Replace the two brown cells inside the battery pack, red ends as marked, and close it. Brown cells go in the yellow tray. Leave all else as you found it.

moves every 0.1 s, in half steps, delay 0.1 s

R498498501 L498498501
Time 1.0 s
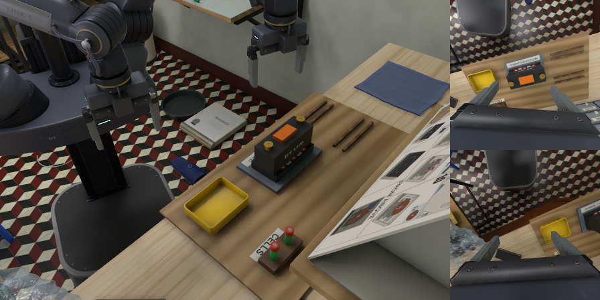C543 R447629399500600500591500542110e375543415 L527624440500600500590500543110e475538492

B504503500
B513509500
B521514500
B522514500
hold
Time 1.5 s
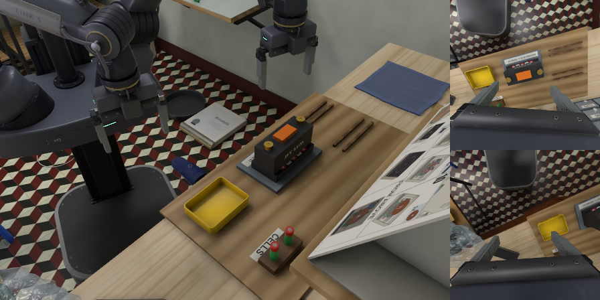C543 R454629395500600500591500542110e380543412 L533624437500600500590500543110e479538489

hold
hold
hold
hold
R500502498
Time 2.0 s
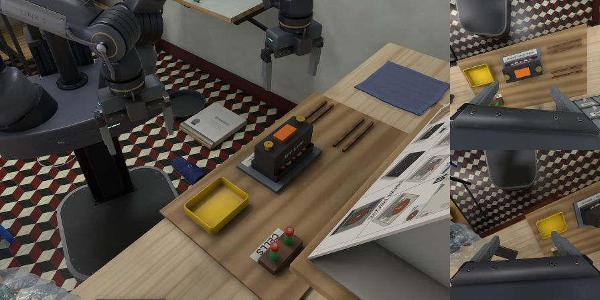C543 R455629394500600500591500542110e383543411 L535624436500600500590500543110e482538487

hold
hold
hold
hold
R483498502511520505500 L503510505500530500460
R469496503525540508500 L508522510500562500460
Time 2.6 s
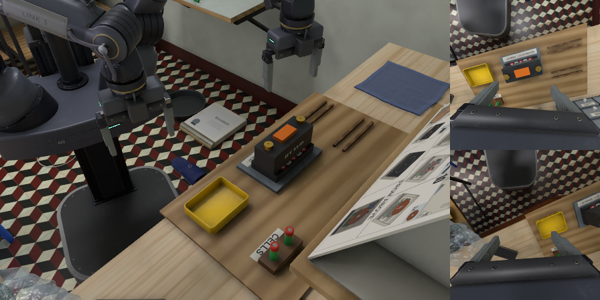C543 R455629394500600500591500542110e383543410 L535624436500600500590500543110e482538487

R456492502537558509500 L513534515500588500460
R452490503544566506500 L515540516500602500500
R450490503547572501500 L516544518500610500500
R452488503548574495500 L518542519498614500460
R456488502545572490500 L518540519498612500460
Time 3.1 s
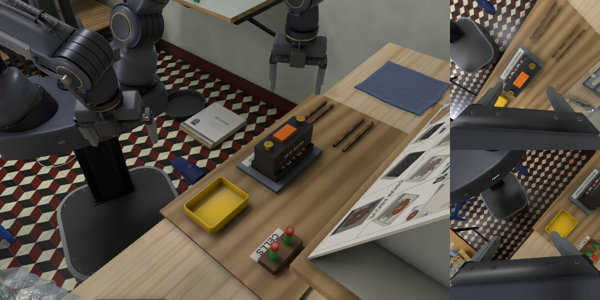C543 R444627394506593536599499486110e372543403 L539634440499600500591501459079e488542488

R459486499545572484500 L518542519499612498463
R462486497542570477500 L515542516500610498500
R463484493537570472500 L513542513500610500500
R463484489532570468500 L510542511500610500500
R464484487529570466500 L506544508498608500500
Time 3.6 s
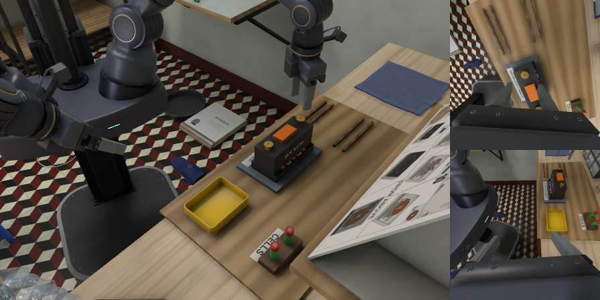C543 R435624394546573551574499433110e352541401 L544645443500600500523500403046e494546489

R470486489522558468500 L501544504498596500500
R476490488514542477500 L500538502500576500500
R487494493507522487500 L498524500500544500500
L498512500
hold
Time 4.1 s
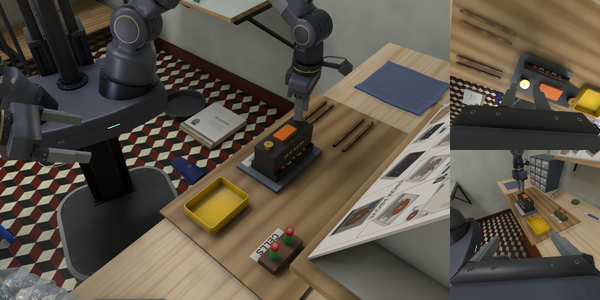C543 R428622390580551532537500407110e336538407 L545655444499600500451500413035e500552490

hold
hold
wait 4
R497498503 L498496501
hold
R497498503500500498500
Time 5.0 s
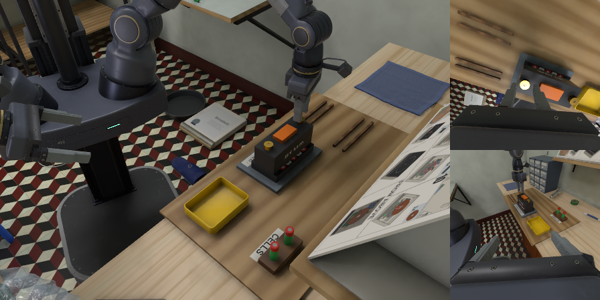C543 R428622391580550532537500407110e336538407 L545655444499600500451500413035e500552490

L498498501
hold
L498500501
L498508501
L500518500
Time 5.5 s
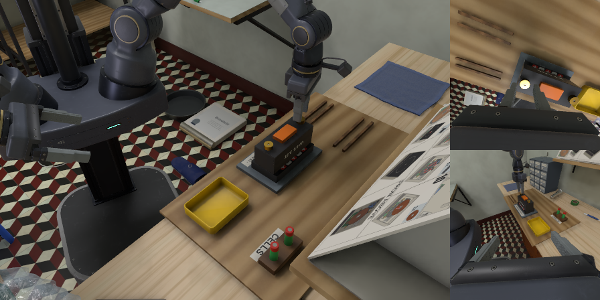C543 R428621391581550532537500407110e336538407 L544656444499600500451500413035e500552490

L500522500
L500520500500500498466
L498512501
hold
hold
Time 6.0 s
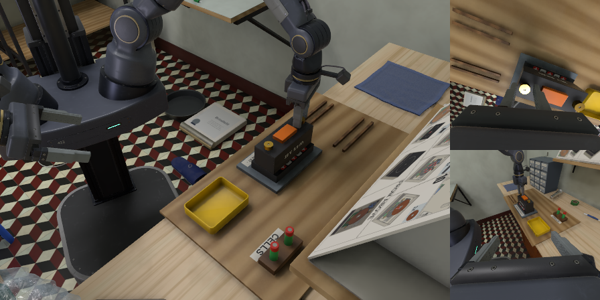C543 R428622391581550532537500407110e336538407 L545660444500600500451500413035e502554489

hold
hold
L498498500500494500500
L498498500500454500500
L498498500500410500500
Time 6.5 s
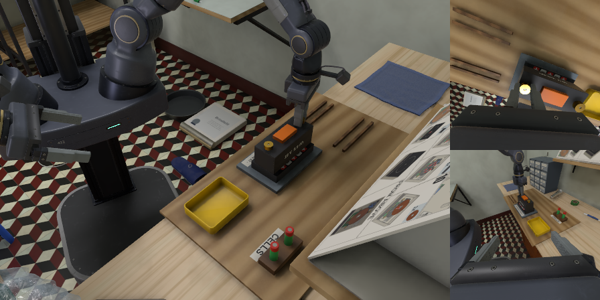C543 R428621391581550532537500407110e336538407 L545660444500600500455500411021e502553488

L498498501500386500500
L498498501500382500500
L498498501500382500500
L498498501500380500500
L498498501500382500500
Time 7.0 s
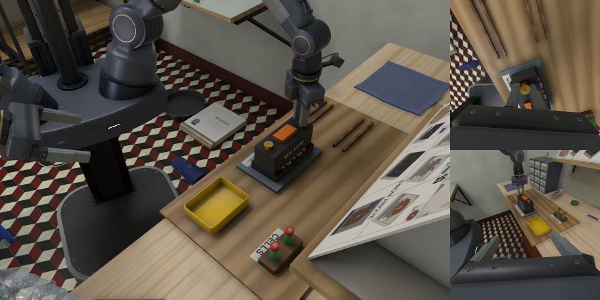C543 R428622391581550532537500407110e336538407 L545660444500600500552500415020e499551483

L498498501500382500500
L498498501500380500500
L498498501502384500500
L496498501502380500500
L495498503502380500500
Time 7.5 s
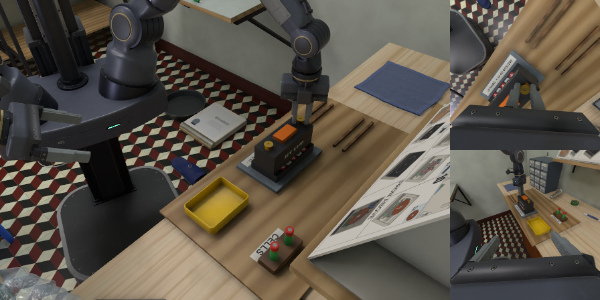C543 R428622391581550532537500407110e336538407 L545660444500600500600500504020e496550477

L495498503500380500500
L495498503500384500500
L495498503502382500500
L496498501502382500500
L496498501500382500500
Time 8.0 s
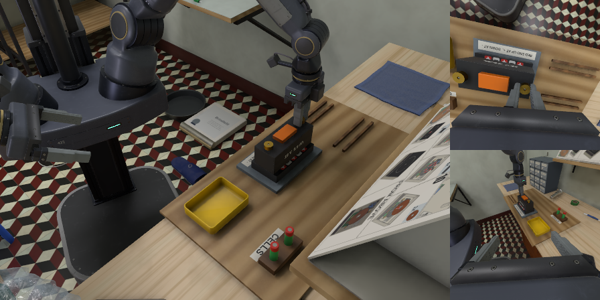C543 R428622391581550532537500407110e336538407 L545660444500600500553500585020e493549471

L496498501500380500500
L496498501500382500500
L494498501500382500500
L494498501500384502500
L494498501500382502500
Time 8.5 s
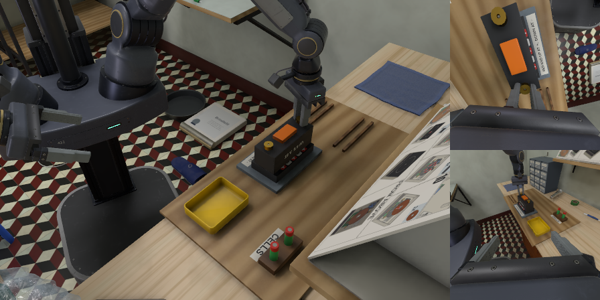C543 R428622391581550532537500407110e336538407 L545660444500600500452500588020e490549463

L496498501500384500500
L496498501500382500500
L496498499500382500500
L496498499500380500500
L496498499500384500500
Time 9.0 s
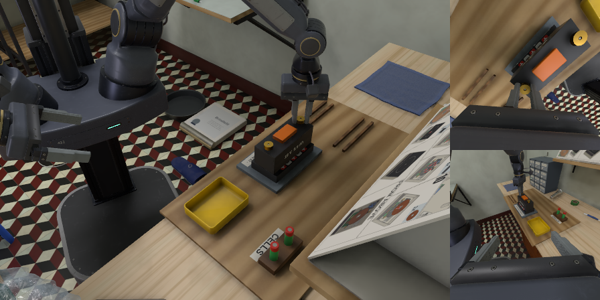C543 R428622391581550532537500407110e336538407 L545660444500600500400500500020e486551454

L496498499500384500500
L496498499500382500500
L496498499500384500500
L498498500500400500500
L498498501500418500510
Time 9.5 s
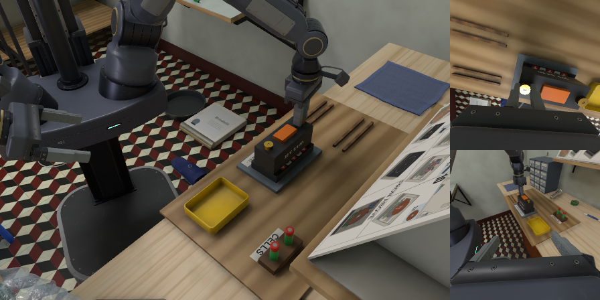C543 R428622391581550532537500407110e336538407 L545660444500600500450500413020e481555443

L498498501500452500509e491516477
hold
hold
hold
hold
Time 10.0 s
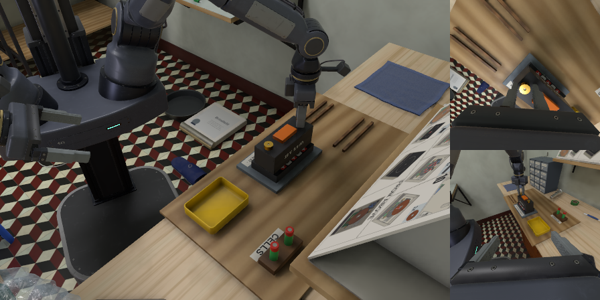C543 R428621391581550532537500407110e336539407 L545660444500600500488500401029e479558439

L498498500500508500500
L498498501500548500500
L500498502500592500500
L500498502500614500500
L500498502500620500500
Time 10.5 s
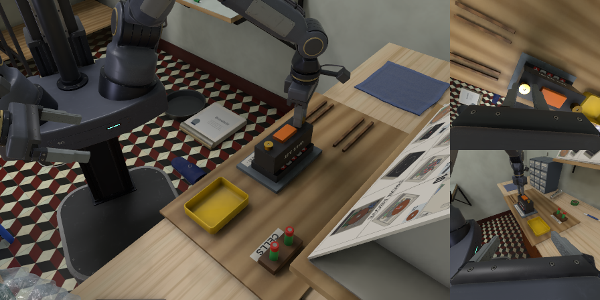C543 R428622391581550532537500407110e336539407 L545660444500600500447500415029e481556442

L498498501500620500500
L500498502500616500500
L500498500500618500500
L500498500500620500500
L498498501500620500500
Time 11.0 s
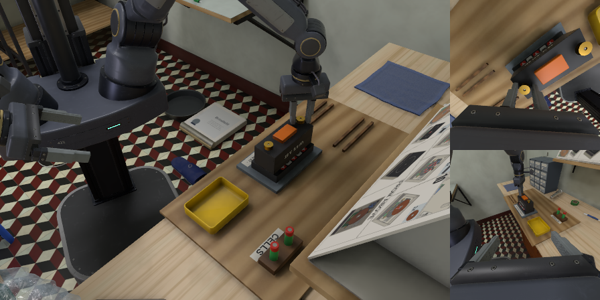C543 R428622391581550532537500407110e336539407 L545660444500600500401500517029e486550455

L498498501500618502500
L498498501500618502500
L498498501500618500500
L498498501498618500500
L498498501500620500500
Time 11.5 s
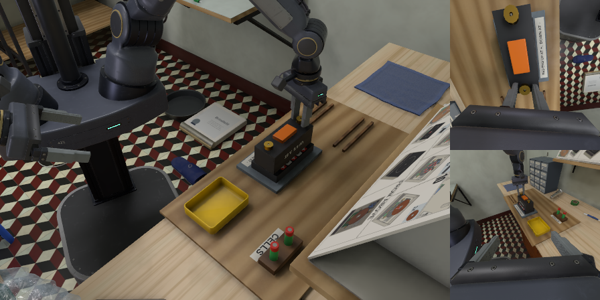C543 R428622391581550532537500407110e336539407 L544660444500600500468500595029e490549465

L500498502500618500500
L500498502500620500500
L500498502500620500500
L498498501500618500500
L498498500500618502500
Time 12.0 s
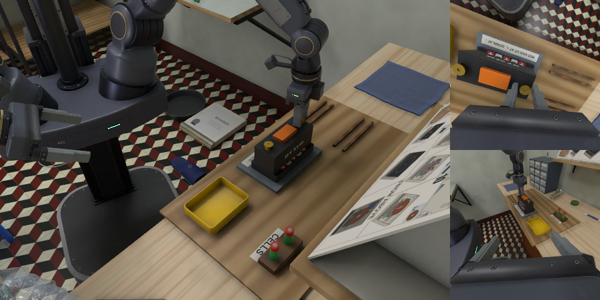C543 R428621391581550532537500407110e336539407 L545660444500600500559500580029e493549471

L498498500500618502500
L498498501500618500500
L498498501498618500500
L498498501498620500500
L500500502500618500500
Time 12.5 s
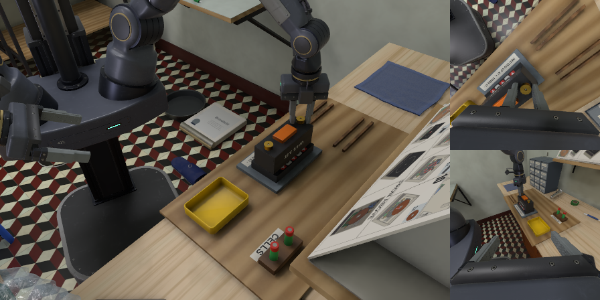C543 R428622391581550532537500407110e336539407 L545660444500600500599500487029e496550478

L498500501500620500500
L498498500500620500500
L498498501500618500500
L500498502498616500500
L500498502498602500500
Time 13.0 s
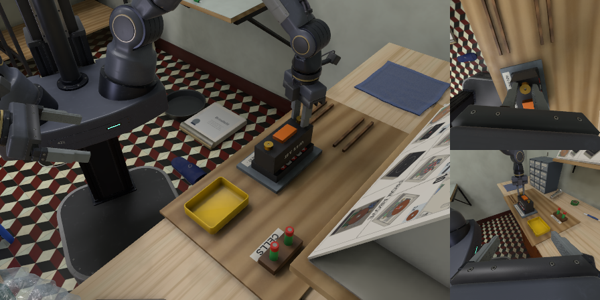C543 R428622391581550532537500407110e336539407 L545660444500600500527500404029e500552485

L498498500500584500471
L496498499500548500500
hold
hold
hold
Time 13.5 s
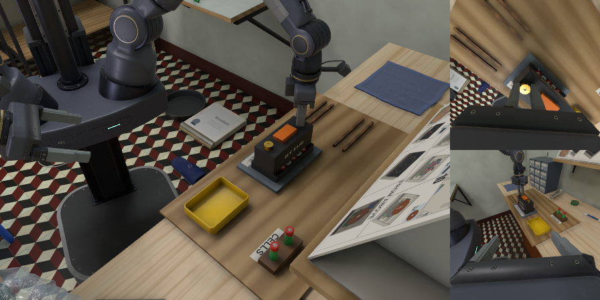C543 R428622391581550532537500407110e336539407 L545660444500600500487500401020e501553487

hold
L498498500500452500500
L498498500500404500500
L498498501500382500500
L498498501500380500500
L498498501500380498500
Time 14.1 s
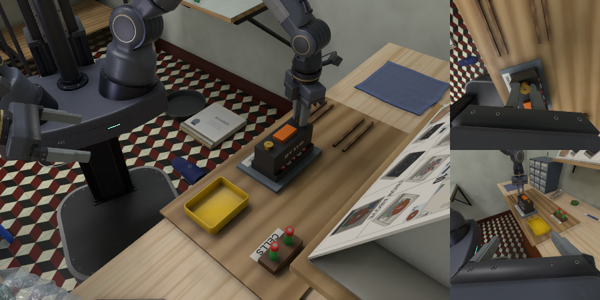C543 R428622391581550532537500407110e336539407 L545660444499600500549500413020e500552485

L498498501500380498500
L498498501500382500500
L497498503500380500500
L497498503500382500500
L497498503500380500500
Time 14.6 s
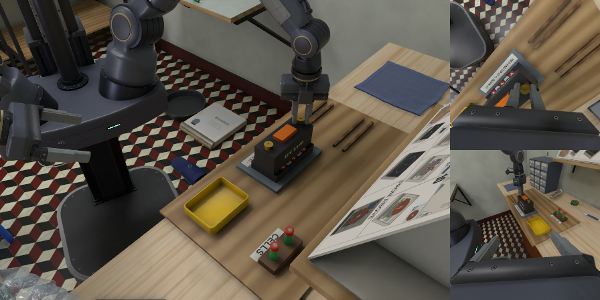C543 R428622391581550532537500407110e336539407 L545660444500600500599500513020e496550477

L495498503500380500500
L495498503500382500500
L495498503502382500500
L495498503501384502500
L493498503500382502500
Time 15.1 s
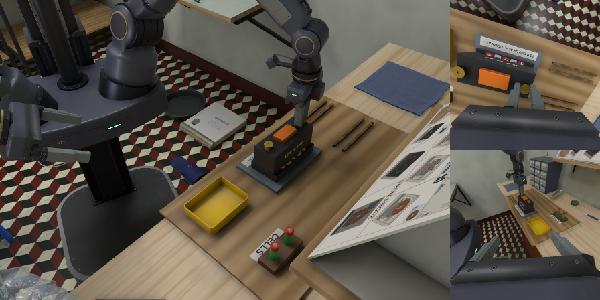C543 R428622391581550532537500407110e336539407 L545660444500600500546500589020e493549472

L493498503500382500500
L494498501500380500500
L494498501500380502500e483504457
L494498501500380502500
L494498501500382500500
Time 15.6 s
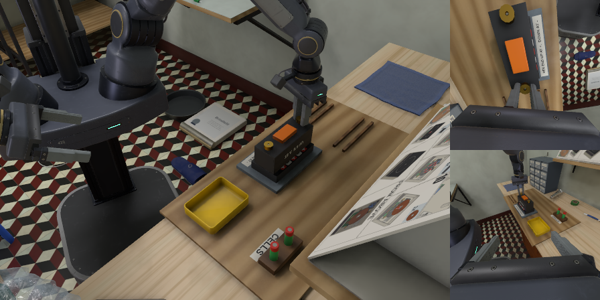C543 R428621391581550532537500407110e336538407 L545660444500600500435500576020e489549461

L494498501500382500500
L494498499500382502500
L496498499500380502500
L496498499500380500500
L496498499500380500500
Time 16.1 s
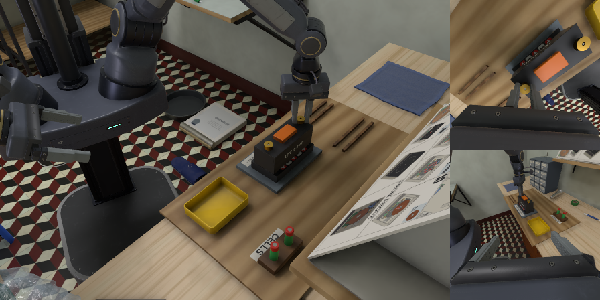C543 R428621391581550532537500407110e336538407 L545660444500600500400500491020e485551453

L496498499500380500500
L496498499500380500500
L498498500500382500500
L498498500500398500500
L498498500500418500510
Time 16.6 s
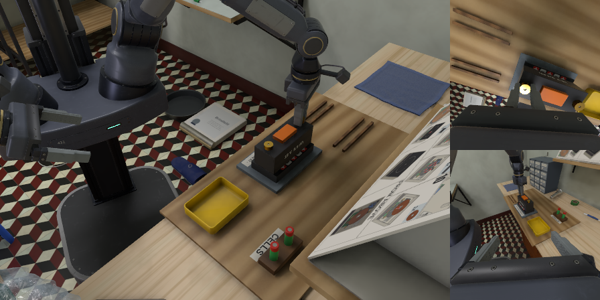C543 R428622391581550532537500407110e336538407 L545660444500600500466500406020e480556441

L498498500500450500509
hold
hold
L499498504500510500500
L499500504500548500500
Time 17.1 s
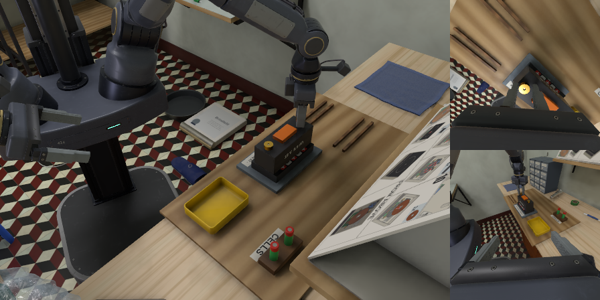C543 R428622391581550532537500407110e336538407 L545660444500600500486500401029e479558439

L498500501500590500500
L498498501500616500500
L500498502500618500500
L500498502500620500500
L500498502500620500500
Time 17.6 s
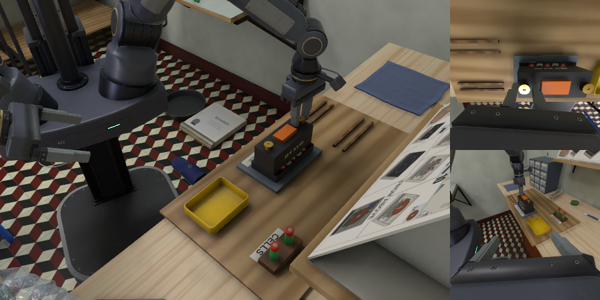C543 R428622391581550532537500407110e336538407 L545660444500600500417500444029e482553446

L498498501500620500500
L498498501500618500500
L498498501500620500500
L500498502500620500500
L500498502500616502500
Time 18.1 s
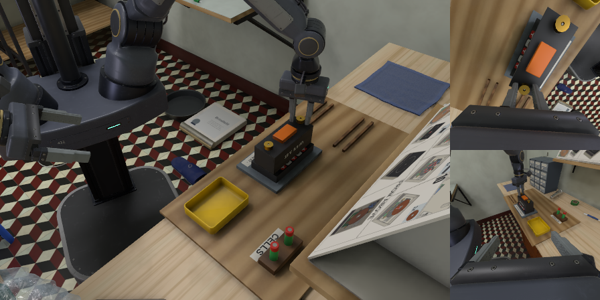C543 R428622391581550532537500407110e336539407 L545660444500600500412500547029e487550457

L498498500500618502500
L498498500500620500500
L498498501498620500500
L500498502500620500500
L500498502500620500500
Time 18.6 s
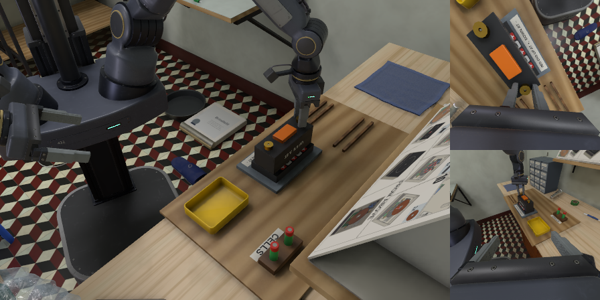C543 R428622391581550532537500407110e336539407 L545660444500600500499500600029e491548466

L498498500500620500500
L498498501500618500500
L498498501500620500500
L498498501500620500500
L498498501500618500500
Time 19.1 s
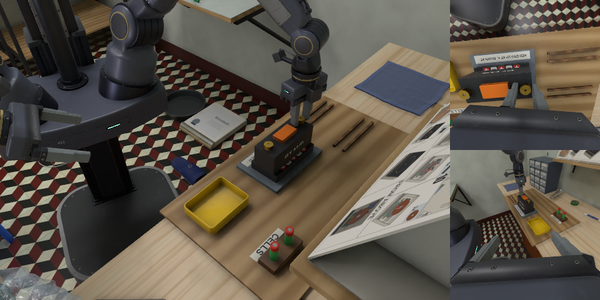C543 R428622391581550532537500407110e336539407 L545660444500600500588500548029e494549474

L498498501500618500500
L498498501500616500500
L498500501500620502500
L500500502500618500500
L500498500498620500500
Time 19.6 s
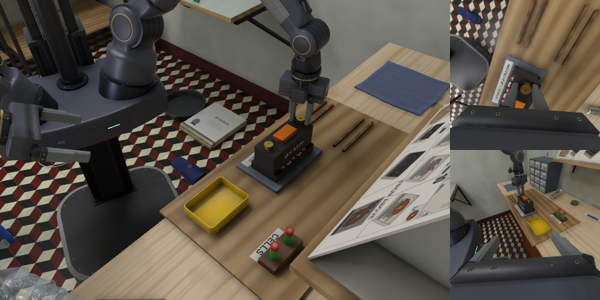C543 R428622391581550532537500407110e336539407 L545660444500600500578500438029e498551482

L498498500498618500500
L498498501500618500500
L498498501500602500500
L498498500500582500471
L498498501500548500500
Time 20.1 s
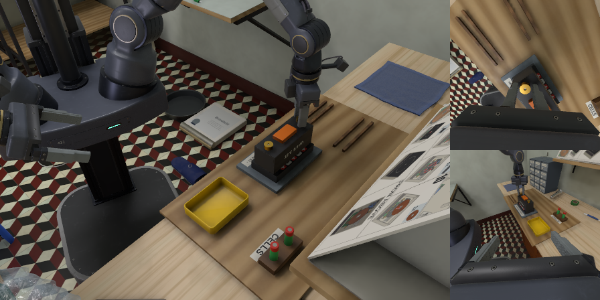C543 R428622391581550532537500407110e336539407 L545660444500600500501500400029e500552486

L500498502500518500500
hold
hold
hold
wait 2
L498498500500452500500
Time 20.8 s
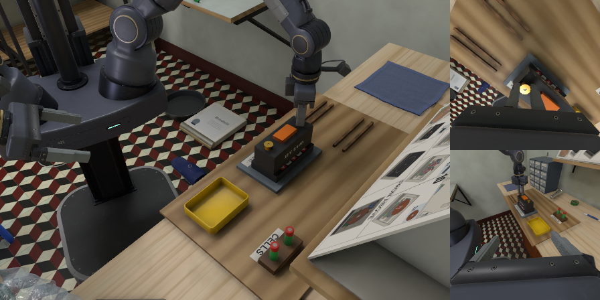C543 R428622391581550532537500407110e336539407 L545660444500600500487500401020e501553487

L498498500500404500500
L498498501500382500500
L498498501500382500500
L498498501500380500500
R498498501 L498498501500380500500
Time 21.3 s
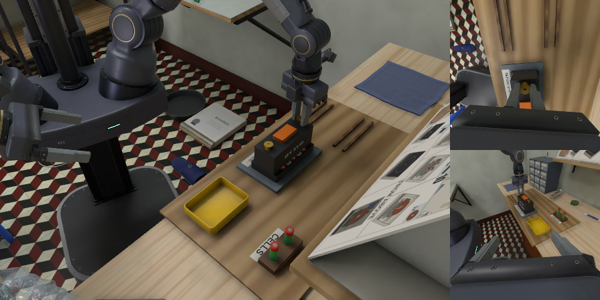C543 R428622391581550532537500407110e336539407 L545660444500600500567500426020e499551483

L497498503500382500500
L497498503502380500500
L497498503502380500500
L497498503502378500500
L495498503502380500500
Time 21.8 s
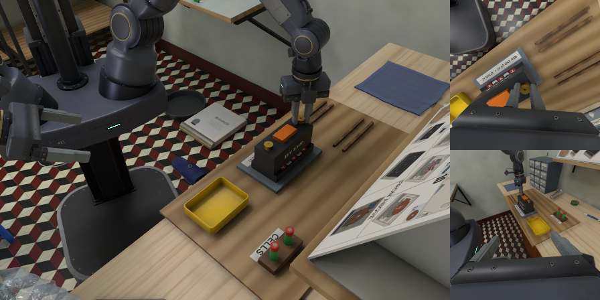C543 R428621391581550532537500407110e336538407 L545660444500600499594500534020e496549476

L495498503502380500500
L495498503502382500500
L495498503502380500500
L493498503502380500500
L493498503500380500500
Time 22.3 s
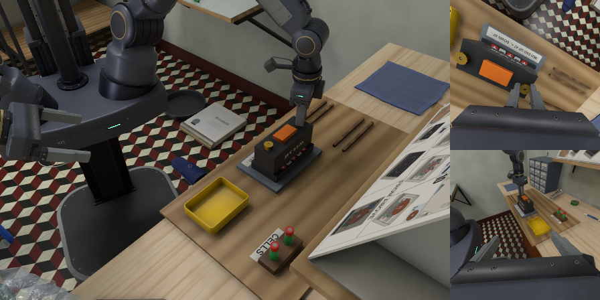C543 R428621391581550532537500407110e336538407 L545660444500600500515500599020e492548469

L494498501500382502500
L494498501500382502500
L494498501500382502500
L494498501500382502500
L494498499500382500500e482508455
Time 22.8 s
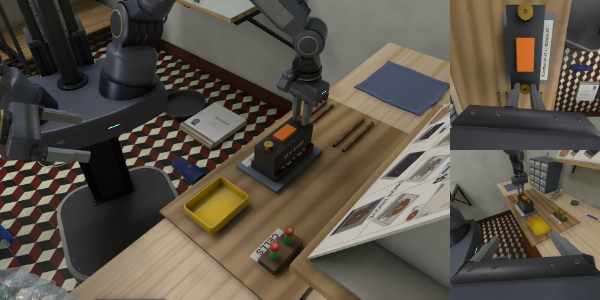C543 R428621391581550532537500407110e336538407 L545660444500600500420500561020e488549461

L494498499500382500500
L494498499500382502500
L496498499500380502500
L496498499500382500500
L496498499500380500500
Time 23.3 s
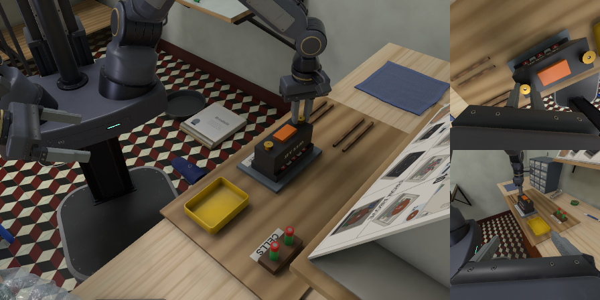C543 R428621391581550532537500407110e336538407 L545660444500600500409500459020e484552450

L496498499500380500500
L498498500500382500500
L498498500500400500500
L498498500500418500510
L498498500500452500509
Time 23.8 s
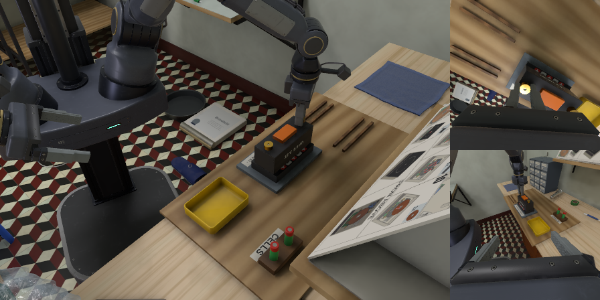C543 R428621391581550532537500407110e336538407 L545660444500600500473500404020e480556442

L498498500500482500500
hold
L499498504500508500500
L499498504500548500500
L500498502500594500500
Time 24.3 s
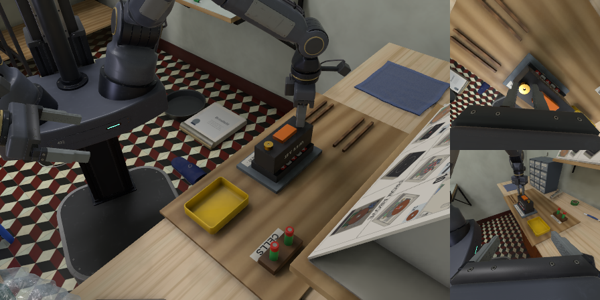C543 R428621391581550532537500407110e336538407 L545660444500600500482500402029e480557440

L498498501500616500500
L500498502500622500500
L498498501500620500500
L500498502500620500500
L498500501500620500500
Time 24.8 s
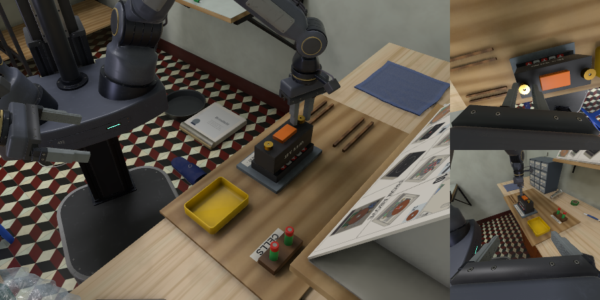C543 R428621391581550532537500407110e336538407 L544660444500600500406500465029e484552449

L500498502500622500500
L498498500500620500500
L500498500500620500500
L498498501500622502500
L498498501500622502500
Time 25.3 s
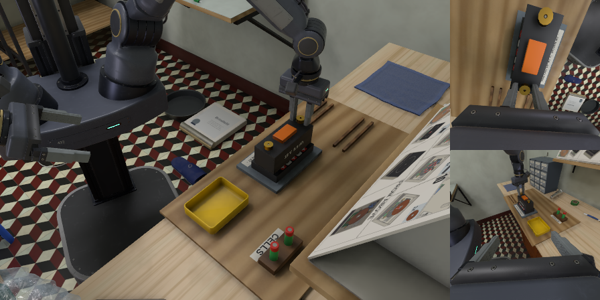C543 R428621391581550532537500407110e336538407 L545660444500600500426500567029e488549459

L498498501500618500500
L500498502498620500500
L498498501498620500500
L498498501500620500500
L498498500500622500500
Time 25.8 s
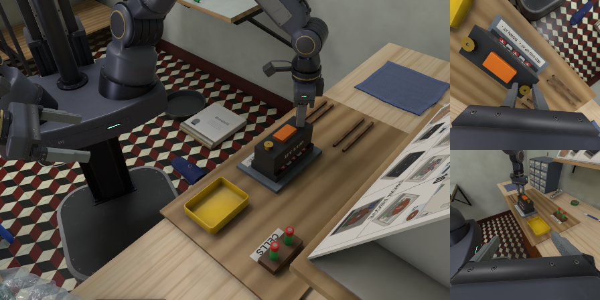C543 R428621391581550532537500407110e336538407 L544660444500600500535500594029e493548471

L500498500500620500500
L500498502500618500500
L498498501500622500500
L498498501500620500500
L498498501500620500500
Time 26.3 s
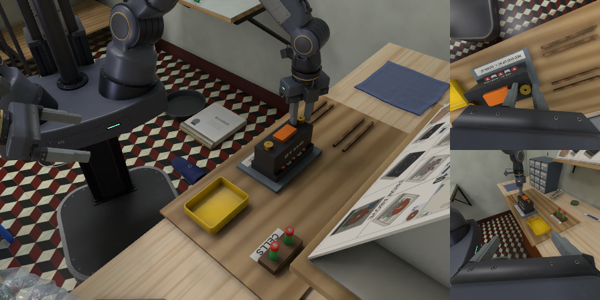C543 R428621391581550532537500407110e336538407 L545660444500600500599500512029e496549478

L498500501500620500500
L498500501500620500500
L498498501500620500500
L498498500498622500500
L498498500498622500500
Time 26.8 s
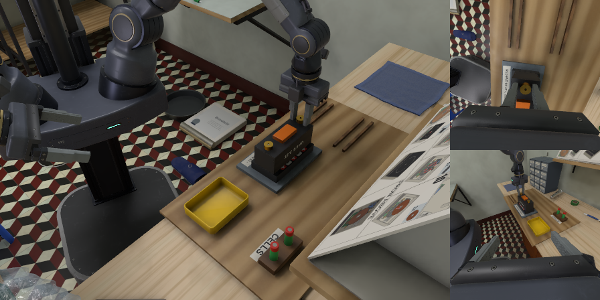C543 R428621391581550532537500407110e336538407 L545660444500600500566500425029e498551482

L498498501500622500500
L500498502500622500500
L500498502500618500500
L498498501500604500500
L498498501500582500471
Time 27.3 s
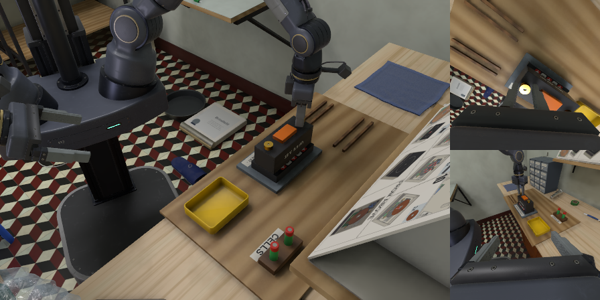C543 R428621391581550532537500407110e336538407 L545660444500600500465500406029e501553488

L498498500500548500500
hold
hold
hold
hold
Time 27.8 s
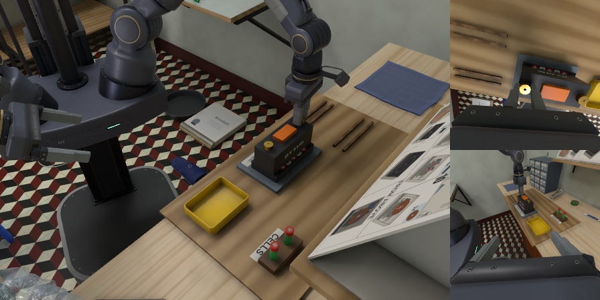C543 R428621391581550532537500407110e336538407 L545660444500600501439500420022e502554490

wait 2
L498498500498452500500
L498498500498404500500
L498498500500382500500
L498498501500380500500
L498498501500378500500
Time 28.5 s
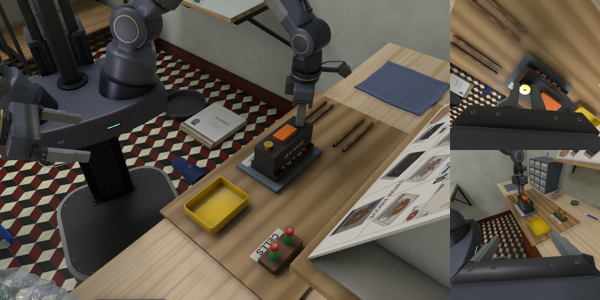C543 R428621391581550532537500407110e336538407 L545660444500600500489500401022e501553487

L498498501500380500500
L498498501500380500500
L498498501500378500500
L498498501500378500500
L498498501500378500500
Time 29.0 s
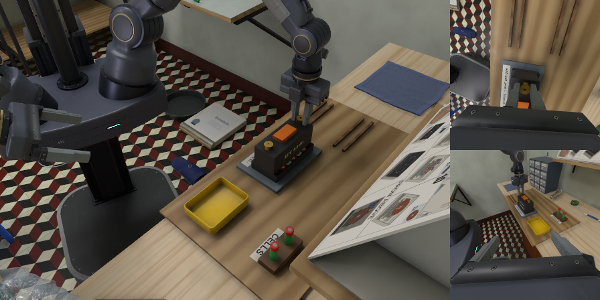C543 R428621391581550532537500407110e336538407 L545660444500600500583500444022e498550482

L498498501500378500500
L496498501502380500500
L496498501502378500500
L496498501500380500500
L496498501500382500500
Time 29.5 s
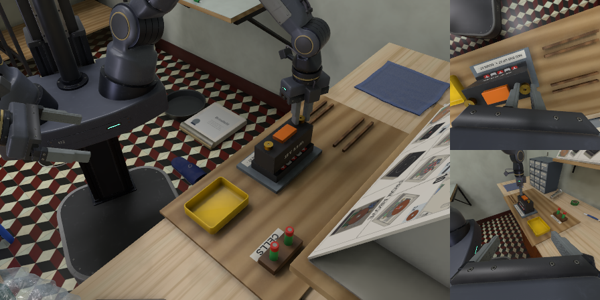C543 R428621391581550532537500407110e336538407 L545660444500600500587500549022e495549475

L496498501502380500500
L496498501502380500500
L496498501500378500500
L496498501500378500500
L496498501500380500500
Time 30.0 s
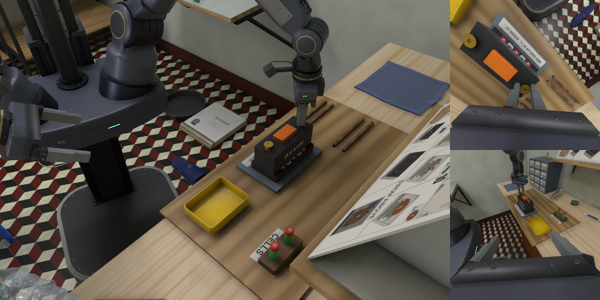C543 R428621391581550532537500407110e336538407 L545660444500600500498500600022e492548468

L496498501500382500500e483506457
L496498501500380500500
L496498501500378500500
L496496501500380502500
L496496499500378500500
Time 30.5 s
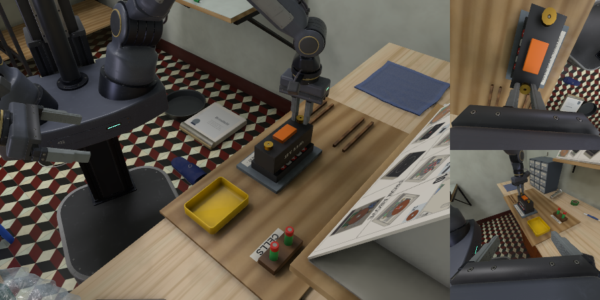C543 R428621391581550532537500407110e336538407 L545660444500600500411500545022e487549458

L496496499500378500500
L496494499500382500500
L496494499500382500500
L496494499500380500500
L498492500500382500500
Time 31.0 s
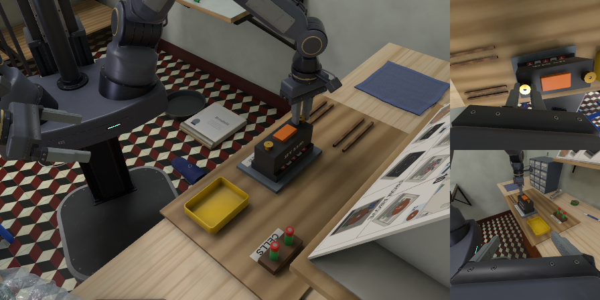C543 R428621391581550532537500407110e336538407 L545660444500600500426500433022e482554446

L498494501500396500500
L498498501500416500500e488524464
L498500501500452500500
L498498501500482500500
hold
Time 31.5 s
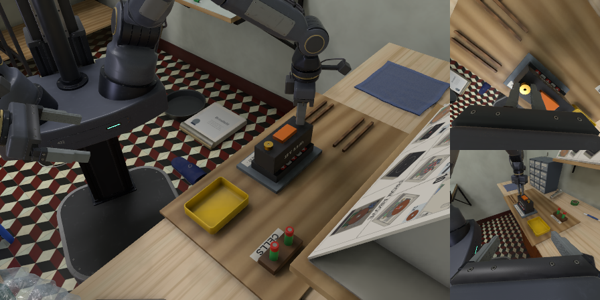C543 R428621391581550532537500407110e336538407 L545659444500600500487500401022e479557439

hold
L500484502500520500500
L500466502500542500500
L500448500500564500500
L500444498500578500500
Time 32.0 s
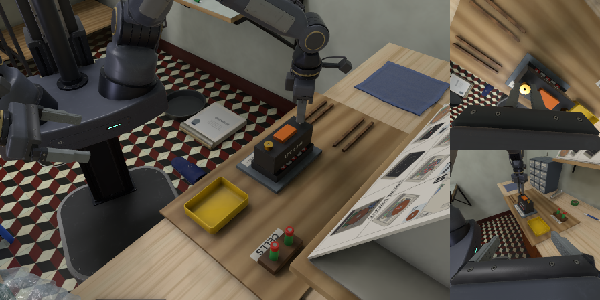C543 R428621391581550532537500407110e336538407 L545654444500600500468500405022e478553443

L514462493500590500500
L527488490500600500500
L545518484500606500500
L554540478500608500500
L559550475500608500500e564554499
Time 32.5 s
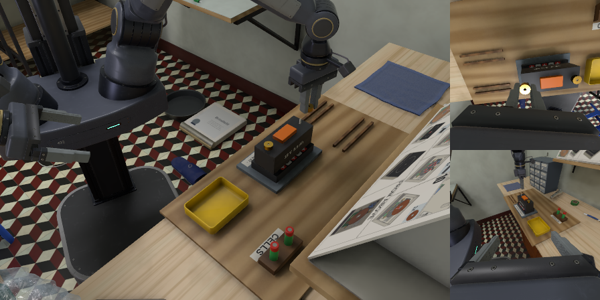C543 R428621391581550532537500407110e336538407 L550650441500600500411500455022e483552449

L558552472498608500500e560558500
L557550474498610500500
L557550474498608500500
L559552475498610500500
L555556476498610500500
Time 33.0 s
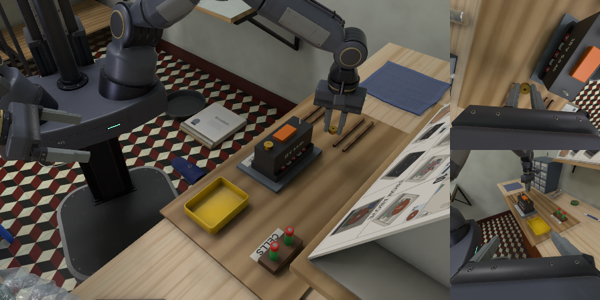C543 R428621391581550532537500407110e336538407 L566663434499600500413499549022e499567450

L537560484498608500500
L521566490499606498500
L509562496499588498500
L502550499500566500500
L498532501500538500500
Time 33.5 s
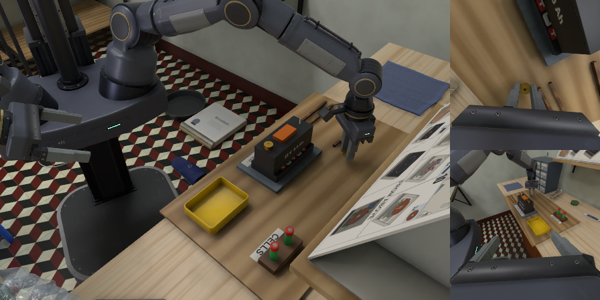C543 R428621391581550532537500407110e336538407 L575680430500600500487500599022e510583453

L498514501
L496502501500502498500
hold
L496500499500500500500
hold
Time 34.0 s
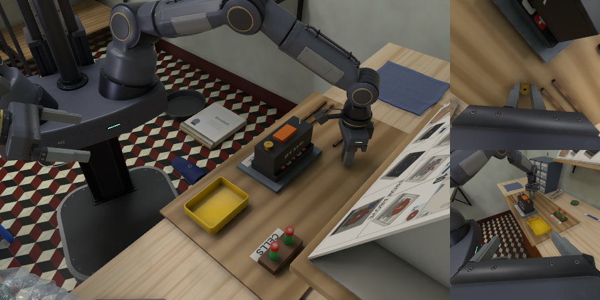C543 R428621391581550532537500407110e336538407 L575684431500600500504500600022e511586453

L496500501500500502510
hold
hold
hold
hold
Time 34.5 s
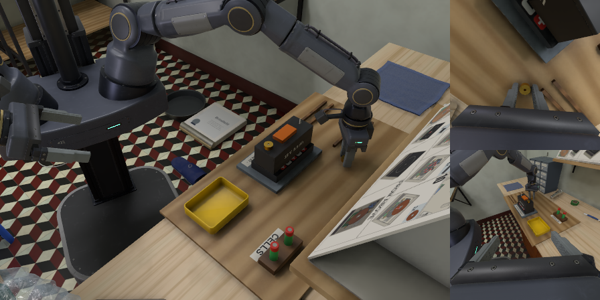C543 R428621391581550532537500407110e336538407 L575685431499600500504500600032e511586453

hold
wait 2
L500470500500532498500
L498442500500568498500
L490424498498590500500
L476428498500598502503
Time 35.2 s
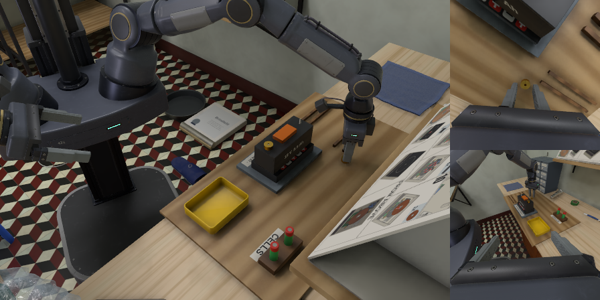C543 R428621391581550532537500407110e336538407 L575677430500600500535500594032e511582455

L456436494500606500500
L435446489500608500500
L423454488500608500500
L421456488500608500500
L421458488500606500500e464442522
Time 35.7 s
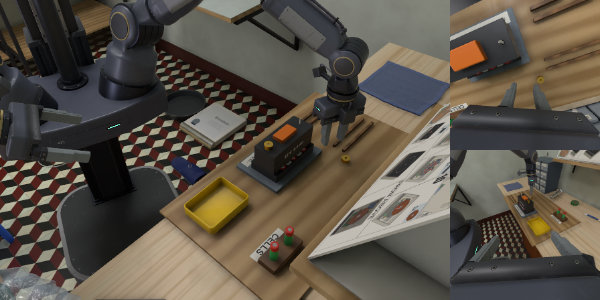C543 R428621391581550532537500407110e336538407 L559662427500600500599500516035e502561463

L421458488500606500500
L419456487500608500500
L421456488500608500500
L421456488502608500500
L421458488502608500500
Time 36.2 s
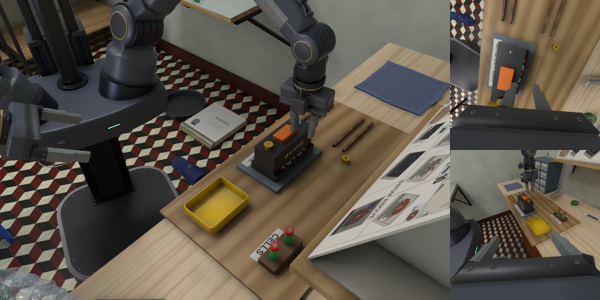C543 R428621391581550532537500407110e336538407 L538651424500600500569500428035e493549472

L421460488500608502500
L425466487500608502500
L445494491500604500500
L464526496500600500500
L484546498500586502500
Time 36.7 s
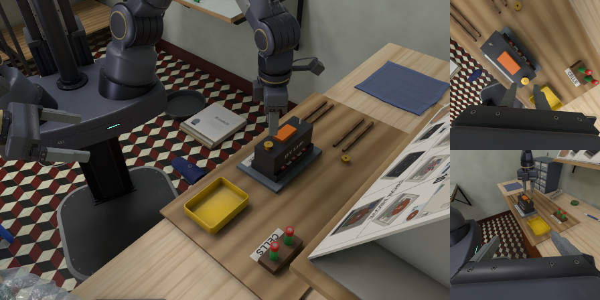C543 R428621391581550532537500407110e336538407 L523646421500600500490500401035e489544477

L494550501500570502500
L498536501500540500500
L498518501
L498504500
hold
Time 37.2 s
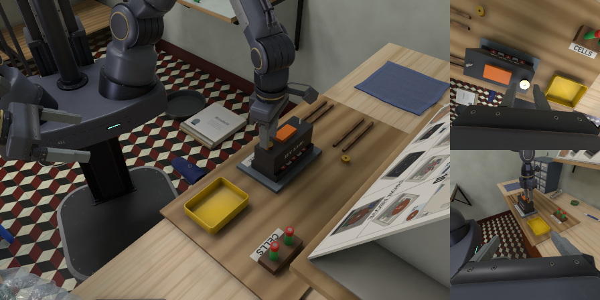C543 R428621391581550532537500407110e336538407 L522655421500600500450500413035e494548476

L500498502
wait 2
L500508502
L502520500
L500524500
L500520500500500500465
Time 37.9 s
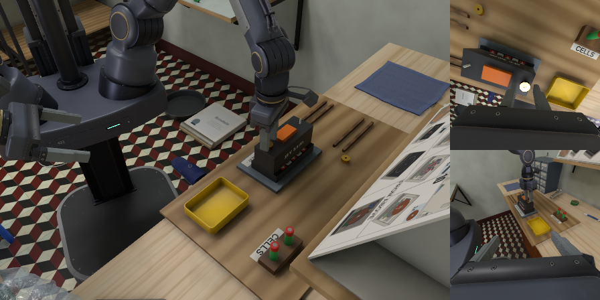C543 R428621391581550532537500407110e336538407 L522658421500600500451500413035e495549475

L498510501
L500504502
hold
hold
hold
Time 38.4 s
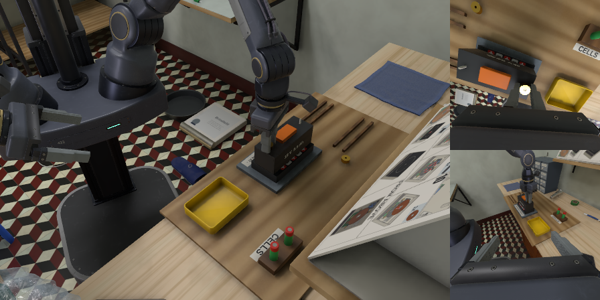C543 R428621391581550532537500407110e336538407 L522660421500600501451500413021e496550474

L498498501498492500500
L498498501498452500500
L498498501500408500500
L498498500500384500500
L500498500500378500500
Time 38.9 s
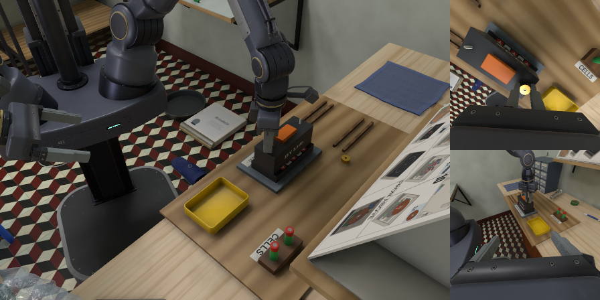C543 R428621391581550532537500407110e336538407 L522660421500600500492500400021e494549473

L500498500500378500500
L500498500500380500500
L500498500500378500500
L500498500502380500500
L500498500502380500500e475494467
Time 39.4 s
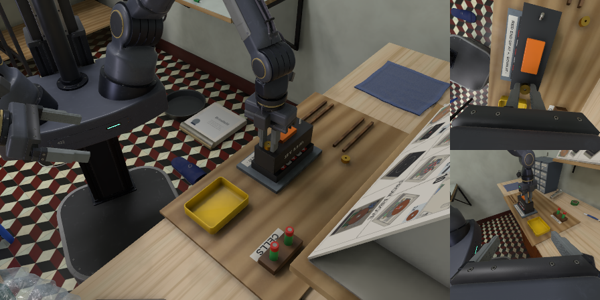C543 R428621391581550532537500407110e336538407 L522660421500600500585500448020e490547467

L500498500500382500500
L500498500500378500500
L500498500500376500500
L500498500500380500500
L500498500500380500500
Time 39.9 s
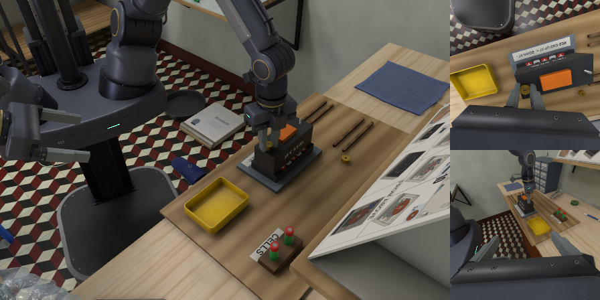C543 R428621391581550532537500407110e336538407 L522660421500600500586500551020e483546460

L500498500500378500500
L500498500502380500500
L500498500502378500500
L500498500500380498500
L500498500500380498500
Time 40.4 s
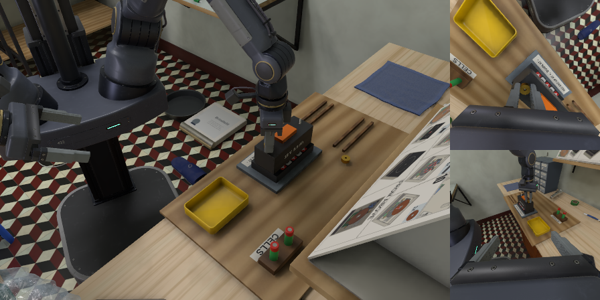C543 R428621391581550532537500407110e336538407 L522660421499600500495500600020e477546452

L500498500500376498500e463512454
L500498500500380500500
L500498500500382500500
L500498500500380500500
L500498500502380500500
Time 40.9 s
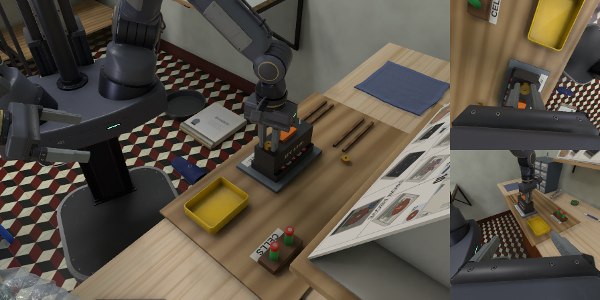C543 R428621391581550532537500407110e336538407 L522660421500600500409500542020e469548442

L500498500502378500500
L500498500500380500500
L500498500500380498500
L500498500500382500500
L500498500500398500500
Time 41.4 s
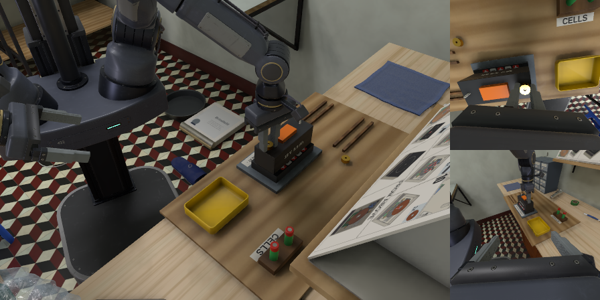C543 R428621391581550532537500407110e336538407 L522660421500600500421500438020e461554432

L500498500500418500510e477530468
L500498500500450500509
hold
hold
L497500503502508500500
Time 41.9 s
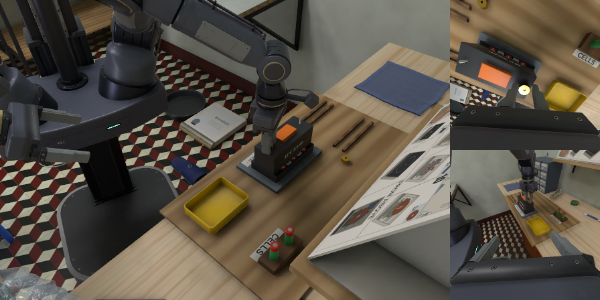C543 R428621391581550532537500407110e336538407 L522660420500600500460499408030e456560426

L497500503500548500500
L498500501500590500500
L499500504500614500500
L500498502500618500500
L500498502500620500500
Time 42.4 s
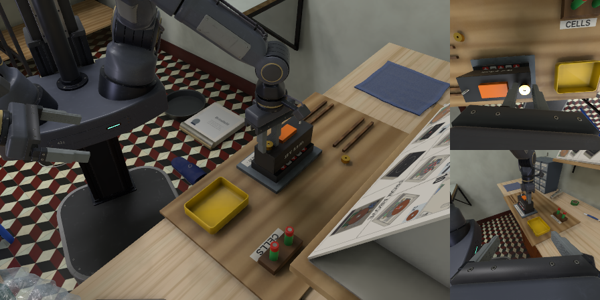C543 R428621391581549532537500407110e336538407 L522660421500600500413500450029e460555431

L500498500500620500500
L500498502500618500500
L500498502498618500500
L500498502500618502500
L500498502500620502500
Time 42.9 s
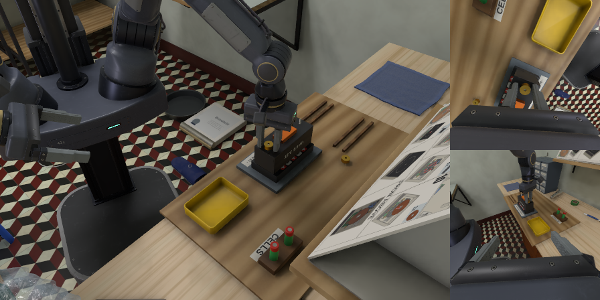C543 R428621391581549532537500407110e336538407 L522660421500600500421500562029e469548443

L498500501500620500500
L498500501500618500500
L500498502500620500500
L500498502500620500500
L498498501500618500500
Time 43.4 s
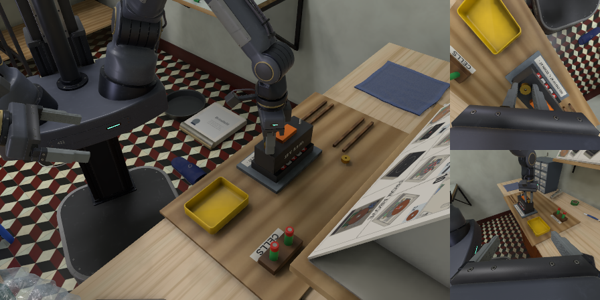C543 R428621391581550532537500407110e336538407 L522660421500600500516500599029e477546453

L498498501500620500500
L500498502500616502500
L500500502500616502500
L500498500500620500500e522504522
L498498501498620500500
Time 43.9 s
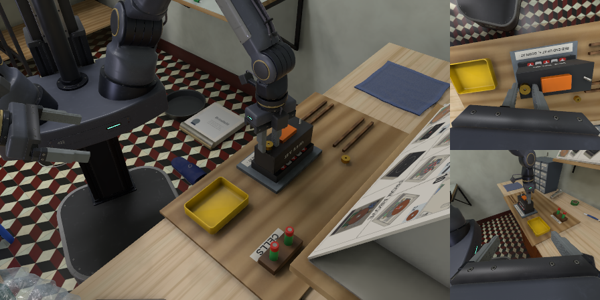C543 R428621391581550532537500407110e336538407 L522660421500600500594500533029e484546461

L498498501500620500500
L500500502500620500500
L500498500500620500500
L500498502500618500500
L498498501500620500500
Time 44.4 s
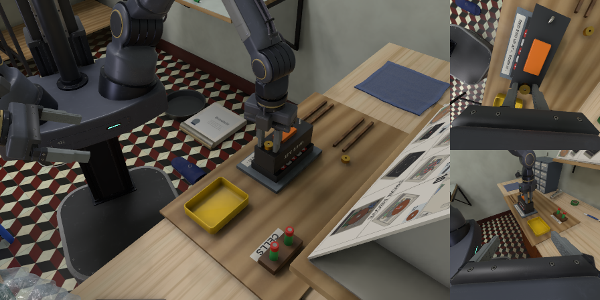C543 R428621391581550532537500407110e336538407 L522660421500600500573500432029e490547467

L498500501500618500500
L498498501500616502500
L500498502500618502500
L500498502498600500500
L498500501498584500471
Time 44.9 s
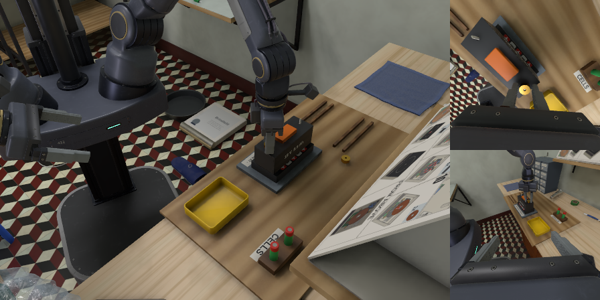C543 R428621391581550532537500407110e336538407 L522660421500600500480500402029e495550473

L498498501500548500500
hold
hold
hold
hold
L500498500500452500500
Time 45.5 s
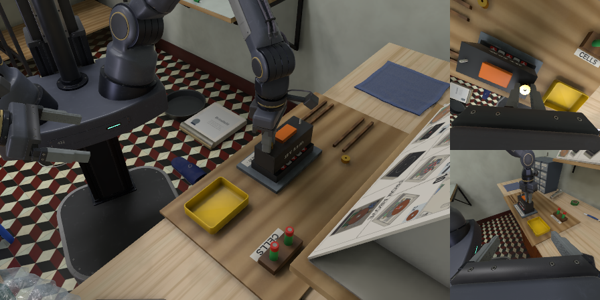C543 R428621391581550532537500407110e336538407 L522660421500600500460500408020e496550474

L500498500500406500500
L500498500500384500500e477488474
L500498500500380498500
L500498500500382498500
L500498500500380500500
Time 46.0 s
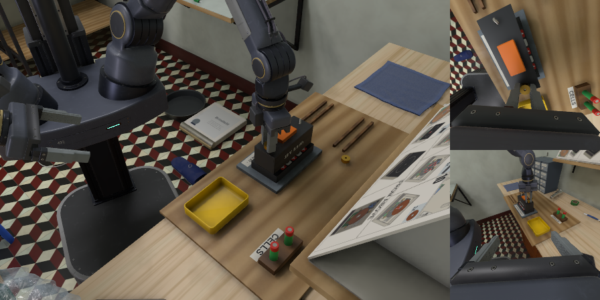C543 R428621391581550532537500407110e336538407 L522660421500600500552500415020e491548468

L500498500500380500500
L500498500500380500500
L500498500500382500500
L500498500500382500500
L500498500502378500500
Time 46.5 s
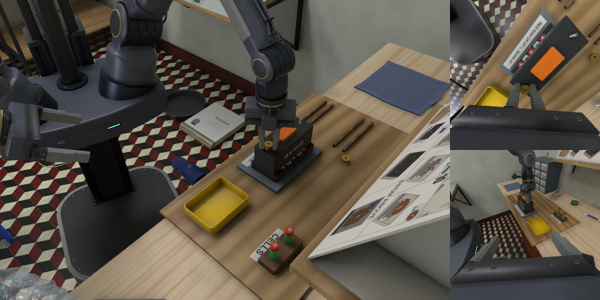C543 R428621391581550532537500407110e336538407 L522660421500600500600500506020e486546463

L500498500502382500500
L500498500500380500500
L500498500500380498500
L500498500500378498500
L500498500500382498500e468502462
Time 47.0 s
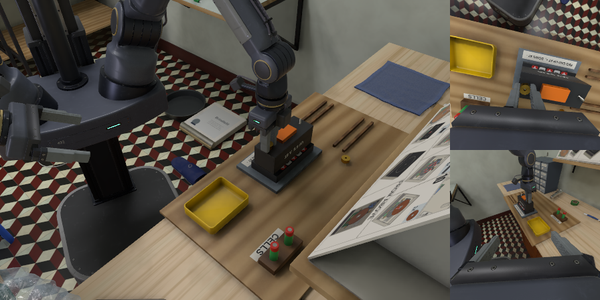C543 R428621391581550532537500407110e336538407 L522660421499600500552500585020e481546457

L500498500500380500500
L500498500500382500500
L500498500500382498500
L500498500502380499500
L500498500500380500500
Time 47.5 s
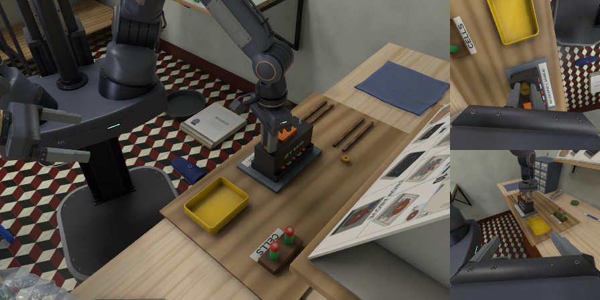C543 R428621391581550532537500407110e336538407 L522660421500600500450500587020e473546448

L498498500500382500500
L500498500500382500500
L500498500500380500500
L500498500500380500500e464528453
L500498500500380500500
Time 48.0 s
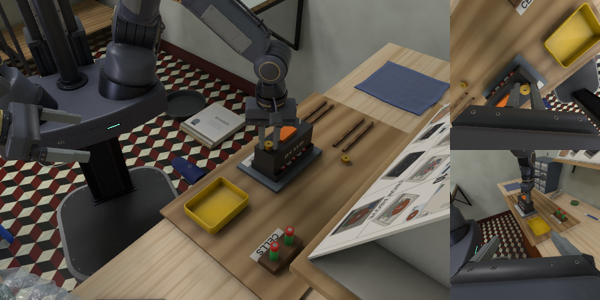C543 R428621391581550532537500407110e336538407 L522660421500600500400500498020e466550439

L500498500502380500500
L500498500502384500500
L500498500500396500500
L500498500500416498510
L500498500500452498509
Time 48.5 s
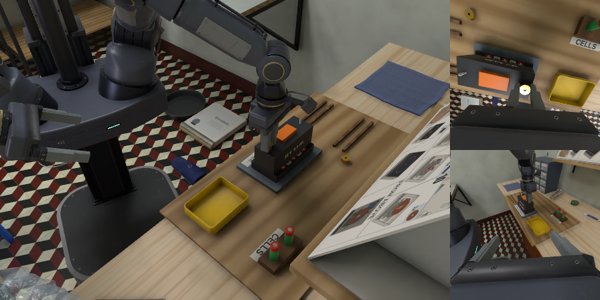C543 R428621391581550532537500407110e336538407 L522660421499600500448500415020e458558428

hold
L500498500500498500500
hold
hold
L497500503500508500500
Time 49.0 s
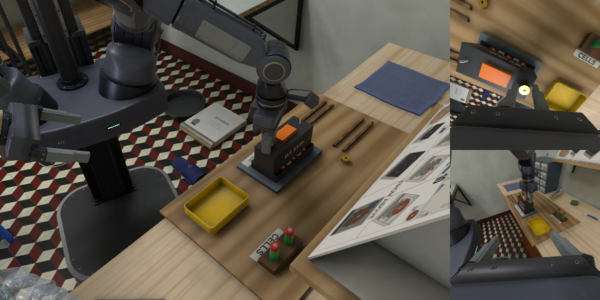C543 R428621391581550532537500407110e336538407 L522660420500600500460500408030e456559426

L497500503500548500500
L498500501500592500500
L500498502500614500500
L500498502500618500500
L500498502498620500500
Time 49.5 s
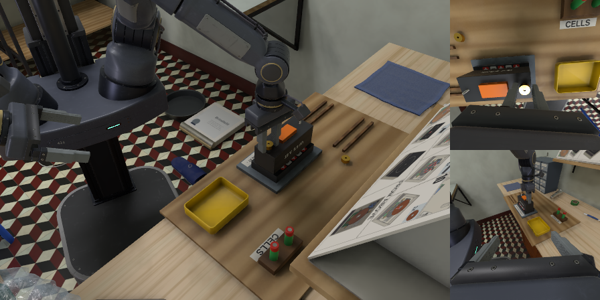C543 R428621391581549532537500407110e336538407 L522660421500600500413500451029e460555431

L500498502498618500500
L500498502500620500500
L500498502500618500500
L500498500500618500500
L500498502500616500500
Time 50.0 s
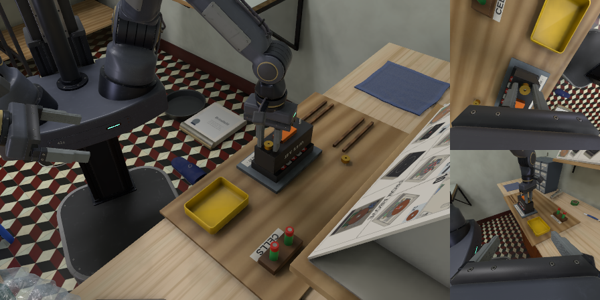C543 R428621391581549532537500407110e336538407 L522660421500600500416500554029e468548442

L498498501500616500500e526492529
L500498502500618500500
L500500502500620500500
L500498502500620500500
L498498501500620502500
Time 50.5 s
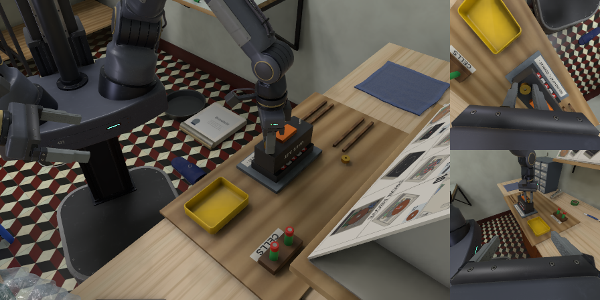C543 R428621391581550532537500407110e336538407 L522660421500600500506500600029e475546451

L498498501500618500500
L500498502500618500500
L498498501500618500500
L500498500500620500500
L498500501500618500500
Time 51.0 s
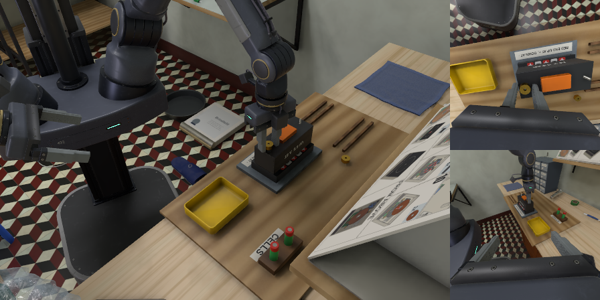C543 R428621391581550532537500407110e336538407 L522660421500600500591500542029e483545460

L500500502500620500500
L500498502500618500500
L500498500500616500500
L498498501500618500500
L498498501500620500500
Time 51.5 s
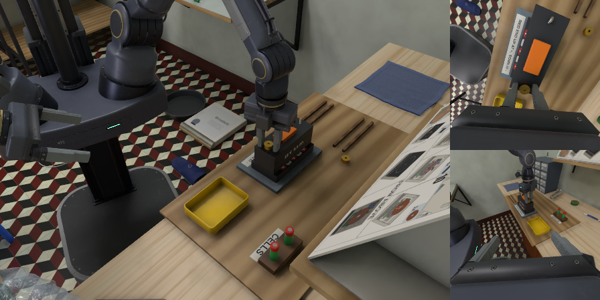C543 R428621391581550532537500407110e336538407 L522660421500600500581500441029e489547466

L498498501500620500500
L498500501500618502500e517508516
L500500502500616502500
L500498500498602500500
L500498502498580500471
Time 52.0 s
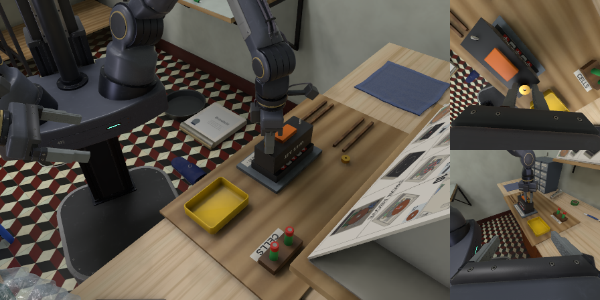C543 R428621391581550532537500407110e336538407 L522660421500600500488500401029e494549472

L498498501500548500500
L498500501500518500500
hold
hold
hold
L498498501500452500500
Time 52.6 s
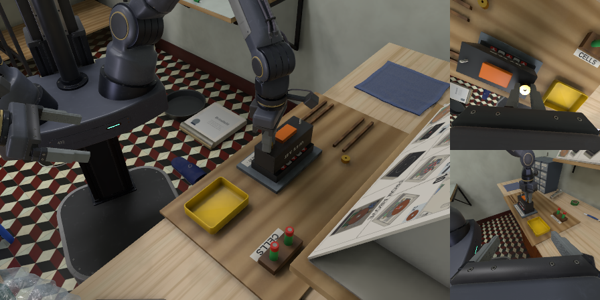C543 R428621391581550532537500407110e336538407 L522660421500600500460500408020e495550474

L498498501500406500500
L498498501500384500500
L498498500500380500500
L498498500500380500500
L498498500500380500500
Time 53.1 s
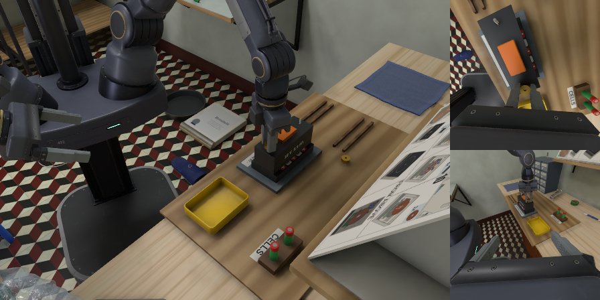C543 R428621391581550532537500407110e336538407 L522660421500600500553500415020e491547469

L498498500500382500500
L498498500500380500500
L498498500502380500500
L498498500502382500500e475496467
L498498500500382500500
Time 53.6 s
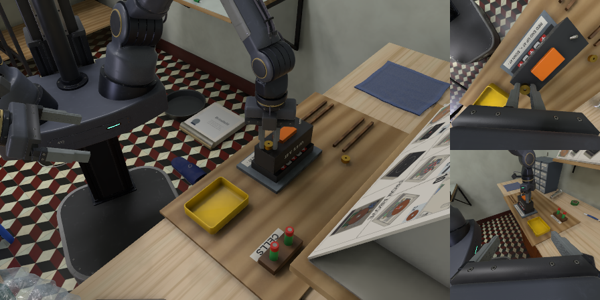C543 R428621391581550532537500407110e336538407 L522660421500600500600500495020e487546464

L498498500500382500500
L500498500500380500500
L500498500500380500500
L500498500500380500500
L500498500500382500500
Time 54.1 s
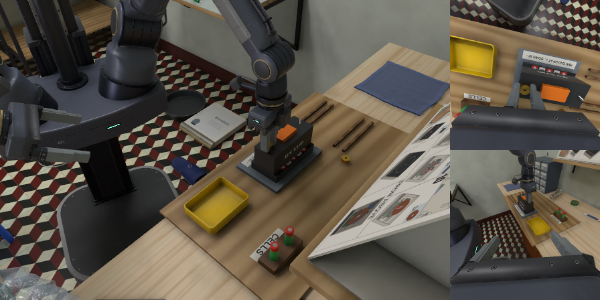C543 R428621391581550532537500407110e336538407 L522660421500600500543500590020e479545456

L500498500500380500500
L500498500500382500500e467508457
L500498500500380500500
L500498500502380500500
L500498502502380500500
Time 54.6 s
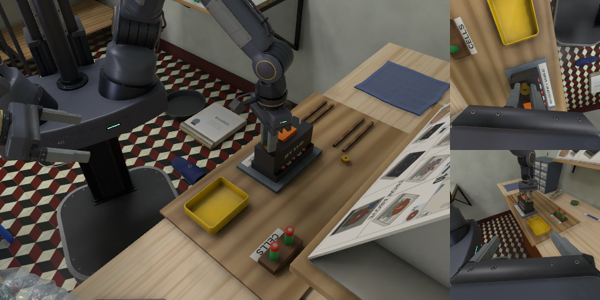C543 R428621391581550532537500407110e336538407 L522660421500600499450500586020e473546448

L500498502502382500500
L500498502502380500500
L500498502502380500500
L500498502502382500500
L500498502500382498500
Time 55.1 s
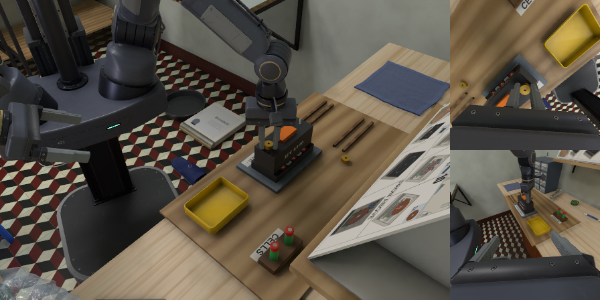C543 R428621391581550532537500407110e336538407 L522660421499600500401499487020e464551436

L500498502500380498500
L500498502502386500500
L498498501502396500500
L498498501500420500510
L498498501500450500509
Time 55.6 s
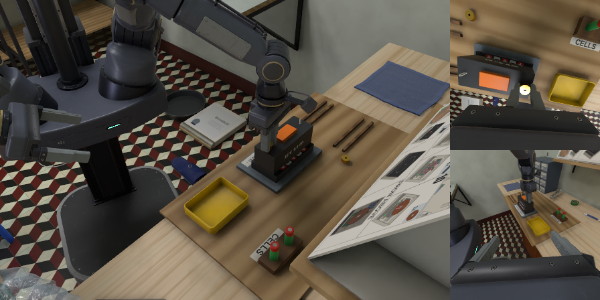C543 R428621391581550532537500407110e336538407 L522660421500600500448500415020e458557429

hold
hold
L500500502500510500500
L500500502500550500500
L500500502500592500500
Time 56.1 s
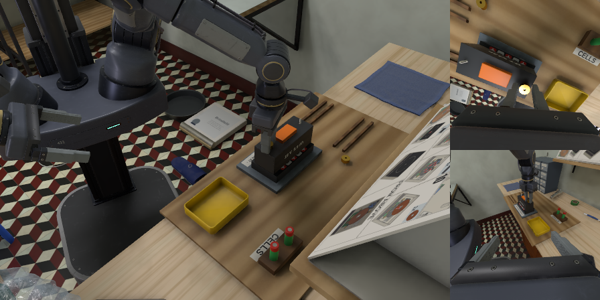C543 R428621391581550532537500407110e336538407 L522660421500600500455500411029e457558427

L500498502500614500500
L500498502500620500500e525476533
L500498502498620500500
L500498502498622500500
L500498502500620500500
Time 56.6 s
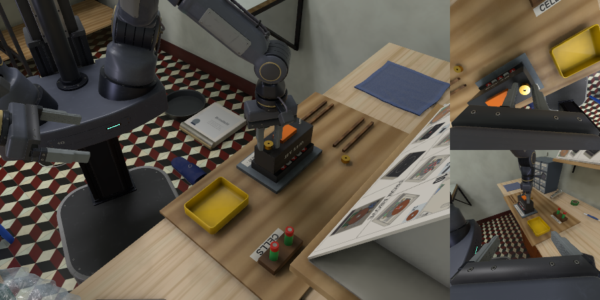C543 R428621391581549532537500407110e336539407 L522660421500600500400500494029e463552436

L500498502500618500500
L500498500500620500500
L500498502500620500500
L500498502500622500500
L498500501500620500500
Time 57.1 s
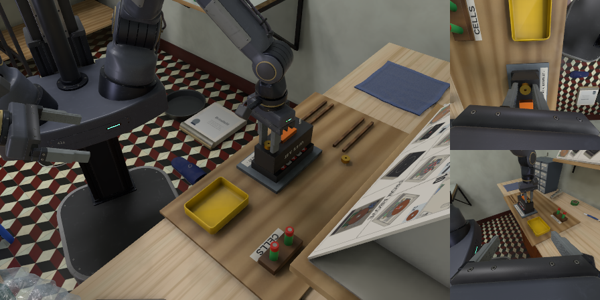C543 R428621391581550532537500407110e336539407 L522660421500600500447500585029e471547446

L498500501500622500500
L500498502500618502500
L500498502500618502500
L500498502500618500500
L498498501500620500500
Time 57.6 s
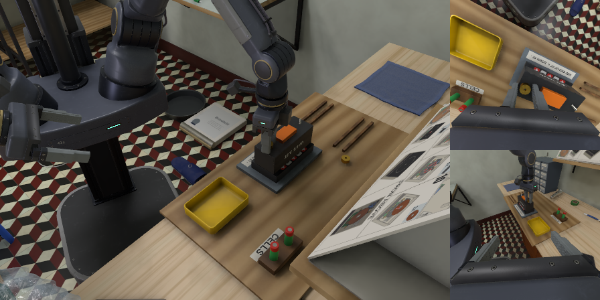C543 R428621391581550532537500407110e336539407 L522660421500600500560500580029e481545457

L498498501500620500500e522502522
L500498502500622500500
L498500501500622500500
L498500501500622500500
L500498502500622502500
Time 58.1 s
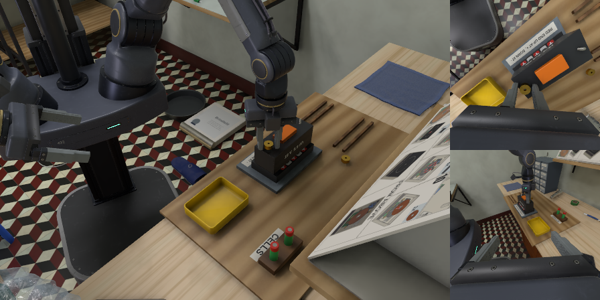C543 R428621391581550532537500407110e336538407 L522660421500600500600500494029e485546462

L500498500500618502500
L500498500498618500500
L498498501498620500500
L497498503500622500500
L498500501500622500500
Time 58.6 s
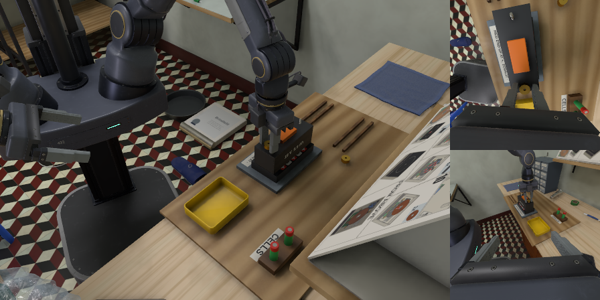C543 R428621391581550532537500407110e336538407 L522660421500600500542500409029e491548469

L500500500498622500500
L500498502500620500500
L498498501500618500500
L498498500500604500500
L500500502500584500471
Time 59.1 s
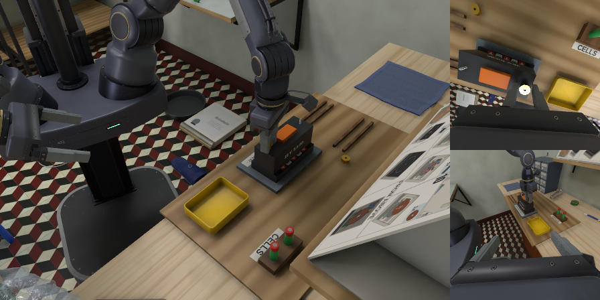C543 R428621391581550532537500407110e336538407 L522660421500600500441500419029e496550475

L500498502500550500500
hold
hold
hold
hold
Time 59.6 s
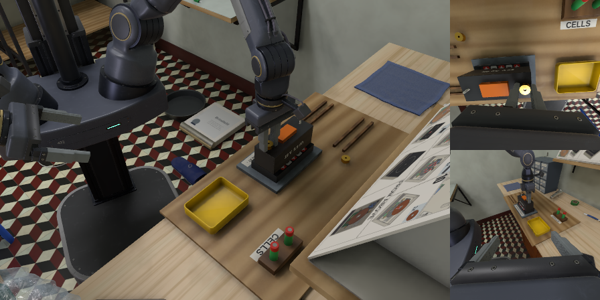C543 R428621391581550532537500407110e336538407 L522660421500600500419500441022e498551476

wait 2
L498498501500452500500
L498498501500404500500e482488479
L498498501500382500500
L498498501500380500500
L498498500500378500500
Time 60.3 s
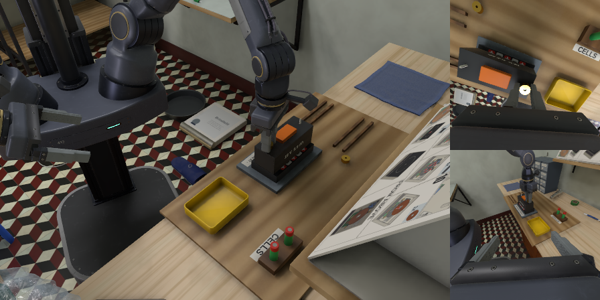C543 R428621391581550532537500407110e336538407 L522660421500600500462500408022e495550473

L498498500500380500500
L498498500500380500500
L498498500500380500500
L498498500500380500500
L498498500500380500500
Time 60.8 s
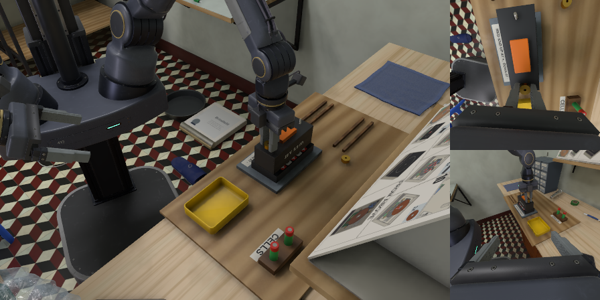C543 R428621391581550532537500407110e336538407 L522660421500600500572500431022e489547467

L498498500500380500500
L498498500500378500500
L498498500502380500500
L498498500502380500500e473498465
L500498500500380500500
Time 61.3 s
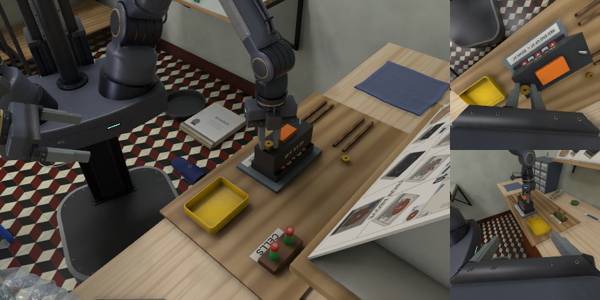C543 R428621391581550532537500407110e336538407 L522660421500600500598500522022e485546462

L500498500500380500500
L500498500500380500500
L500498500500378498500
L500498500500380498500
L500498500500380500500
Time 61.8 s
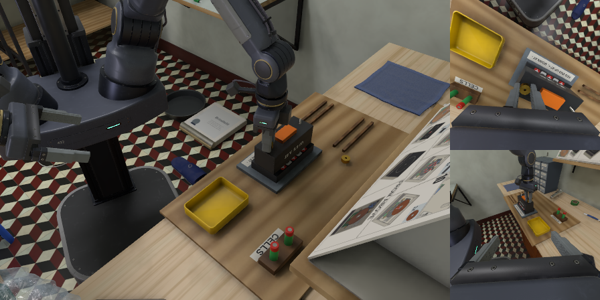C543 R428621391581550532537500407110e336538407 L522660421500600500527500596022e478545454

L500498500500378500500
L500498500500380500500e465512457
L500498502500380500500
L500498502502382500500
L500496502502380500500
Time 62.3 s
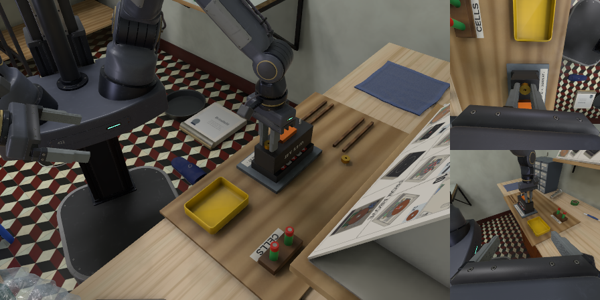C543 R428622391581550532537500407110e336539407 L522660421500600500427500568022e470547445

L500496502502378500500
L500494502500378500500
L500494502500380500500
L500494502502378500500
L500492502502382500500
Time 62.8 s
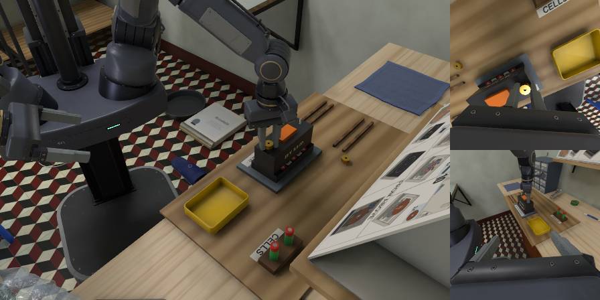C543 R428621391581550532537500407110e336538407 L522660421500600500406499467022e462552435

L498492501500396498500
L498492500500416498500
L498498501500452500500
hold
L500500502500498500500
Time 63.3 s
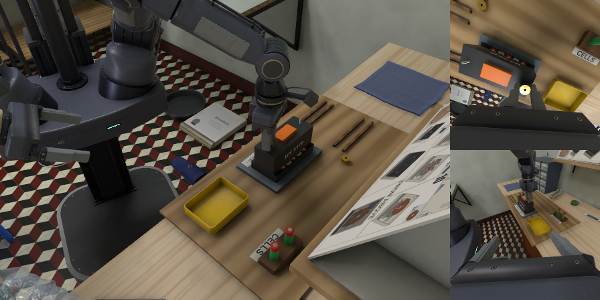C543 R428621391581550532537500407110e336538407 L522659421500600500459500409022e456558428

hold
hold
L500484502500512500500
L500468502500526500500
L500446500500544500500
L501442494500560500500
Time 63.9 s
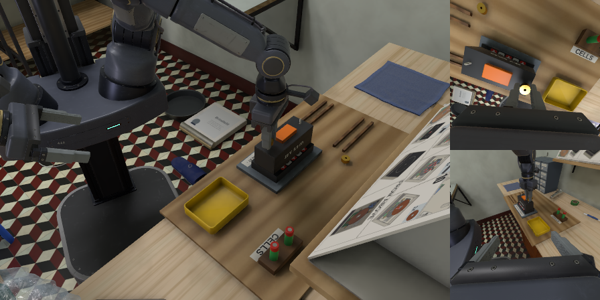C543 R428621391581550532537500407110e336538407 L522654421500600500449500414022e455554431

L513474470500578500500
L527518445500592500500e541520491
L536554426500598500500e555548474
L538570415500602500500
L541576413498602500500
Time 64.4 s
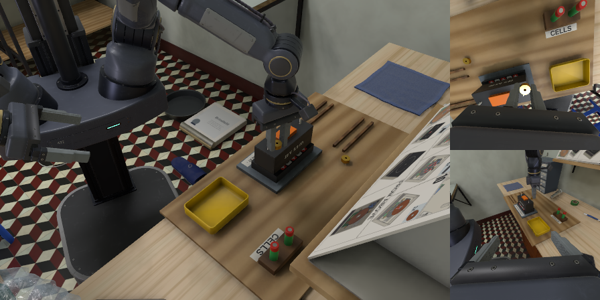C543 R428621391581550532537500407110e336538407 L527654410500600501406500466022e462556431

L538576416498600500500
L530582435498596500500
L521588454498592500500
L511578478498572500500
L502560492498552500500
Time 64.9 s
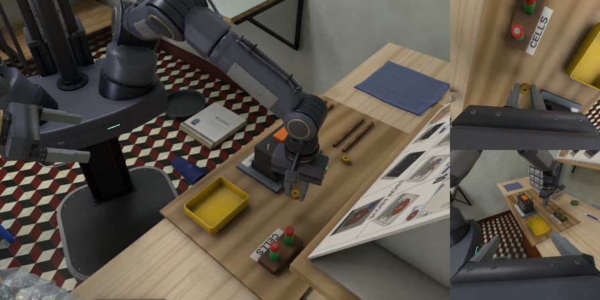C543 R428621391581550532537500407110e336538407 L536675391500600501414500551022e478575425

L498536501498528500500
L498516501
hold
hold
hold
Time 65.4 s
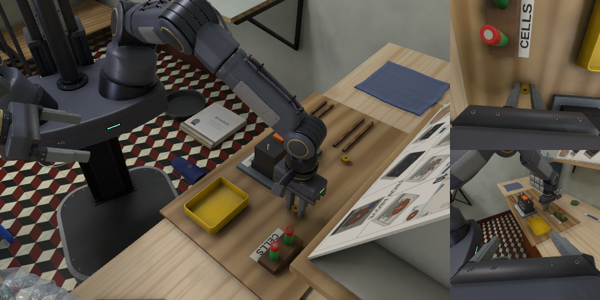C543 R428621391581550532537500407110e336538407 L536684390500600500429500570022e481580424

L500500502500500500510
hold
hold
hold
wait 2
L498468501
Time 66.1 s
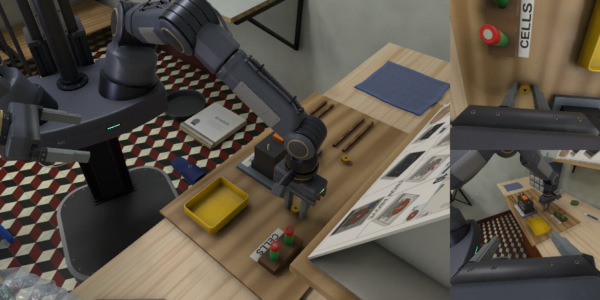C543 R428621391581550532537500407110e336539407 L536685390500600500429500570032e482581424

L498436501
L499410506
L498408516500500500519e481448518
L498410545e479436528
L494420577
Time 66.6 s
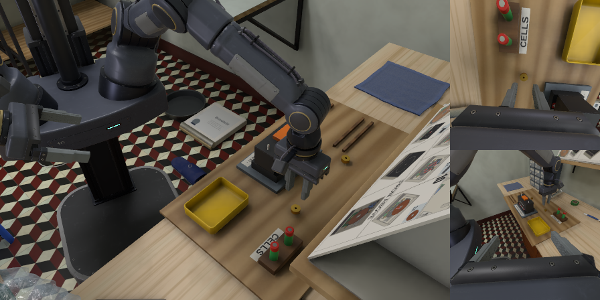C543 R428621391581550532537500407110e336538407 L536667393500600500429501570032e478571428

L493432599
L491438607
L492440611
L493446609
L493472599
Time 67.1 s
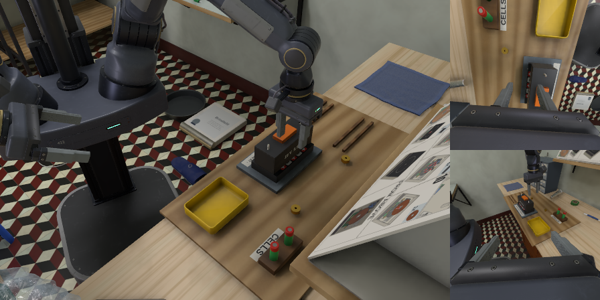C543 R428621391581549532537500407110e336538407 L534650419500600499429501570051e474550443

L493502581
L496532551
L498546516
L500538502502500500500
L498518500
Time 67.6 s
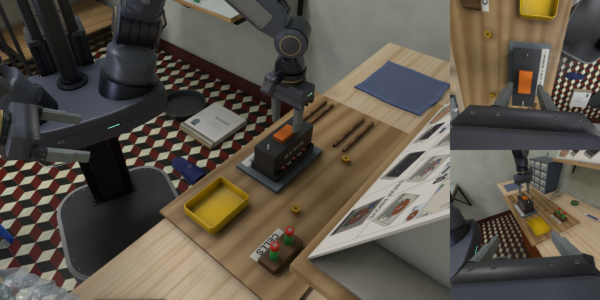C543 R428621391581550532537500407110e336538407 L533654432500600500429500570051e475545451

hold
hold
L500498502
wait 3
L498510501
L498520501
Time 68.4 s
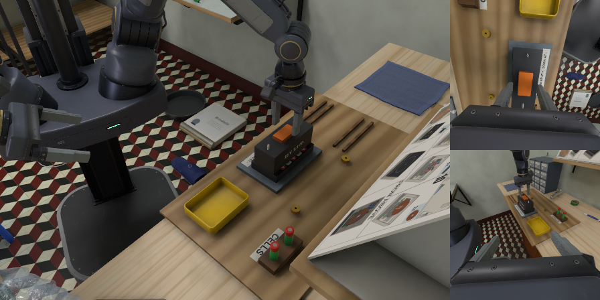C543 R428621391581550532537500407110e336538407 L534656432500600500429500570051e476547450

L498524501
L500520500
L498512501
hold
hold
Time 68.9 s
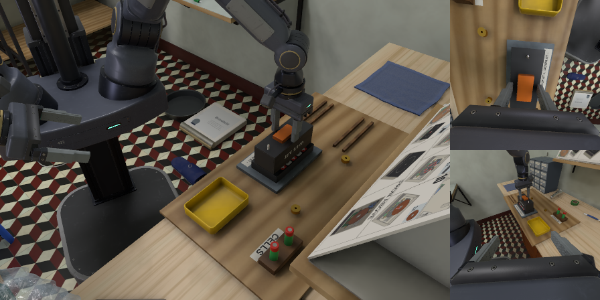C543 R428621391581550532537500407110e336538407 L533661432500600500429500570051e478549448

L500498500500500500470
hold
hold
hold
hold
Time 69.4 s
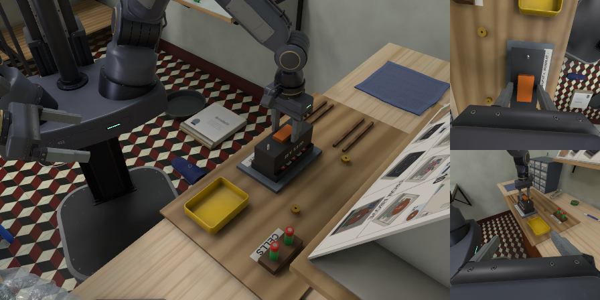C543 R428621391581550532537500407110e336538407 L533661432500600500429500570042e478549448

hold
hold
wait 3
L500472502
L500444502
L498424501
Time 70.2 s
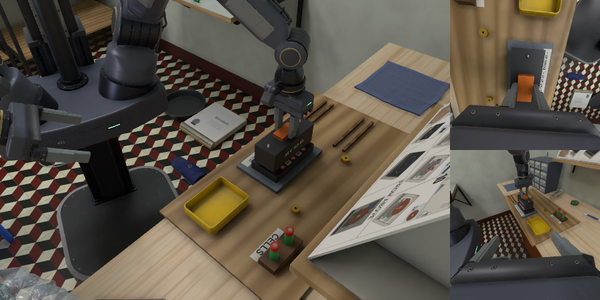C543 R428621391581550532537500407110e336538407 L534657432500600500429500570031e477548449

L498418501
L498416501
L502420499
L521458480
L540496460
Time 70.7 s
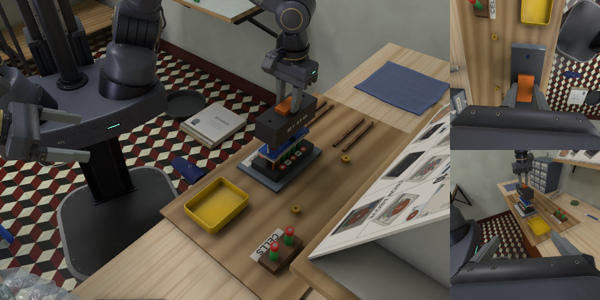C543 R428621391581549532537500407110e336538407 L535637431500600500429500570031e471541456

L554540445
L559564440
L561576442e554586437
L558578446
L540584460
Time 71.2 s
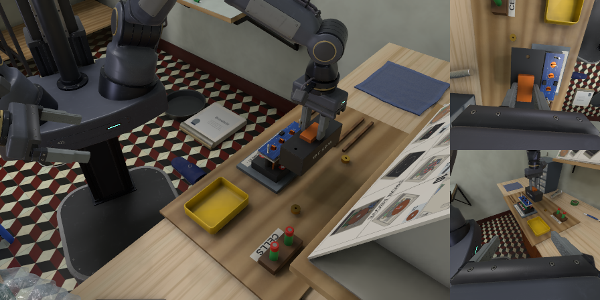C543 R428622391581550532537500407110e336538407 L549651417499600501429499570031e481555443

L522586476
L508570492
L502550499
L500530502
L498512501
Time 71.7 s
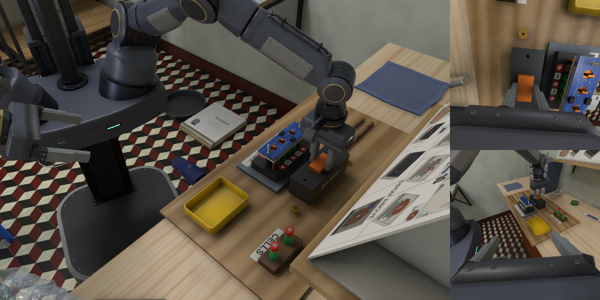C543 R428621391581550532537500407110e336538407 L553670413500600500429499570031e490571436

L498502501
hold
hold
L498498501500500500514
hold
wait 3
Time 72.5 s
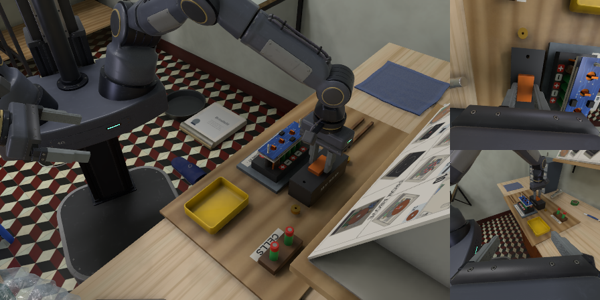C543 R428621391581550532537500407110e336538407 L553670413500600500429500570038e490571436

hold
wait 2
L500468500
L497438503
L481420520
L457424541500500500527
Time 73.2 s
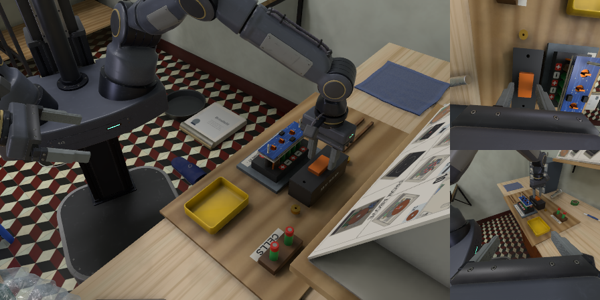C543 R428621391581550532537500407110e336538407 L553664413500600500429500570045e489568437

L436436561
L423456574
L425486575e454438540
L438514562e469464526
L463540536e495494503
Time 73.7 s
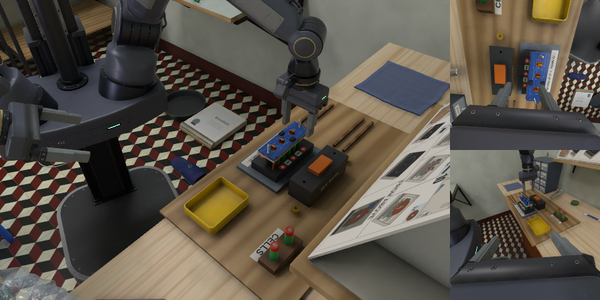C543 R428621391581550532537500407110e336538407 L538651428500600500429500570065e476548448

L486550515e513516487
L497540503
L500518500
hold
hold
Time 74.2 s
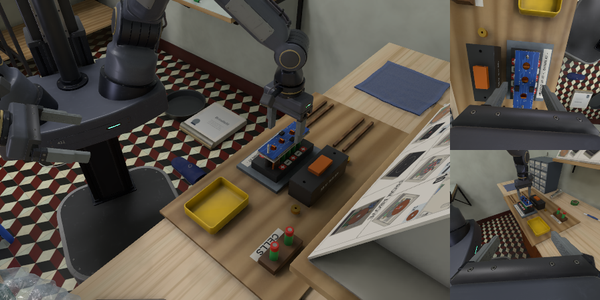C543 R428621391581550532537500407110e336538407 L533660432500600500429500570072e477549447

hold
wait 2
L500510502
L498524501
L498532501
L498530501
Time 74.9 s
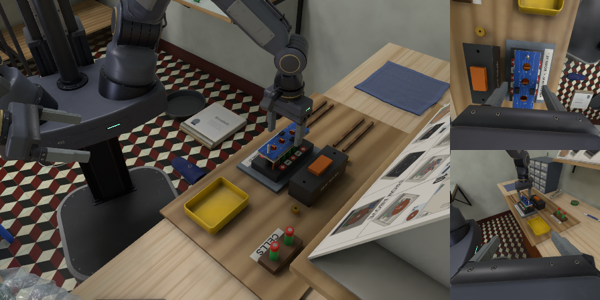C543 R428621391581550532537500407110e336538407 L533665432500600500429499570072e479551446

L500522502
L500514502
hold
hold
hold
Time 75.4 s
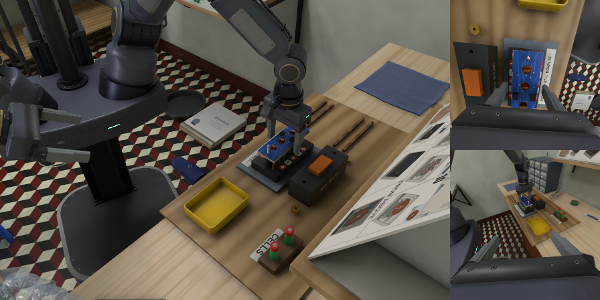C543 R428621391581550532537500407110e336538407 L533668432500600500429500570072e480553445

L498498500500500500470
hold
hold
L500498502
hold
hold
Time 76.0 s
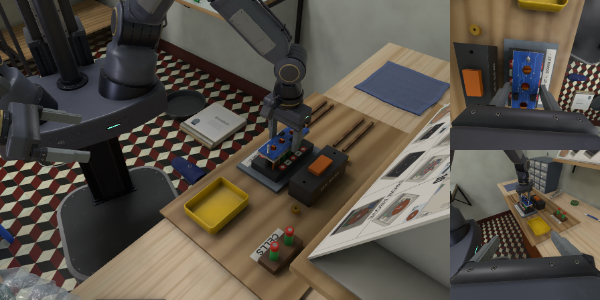C543 R428621391581550532537500407110e336538407 L533668432500600500429499570054e480553445

hold
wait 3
L500470502
L500438502
L498414501
L502410509
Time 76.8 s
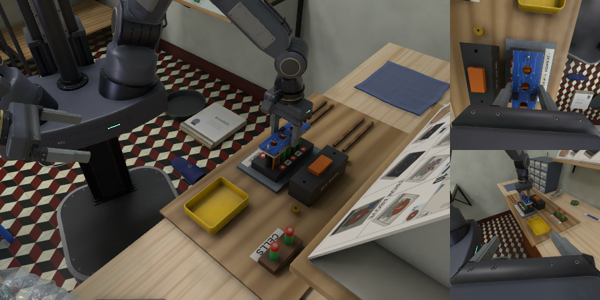C543 R428621391581550532537500407110e336538407 L533660432500600500429500570053e476548449

L522438538
L545470572
L560500596
L564514603
L566520606
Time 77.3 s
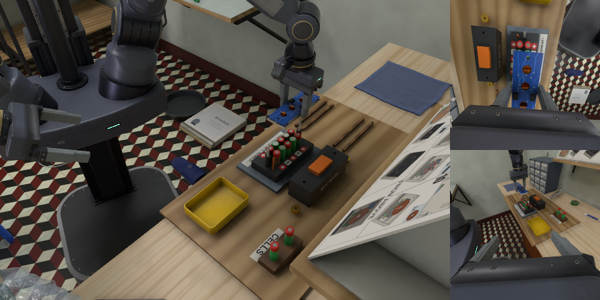C543 R428621391581550532537500407110e336538407 L541650445499600500429499570053e479545456

L568522606
L567524608
L561528600
L550548586
L534572557
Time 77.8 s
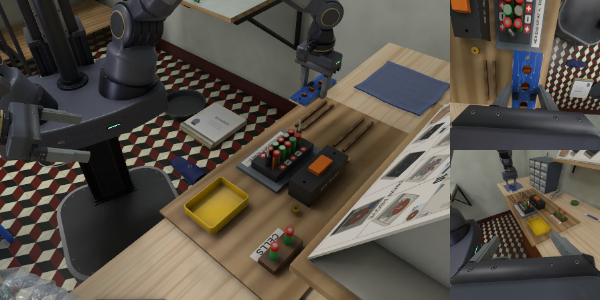C543 R428621391581550532537500407110e336538407 L559657472499600500429499570053e496553465

L518588529e548560495
L504594511e542560489
L498580501e531550491
L496558499e521536497
L498532500e513522497
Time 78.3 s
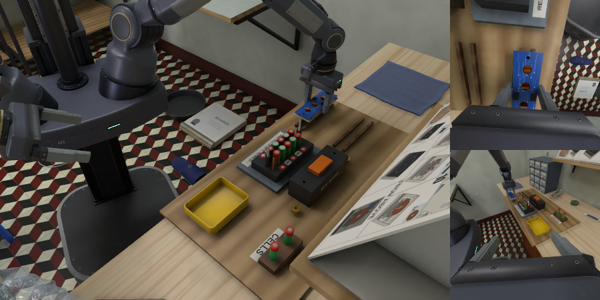C543 R428621391581550532537500407110e336538407 L564680480499600501429499570053e509569465

L498514500e505510497
Le500502498
hold
hold
L498500500498500500514
hold
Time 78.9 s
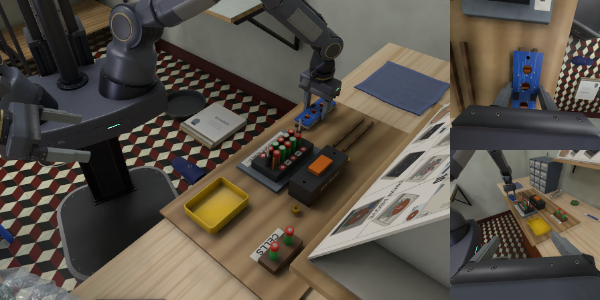C543 R428621391581550532537500407110e336538407 L564684480500600500429500570053e509571465

hold
L498500500500500500500
hold
L498498501
L498496501
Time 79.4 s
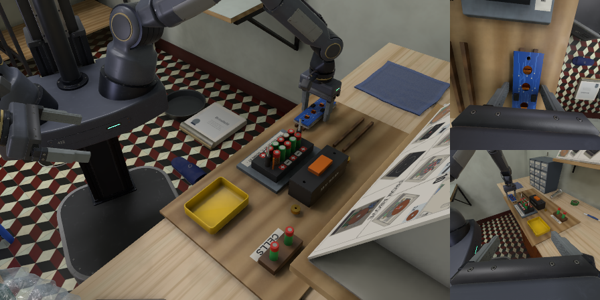C543 R428621391581550532537500407110e336538407 L564684480500600500429500570067e509571465

hold
hold
hold
L498472501500502500500
L498442501498504501500
L496416499492510508500
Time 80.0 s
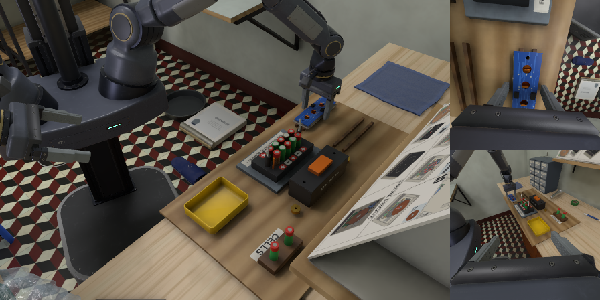C543 R428621391581550532537500407110e336538407 L564680480499600500430500571067e509570465

L493408494486518515460
L476414470483526521460
L456430440482530525460
L440450414481532526500
L433466402483530527460
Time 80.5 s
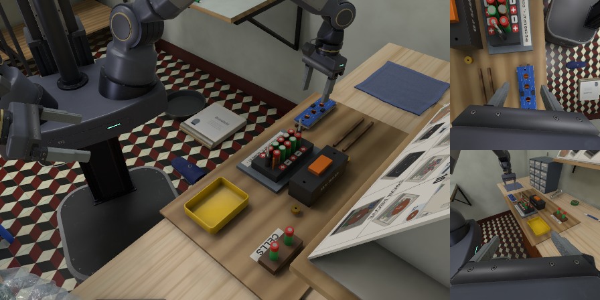C543 R428621391581550532537500407110e336538407 L556659469480597488447500585052e503559470

L428474395485530527469
L428476395487530528500
L431474400489530528500
L432474398491530529500e495518458
L432476398491528529500e497524452
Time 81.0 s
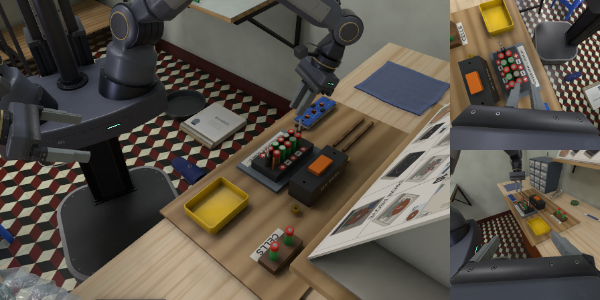C543 R428621391581550532537500407110e336538407 L540653445455588486470500595021e501559465

L433480400493528529500
L442500416495530530500
L457528439496528528500
L475548465497520522500
L492552490499512514500
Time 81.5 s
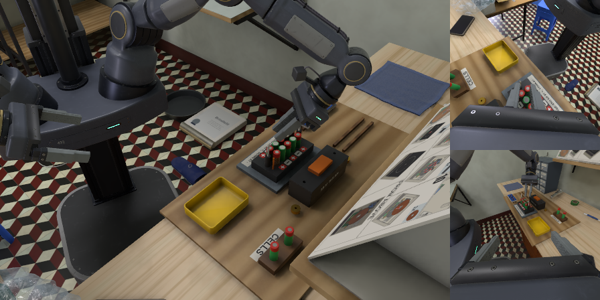C543 R428621391581550532537500407110e336538407 L526654423432574497495500600021e503570453

L498536501499506506500
L500518502
hold
hold
L498498501
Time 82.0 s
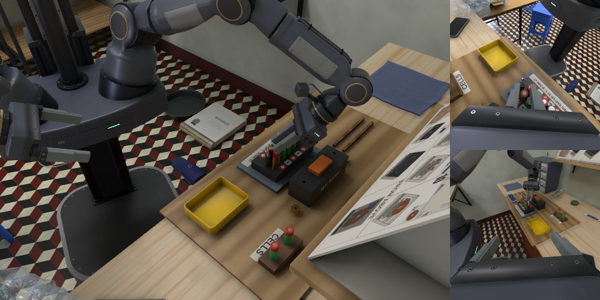C543 R428621391581550532537500407110e336538407 L526661422429571500499500600021e506579450

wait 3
L500506502
L500514502
L500518502
L498516501
L498512501
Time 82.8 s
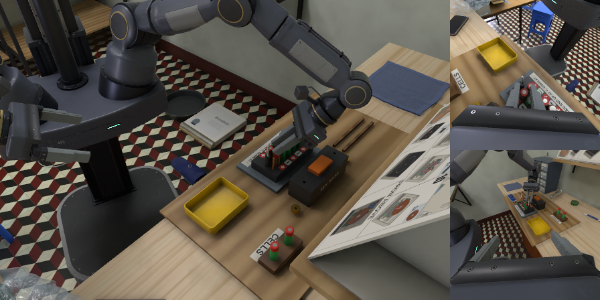C543 R428621391581550532537500407110e336538407 L526664423429571500499500600021e507580450

L498508501
hold
hold
L498498500500500500480
hold
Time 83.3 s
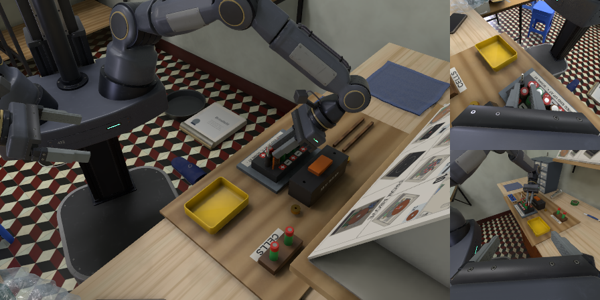C543 R428621391581550532537500407110e336538407 L526666423429571500499500600021e507581450

hold
hold
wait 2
L500472502
L500446502
L498430501
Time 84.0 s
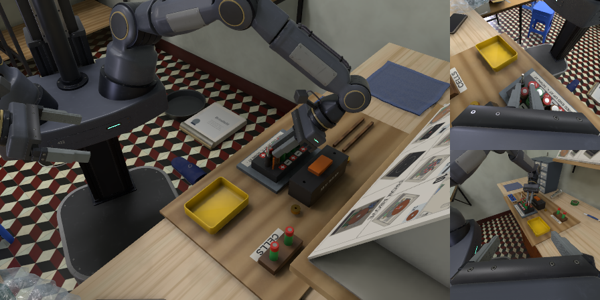C543 R428621391581550532537500407110e336538407 L526663423429571499499500600016e506578450

L498428501
L498424501501494496500
L494422499500488490500
L478424489501480480500
L456436475502472472500
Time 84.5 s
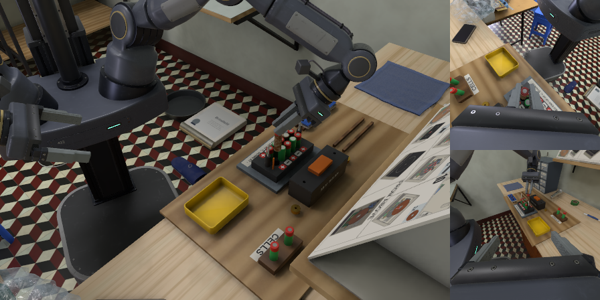C543 R428621391581550532537500407110e336538407 L526646422432573497495500600016e502567454

L430462459505470468500
L412484447507470469500e407416513
L403498440509470471500
L401500440509470471500
L401504442511468470500
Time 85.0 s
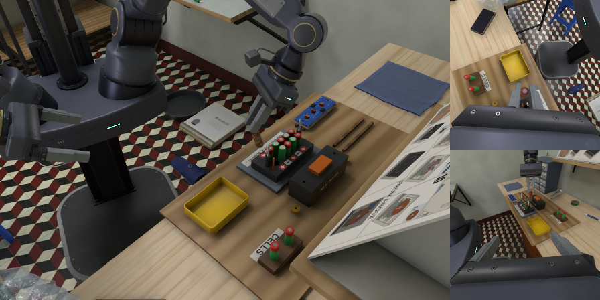C543 R428621391581550532537500407110e336538407 L505638410458590486467499594016e476541460

L408510446513468470500
L421532451515466471500
L441556464517466471500
L466580480519468474500
L487588493518472477500
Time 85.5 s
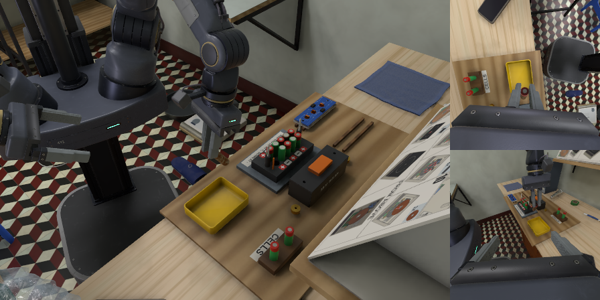C543 R428621391581550532537500407110e336538407 L486645398485598490443500582016e460538454

L498582500514478483500
L500560500509484488500
L501536502506490493500
L500518502
hold
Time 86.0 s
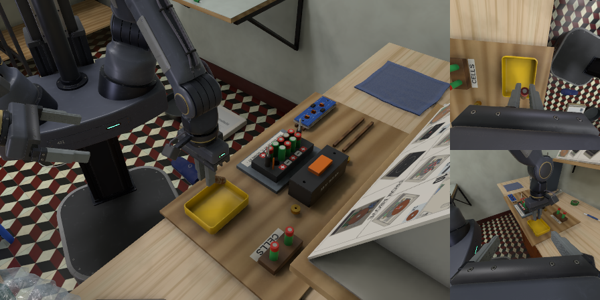C543 R428621391581550532537500407110e336538407 L485663397500600500429500570016e451546438

hold
hold
hold
L501498502
hold
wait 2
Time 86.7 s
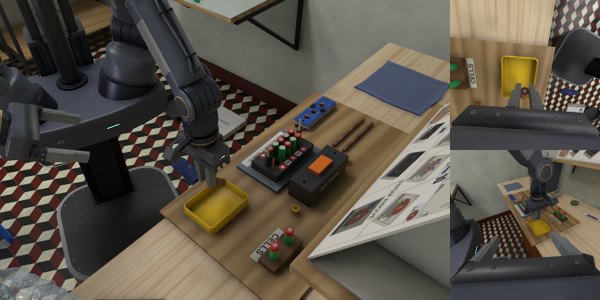C543 R428621391581549532537500407110e336538407 L485663397500600500429500570016e451547437

L500520502
L500540502
L500546502
L498536500
L493528494
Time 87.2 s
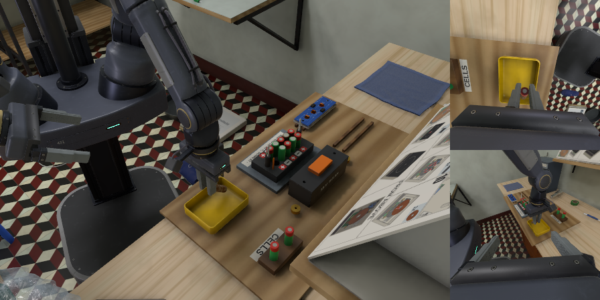C543 R428621391581550532537500407110e336538407 L485671397500600500429500570016e453550434

L486524489
L483526486
L484530488
L488530489
L492528492
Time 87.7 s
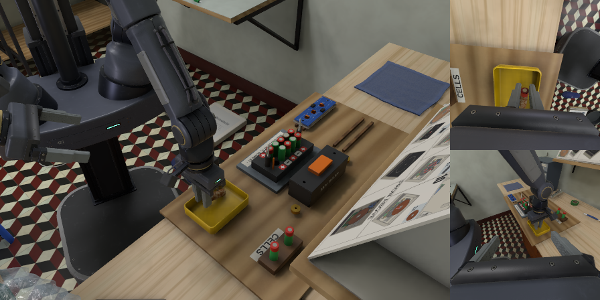C543 R428621391581549532537500407110e336538407 L482678393500600500429500570017e452555429

L495520497
L498514500
hold
hold
hold
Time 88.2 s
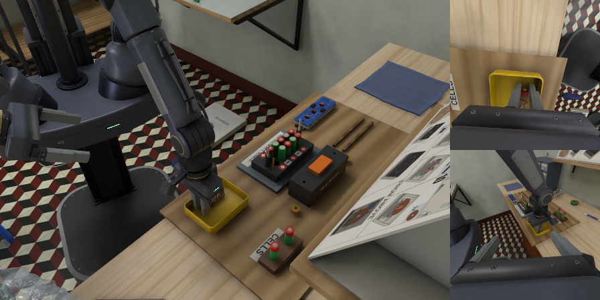C543 R428621391581549532537500407110e336538407 L481683392500600500429500570016e452559426

L500498502500500500511
hold
hold
hold
hold
hold
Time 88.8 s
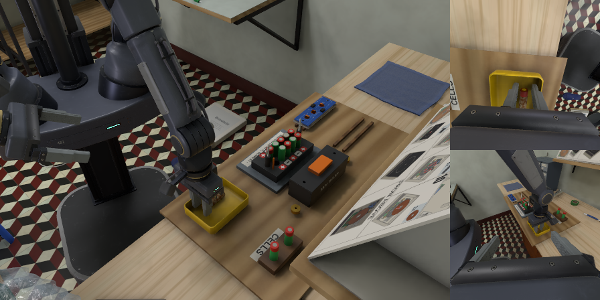C543 R428621391581549532537500407110e336538407 L481683392500600500429500570027e452559426

hold
hold
L500474502
L500448502498500501500
L502424499490496508500
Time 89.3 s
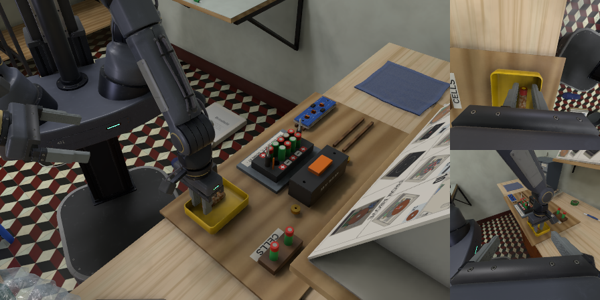C543 R428621391581549532537500407110e336538407 L481679392500600500429500570027e452558427

L514420495484492515505
L544432478479490520500
L573450460474490523500
L592462448472488524500
L595468446474488523500
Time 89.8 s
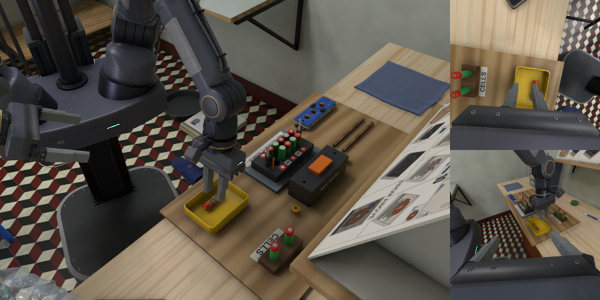C543 R428621391581549532537500407110e336538407 L494662385483596480423500564027e469550440

L597468445472488522500
L600468443470488522500
L597468445471488520500
L595472446471488520500
L578500455469488519500
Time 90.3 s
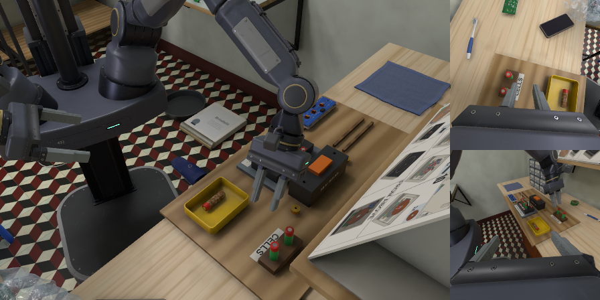C543 R428621391581550532537500407110e336538407 L517654371470585457417499556032e486560442

L557528468469488517500
L530546485476490513500
L509548496486494507500e525542498
L498534500493498503500
L496516501
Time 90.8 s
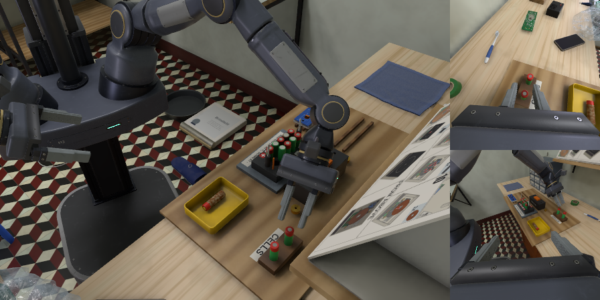C543 R428621391581550532537500407110e336538407 L528663365465571439413500550032e500575444

L498504501
hold
L498500501
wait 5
L498498501
hold
hold
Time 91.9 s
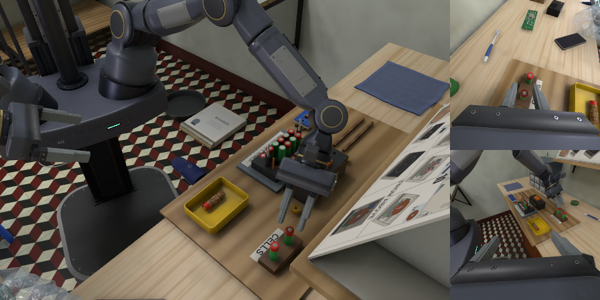C543 R428621391581550532537500407110e336538407 L528664365465571439413500550032e501577443

L498508501
L498518501
L498522501
L500516502
L500508502
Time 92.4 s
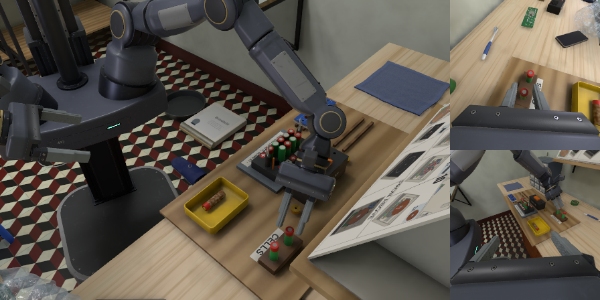C543 R428621391581550532537500407110e336538407 L528668365465571439413500550032e501579443

hold
L498500501
L498498501500500500468
hold
hold
hold
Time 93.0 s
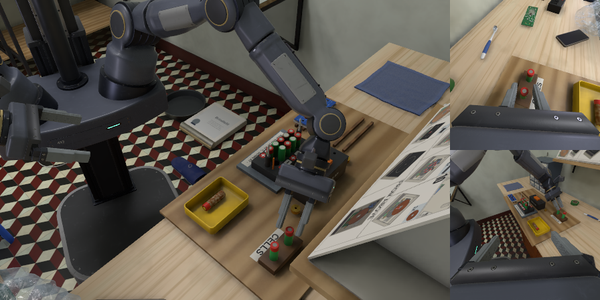C543 R428621391581550532537500407110e336538407 L528669365465571439413500550027e502579443

hold
hold
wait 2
L500474502
L500446502500504500500
L498422510500516500500
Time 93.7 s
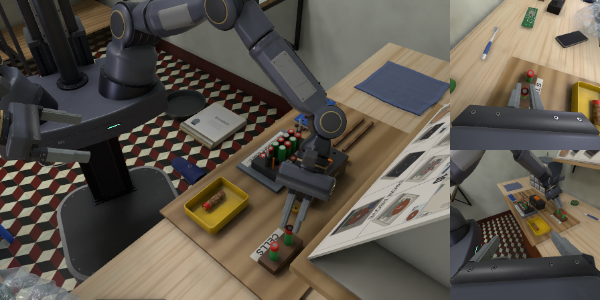C543 R428621391581550532537500407110e336538407 L528666365465571439413500550017e501579443

L495418521500532500500
L495430556500542500500
L497450594500546500500
L495460616500546500500
L494464624500548502500
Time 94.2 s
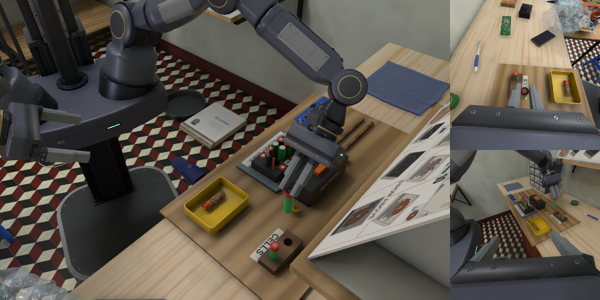C543 R428621391581550532537500407110e336538407 L527649379448571453433500574017e501572448

L493466619500548502500
L494466622500548500500
L496466624500550500500
L495472620500550500500
L494504595500550500500
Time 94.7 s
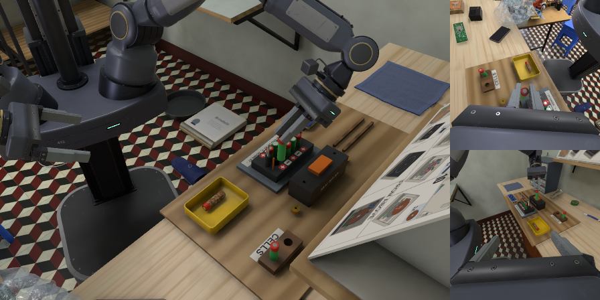C543 R428621391581550532537500407110e336538407 L526640411433571478470500595017e504566458

L496538569502548500500
L498562536501534502500
L497568514500518500500
L497564503
L498554501
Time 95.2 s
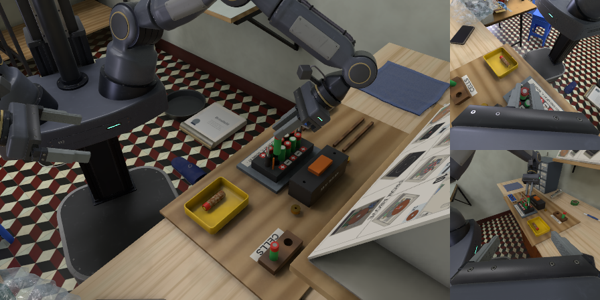C543 R428621391581550532537500407110e336538407 L526652423429570499499500600017e507572457

L498532501500500500500
L498514500
hold
L498500501
hold
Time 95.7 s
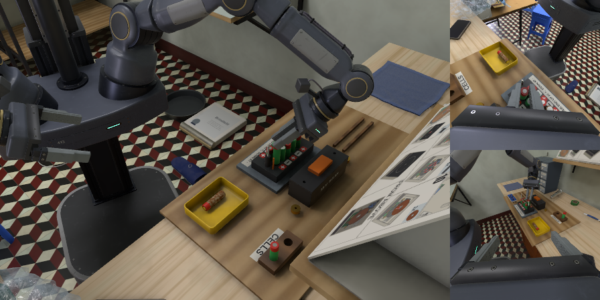C543 R428621391581550532537500407110e336538407 L526659423429570499499500600017e508577455

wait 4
L500500502
hold
L500504502
L498504501
L498508501
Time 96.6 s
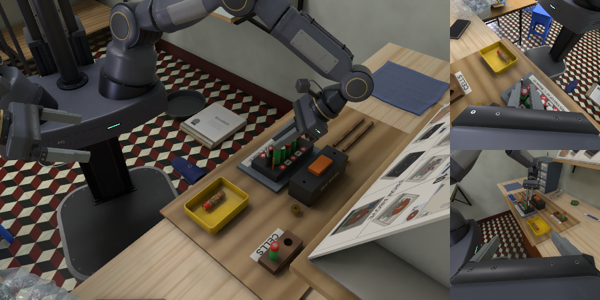C543 R428621391581550532537500407110e336538407 L526659423429570499499500600017e509577455

L498508501
hold
hold
hold
L498508500
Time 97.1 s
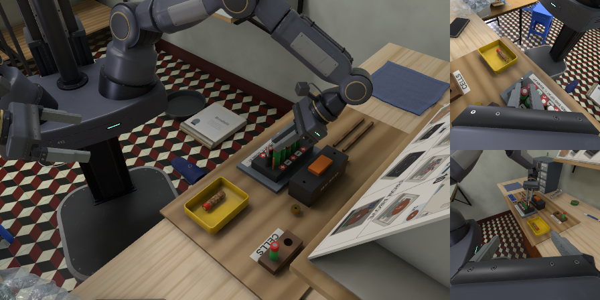C543 R428621391581550532537500407110e336538407 L526661423429570499499500600017e509578455

L498518500
L498520501
L498516501
L498512500
L498508500
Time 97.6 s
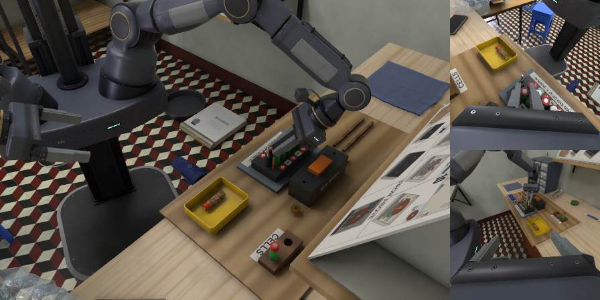C543 R428621391581550532537500407110e336538407 L526665423429570499499500600017e510581455

hold
hold
L498500501500500500510
L498500501500500500504
hold
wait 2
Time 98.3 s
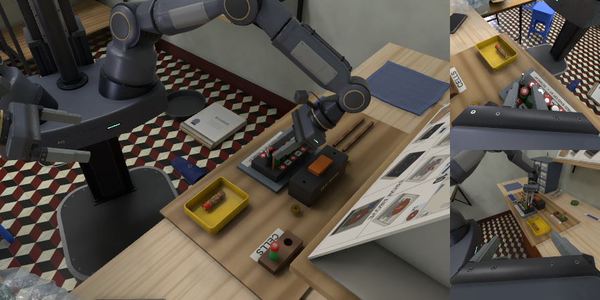C543 R428621391581550532537500407110e336538407 L526666423429570500499500600021e510581454

hold
hold
hold
hold
hold
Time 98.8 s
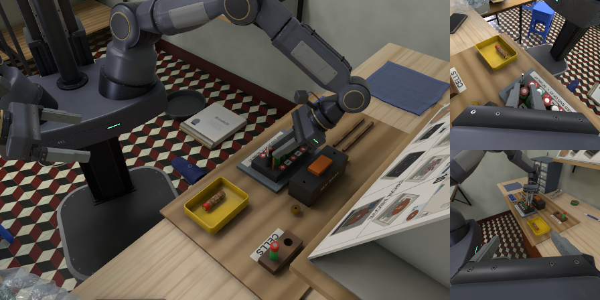C543 R428621391581550532537500407110e336538407 L526666423429570500499500600021e510581454

hold
L498474500500486500500e492478506
L500452500500466500500e489452522
L503442505498442500500
L507444514500422500500
L517456531500412500500
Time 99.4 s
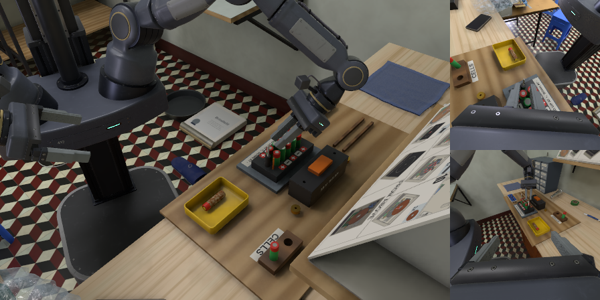C543 R428621391581550532537500407110e336538407 L526657423433570478469500595021e508572459

L526470545500408498500
L532480555500408500500
L529486552500410500500
L524508538500408500500
L513532522500414500500
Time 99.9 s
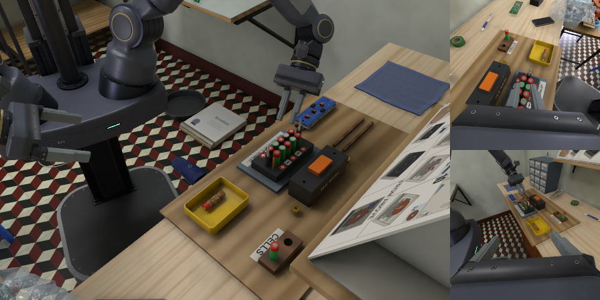C543 R428621391581550532537500407110e336538407 L534652435476570433406500533021e498551481

L508544510500434500500
L503542505500460500500
L500530502502480500500
L498514501
L498502500
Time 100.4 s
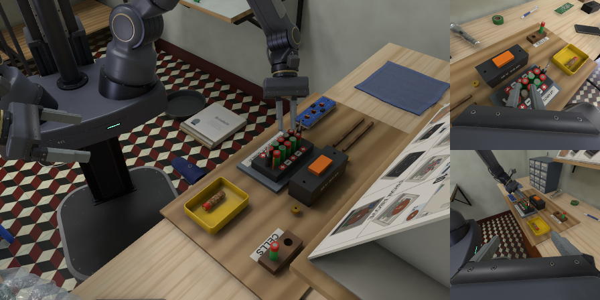C543 R428621391581550532537500407110e336538407 L535661437500571430400499499021e498550483

hold
hold
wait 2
L498506500
L498514500
L498518501
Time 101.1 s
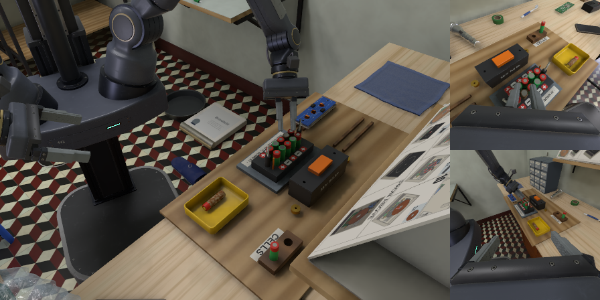C543 R428621391581550532537500407110e336538407 L535662436500571430400499499021e499551483

L498514501
L498512501
L498508501
L500504502
hold
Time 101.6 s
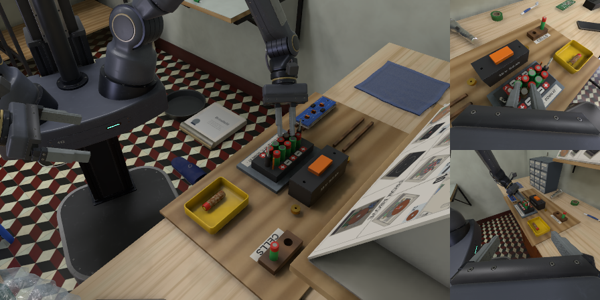C543 R428621391581550532537500407110e336538407 L535666436500571430400499499021e502554482

hold
L498498501500500498479
hold
hold
hold
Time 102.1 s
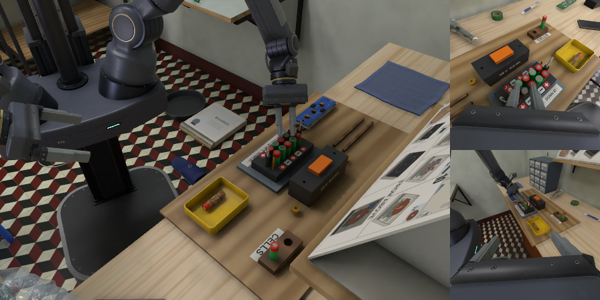C543 R428621391581550532537500407110e336538407 L535666436501571430400500499021e502554482

hold
hold
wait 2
L498470501
L498442501
L498426501
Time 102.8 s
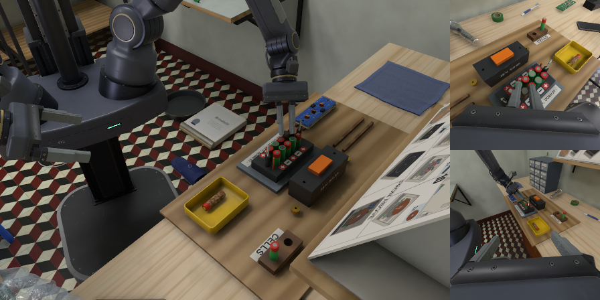C543 R428621391581550532537500407110e336538407 L535662436501571430400500499016e500552483

L498420500
L498418500506506501500
L491416494515516499500
L467438468523524499500
L439464436528530496500
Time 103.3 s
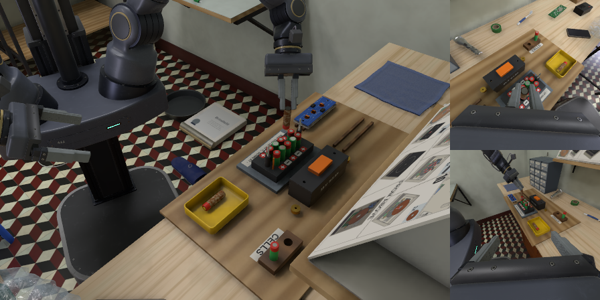C543 R428621391581550532537500407110e336538407 L534642435496576435400500506016e487541487

L421488418530532495500
L416498412528530494500
L412504410529530492500
L414504412529530490500
L412504412527530490500
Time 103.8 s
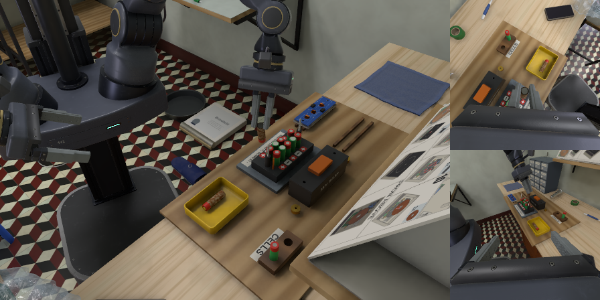C543 R428621391581550532537500407110e336538407 L514640413486590460406500533016e479537479

L412506412526530487500
L419518417526530486500e453516403
L427532427526532484500e450524396
L448558451524530483500e462536401
L471582475523528483500e474544408
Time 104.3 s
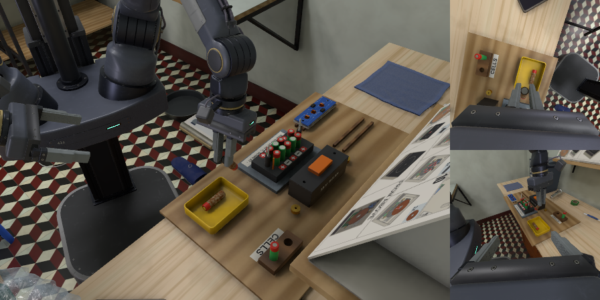C543 R428621391581550532537500407110e336539407 L493646392490599487419500558016e468540456

L491584496516522485500e486544427
L498570501511518488500e490536444
L499542504506510493500e495524468
L500516502e499512485
L500504502e501504496
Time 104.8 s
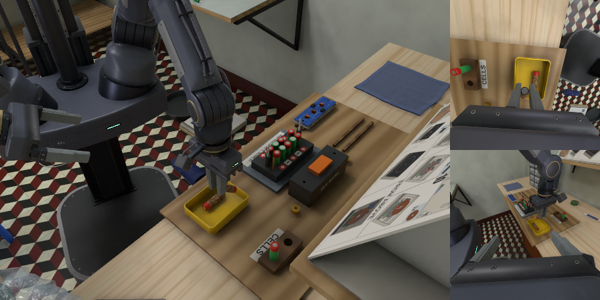C543 R428622391581550532537500407110e336538407 L491663390500600500429500570016e464549439

L500500502500500500500e502502499
hold
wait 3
L501498502
hold
L501498502
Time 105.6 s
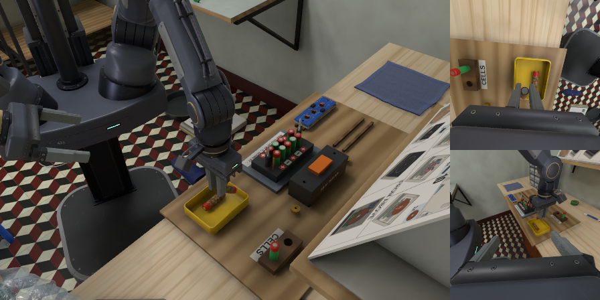C543 R428621391581549532537500407110e336538407 L491663390500600500429500570016e464549439

hold
hold
L500520502
L500540502
L500546502
L498536501
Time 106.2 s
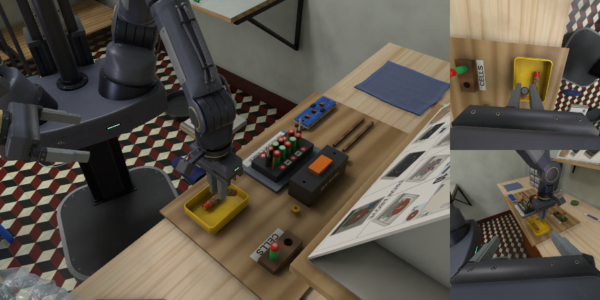C543 R428621391581550532537500407110e336538407 L491667390500600500429500570016e465551437

L491528496
L486524489
L483526484
L485530486
L488530491
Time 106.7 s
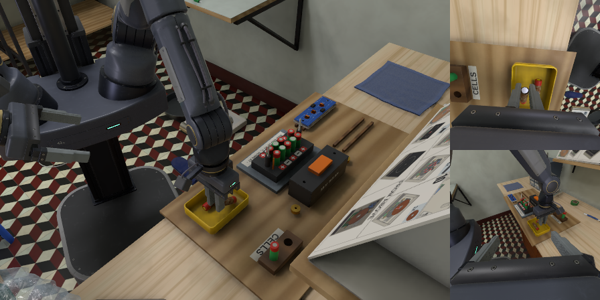C543 R428621391581550532537500407110e336538407 L489676388500600500429500570017e465556432

L491528494
L495520497
L497514497
hold
hold
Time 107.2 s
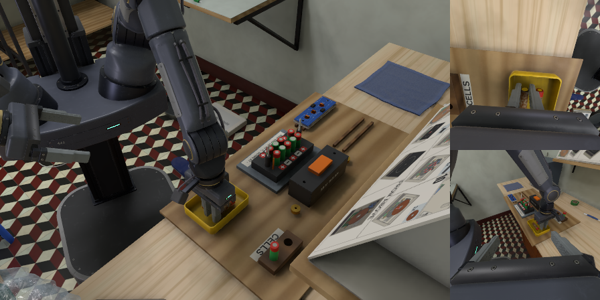C543 R428621391581550532537500407110e336538407 L487682386500600500429500570017e465561428

hold
L500500502500500500511
hold
hold
hold
hold
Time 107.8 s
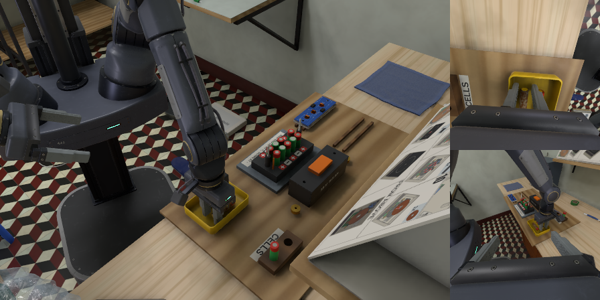C543 R428621391581549532537500407110e336538407 L487683386500600500429500570027e465561428

hold
hold
hold
L500472502
L500444500498500501500
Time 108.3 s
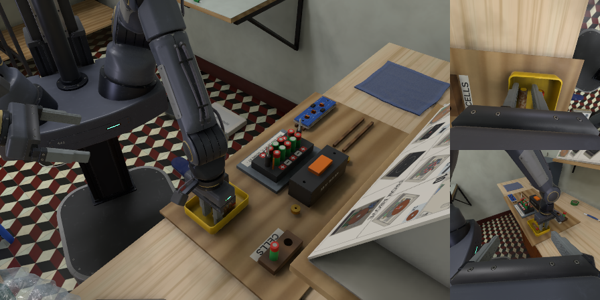C543 R428621391581549532537500407110e336538407 L487683386500600500429500570027e465561428

L503424497490496508500
L512418491481490518505
L538428470474488525500
L563444443469486526500
L578456428469486528500
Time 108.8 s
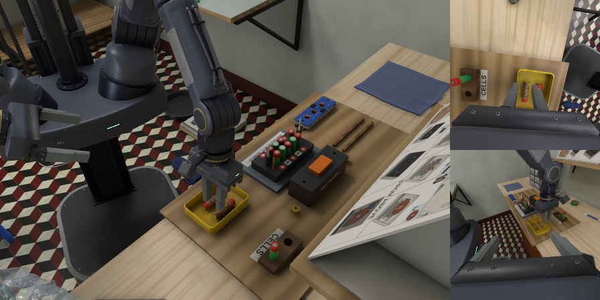C543 R428621391581549532537500407110e336538407 L490665383489599488425500566032e471552440

L584460423467486527500
L584460423465486525500
L581464425465486525500
L566492435463486524500
L552522453464486522500
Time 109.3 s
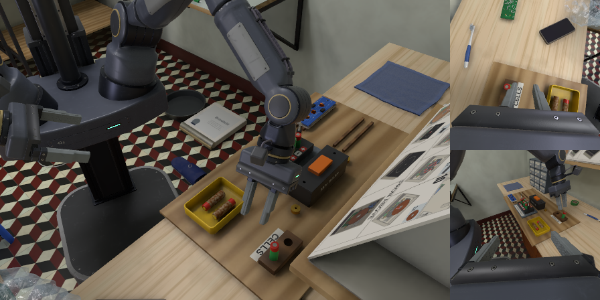C543 R428621391581550532537500407110e336538407 L512655363471586458417500556032e491564444

L531544474472488516500
L510548492481492510500
L496536501
L495518503
hold
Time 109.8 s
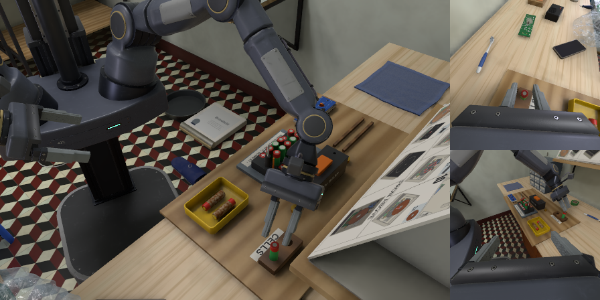C543 R428621391581550532537500407110e336538407 L519663356465571439413499549032e503578446

hold
hold
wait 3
L500508502
L500518502
L500524502
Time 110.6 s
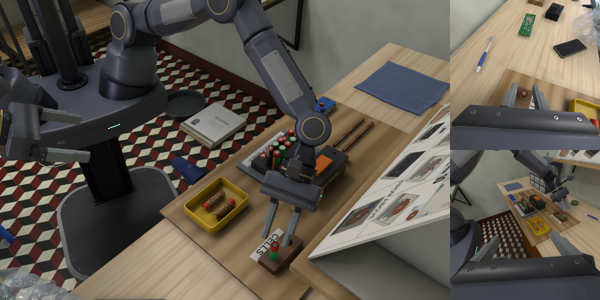C543 R428621391581550532537500407110e336538407 L519665356465571439413500549032e503578446

L500520502
hold
L498502501
hold
L498498501500500500468
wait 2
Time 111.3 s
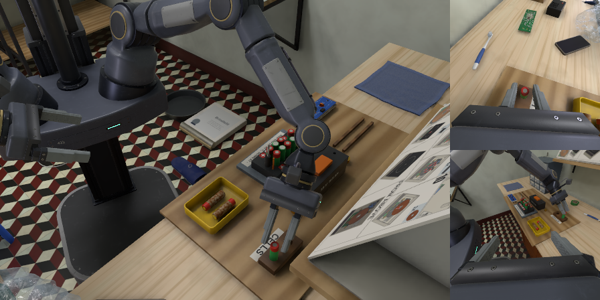C543 R428621391581550532537500407110e336538407 L519669357465571439413500549032e504581445

hold
hold
hold
hold
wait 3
R528504502502506492460 L498470501
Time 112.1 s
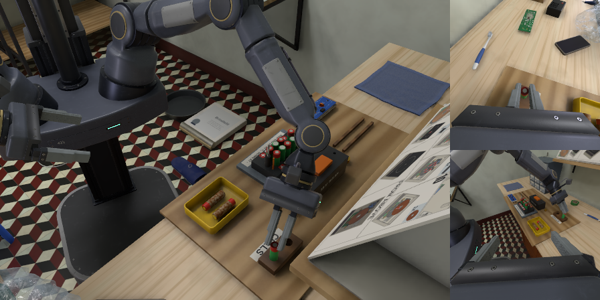C543 R428621391581550532537500407110e336538407 L519669357465571439413500549017e504581445

R561508502506512485460 L497440503
R590512503507518477460 L494412509500502500500
R606512502509520471500 L487404522500504500500
R611514501507522469500 L469404546500506500500
R613516502507524469460 L453410571500506500500
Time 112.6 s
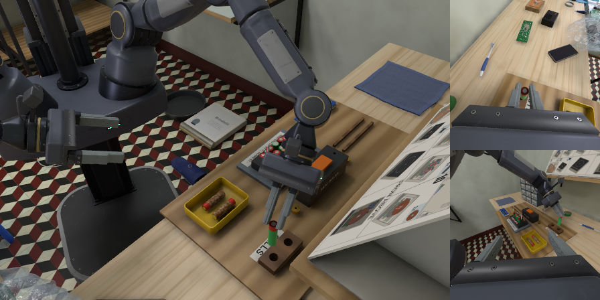C543 R448624391591533524526500403090e342546395 L517651359464571439414500551017e501570449

R613516502505524468460 L445414586500506500500
R610516503505524468472 L443416587500506500500
R601512499502522472500 L443418585500506500500
R589508498502520476500 L444420581500508502500
R576504499500514482500 L451432569
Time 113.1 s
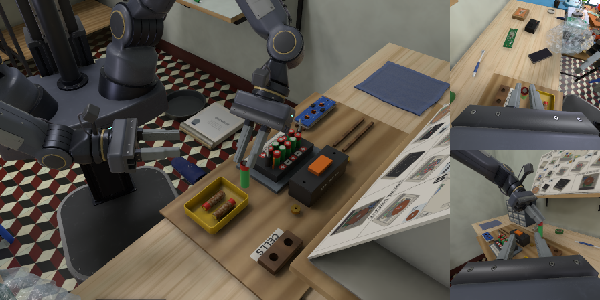C543 R476628391600507507507501400040e362566377 L504630381462571440416501554017e491547469

R566502499499510487500 L463448553
R555500501 L479472528502502500500
R547500501
R529498501 L498500501500502500500
hold
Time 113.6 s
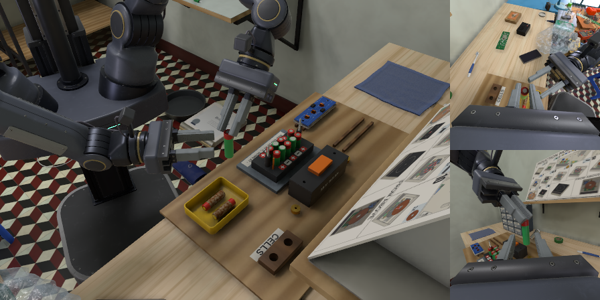C543 R492629391600500501501500400040e377575377 L498621390460571442417499556017e483539480

hold
hold
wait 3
L496496499
hold
hold
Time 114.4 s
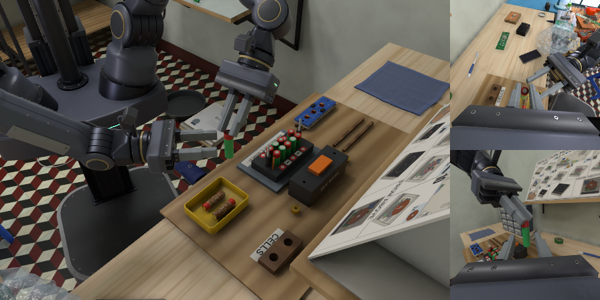C543 R493629391600500501501500400040e378575377 L497621390460571442418500557017e483539480

hold
R512500501
R526500502
R534500502
R534498502
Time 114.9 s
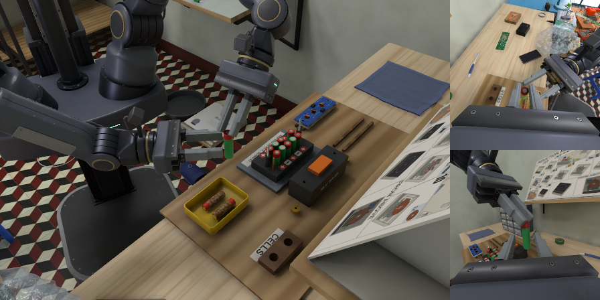C543 R496629391600500501501500400040e380576378 L497621389460571442418500557017e483539480

R526498502
R514498501
R504498501
hold
R498498501
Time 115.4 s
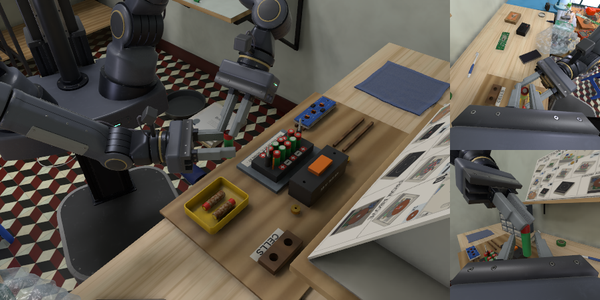C543 R502629391600500501501500400040e385578379 L497621390460571442418500557017e483539480

R498498501500500500460
hold
hold
hold
hold
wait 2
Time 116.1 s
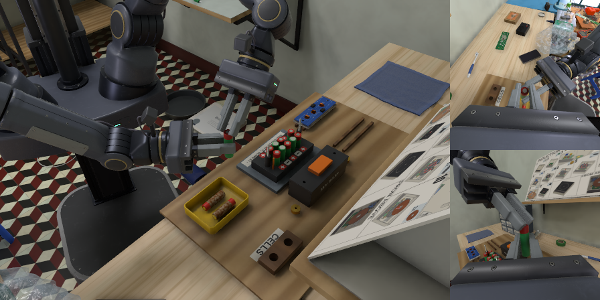C543 R502629391600500501501501400016e385578379 L497621390459571442418500557017e483539480

hold
L498498500500500500512
hold
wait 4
L496488501
L496470501
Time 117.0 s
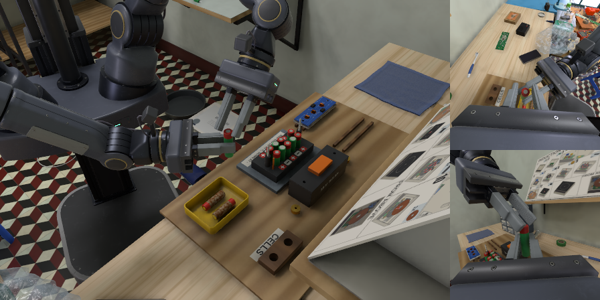C543 R502629391600500501501500400016e385578379 L498621390459571442418499557029e483539480

R498498500525500500500 L498464501
R498498500570500500500
R496498499602500501500
R496498501613500502500
R498498501615500500500
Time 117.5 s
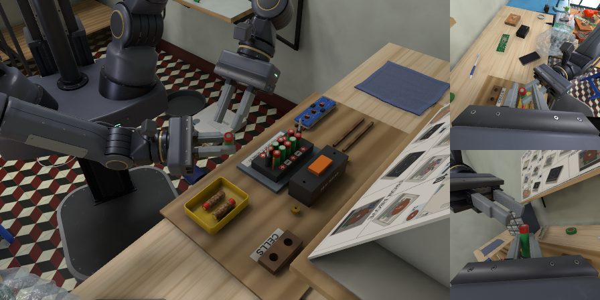C543 R502629391600500501501541409016e381584375 L497616390459571442418499557029e482538482

R498498501617500501500 L498498501
R498498500613500500500e466590471
R498498501615500500500
R498498501615500500500
R498498501615498500500
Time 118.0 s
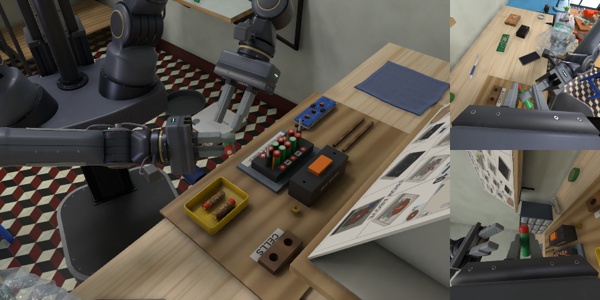C543 R502629391600500500500599489016e373604367 L497616390459571442418500557029e482538482

R496498501613498500500e482560496
R496498501615500500500e494534501
R498496501613500500500e500512500 Le504502501
R500498502615500500500e498506500
R498500500602500501500e500504500
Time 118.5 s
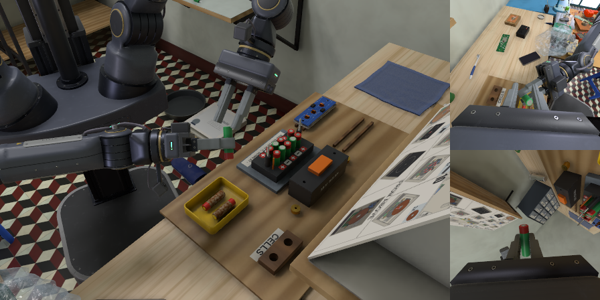C543 R501629391600500501500559581016e370617366 L497616390459571442418500557029e482538482

R498496501586500502500e500498500
R498498501555500501500e500500500
R498498501525500500500
hold
hold
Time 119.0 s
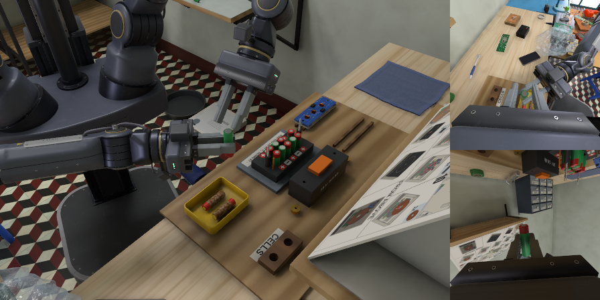C543 R502629391600500500500499600016e370617366 L497616390459571442418499557029e482538482

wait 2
L497508503
L497518503
L497522503
L498518501
L498510501
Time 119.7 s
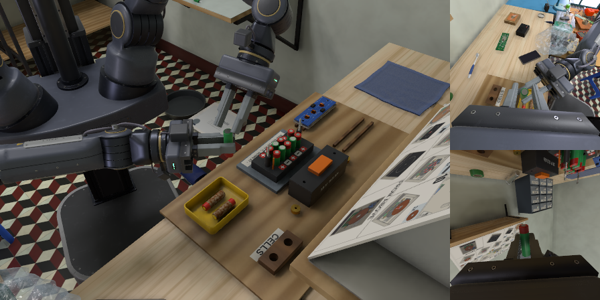C543 R501629391600500500500499600016e370617366 L497619390459571442418499557029e483539481

hold
R498498501
L498498501500500500471
hold
hold
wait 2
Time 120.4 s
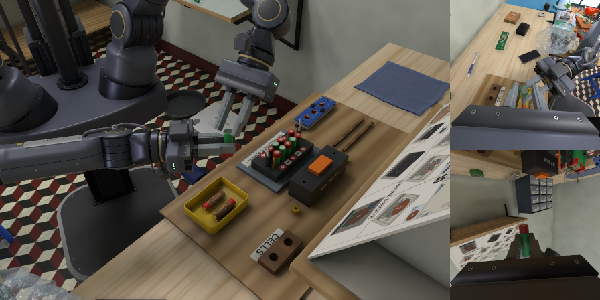C543 R502629391600500500500499600016e370617366 L497621390459571442418499557022e484539481

hold
hold
hold
R498498501500500500526
hold
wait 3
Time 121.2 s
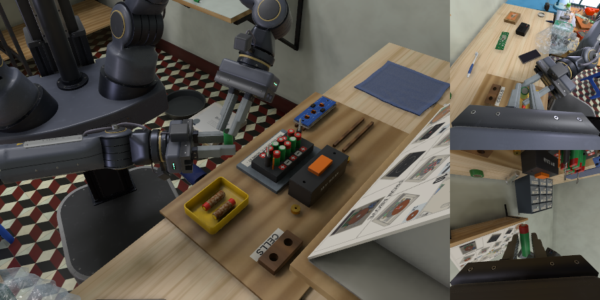C543 R502629391600500501499499600041e370617366 L497621390459571442418499557017e484539481

hold
R482498500e490490498
R455498500e465476490
R430498500e441480488 L505502514500496498500e498502508
R418498501e429492489 L523510534500488498500
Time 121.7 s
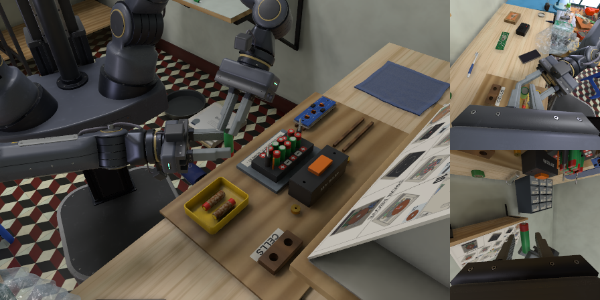C543 R498629391600500500500499600042e366614365 L497621390459571442418499557017e484540481

R404488498e410490491 L546514558498480500500
R388488494e390492497 L562528578500476500500
R375480491e370492504 L570530588500472500500
R375474491e363494515 L567528590500472500500
R373474491e357500530 L569530590500470500500
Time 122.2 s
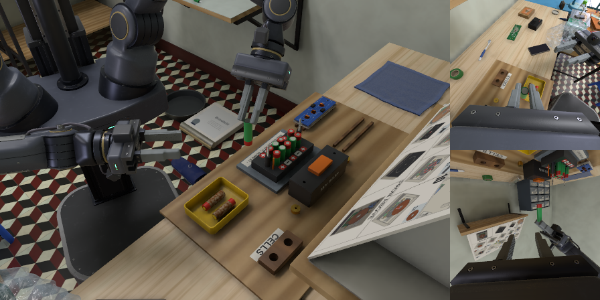C543 R468626390600500500500499600042e333610365 L512627408472571435408500539017e482538490

R375472491e354510544 L572530589500472500500
R373474491e352526564 L571532591500472500500
R371472488e349542584 L573530593500470498500
R389478491 L560544578502470499500
R407480493 L544562556502472500500
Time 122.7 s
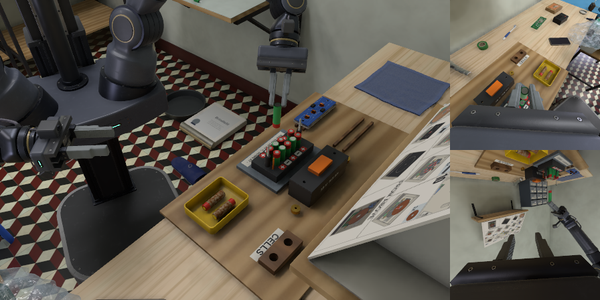C543 R439621387600500500500499600042e303614377 L529634429488570430401500517017e484539494

R442488495 L524578530500478500500
R474492496 L511578513500484500500
R494496501 L501568502
L500560500
L498542501
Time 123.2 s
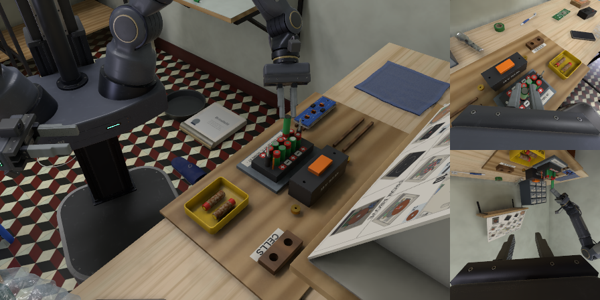C543 R425618386600500500500499600042e289620390 L535652436500571429400499499017e494546492

L500522502
L498508501
hold
hold
hold
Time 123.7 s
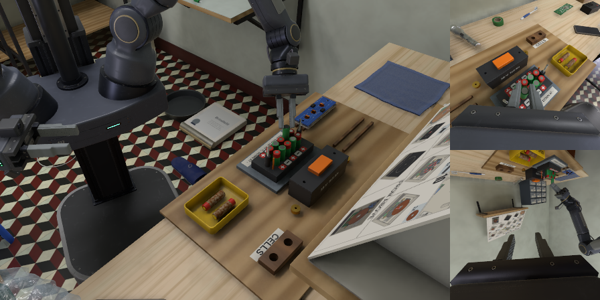C543 R425618386600500501499499600042e289620390 L535659436500571429400500499017e498550491

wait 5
L500500500
L500502500
L500504500
L500506502
L500508502
L498506501
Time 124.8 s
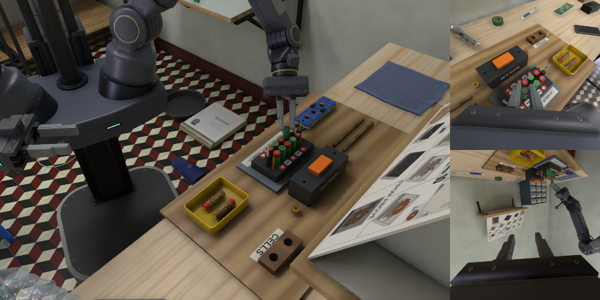C543 R425618386600500501499499600042e289620390 L535660436500571429400500499017e499550491

hold
hold
hold
L500508502
L500518502
L500520502
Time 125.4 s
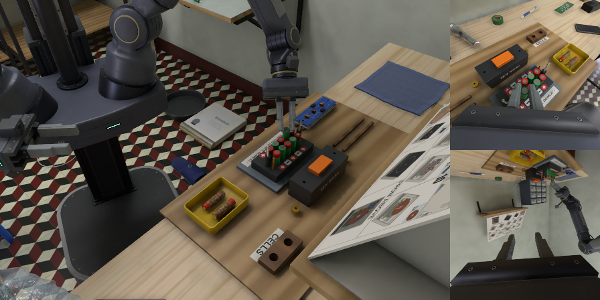C543 R425618386600500501499499600042e289620390 L535662436500571429400500499017e500551491

L500516502
L498512501
L498508501
hold
hold
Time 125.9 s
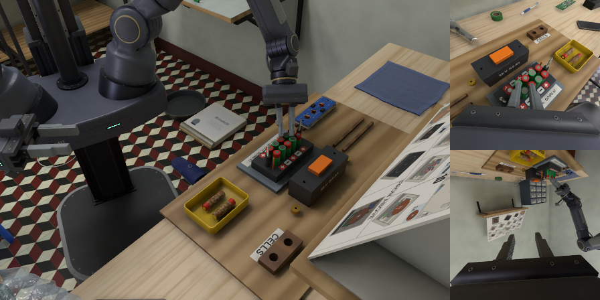C543 R425618386600500501499499600042e289620390 L535666436500571429400500499017e503554490

hold
L500498502500500500510
L500498502500500500504
hold
hold
hold
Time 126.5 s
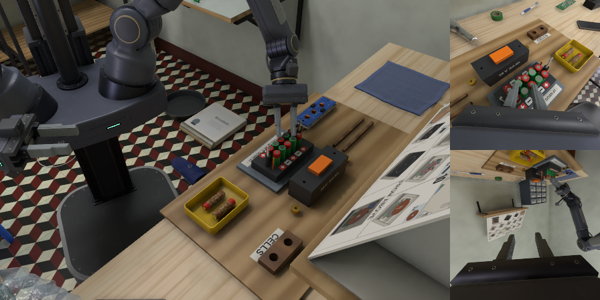C543 R425618386600500501499499600042e289620390 L535666436500571429400500499027e503554490

hold
hold
hold
hold
hold
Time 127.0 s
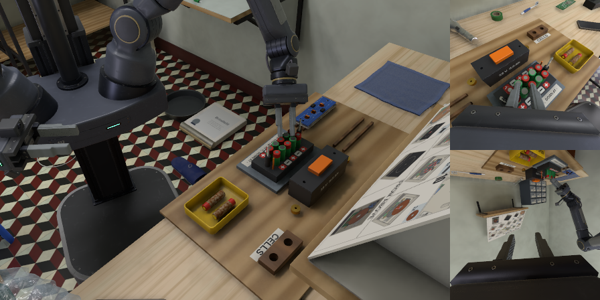C543 R425618386600500501499499600042e289620390 L535666436500571429400500499021e503554490

hold
hold
L498472501504504499500
L499444506511510498500
L504428517519520498500
L515434534527528498540
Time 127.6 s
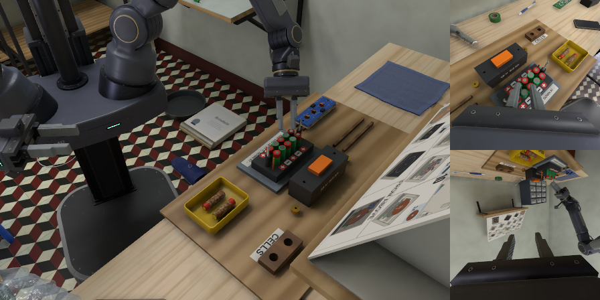C543 R425618386600500501499499600042e289620390 L535659437497574433400500504021e499550490

L536458564532532495540
L553486588532534493540
L565502601532534493540
L567504602533532491540
L567504602531532489537
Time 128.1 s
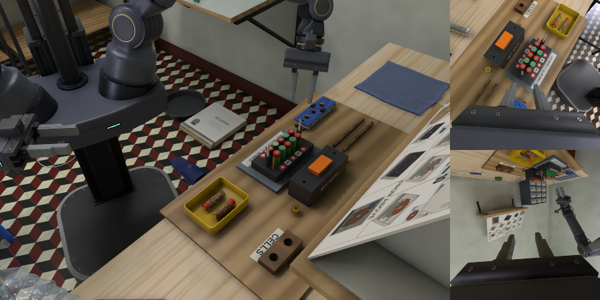C543 R425618386600500501499499600042e289620390 L548652457486590459406500533042e496548487

L567508600530534486500
L559528590531536483500
L544552568529536480500
L527574543527532480500
L514584520523528481500
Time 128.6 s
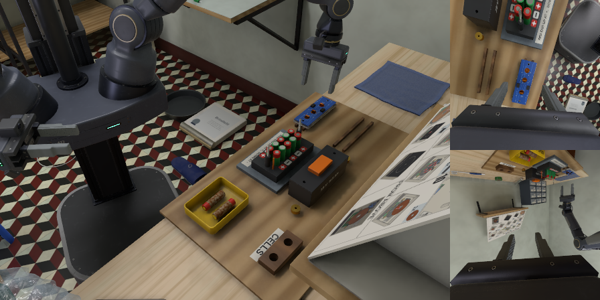C543 R425618386600500501499499600042e289620390 L563662479493599492422499562072e504557483

L503576505514520485500
L500560502509514490500
L498536501
L498516501502502499500
hold
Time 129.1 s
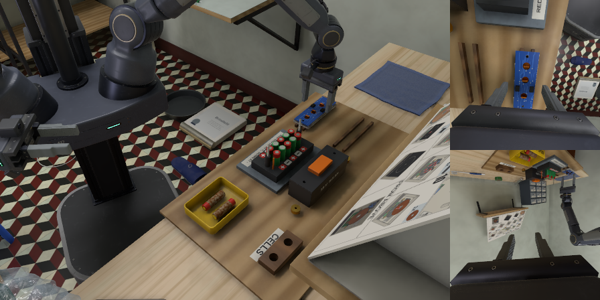C543 R425618386600500501499499600042e289620390 L563676480499600500429500570072e508562479

hold
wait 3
L500510500
L500522500500498500500
L498530501
L498530501
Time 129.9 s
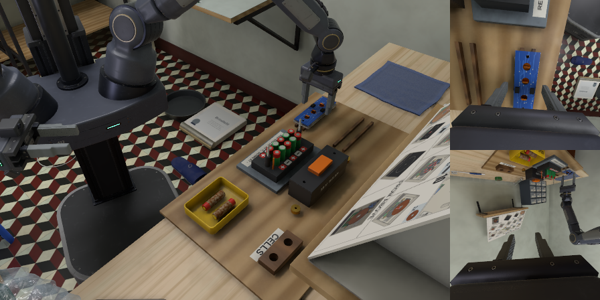C543 R425618386600500501499499600042e289620390 L564678480500600500429500570072e509564478

L498522501
L498514500
hold
L500500502
L500498502500500500471
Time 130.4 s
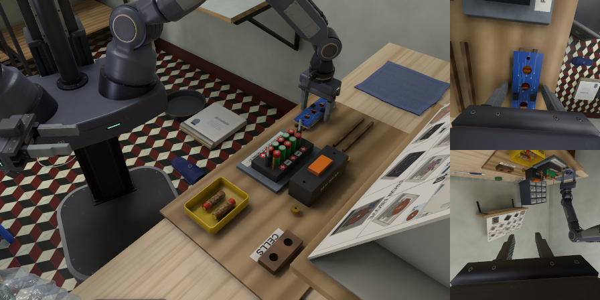C543 R425618386600500501499499600042e289620390 L564684480499600500428499570072e511567478

hold
hold
hold
hold
hold
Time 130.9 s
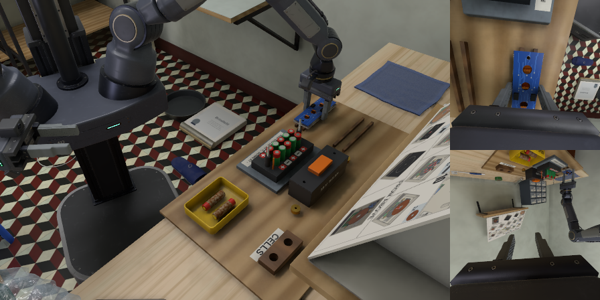C543 R425618386600500501499499600042e289620390 L564683480499600500428499570053e511567478

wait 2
L498468501
L498436500
L497410497
L490406489
L477414466
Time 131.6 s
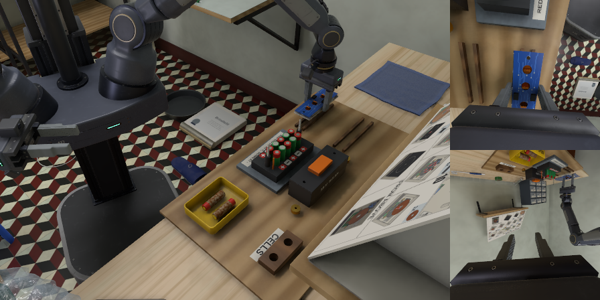C543 R425618386600500501499499600042e289620390 L563673480500600500428499570053e506560479

L459428439
L446444415
L439458408
L437464401
L435466401
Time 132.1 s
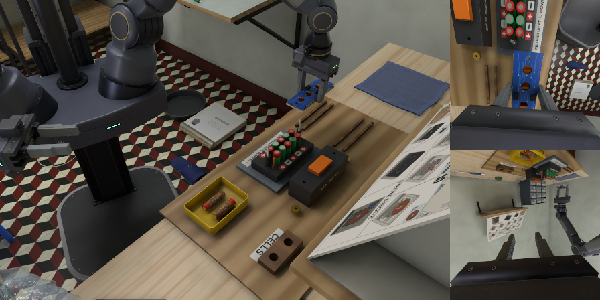C543 R425618386600500500500499600042e289620390 L551655461500600501428499570053e491546474

L436466405498500500500
L436468403
L444486415
L451510427
L469534456
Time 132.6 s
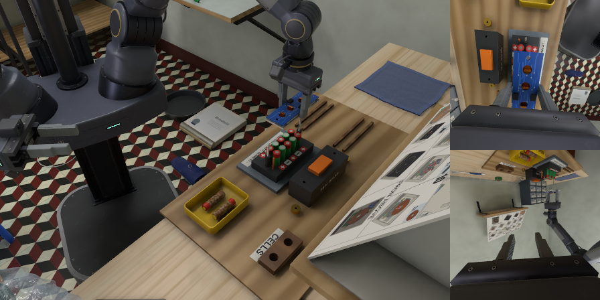C543 R425618386600500501499499600042e289620390 L537649438500600500428500570053e484542469

L489546485
L500536502
L501516504
L500504502
hold
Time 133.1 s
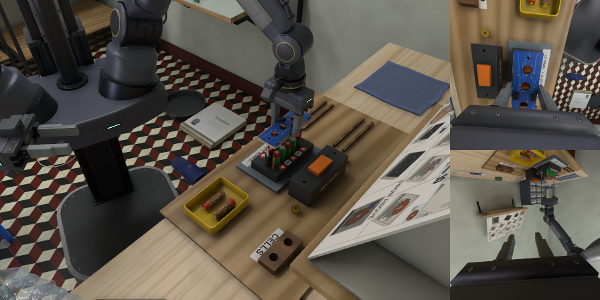C543 R425618386600500501499499600042e289620390 L533657432500600500428500570053e485545464

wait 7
L501498502
hold
L500498502
hold
hold
L500500502
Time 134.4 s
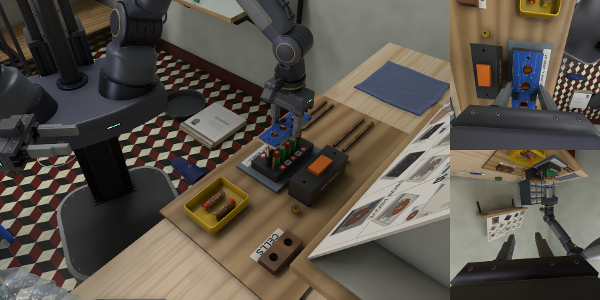C543 R425618386600500501499499600042e289620390 L534657432500600500428500570053e485545463

L500502502
L500506502
L500508502
L500514502
L500518502
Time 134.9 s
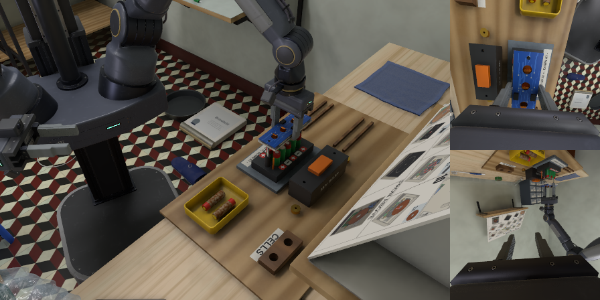C543 R425618386600500501499499600042e289620390 L534659432500600500429500570053e486546463

L500522502
L500522502
L500522502
L500520502
L500518502
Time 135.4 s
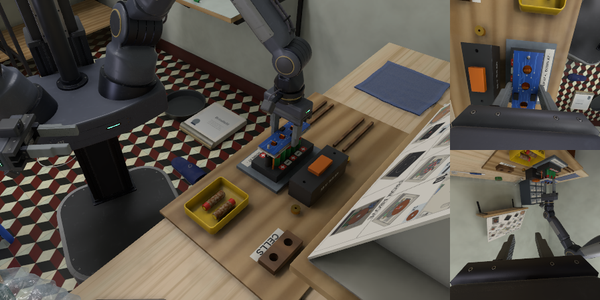C543 R425618386600500501499499600042e289620390 L533665432500600500428500570053e488549461

L500512502
L500508502
L500504502
hold
hold
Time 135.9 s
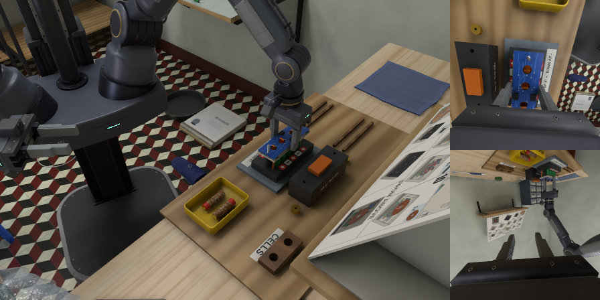C543 R425618386600500501499499600042e289620390 L533668432500600500428500570053e489550459

hold
L500500502500500500513
hold
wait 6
L500470500
L502440499
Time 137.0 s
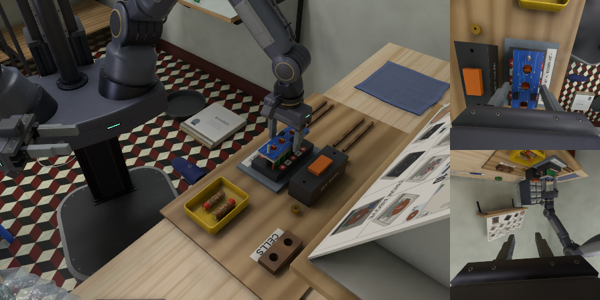C543 R425618386600500501499499600042e289620390 L534668432500600500428500570066e489551459

L518424484
L535432465500502500484
L559456442
L575484425
L577516426
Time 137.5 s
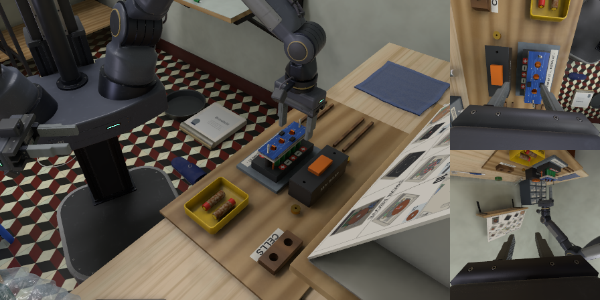C543 R425618386600500501499499600042e289620390 L541653425500600500429500570064e487548460

L559538442
L534552469
L511556490
L501538502
L498518501
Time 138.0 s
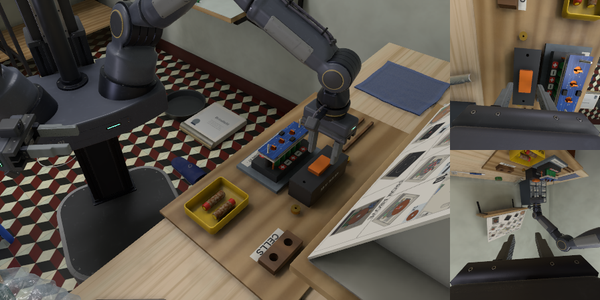C543 R425618386600500501499499600042e289620390 L553663413499600500429499570050e496564449

hold
hold
hold
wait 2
L500508502500498500500
L500520502
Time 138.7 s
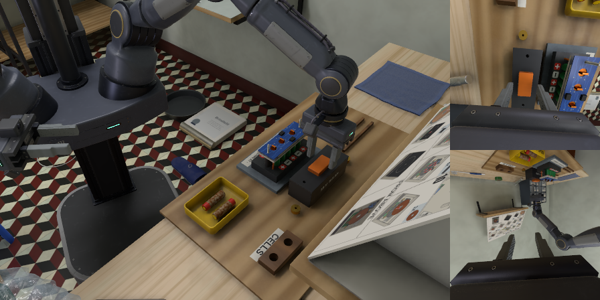C543 R425618386600500501499499600042e288620390 L553665413500600500429500571050e497565448

L500524502
L498520501
L498510501
hold
L500498500
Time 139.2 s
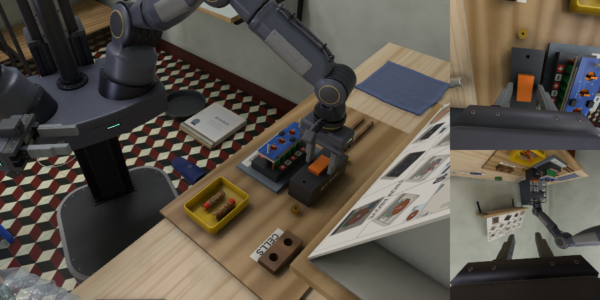C543 R425618386600500501499499600042e289620390 L553670413499600500428500570050e498568447

L500498500500500500470
hold
hold
hold
hold
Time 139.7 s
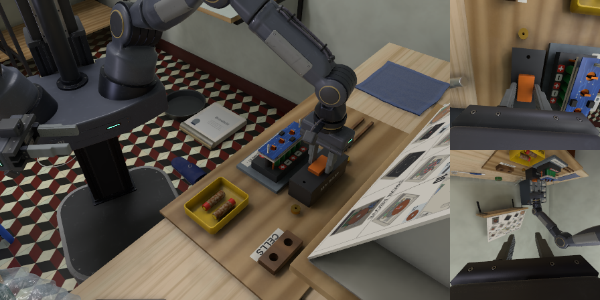C543 R425618386600500501499499600042e289620390 L553670413499600500428500570032e498568447

hold
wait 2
L498468501
L495434505
L483410519
L467406535
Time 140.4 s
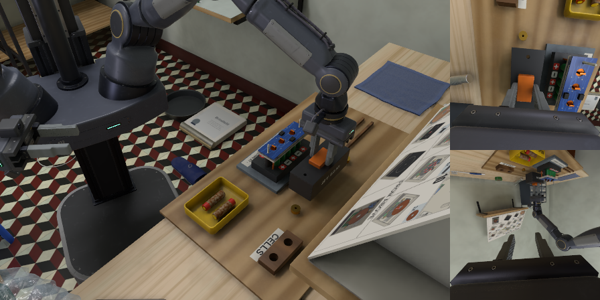C543 R425618386600500501499499600042e289620390 L553662413500600500428500570031e496564449

L451406550
L442408556
L438410562
L441422560
L453470551
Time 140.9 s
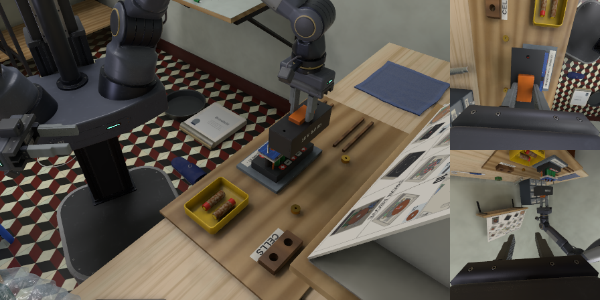C543 R425618386600500501499499600042e289620390 L539638426500600499428500570031e483544464

L468522533
L484552517
L494552507
L500534502
L500516502
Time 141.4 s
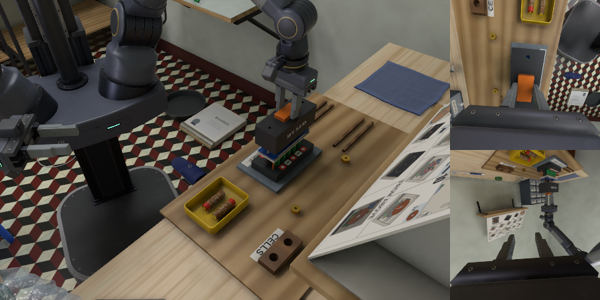C543 R425618386600500501499499600042e289620390 L534645432499600500428499570031e481540469

hold
hold
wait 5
L500504502
L500508502
L498516501e509508498
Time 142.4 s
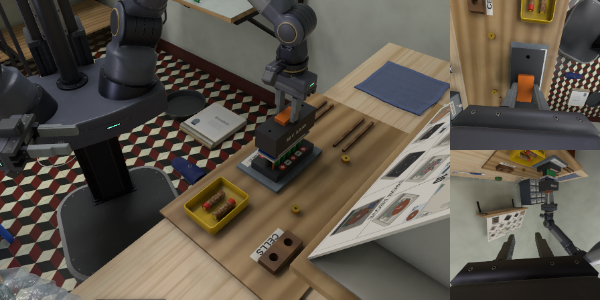C543 R425618386600500501499499600042e289620390 L534647432500600500428500570031e481541468

L498522501e511510496
L500528502
L500530502
L500530500
L500526502
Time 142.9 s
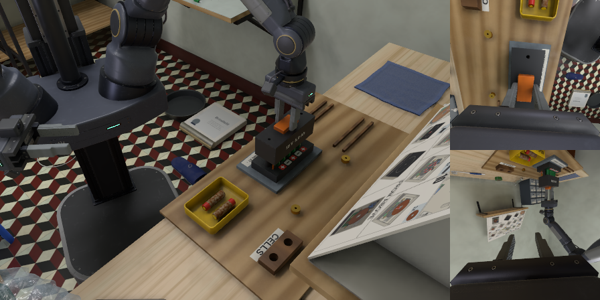C543 R425618386600500501499499600042e289620390 L534654432499600500428499570031e484544466

L500520502
L498516501
L498514501
L500512502
L500508502
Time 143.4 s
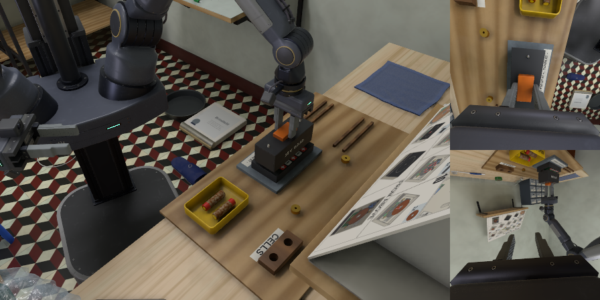C543 R425618386600500501499499600042e289620390 L533660432499600500428500570031e486546463

L500506502
L500502500
hold
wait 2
L500500502500502500513
hold
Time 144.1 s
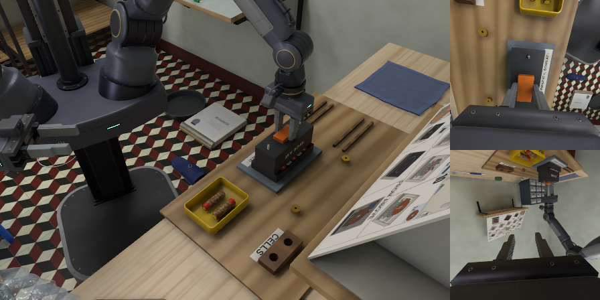C543 R425618386600500501499499600042e289620390 L534661432499600500428500570031e487547462

hold
hold
hold
L498498501
hold
hold
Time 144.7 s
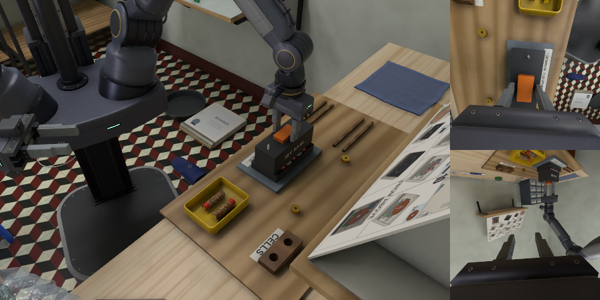C543 R425618386600500501499499600042e289620390 L533661432499600500429499571044e487547462

hold
L500472502500494500500
L504448501500484500500
L520440501500464498500
L543456500500446500492
L570492498500440500500
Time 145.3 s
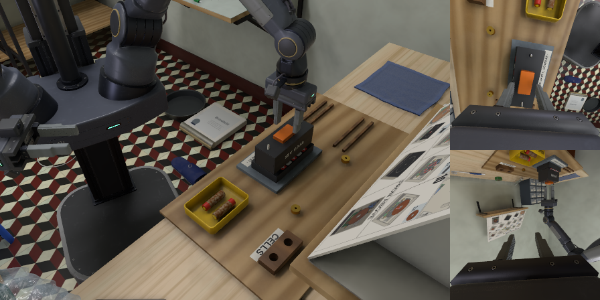C543 R425618386600500501499499600042e289620390 L536652432500600500418500557044e484545464

L591528499500440500500
L601548499500442500500
L603548497500442500500
L603546497500442498500
L597548498499442498500
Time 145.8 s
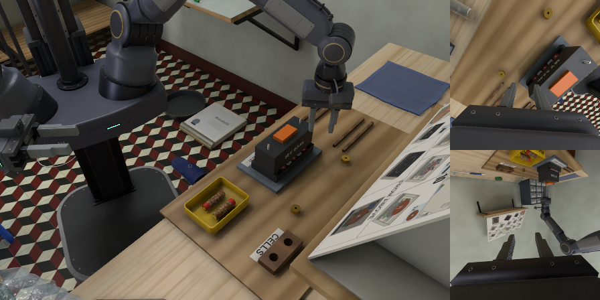C543 R425618386600500500500499600042e289620390 L558658431499600501401499511036e496559454

L574560499499444498500
L549572499499446498500
L525570500500460498500
L508556502500476498500
L500532500499490498500
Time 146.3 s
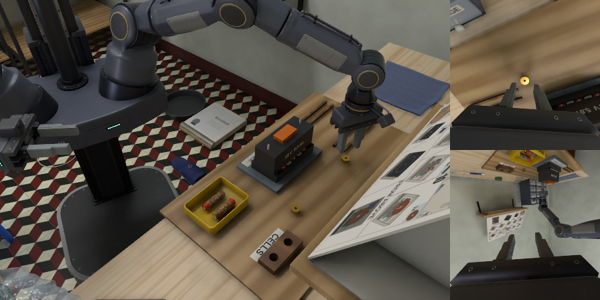C543 R425618386600500500500499600042e288620390 L575676431499600501407500463036e508584449

L498516501498496500500
hold
L498498501500500500500
hold
hold
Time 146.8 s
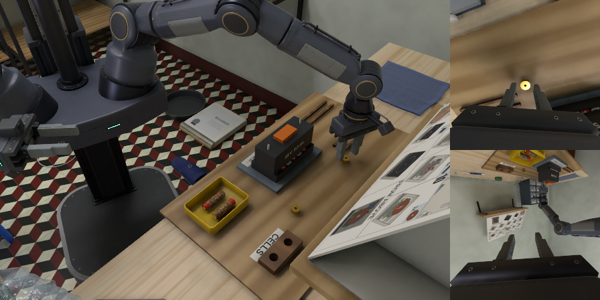C543 R425618386600500501499499600042e289620390 L575679431500600500408500460036e508585449

hold
L498510500500508500500
L498520500500514500500
L498526500500512500500
L500520500
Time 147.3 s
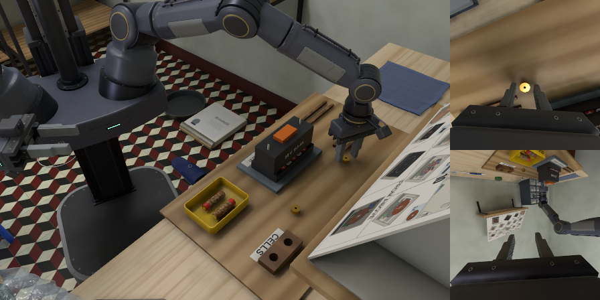C543 R425618386600500501499499600042e289620390 L575682430500600500406500466036e509586449

hold
L498502501
hold
L498498501500500500464
hold
hold
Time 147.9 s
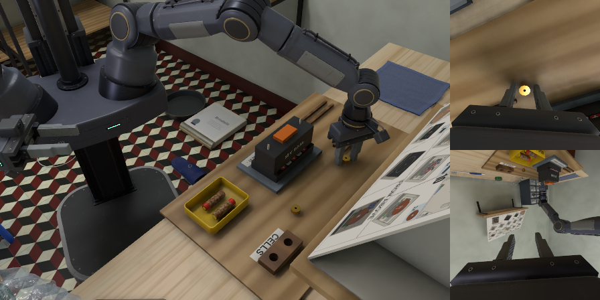C543 R425618386600500501499499600042e289620390 L575685430500600500406500467036e509588449

hold
hold
hold
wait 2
L500466502500488500500
L495434503500474500500
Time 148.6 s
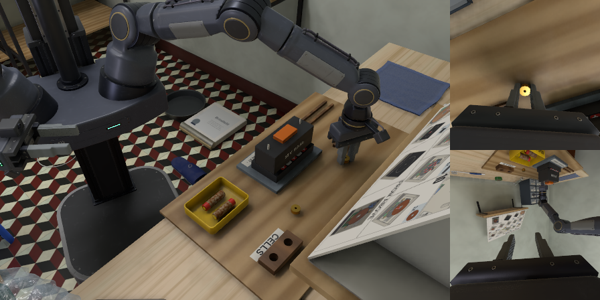C543 R425618386600500501499499600042e289620390 L575684430499600500406500466020e509588449

L477410509500464500500
L454406520500458500500
L435402530500452500500
L424406536500452500500
L417406538500450500500
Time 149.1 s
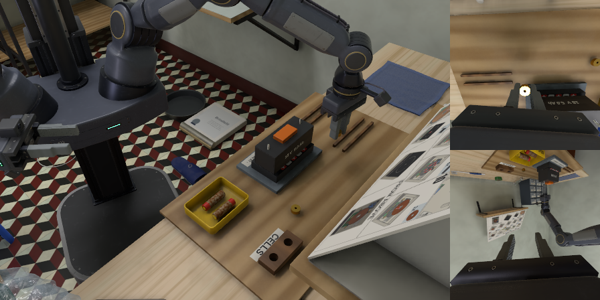C543 R425618386600500501499499600042e289620390 L563659436500600499427500432020e496562451

L417412538502452500500
L420426537501446502500
L428454535501446502500e434450503
L456500522502456500500e458490470
L484536508500470500500e486524445
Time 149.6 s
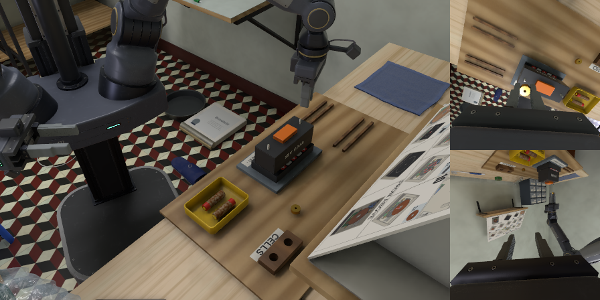C543 R425618386600500501499499600042e289620390 L545645444500600500464500407020e479546453

L498538501500484500500e499532452
L501518502e500518473
Le500508490
L500500502500500500500
hold
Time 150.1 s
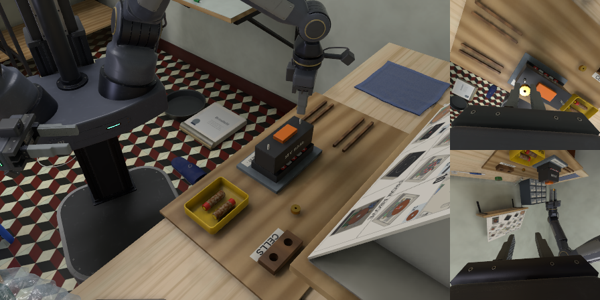C543 R425618386600500501499499600042e289620390 L545651444500600500470500404020e478551446

hold
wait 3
L500510500
L502522500
L501528502
L500524502
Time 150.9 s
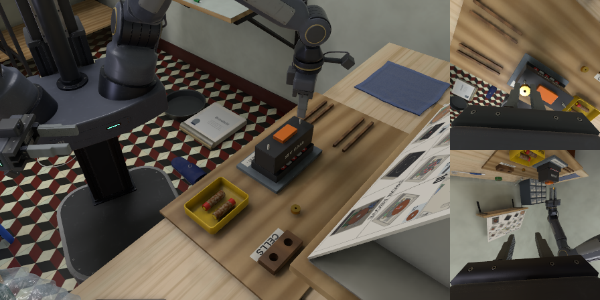C543 R425618386600500501499499600042e289620390 L545654444500600500470500405020e480553445

L500518502
L500512502
L500508502
L498506501
hold
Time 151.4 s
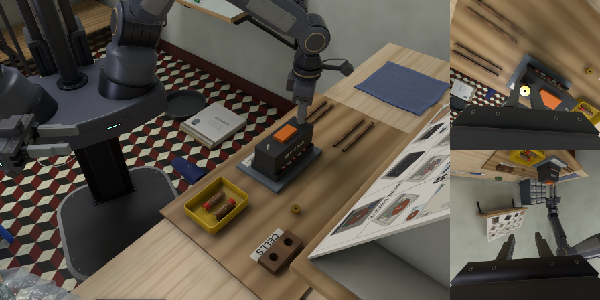C543 R425618386600500501499499600042e289620390 L545658444500600500470500404020e481554444

L500500500
hold
hold
L500504502
L500508502
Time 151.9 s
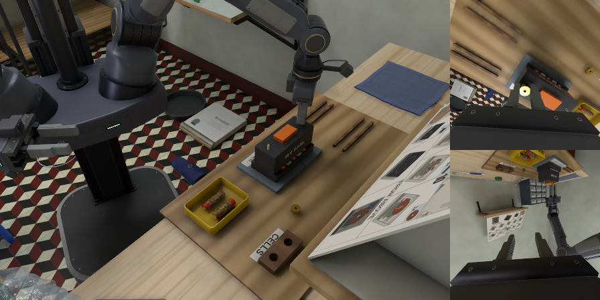C543 R425618386600500501499499600042e289620390 L546658444500600500470500404020e481554444

L500508502
L500504502500508500500
L500500502500546500500
L500500502500590500500
L500500502500614500500
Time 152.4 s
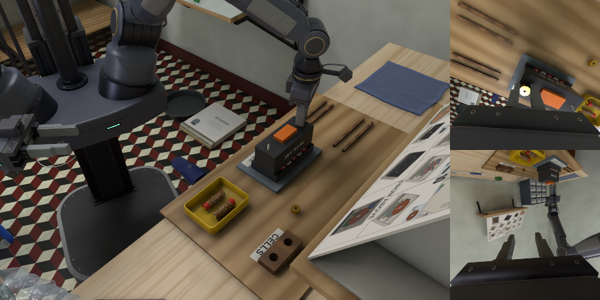C543 R425618386600500501499499600042e289620390 L545660444500600500450500413020e483555445

L500500502500616500500
L501500504500616500500
L501500504500616500500
L501500504500616500500
L503500505500616500500
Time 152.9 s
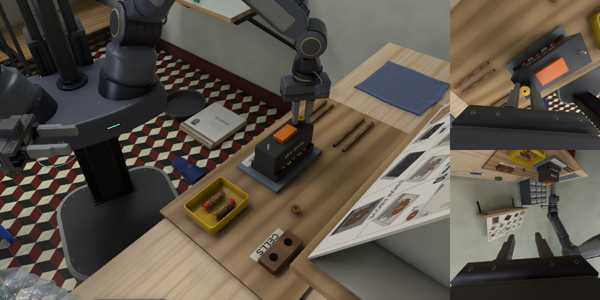C543 R425618386600500501499499600042e289620390 L545660443500600500400500501020e487551455

L503500505500616500500
L505500505500618500500
L505500503500618500500
L507500504500620500500
L507500504498618500500
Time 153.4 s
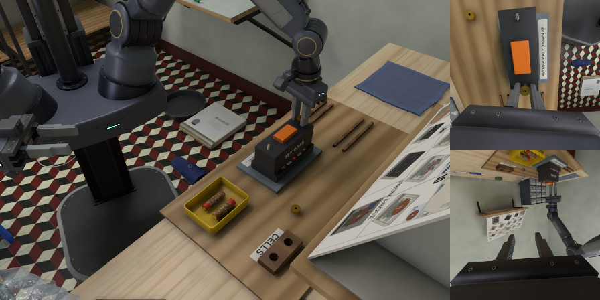C543 R425618386600500501499499600042e289620390 L544660444500600500451500587020e490549464

L508500502498618500500
L508500502499616498500
L508500500499616498500
L508500500499616498500
L509500498499618498500
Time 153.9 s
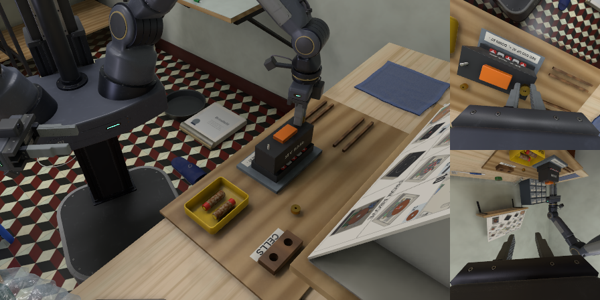C543 R425618386600500501499499600042e289620390 L544660444499600501552500586020e494549472

L507500497498620500500
L507500497498616500500
L505500497498616500500
L505500497496618499500
L503500497496618499500
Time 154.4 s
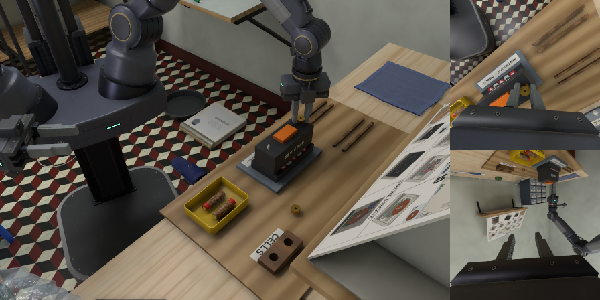C543 R425618386600500501499499600042e289620390 L545660445500600501600500496020e497550479

L503500497498618500500
L501500496498616500500
L501500496498618501500
L500500498498616501500
L500500498498616501500
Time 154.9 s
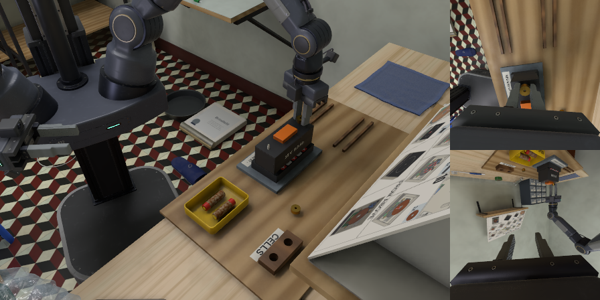C543 R425618386600500501499499600042e289620390 L545660444500600501546501411020e500552485

L499500498498618500500
L498500500498616500500
L498500500500602502500
L500500502500582502510
L500500502500548500509
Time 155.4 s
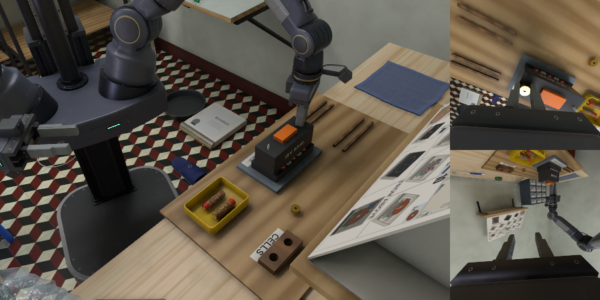C543 R425618386600500501499499600042e289620390 L545660444500600500451500413020e503555490

hold
hold
L498498501500492502500
L498498501500452502500
L498498501500408500500
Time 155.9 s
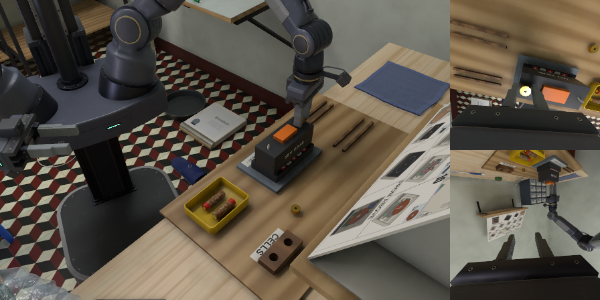C543 R425618386600500501499499600042e289620390 L546660444500600500444500417029e503555491

L498498500500386498500
L498498501500382498500
L498498501500380500500
L498498501500382500500
L500498500500382500500
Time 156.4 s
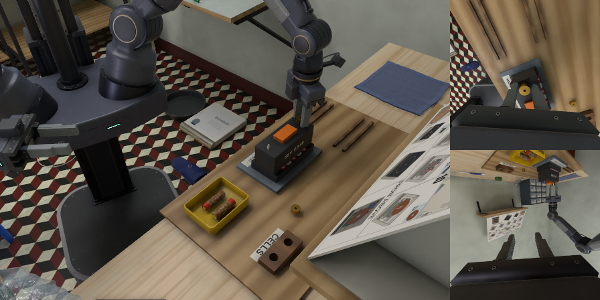C543 R425618386600500501499499600042e289620390 L545660444500600500542500409029e501553486

L498500501500382500500
L498500501500380500500
L498498501500380500500
L500498502500382500500
L500498502500380500500
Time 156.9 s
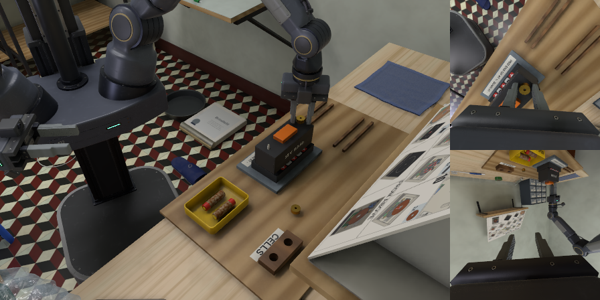C543 R425618386600500501499499600042e289620390 L545660444500600500600500503029e497550479

L498500501502380500500
L498498501502380500500
L498498501500382500500
L500498502500380498500
L500498502500382500500
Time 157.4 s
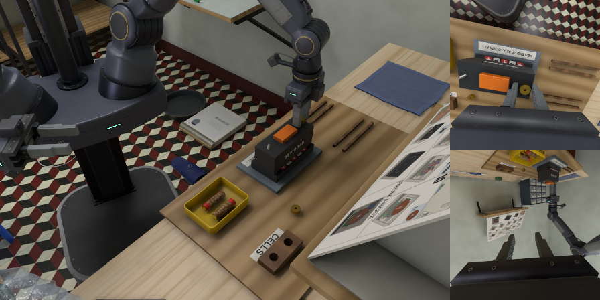C543 R425618386600500501499499600042e289620390 L545660444500600500554500584029e495549474

L500498500500380500500
L500500502500382500500
L498500501500380500500
L498498501500384500500
L498498500500382500500
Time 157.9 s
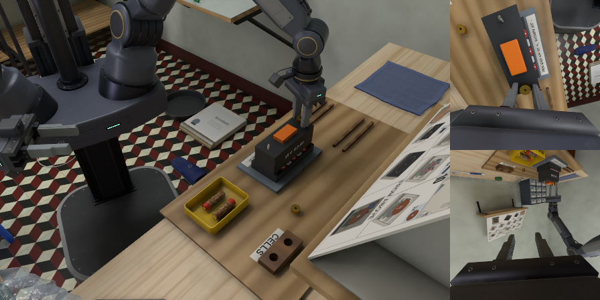C543 R425618386600500501499499600042e289620390 L545660444500600500442500582029e491549464

L500498502500382500500
L500498502500378500500
L500500502500380500500
L500500500500384500500
L500500502502380500500
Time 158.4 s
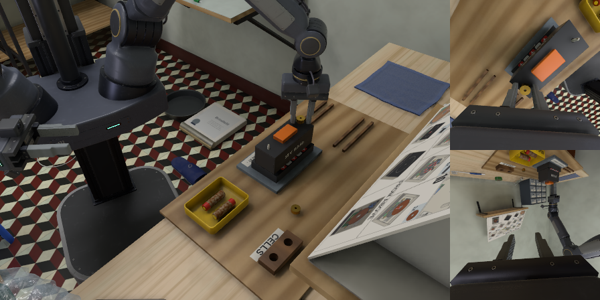C543 R425618386600500500500499600042e289620390 L545660444499600500401499488029e487551455

L500498502502386500500
L498498501500398498500
L500498502500416498471
L500500502500454500500
L500500502500482500500
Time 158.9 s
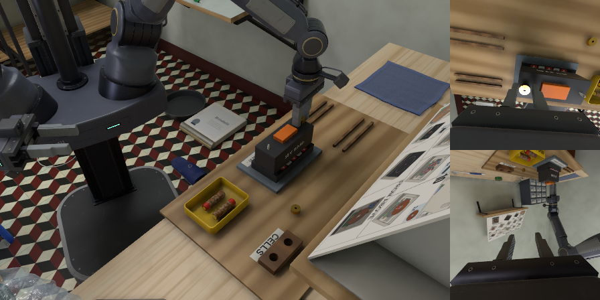C543 R425618386600500501499499600042e289620390 L545660444500600500437500422029e483553448

hold
hold
hold
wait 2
L498498501500548500500
L498498501500596500500
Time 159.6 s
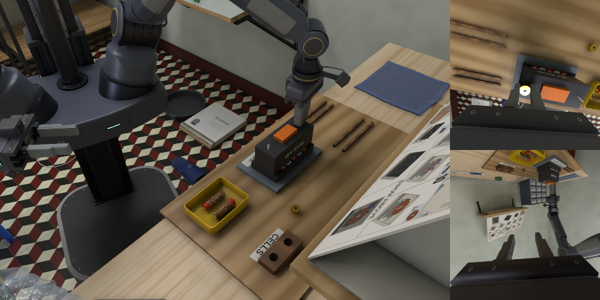C543 R425618386600500501499499600042e289620390 L545660444500600500437500422020e483554447

L498498501500618500500
L500498502500620500500
L500498502500620500500
L500498502500620502500
L500498502500618502500
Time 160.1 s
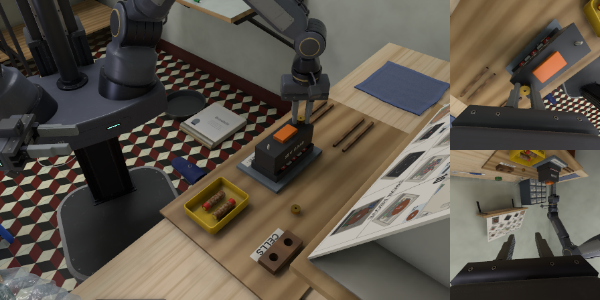C543 R425618386600500501499499600042e289620390 L545660444500600500401500515020e487550456

L500498502500620502500
L500498502500620502500
L500498502500620500500
L501498502500616500500
L502498500500620500500
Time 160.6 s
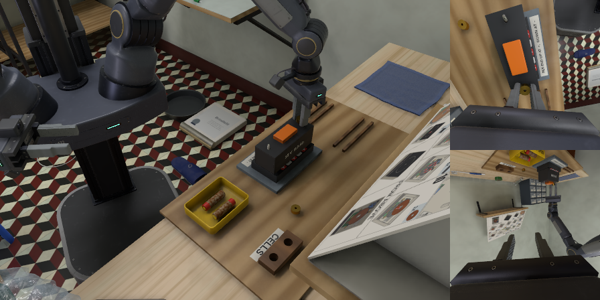C543 R425618386600500501499499600042e289620390 L545660444500600500476500597020e492549467

L502498500500620502500
L502498500500620502500
L502498500498620500500
L502498500498618500500
L500498498498620500500
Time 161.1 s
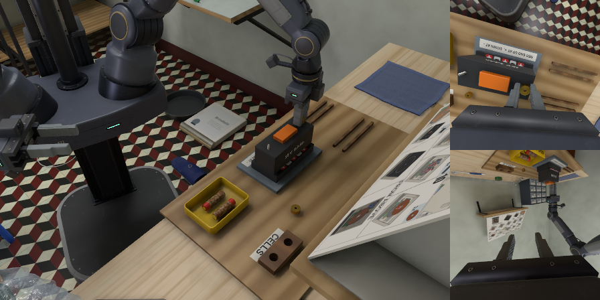C543 R425618386600500501499499600042e289620390 L545660444500600501567500575020e495549473

L500498498498618500500
L500498498498620500500
L500498498498622501500
L500498498498616501500
L499498498500616500500
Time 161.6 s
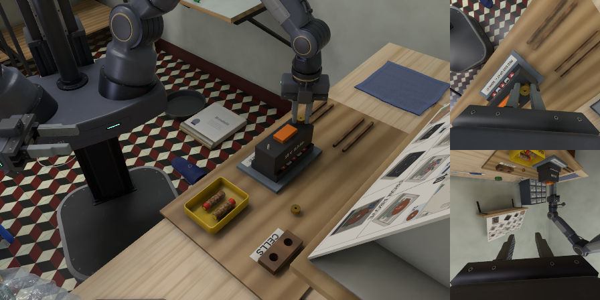C543 R425618386600500501499499600042e289620390 L545660444500600500597500477020e498550480

L499498498500618500500
L499498498498620501500
L498498500500620502500
L498498500500620502500
L498498500500618500500
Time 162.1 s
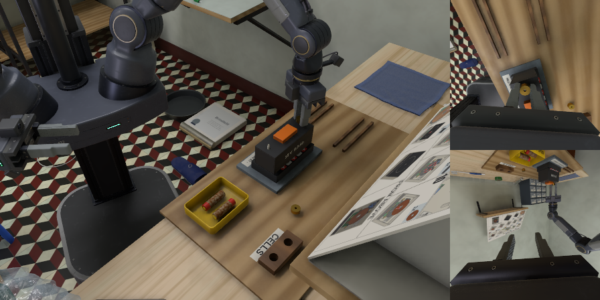C543 R425618386600500501499499600042e289620390 L545660444500600500527500404020e501552486

L498498500500618502500
L498498500500606502500
L498498500498584500510
L498498501498548500509
hold
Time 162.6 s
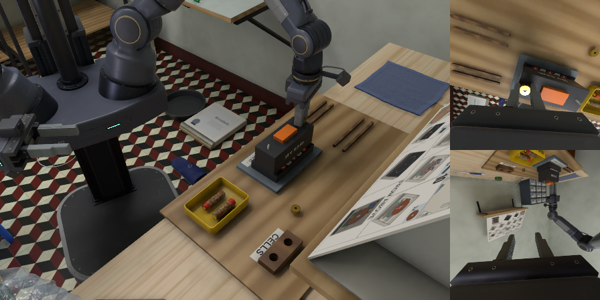C543 R425618386600500501499499600042e289620390 L545660444500600500442500419020e503555491

L498498501500502500500
hold
hold
L500500502500492502500
L500500502500452500500
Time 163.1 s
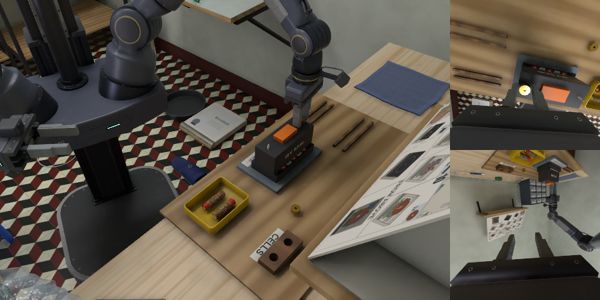C543 R425618386600500501499499600042e289620390 L545660444500600500440500420029e503555491

L498500501500408500500
L498498500500386500500
L500498500500384500500
L500498502500382500500
L498498501500382500500
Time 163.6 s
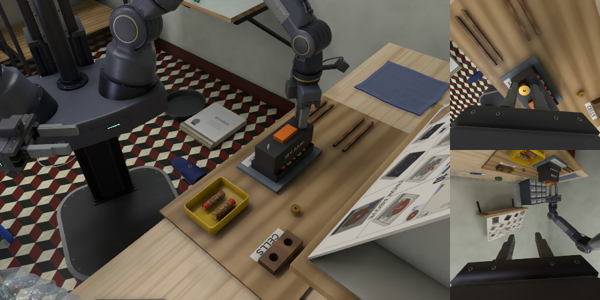C543 R425618386600500501499499600042e289620390 L545660444500600500521500402029e501553487

L498498501500382500500
L500498502500380500500
L500498502502380500500
L500498502502382500500
L498498501500382500500
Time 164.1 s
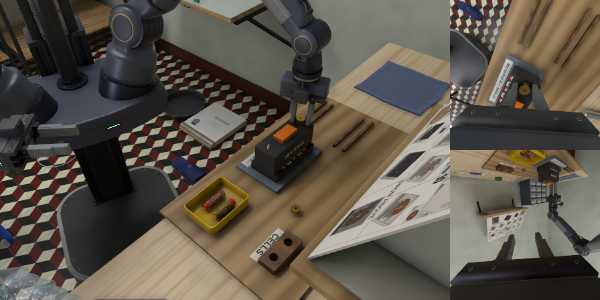C543 R425618386600500501499499600042e289620390 L545660444499600500596501472029e498551481

L498498501500384498500
L500498500500382500500
L500500500500380500500
L500500502500382500500
L498498501500382500500
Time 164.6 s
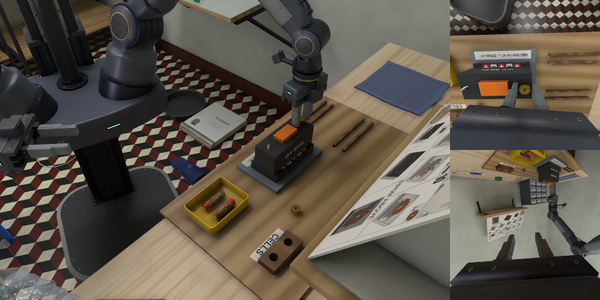C543 R425618386600500501499499600042e289620390 L545660444500600500571500571029e495550475

L498498501500382500500
L498498501500380500500
L500500502500380500500
L500498502500382500500
L500498500500382500500
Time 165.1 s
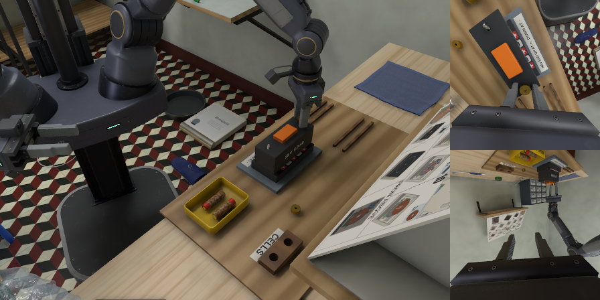C543 R425618386600500500500499600042e289620390 L545660444500600500471500596029e492549467

L498498500500382500500
L500500502500382500500
L500498502500382500500
L500498502500382500500
L498498501500380500500e487508466
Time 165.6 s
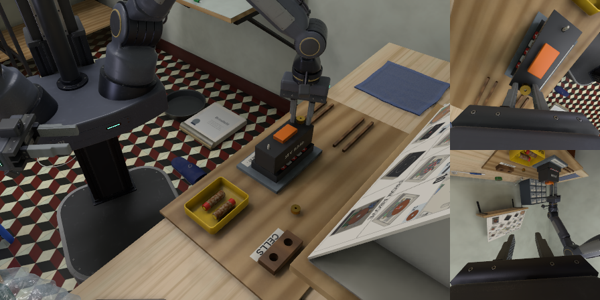C543 R425618386600500500500499600042e289620390 L545660444500600500402500521029e488550459

L498500501500382500500
L500500502500384500500
L500500502502400500500
L500498502502418500471
L500498502500452498500
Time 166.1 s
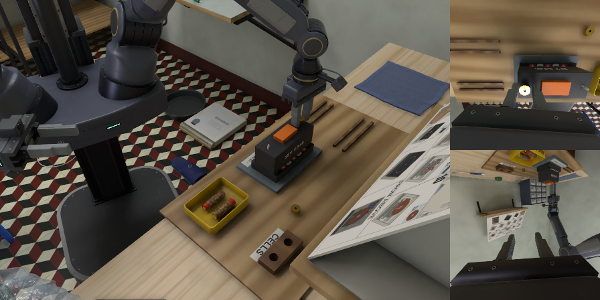C543 R425618386600500500500499600042e289620390 L545660444499600500429500430029e484552449

hold
L500500502500498500500
hold
hold
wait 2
L500500502500548500500
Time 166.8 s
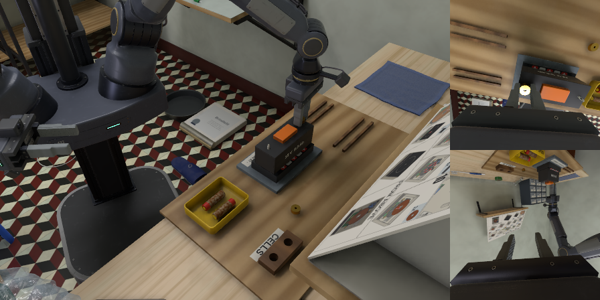C543 R425618386600500501499499600042e289620390 L545660444500600500440500420020e483553447

L498500501500596500500
L500500502500620502500
L500500502500618502500
L500500502500618502500
L500500502498618501500
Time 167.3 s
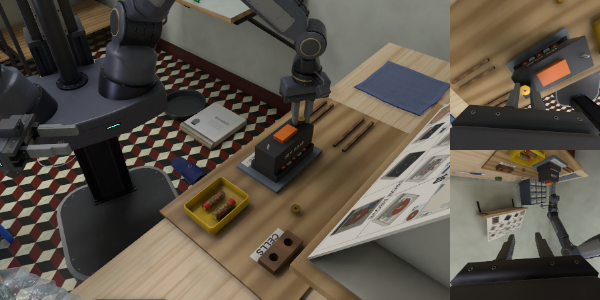C543 R425618386600500501499499600042e289620390 L545660444500600501400500505020e487550456

L500500502498618501500
L500500502500618500500
L500500500500620500500
L500500500500620500500
L500500500500620502500
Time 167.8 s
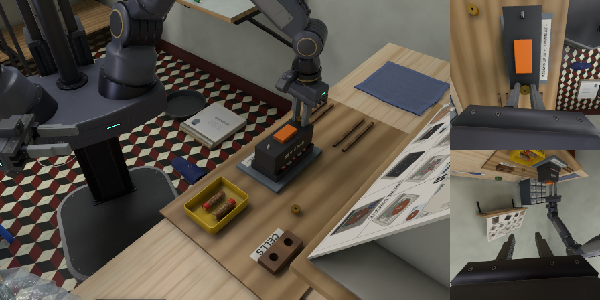C543 R425618386600500501499499600042e289620390 L545660444500600500446500584020e490549464

L500500500500620502500
L500500500500618500500
L500500500498620500500
L500500500500618500500
L500500500500618500500
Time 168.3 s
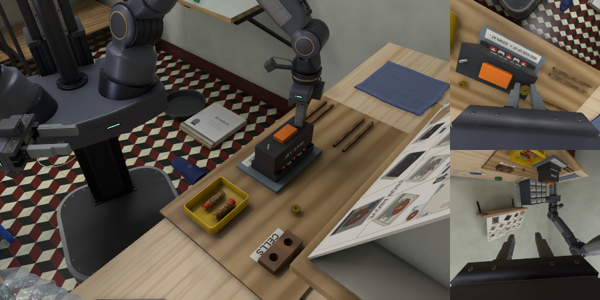C543 R425618386600500501499499600042e289620390 L545660444500600500550500587020e494549472

L500500500500618502500
L500500500500620502500
L500500500498620501500
L500500500498618500500
L500500500498620500500
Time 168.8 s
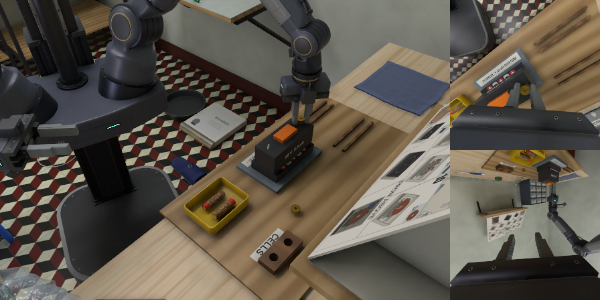C543 R425618386600500501499499600042e289620390 L545660444500600500600500499020e497550479

L500500500500620500500
L498500500500618500500
L498500500500618502500
L498500500500618502500
L498500500500618502500
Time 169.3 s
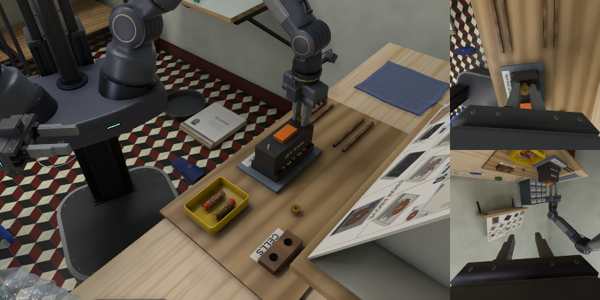C543 R425618386600500501499499600042e289620390 L545660444500600501546500411020e500552485

L498500500500618502500
L498500500500616502500
L498500500498602500500
L498500500498582500510
L498500500500548502509
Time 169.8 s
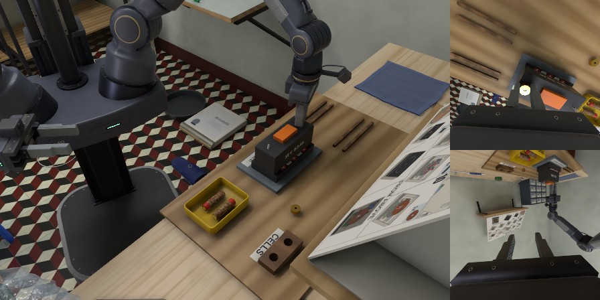C543 R425618386600500501499499600042e289620390 L545660444500600500451500413020e503555490

L498500500500518502500
hold
L499498504500492500500
L499498504500450500500
L500498502500406500500
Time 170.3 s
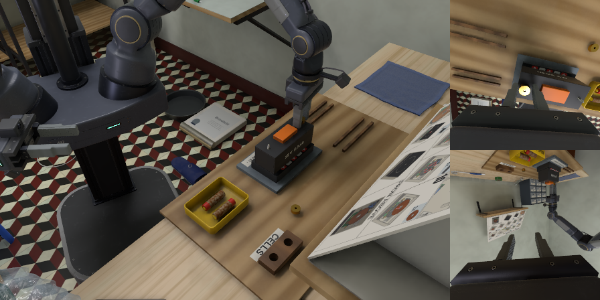C543 R425618386600500501499499600042e289620390 L545660444499600500450500413029e503555491

L498498501500384498500
L498498501500380498500
L498498501500378500500
L500498502500376500500
L500498500500378500500
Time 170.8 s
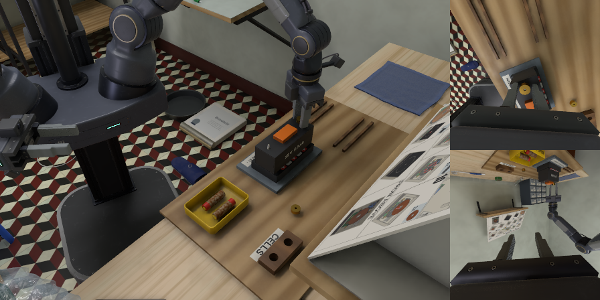C543 R425618386600500500500499600042e289620390 L545661444499600500543500410029e501553486

L500498500500380498500
L500498502500378500500
L500498502500378500500
L500500502500380500500
L498500501500380500500
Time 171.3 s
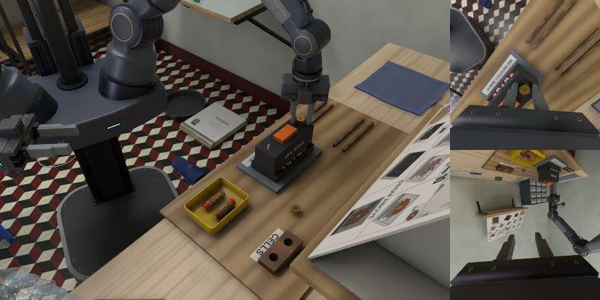C543 R425618386600500501499499600042e289620390 L545660444500600500600500496029e498551480

L498498501500380500500
L500498502502378500500
L500498502500380500500
L500498502500380500500
L498498501500378500500
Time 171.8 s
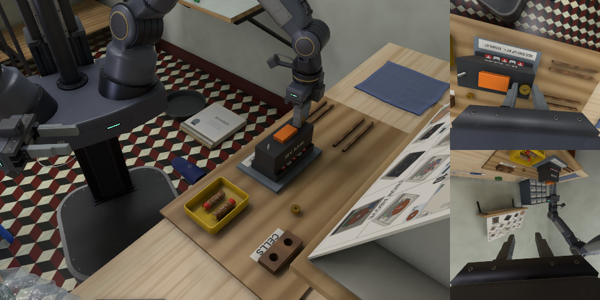C543 R425618386600500501499499600042e289620390 L545660444500600500550500586029e495549473

L498500500500378500500
L498500500500378500500
L500498502500380500500
L500498502500382500500
L500500502500380500500
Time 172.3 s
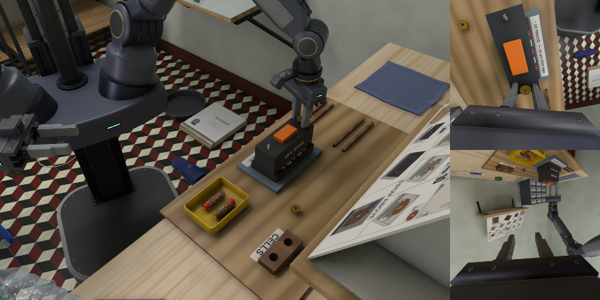C543 R425618386600500500500499600042e289620390 L545660444500600500447500585029e491549466

L500500502500380500500
L500498502500382500500
L498498501500378500500
L498498501502380500500
L500500502502378500500
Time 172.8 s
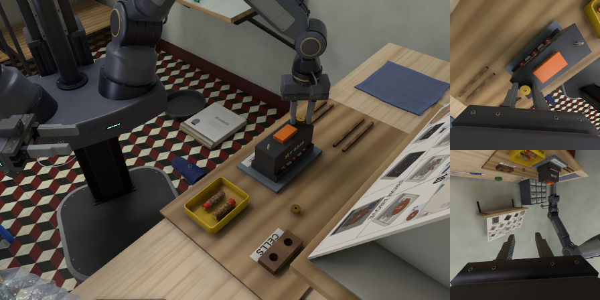C543 R425618386600500500500499600042e289620390 L545660444499600500402499481029e486551454

L500500500500382498500
L500498502500382498500
L500498502500382500500
L500500502500396500500
L500500502500418500471e484522461
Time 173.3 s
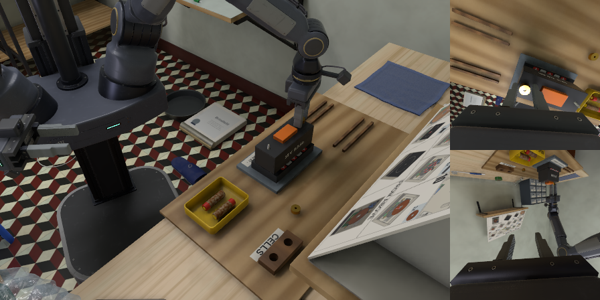C543 R425618386600500500500499600042e289620390 L545660444500600500459500409029e483554446

L498498501500452500500
hold
L500498502500498500500
hold
hold
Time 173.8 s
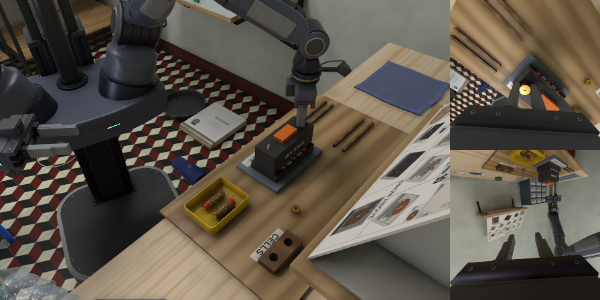C543 R425618386600500501499499600042e289620390 L545660444500600500488500401022e481557440

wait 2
L500500500500548500500
L500500500500596500500
L500500500500620500500
L500500500498622500500
L500500500498624500500
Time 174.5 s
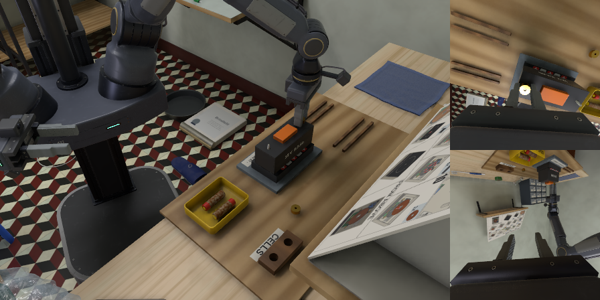C543 R425618386600500501499499600042e289620390 L545660444500600501439500421022e483554445

L500500500500624502500
L500500500500622502500
L500500500498620501500
L500500500498622501500
L500500500498620501500
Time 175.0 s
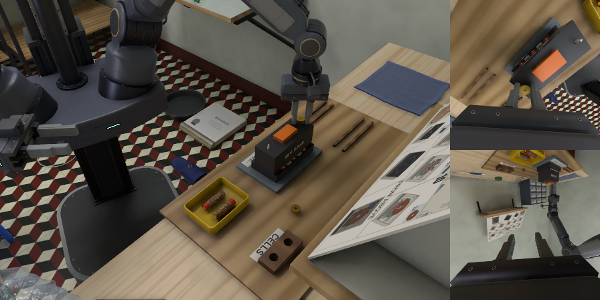C543 R425618386600500501499499600042e289620390 L545660444500600501402500519022e487550456

L500500500500620500500
L500500500500620500500
L500500500500620500500
L500500500500622502500
L500500500500622502500
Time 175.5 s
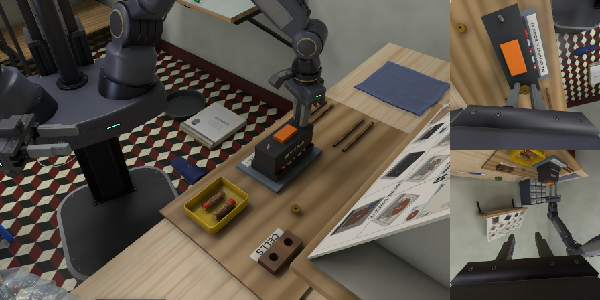C543 R425618386600500501499499600042e289620390 L545660444500600500481500598022e492549467

L500500500500622502500
L500500500498620500500
L500500500498620500500
L500500500498622500500
L500500500500620502500
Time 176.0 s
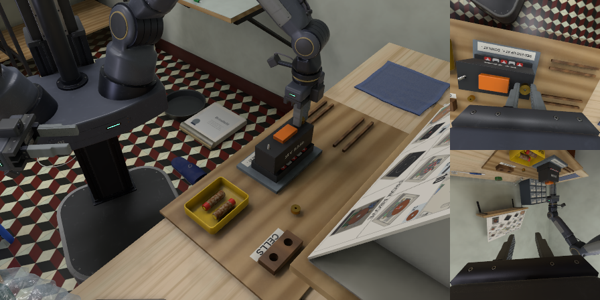C543 R425618386600500501499499600042e289620390 L545660444500600501572500570022e495549474

L500500500500622502500
L500500500498622501500
L500500500498620500500
L500500500498620500500
L500500500500620500500
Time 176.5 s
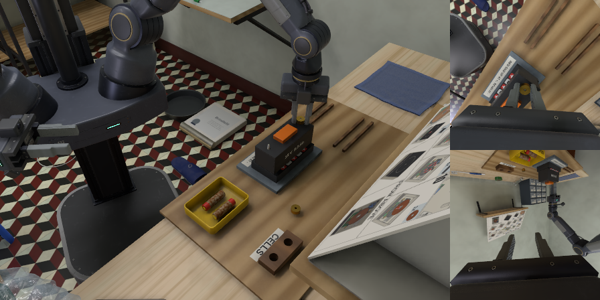C543 R425618386600500501499499600042e289620390 L545660444500600500591500460022e499551482

L500500500500622500500
L500500500500620500500
L500500500500620502500
L500500500500622502500
L500500500498618500500
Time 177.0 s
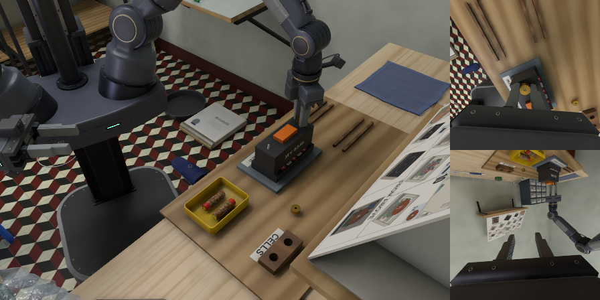C543 R425618386600500501499499600042e289620390 L545661444500600501507501400022e502553487

L500500500498606500500
L500500500500584500500
L498500501500552500500
hold
hold
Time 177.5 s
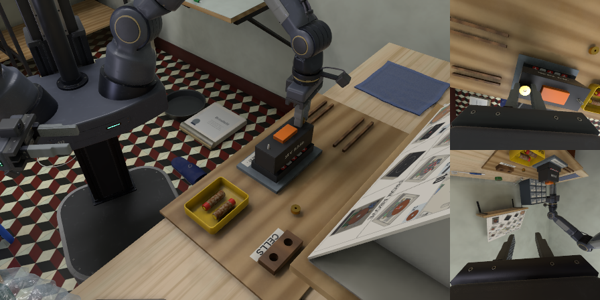C543 R425618386600500501499499600042e289620390 L545661444500600500441500419022e503555491

hold
hold
hold
L498500501500500500510
hold
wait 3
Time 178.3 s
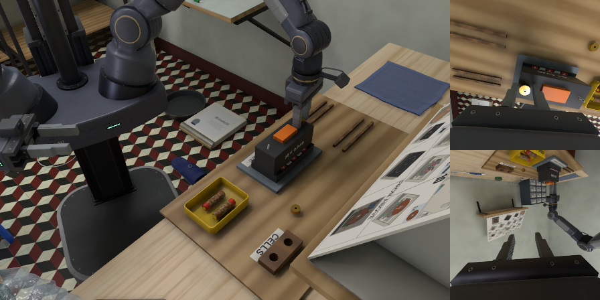C543 R425618386600500501499499600042e289620390 L545661444500600500440500420032e503555491

hold
L500470502500466500500
L498444500500430500500
L497432493500406500500
L495444485500398500504
L493472461500394500500
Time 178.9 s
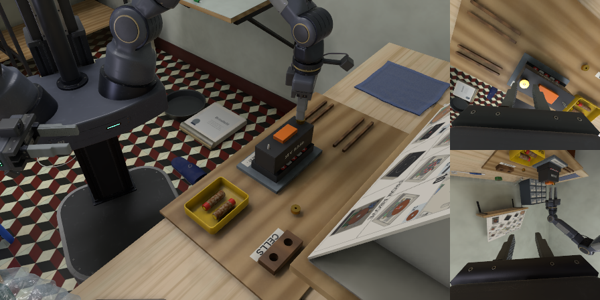C543 R425618386600500501499499600042e289620390 L545651443500600500486500401032e498549489

L489502440500392500500
L486524427500392500500
L487528423500390500500
L485530423500390500500
L485528423500392500500
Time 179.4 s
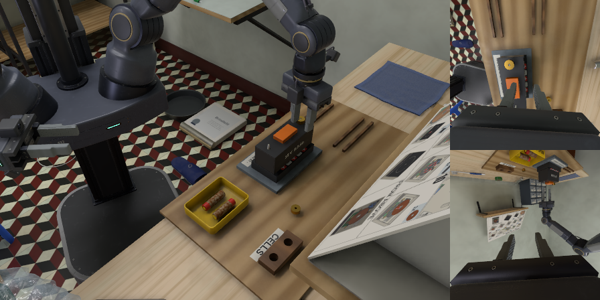C543 R425618386600500500500499600042e289620390 L542652428500600500568500426036e499552478

L486528421500390500500
L487528423500392500500
L486530421500388500500
L485528423500390498500
L485528425500390498500
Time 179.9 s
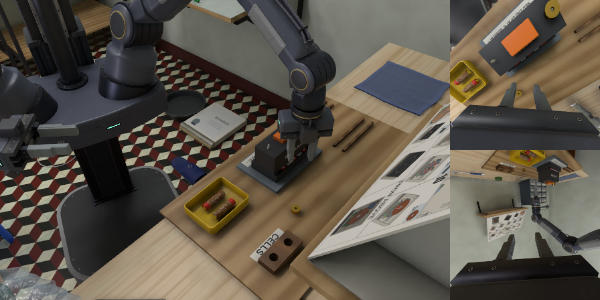C543 R425618386600500500500499600042e289620390 L539660407499600500599501515036e498559458

L487532431500392500500
L490544448498394500500
L494556466498396500500
L497560485500408500500
L499554496500430500500
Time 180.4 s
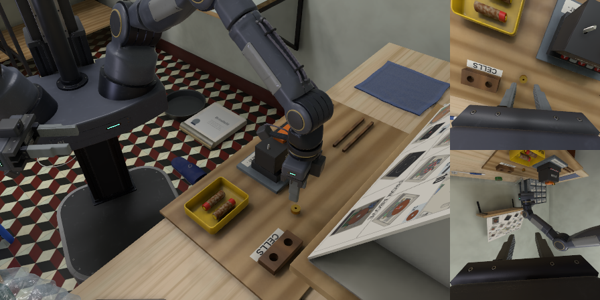C543 R425618386600500500500499600042e288620390 L536673390499600500536500593036e493571439

L500536502500458498500
L499516504
L500504502498498500500
hold
hold
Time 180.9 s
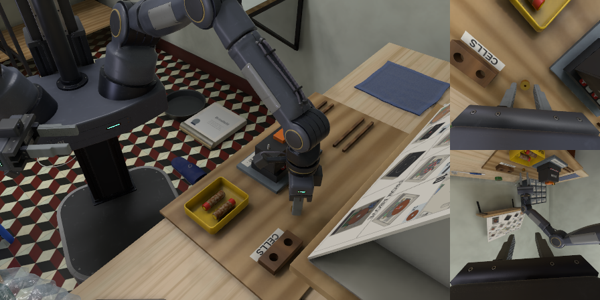C543 R425618386600500501499499600042e288620390 L536680390500600500510500599036e493574436

hold
hold
L500508502500476500500
L500520502500456500500
L500524502500466500500
L500520500500486500465
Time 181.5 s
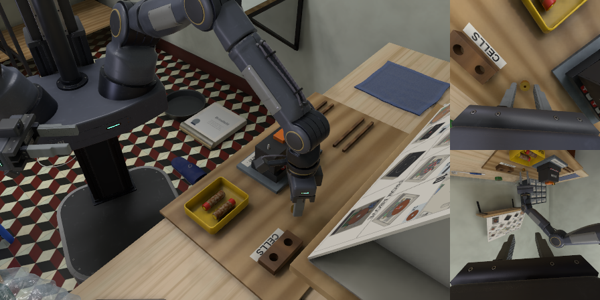C543 R425618386600500501499499600042e288620390 L536681390500600500495500600036e492576435

L500510502
L500504502
hold
hold
hold
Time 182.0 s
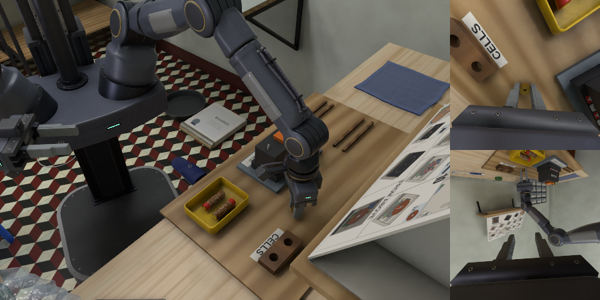C543 R425618386600500501499499600042e288620390 L536684390500600500489500599022e493578434

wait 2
L500466502500468500500
L497434505500434500500
L490416518500412500500
L483416537500402500500
L477418554500396500500
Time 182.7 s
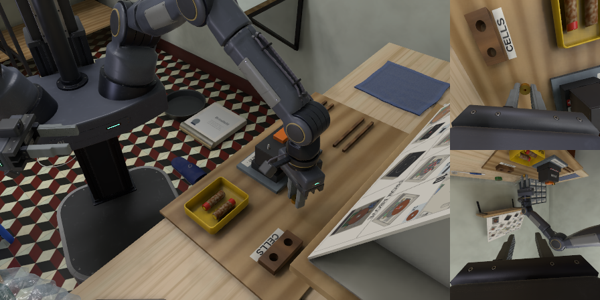C543 R425618386600500501499499600042e289620390 L535674392500600500451500587022e488570435

L470420565500394500500
L467422570502392500500
L468424568502392500500
L469424571502390500500
L470430569500394500500
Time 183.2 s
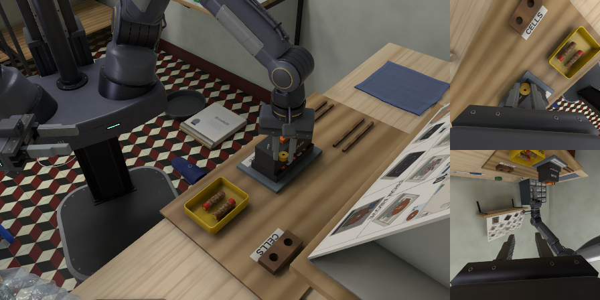C543 R425618386600500501499499600042e289620390 L528653408500600500400500510022e474550444

L474452560500394500500
L479480546502396500500
L488520526502412500500
L495544511502432500500e482532444
L501538504500462500500e486534447
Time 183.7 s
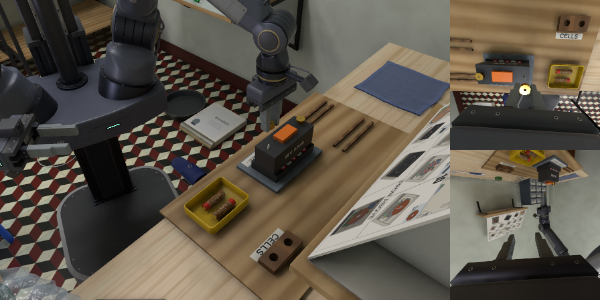C543 R425618386600500501499499600042e289620390 L522646421500600500436500423022e462545444

L500518500e489522469
L500504502
L500500502500500500500
hold
hold
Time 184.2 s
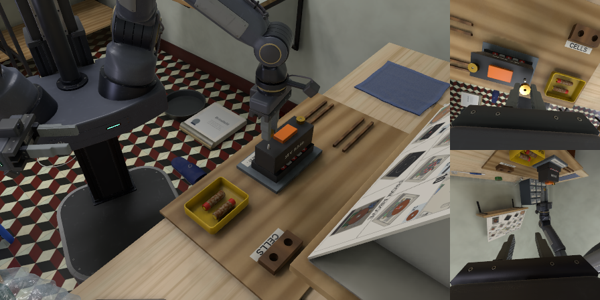C543 R425618386600500501499499600042e289620390 L522650421500600500445500417022e460547440

hold
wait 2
L500512502
L500524502
L500528502
L500524502
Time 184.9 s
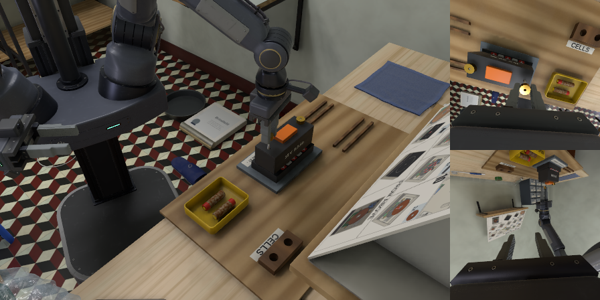C543 R425618386600500501499499600042e289620390 L522654421500600500445500417022e461548439

L500516502
L500512502
L500508502
L500506502
L500504502
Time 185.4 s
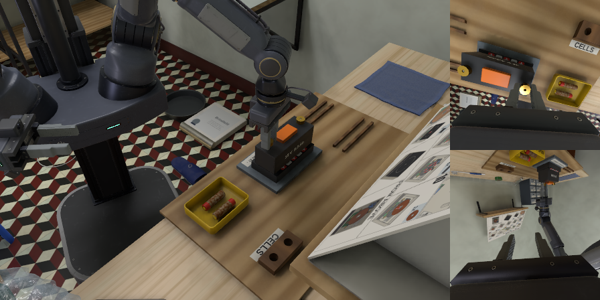C543 R425618386600500501499499600042e289620390 L522658421500600500445500417022e463550437

hold
hold
hold
L500504502
L500508502
L500508502
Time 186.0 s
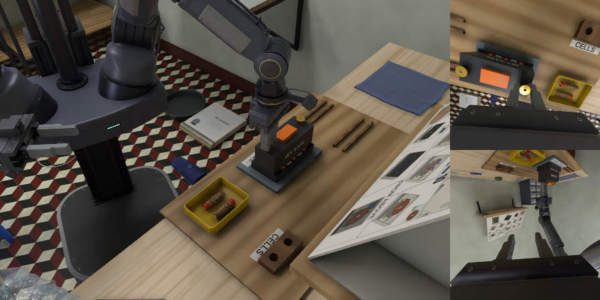C543 R425618386600500501499499600042e289620390 L522659421500600500445500417022e463551437

L501504502500508500500
L500502502500546500500
L500500502500590500500
L500500502500612500500
L500500502500618500500
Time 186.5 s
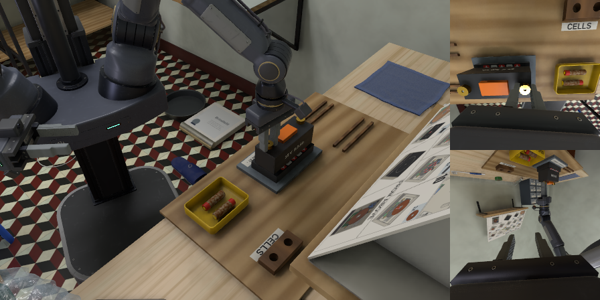C543 R425618386600500501499499600042e289620390 L522660421500600500410500456022e467549441

L500500502500618502500
L500500502500618502500
L500500502500618500500
L500500502500620502500
L500500502500616502500
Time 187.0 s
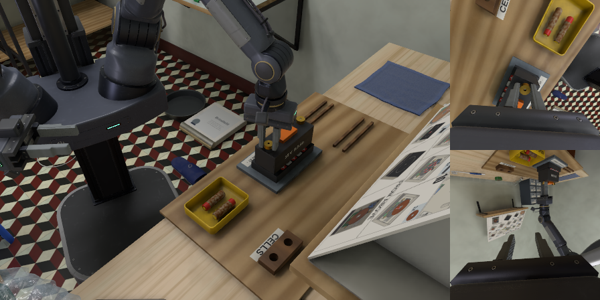C543 R425618386600500501499499600042e289620390 L522660421500600500413500549022e474546449

L500500502500616502500
L500500502500618502500
L500500502500618502500
L500500502500618500500
L500500502500616500500
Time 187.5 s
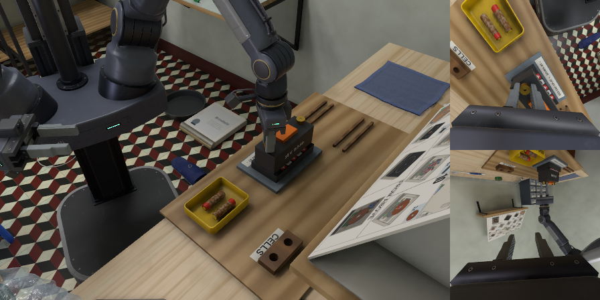C543 R425618386600500501499499600042e289620390 L522660421500600500499500600022e481545458

L500500502500618502500
L500500502500616500500
L500500500500618500500
L500500500500616500500
L500500500500618500500
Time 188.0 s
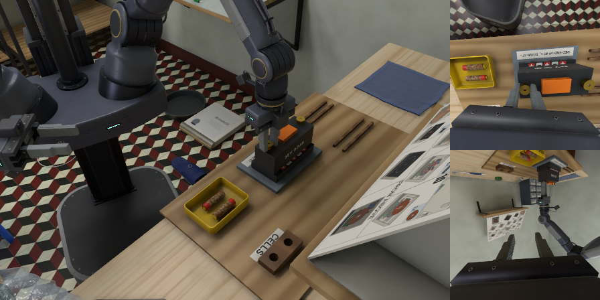C543 R425618386600500501499499600042e289620390 L522660421500600500587500550022e487546464

L500500500500616502500
L500500500500618502500
L500500500500618500500
L500500500498618500500
L500500502500618502500
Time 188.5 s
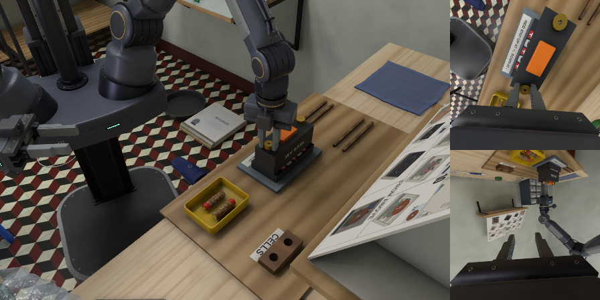C543 R425618386600500501499499600042e289620390 L522660421500600500586500449022e492548470

L500500502500618500500
L500500502500618500500
L500500502500620502500
L500498502500620502500
L500498502500618500500
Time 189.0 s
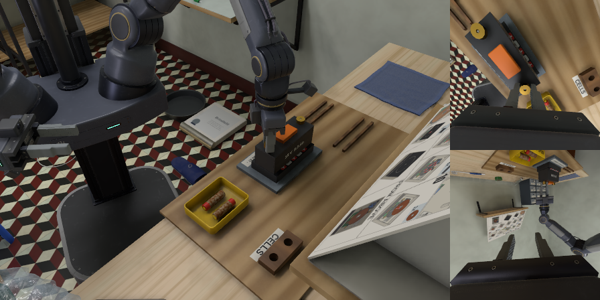C543 R425618386600500501499499600042e289620390 L522660421500600500497500400022e497551475

L500498502500614500500
L500498502500602500500
L500498502500580500510
L500498502500548500507
hold
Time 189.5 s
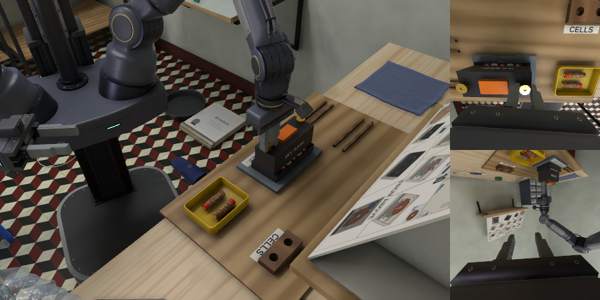C543 R425618386600500501499499600042e289620390 L522660421500600500421500438022e501554479

hold
L500498502500500500500
hold
L498500500500492500500
L498500500500452500500
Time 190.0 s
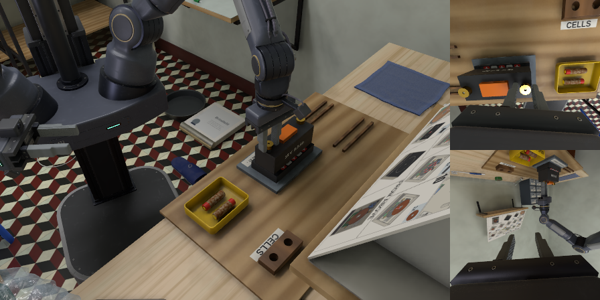C543 R425618386600500501499499600042e289620390 L522660421500600500421500439029e501554480

L500500500500408500500
L500498502498384500500
L498498501500384500500
L498498501500384500500
L500498500500382500500
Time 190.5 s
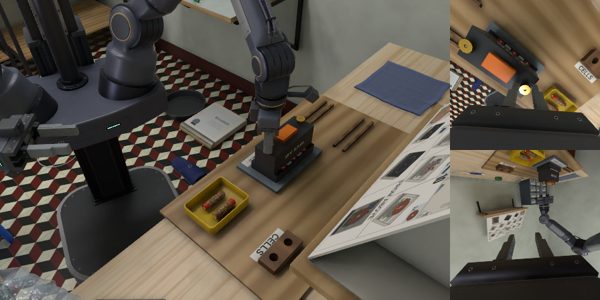C543 R425618386600500501499499600042e289620390 L522660421500600500493500400029e498552477

L500498502500380500500
L500498502500382500500
L500500502500380500500
L500500502500382500500
L498498501502382500500
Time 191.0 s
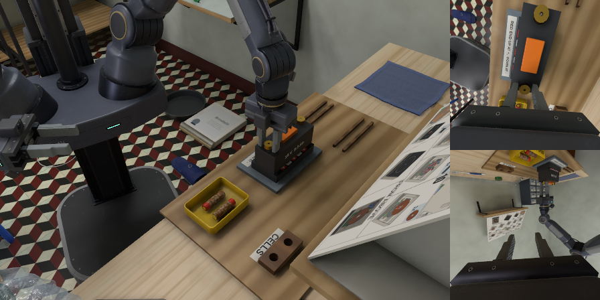C543 R425618386600500501499499600042e289620390 L522660421500600500584500446029e493549472

L498498501502380500500
L500498500500382500500
L500500502500384498500
L500500502500380500500
L500498502500380500500
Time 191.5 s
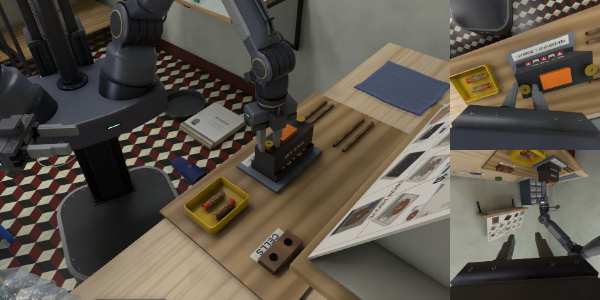C543 R425618386600500501499499600042e289620390 L522660421500600500588500548029e488547466

L500498502500382500500
L500498502500384500500
L500498502500382500500
L500498502500380500500
L498500501500382500500
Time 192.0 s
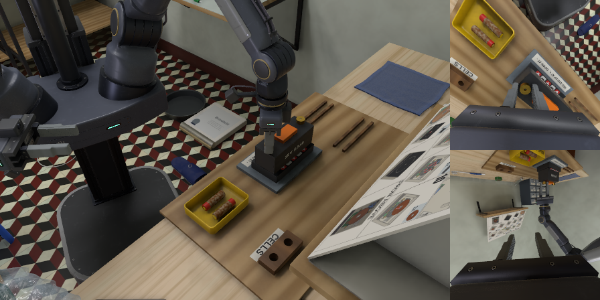C543 R425618386600500501499499600042e289620390 L522660421500600500499500600029e483546459

L500500502500384500500
L500500502500382500500
L500498500500382500500
L498498501500382500500
L500498502500380500500
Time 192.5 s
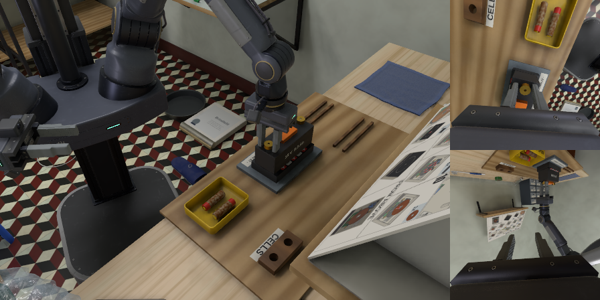C543 R425618386600500501499499600042e289620390 L522660420500600500412500548029e476546451

L500500502500380500500
L500500500500386500500
L500498502500400500500
L500498502500420500471
L500500502500454500500
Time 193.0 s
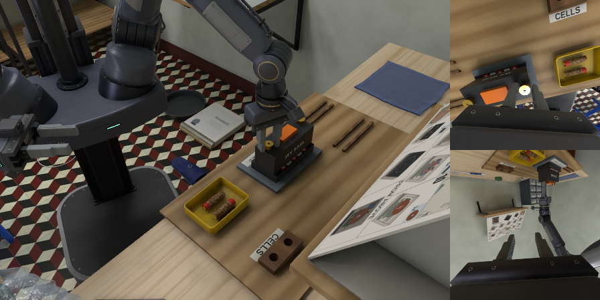C543 R425618386600500501499499600042e289620390 L522660421500600500412500452029e468549442

L500500502500484500500
hold
L498498501500500500500
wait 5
L498498501500548500500
L498500501500596500500
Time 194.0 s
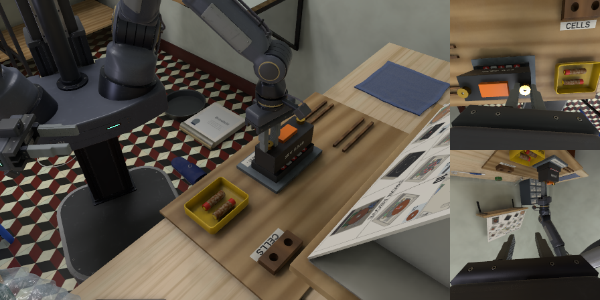C543 R425618386600500501499499600042e289620390 L522660421500600500420500440022e466549440

L500500502500618500500
L500500502500620500500
L500500502500622500500
L500500502500620500500
L500500502500616500500
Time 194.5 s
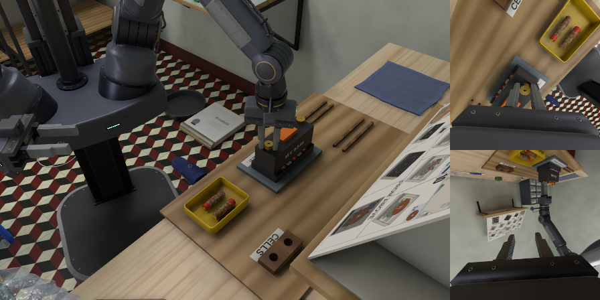C543 R425618386600500501499499600042e289620390 L522660421500600500406500533022e474546449

L500500502500620500500
L500500500500618502500
L500500500500620502500
L500500500500618500500
L500500500500620500500
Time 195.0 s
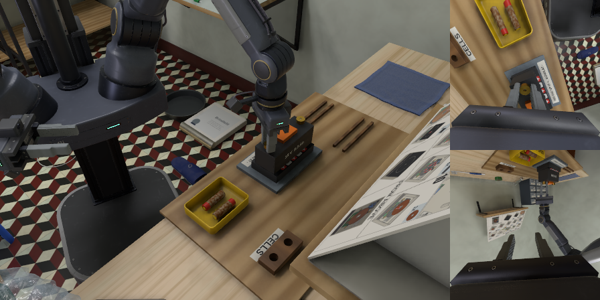C543 R425618386600500501499499600042e289620390 L522660421500600500482500598022e481546457

L500500500500618500500
L500500500500620500500
L500500500500618502500
L500498498500620502500
L500500498500620500500
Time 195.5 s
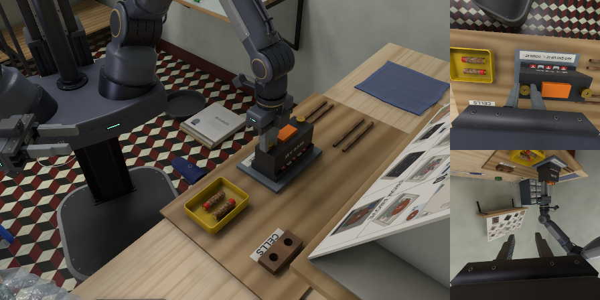C543 R425618386600500501499499600042e289620390 L522660421500600500579500562022e487546464

L500500498498620500500
L500500498498616501500
L500498498498618501500
L499500498498620501500
L499500498498620501500
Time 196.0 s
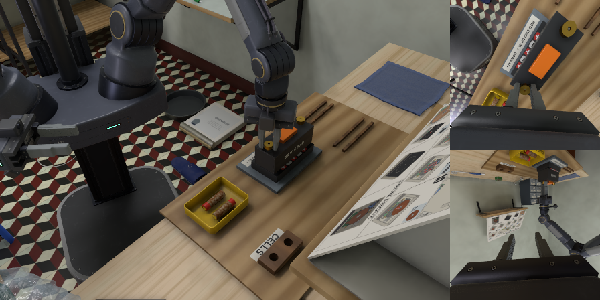C543 R425618386600500501499499600042e289620390 L522660421500600501587500451022e493549471

L499500498500618502500
L498500500500618502500
L498500500500616502500
L498500500500618502500
L498500500500620502500
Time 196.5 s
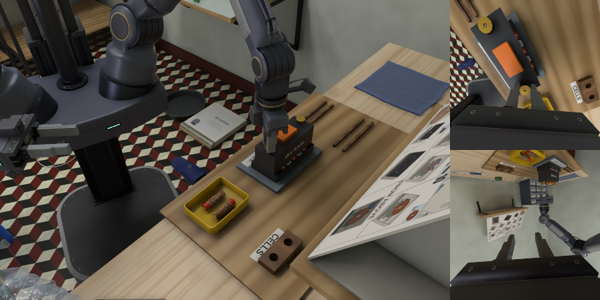C543 R425618386600500501499499600042e289620390 L522660421500600500500500400022e498552476

L498500500500618500500
L498498500500602500500
L498498500500582502510
L498498501500548502507
L498498501498518500500
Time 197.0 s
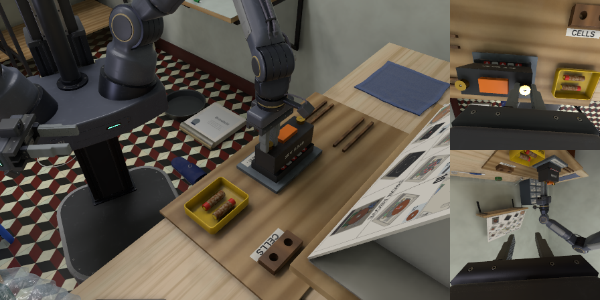C543 R425618386600500501499499600042e289620390 L522660421500600501424500435022e501554479

hold
L500500502500492500500
L500500502500450500500
L500500502500408500500
L500498502500386500500
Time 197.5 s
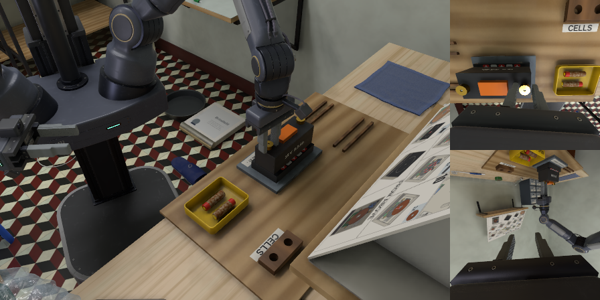C543 R425618386600500501499499600042e289620390 L522660421500600500428500430029e501554479

L500498502500380500500
L500498500500382500500
L500498502500382500500
L500498502500380500500
L498500501500380500500
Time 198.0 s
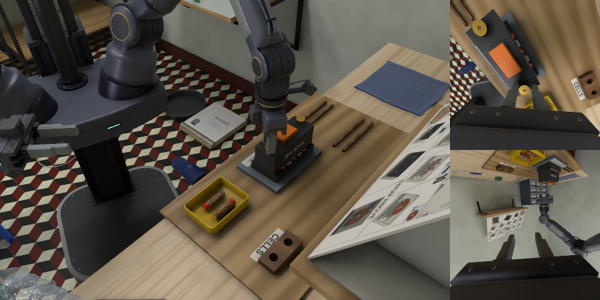C543 R425618386600500501499499600042e289620390 L522660420500600500524500403029e497551475

L498500501500380500500
L500498502500380500500
L500498502500382500500
L500498502500382500500
L500500502502382500500
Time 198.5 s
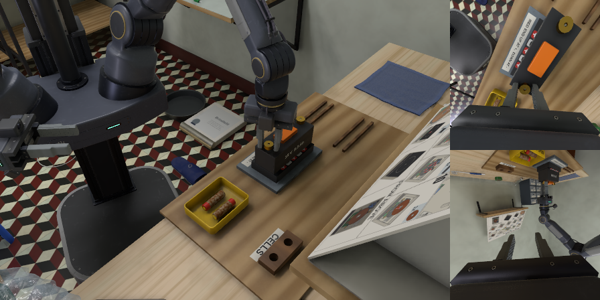C543 R425618386600500501499499600042e289620390 L522660421500600500597500476029e492548469

L500498502500380500500
L500498500500382500500
L500498502500380500500
L500500502500382500500
L498500501500382500500
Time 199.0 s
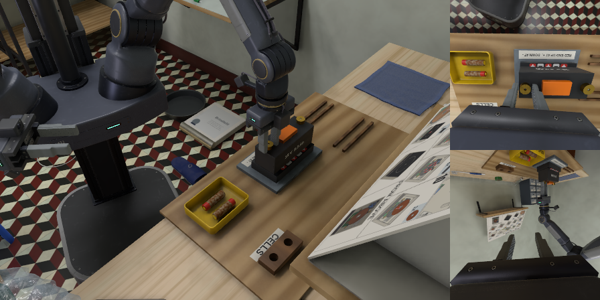C543 R425618386600500501499499600042e289620390 L522660420500600500568500573029e486546463

L498498501500384500500
L500498502500380500500
L500498502500378500500
L500500502500382500500
L500500502500380500500
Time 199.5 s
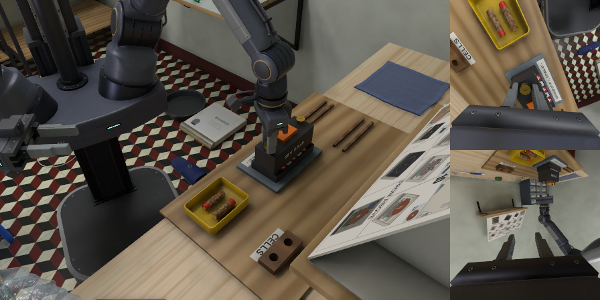C543 R425618386600500501499499600042e289620390 L522660421500600500469500595029e480546456

L500498502500382500500
L500498502500382500500
L500498500500380500500
L500500502500380500500
L500500502500384500500
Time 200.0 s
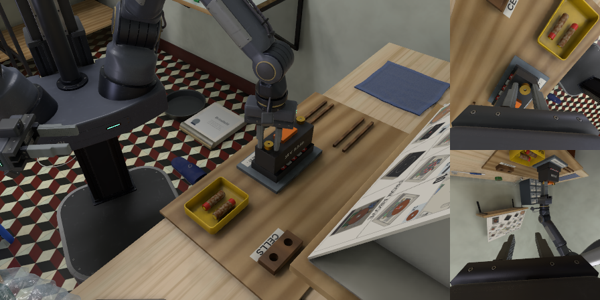C543 R425618386600500500499499600042e289620390 L522660421500600500402500517029e473547447

L500500502500398500500
L500498502500418500471
L500498502500452500500
hold
hold
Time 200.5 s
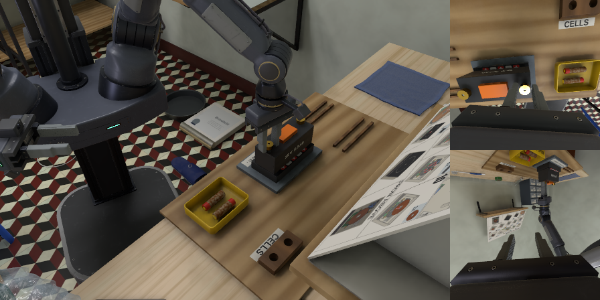C543 R425618386600500501499499600042e289620390 L522660421500600500419499441029e467549440

hold
hold
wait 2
L500500502500548500500
L500500502500596500500
L500500502500618500500
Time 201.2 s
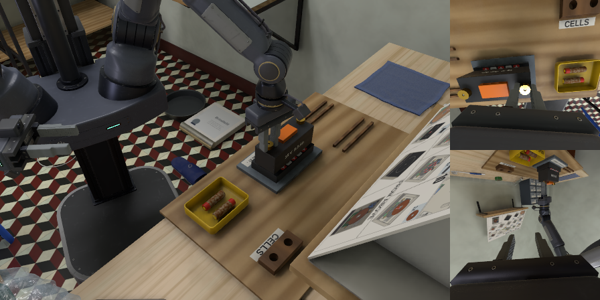C543 R425618386600500501499499600042e289620390 L522660421500600500408500460022e469548443

L500500502500618500500
L500500502500618500500
L500500502500618500500
L500500500500620500500
L500500500500620500500
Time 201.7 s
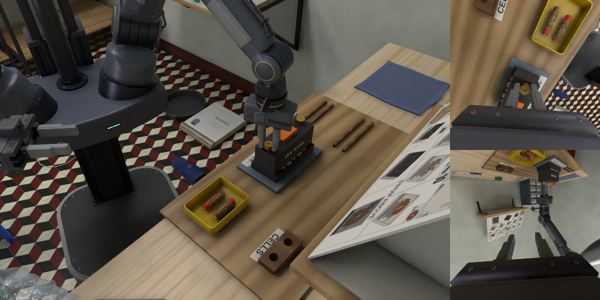C543 R425618386600500501499499600042e289620390 L522660421500600500420500561022e476546452

L500500500500620502500
L500500500500618502500
L500500500500620502500
L500500500500620500500
L500500500500620502500
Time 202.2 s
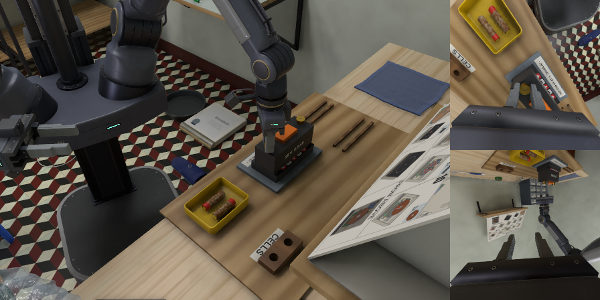C543 R425618386600500501499499600042e289620390 L522660421500600500504500600022e482546459

L500500500500618502500
L500500500498618500500
L500500500498620500500
L500500500498618501500
L500500500500620502500
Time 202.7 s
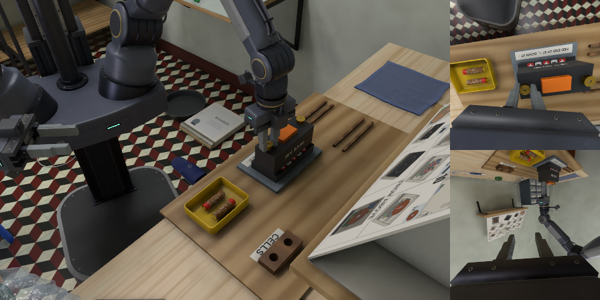C543 R425618386600500501499499600042e289620390 L522660421500600500594500534022e489547467

L500500500500620502500
L500500500500620500500
L498500500498620501500
L498500500500620502500
L498500500500620500500
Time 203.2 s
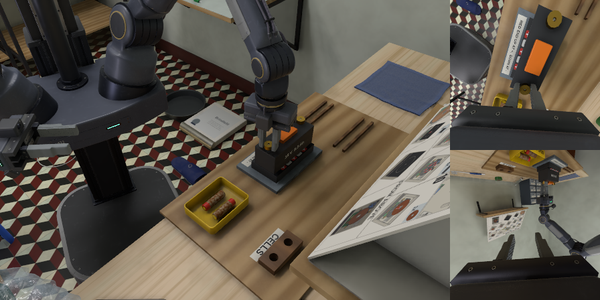C543 R425618386600500501499499600042e289620390 L522660421500600500575500433022e494549472

L498500500500618500500
L498500500500620502500
L498500500500620502500
L498500500500618502500
L498500500500618500500
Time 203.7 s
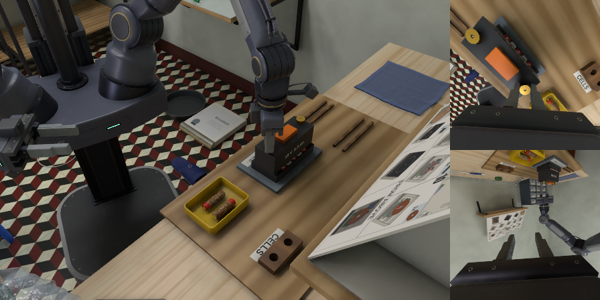C543 R425618386600500501499499600042e289620390 L522660421500600500478500402022e499552477

L498500500500604500500
L498500500500584502510
L498500500500548502507
L498500500500518500500
hold
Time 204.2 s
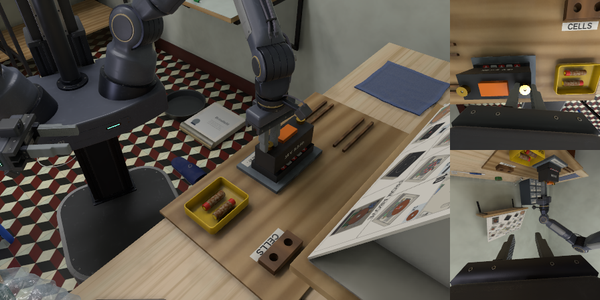C543 R425618386600500501499499600042e289620390 L522660421500600501420500440022e502555480

L500500502
hold
L499500504500492500500
L498500501500452500500
L498498501500408500500
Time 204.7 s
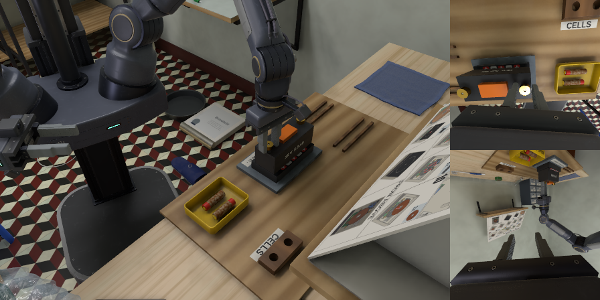C543 R425618386600500501499499600042e289620390 L522660421500600501423500437029e501554479

L500498502498382500500
L500498502500378500500
L500498502500378500500
L500498500500378500500
L500498502500378500500
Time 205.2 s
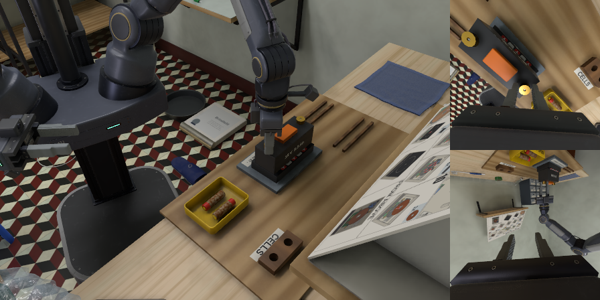C543 R425618386600500501499499600042e289620390 L522660421500600500515500401029e497551475

L500498502500378500500
L500498502502378500500
L498500501502380500500
L500500502500378498500
L500498502500382498500
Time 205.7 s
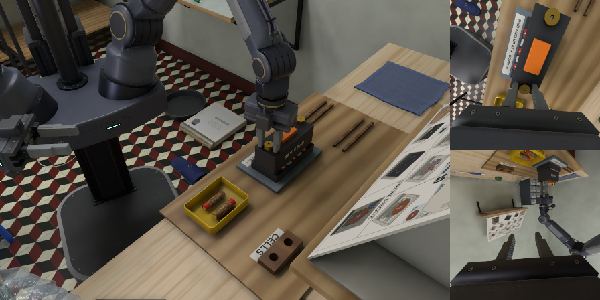C543 R425618386600500501499499600042e289620390 L522660420500600500595500468029e492548469

L500498502500378500500
L500500502500378500500
L500500502500378500500
L498498501500378500500
L500498500500378500500
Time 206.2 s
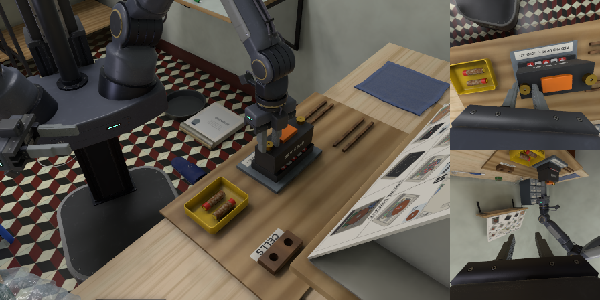C543 R425618386600500501499499600042e289620390 L522660421500600500580500560029e487547464

L500498502500380500500
L500498502500382500500
L498498501500380500500
L500500502500378500500
L500500502500380500500
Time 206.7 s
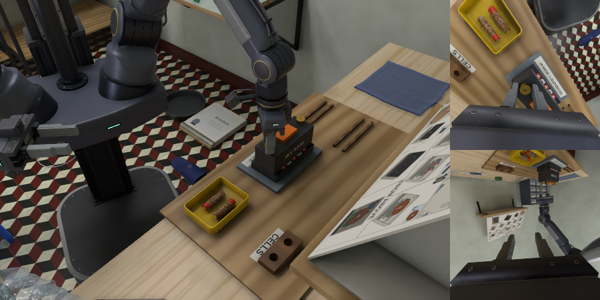C543 R425618386600500501499499600042e289620390 L522660421500600500483500599029e481546457

L500500502500382500500
L500498502500378500500
L500498502500380500500
L500498502500378500500
L500500500500380498500
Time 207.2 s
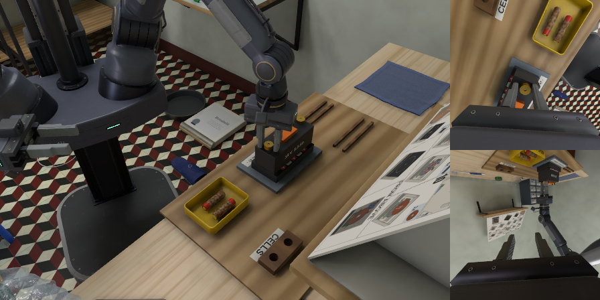C543 R425618386600500501499499600042e289620390 L522660421499600500402499520029e472547447

L500500502500382498500
L498498501500380500500
L500498502500382500500
L500500500500398500500
L500500502500418500471e466532451
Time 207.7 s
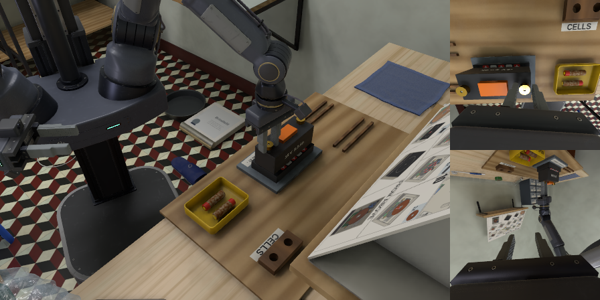C543 R425618386600500501499499600042e289620390 L522660421500600500435500424029e464551437

L500498502500450500500
hold
hold
hold
hold
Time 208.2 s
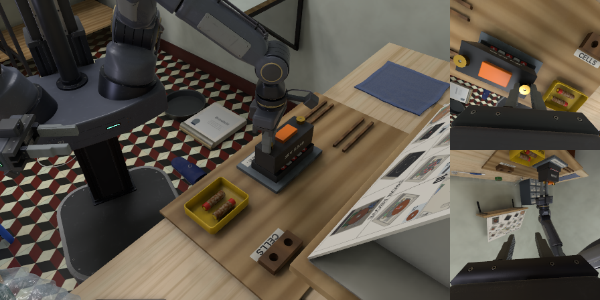C543 R425618386600500501499499600042e289620390 L522660421500600500460500408021e461554432

hold
hold
L500500500500548500500
L500500500500598500500
L500500500500622500500
L500500500500620502500
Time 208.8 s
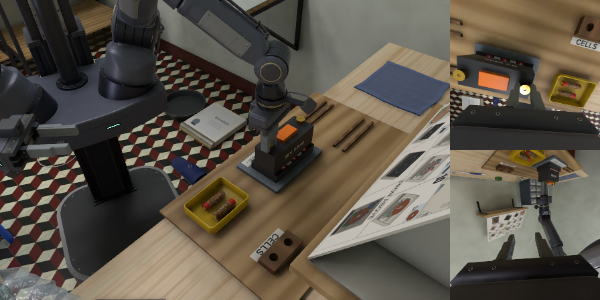C543 R425618386600500501499499600042e289620390 L522660421500600500433500426020e463552435

L500500500500622502500
L500500500498622501500
L500500500498622501500
L500500500498622501500
L500500500500620502500
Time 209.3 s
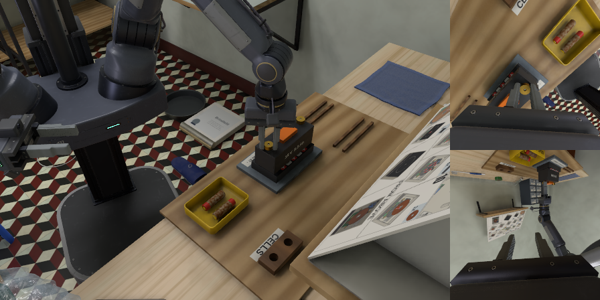C543 R425618386600500501499499600042e289620390 L522660421500600500406500535020e473547447

L500500500500622502500
L500500500500622502500
L500500500500624502500
L500500500500622502500
L500500500498622501500
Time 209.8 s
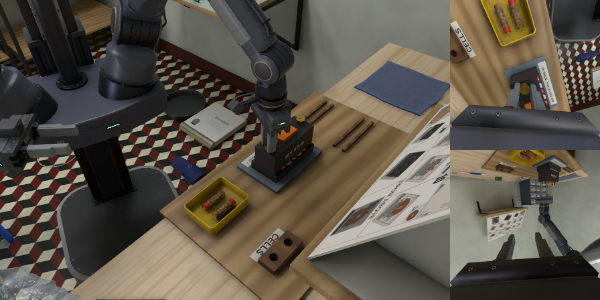C543 R425618386600500501499499600042e289620390 L522660421500600501476499597020e479546454

L500500500498620501500
L500500500500622500500
L500500500500624500500
L500500500500622502500
L500500500500624502500
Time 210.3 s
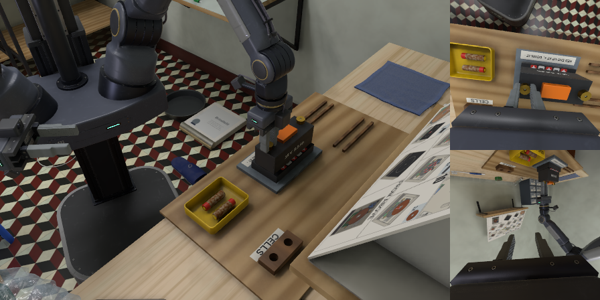C543 R425618386600500501499499600042e289620390 L522660421500600501582500558020e487546463

L500500500498624501500
L500500500498620501500
L500500500498624501500
L500500500500624500500
L500500500500622500500
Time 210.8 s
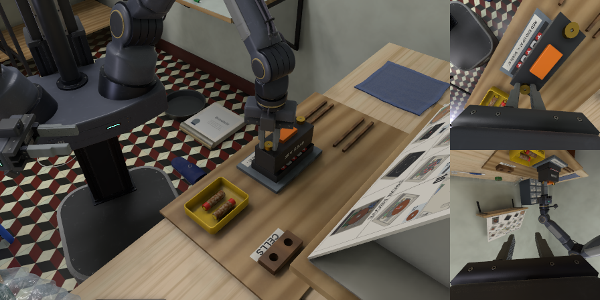C543 R425618386600500501499499600042e289620390 L522660421500600500593500464020e491548469

L498500500500620502500
L498500500500624502500
L498500500500622502500
L498500500500622502500
L498500500500622502500
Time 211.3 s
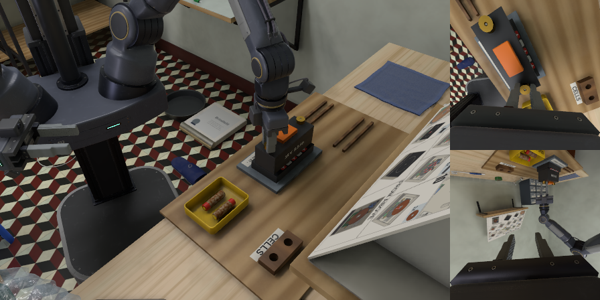C543 R425618386600500501499499600042e289620390 L522660421500600500511500401020e496550474

L498500500500618502500
L500500500498606501500
L500500500498584500500
L500500500498552500500
hold
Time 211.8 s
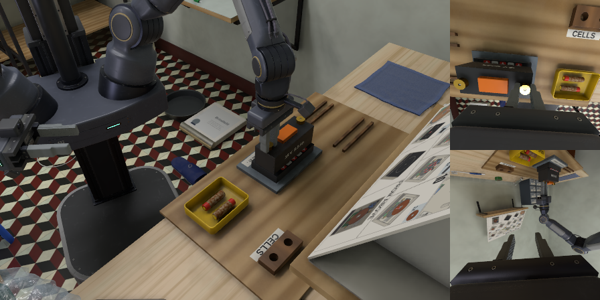C543 R425618386600500501499499600042e289620390 L522660421500600500426500433021e501553478

hold
L498500501500504500500
hold
hold
L498500501500504500511
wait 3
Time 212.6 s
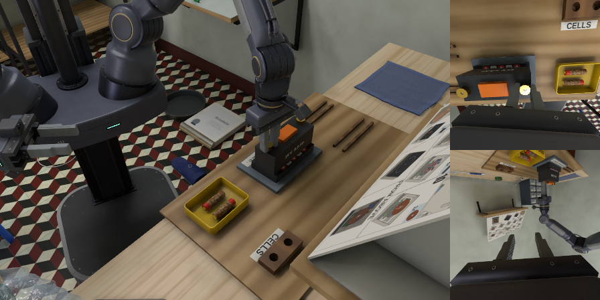C543 R425618386600500501499499600042e289620390 L522660421500600500420500440021e501554479

hold
hold
hold
hold
L500474502
L500448502
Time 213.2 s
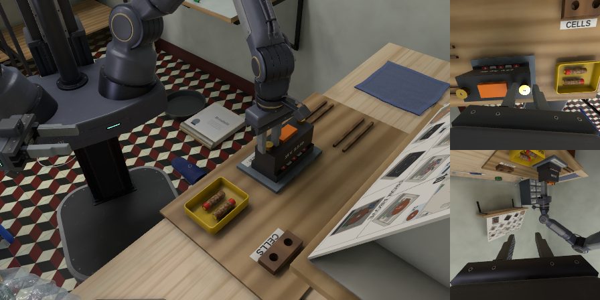C543 R425618386600500501499499600042e289620390 L522659421500600500419500441032e500553479

L495424503
L484418508500500500540
L461416518500500500540
L440418529500500500540
L430422535500500500540
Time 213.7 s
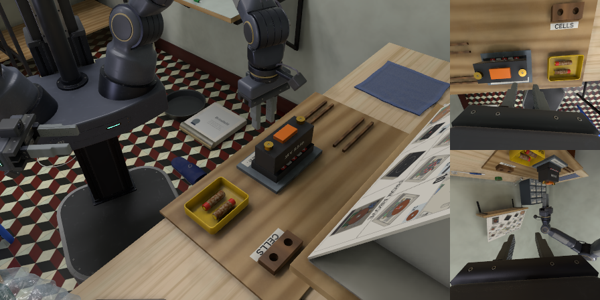C543 R425618386600500501499499600042e289620390 L517641423500600500419500441032e493545486

L433428534500500500540
L442442528500500500540
L456458521501500502540
L476478513501500502536
hold
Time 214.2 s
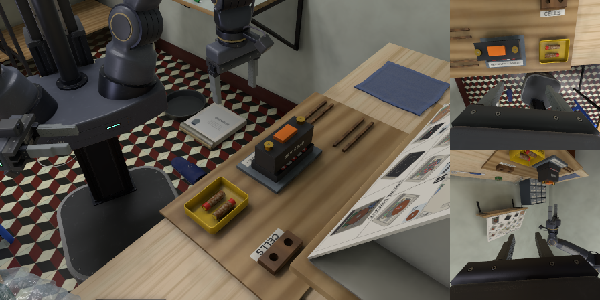C543 R425618386600500501499499600042e289621390 L502626430500600500419500441096e477535496

L500498502
hold
hold
hold
hold
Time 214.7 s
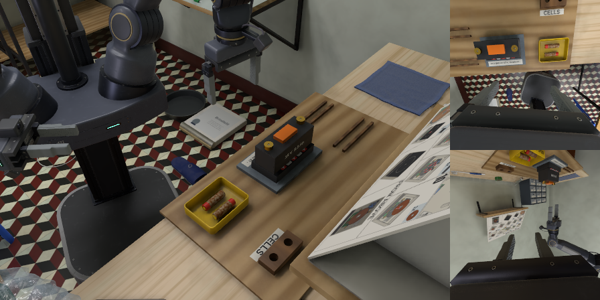C543 R425618386600500501499499600042e289620390 L502625430500600500419500441110e476535497

hold
hold
hold
hold
hold
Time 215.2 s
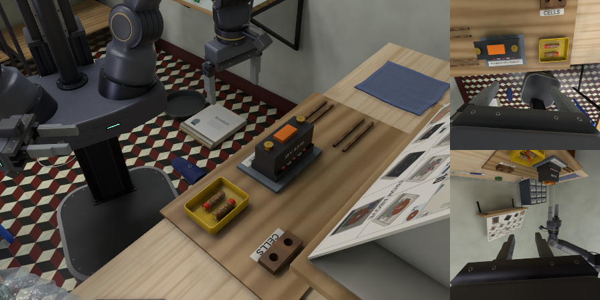C543 R425618386600500501499499600042e289620390 L502625430500600500419500441110e477535497

done
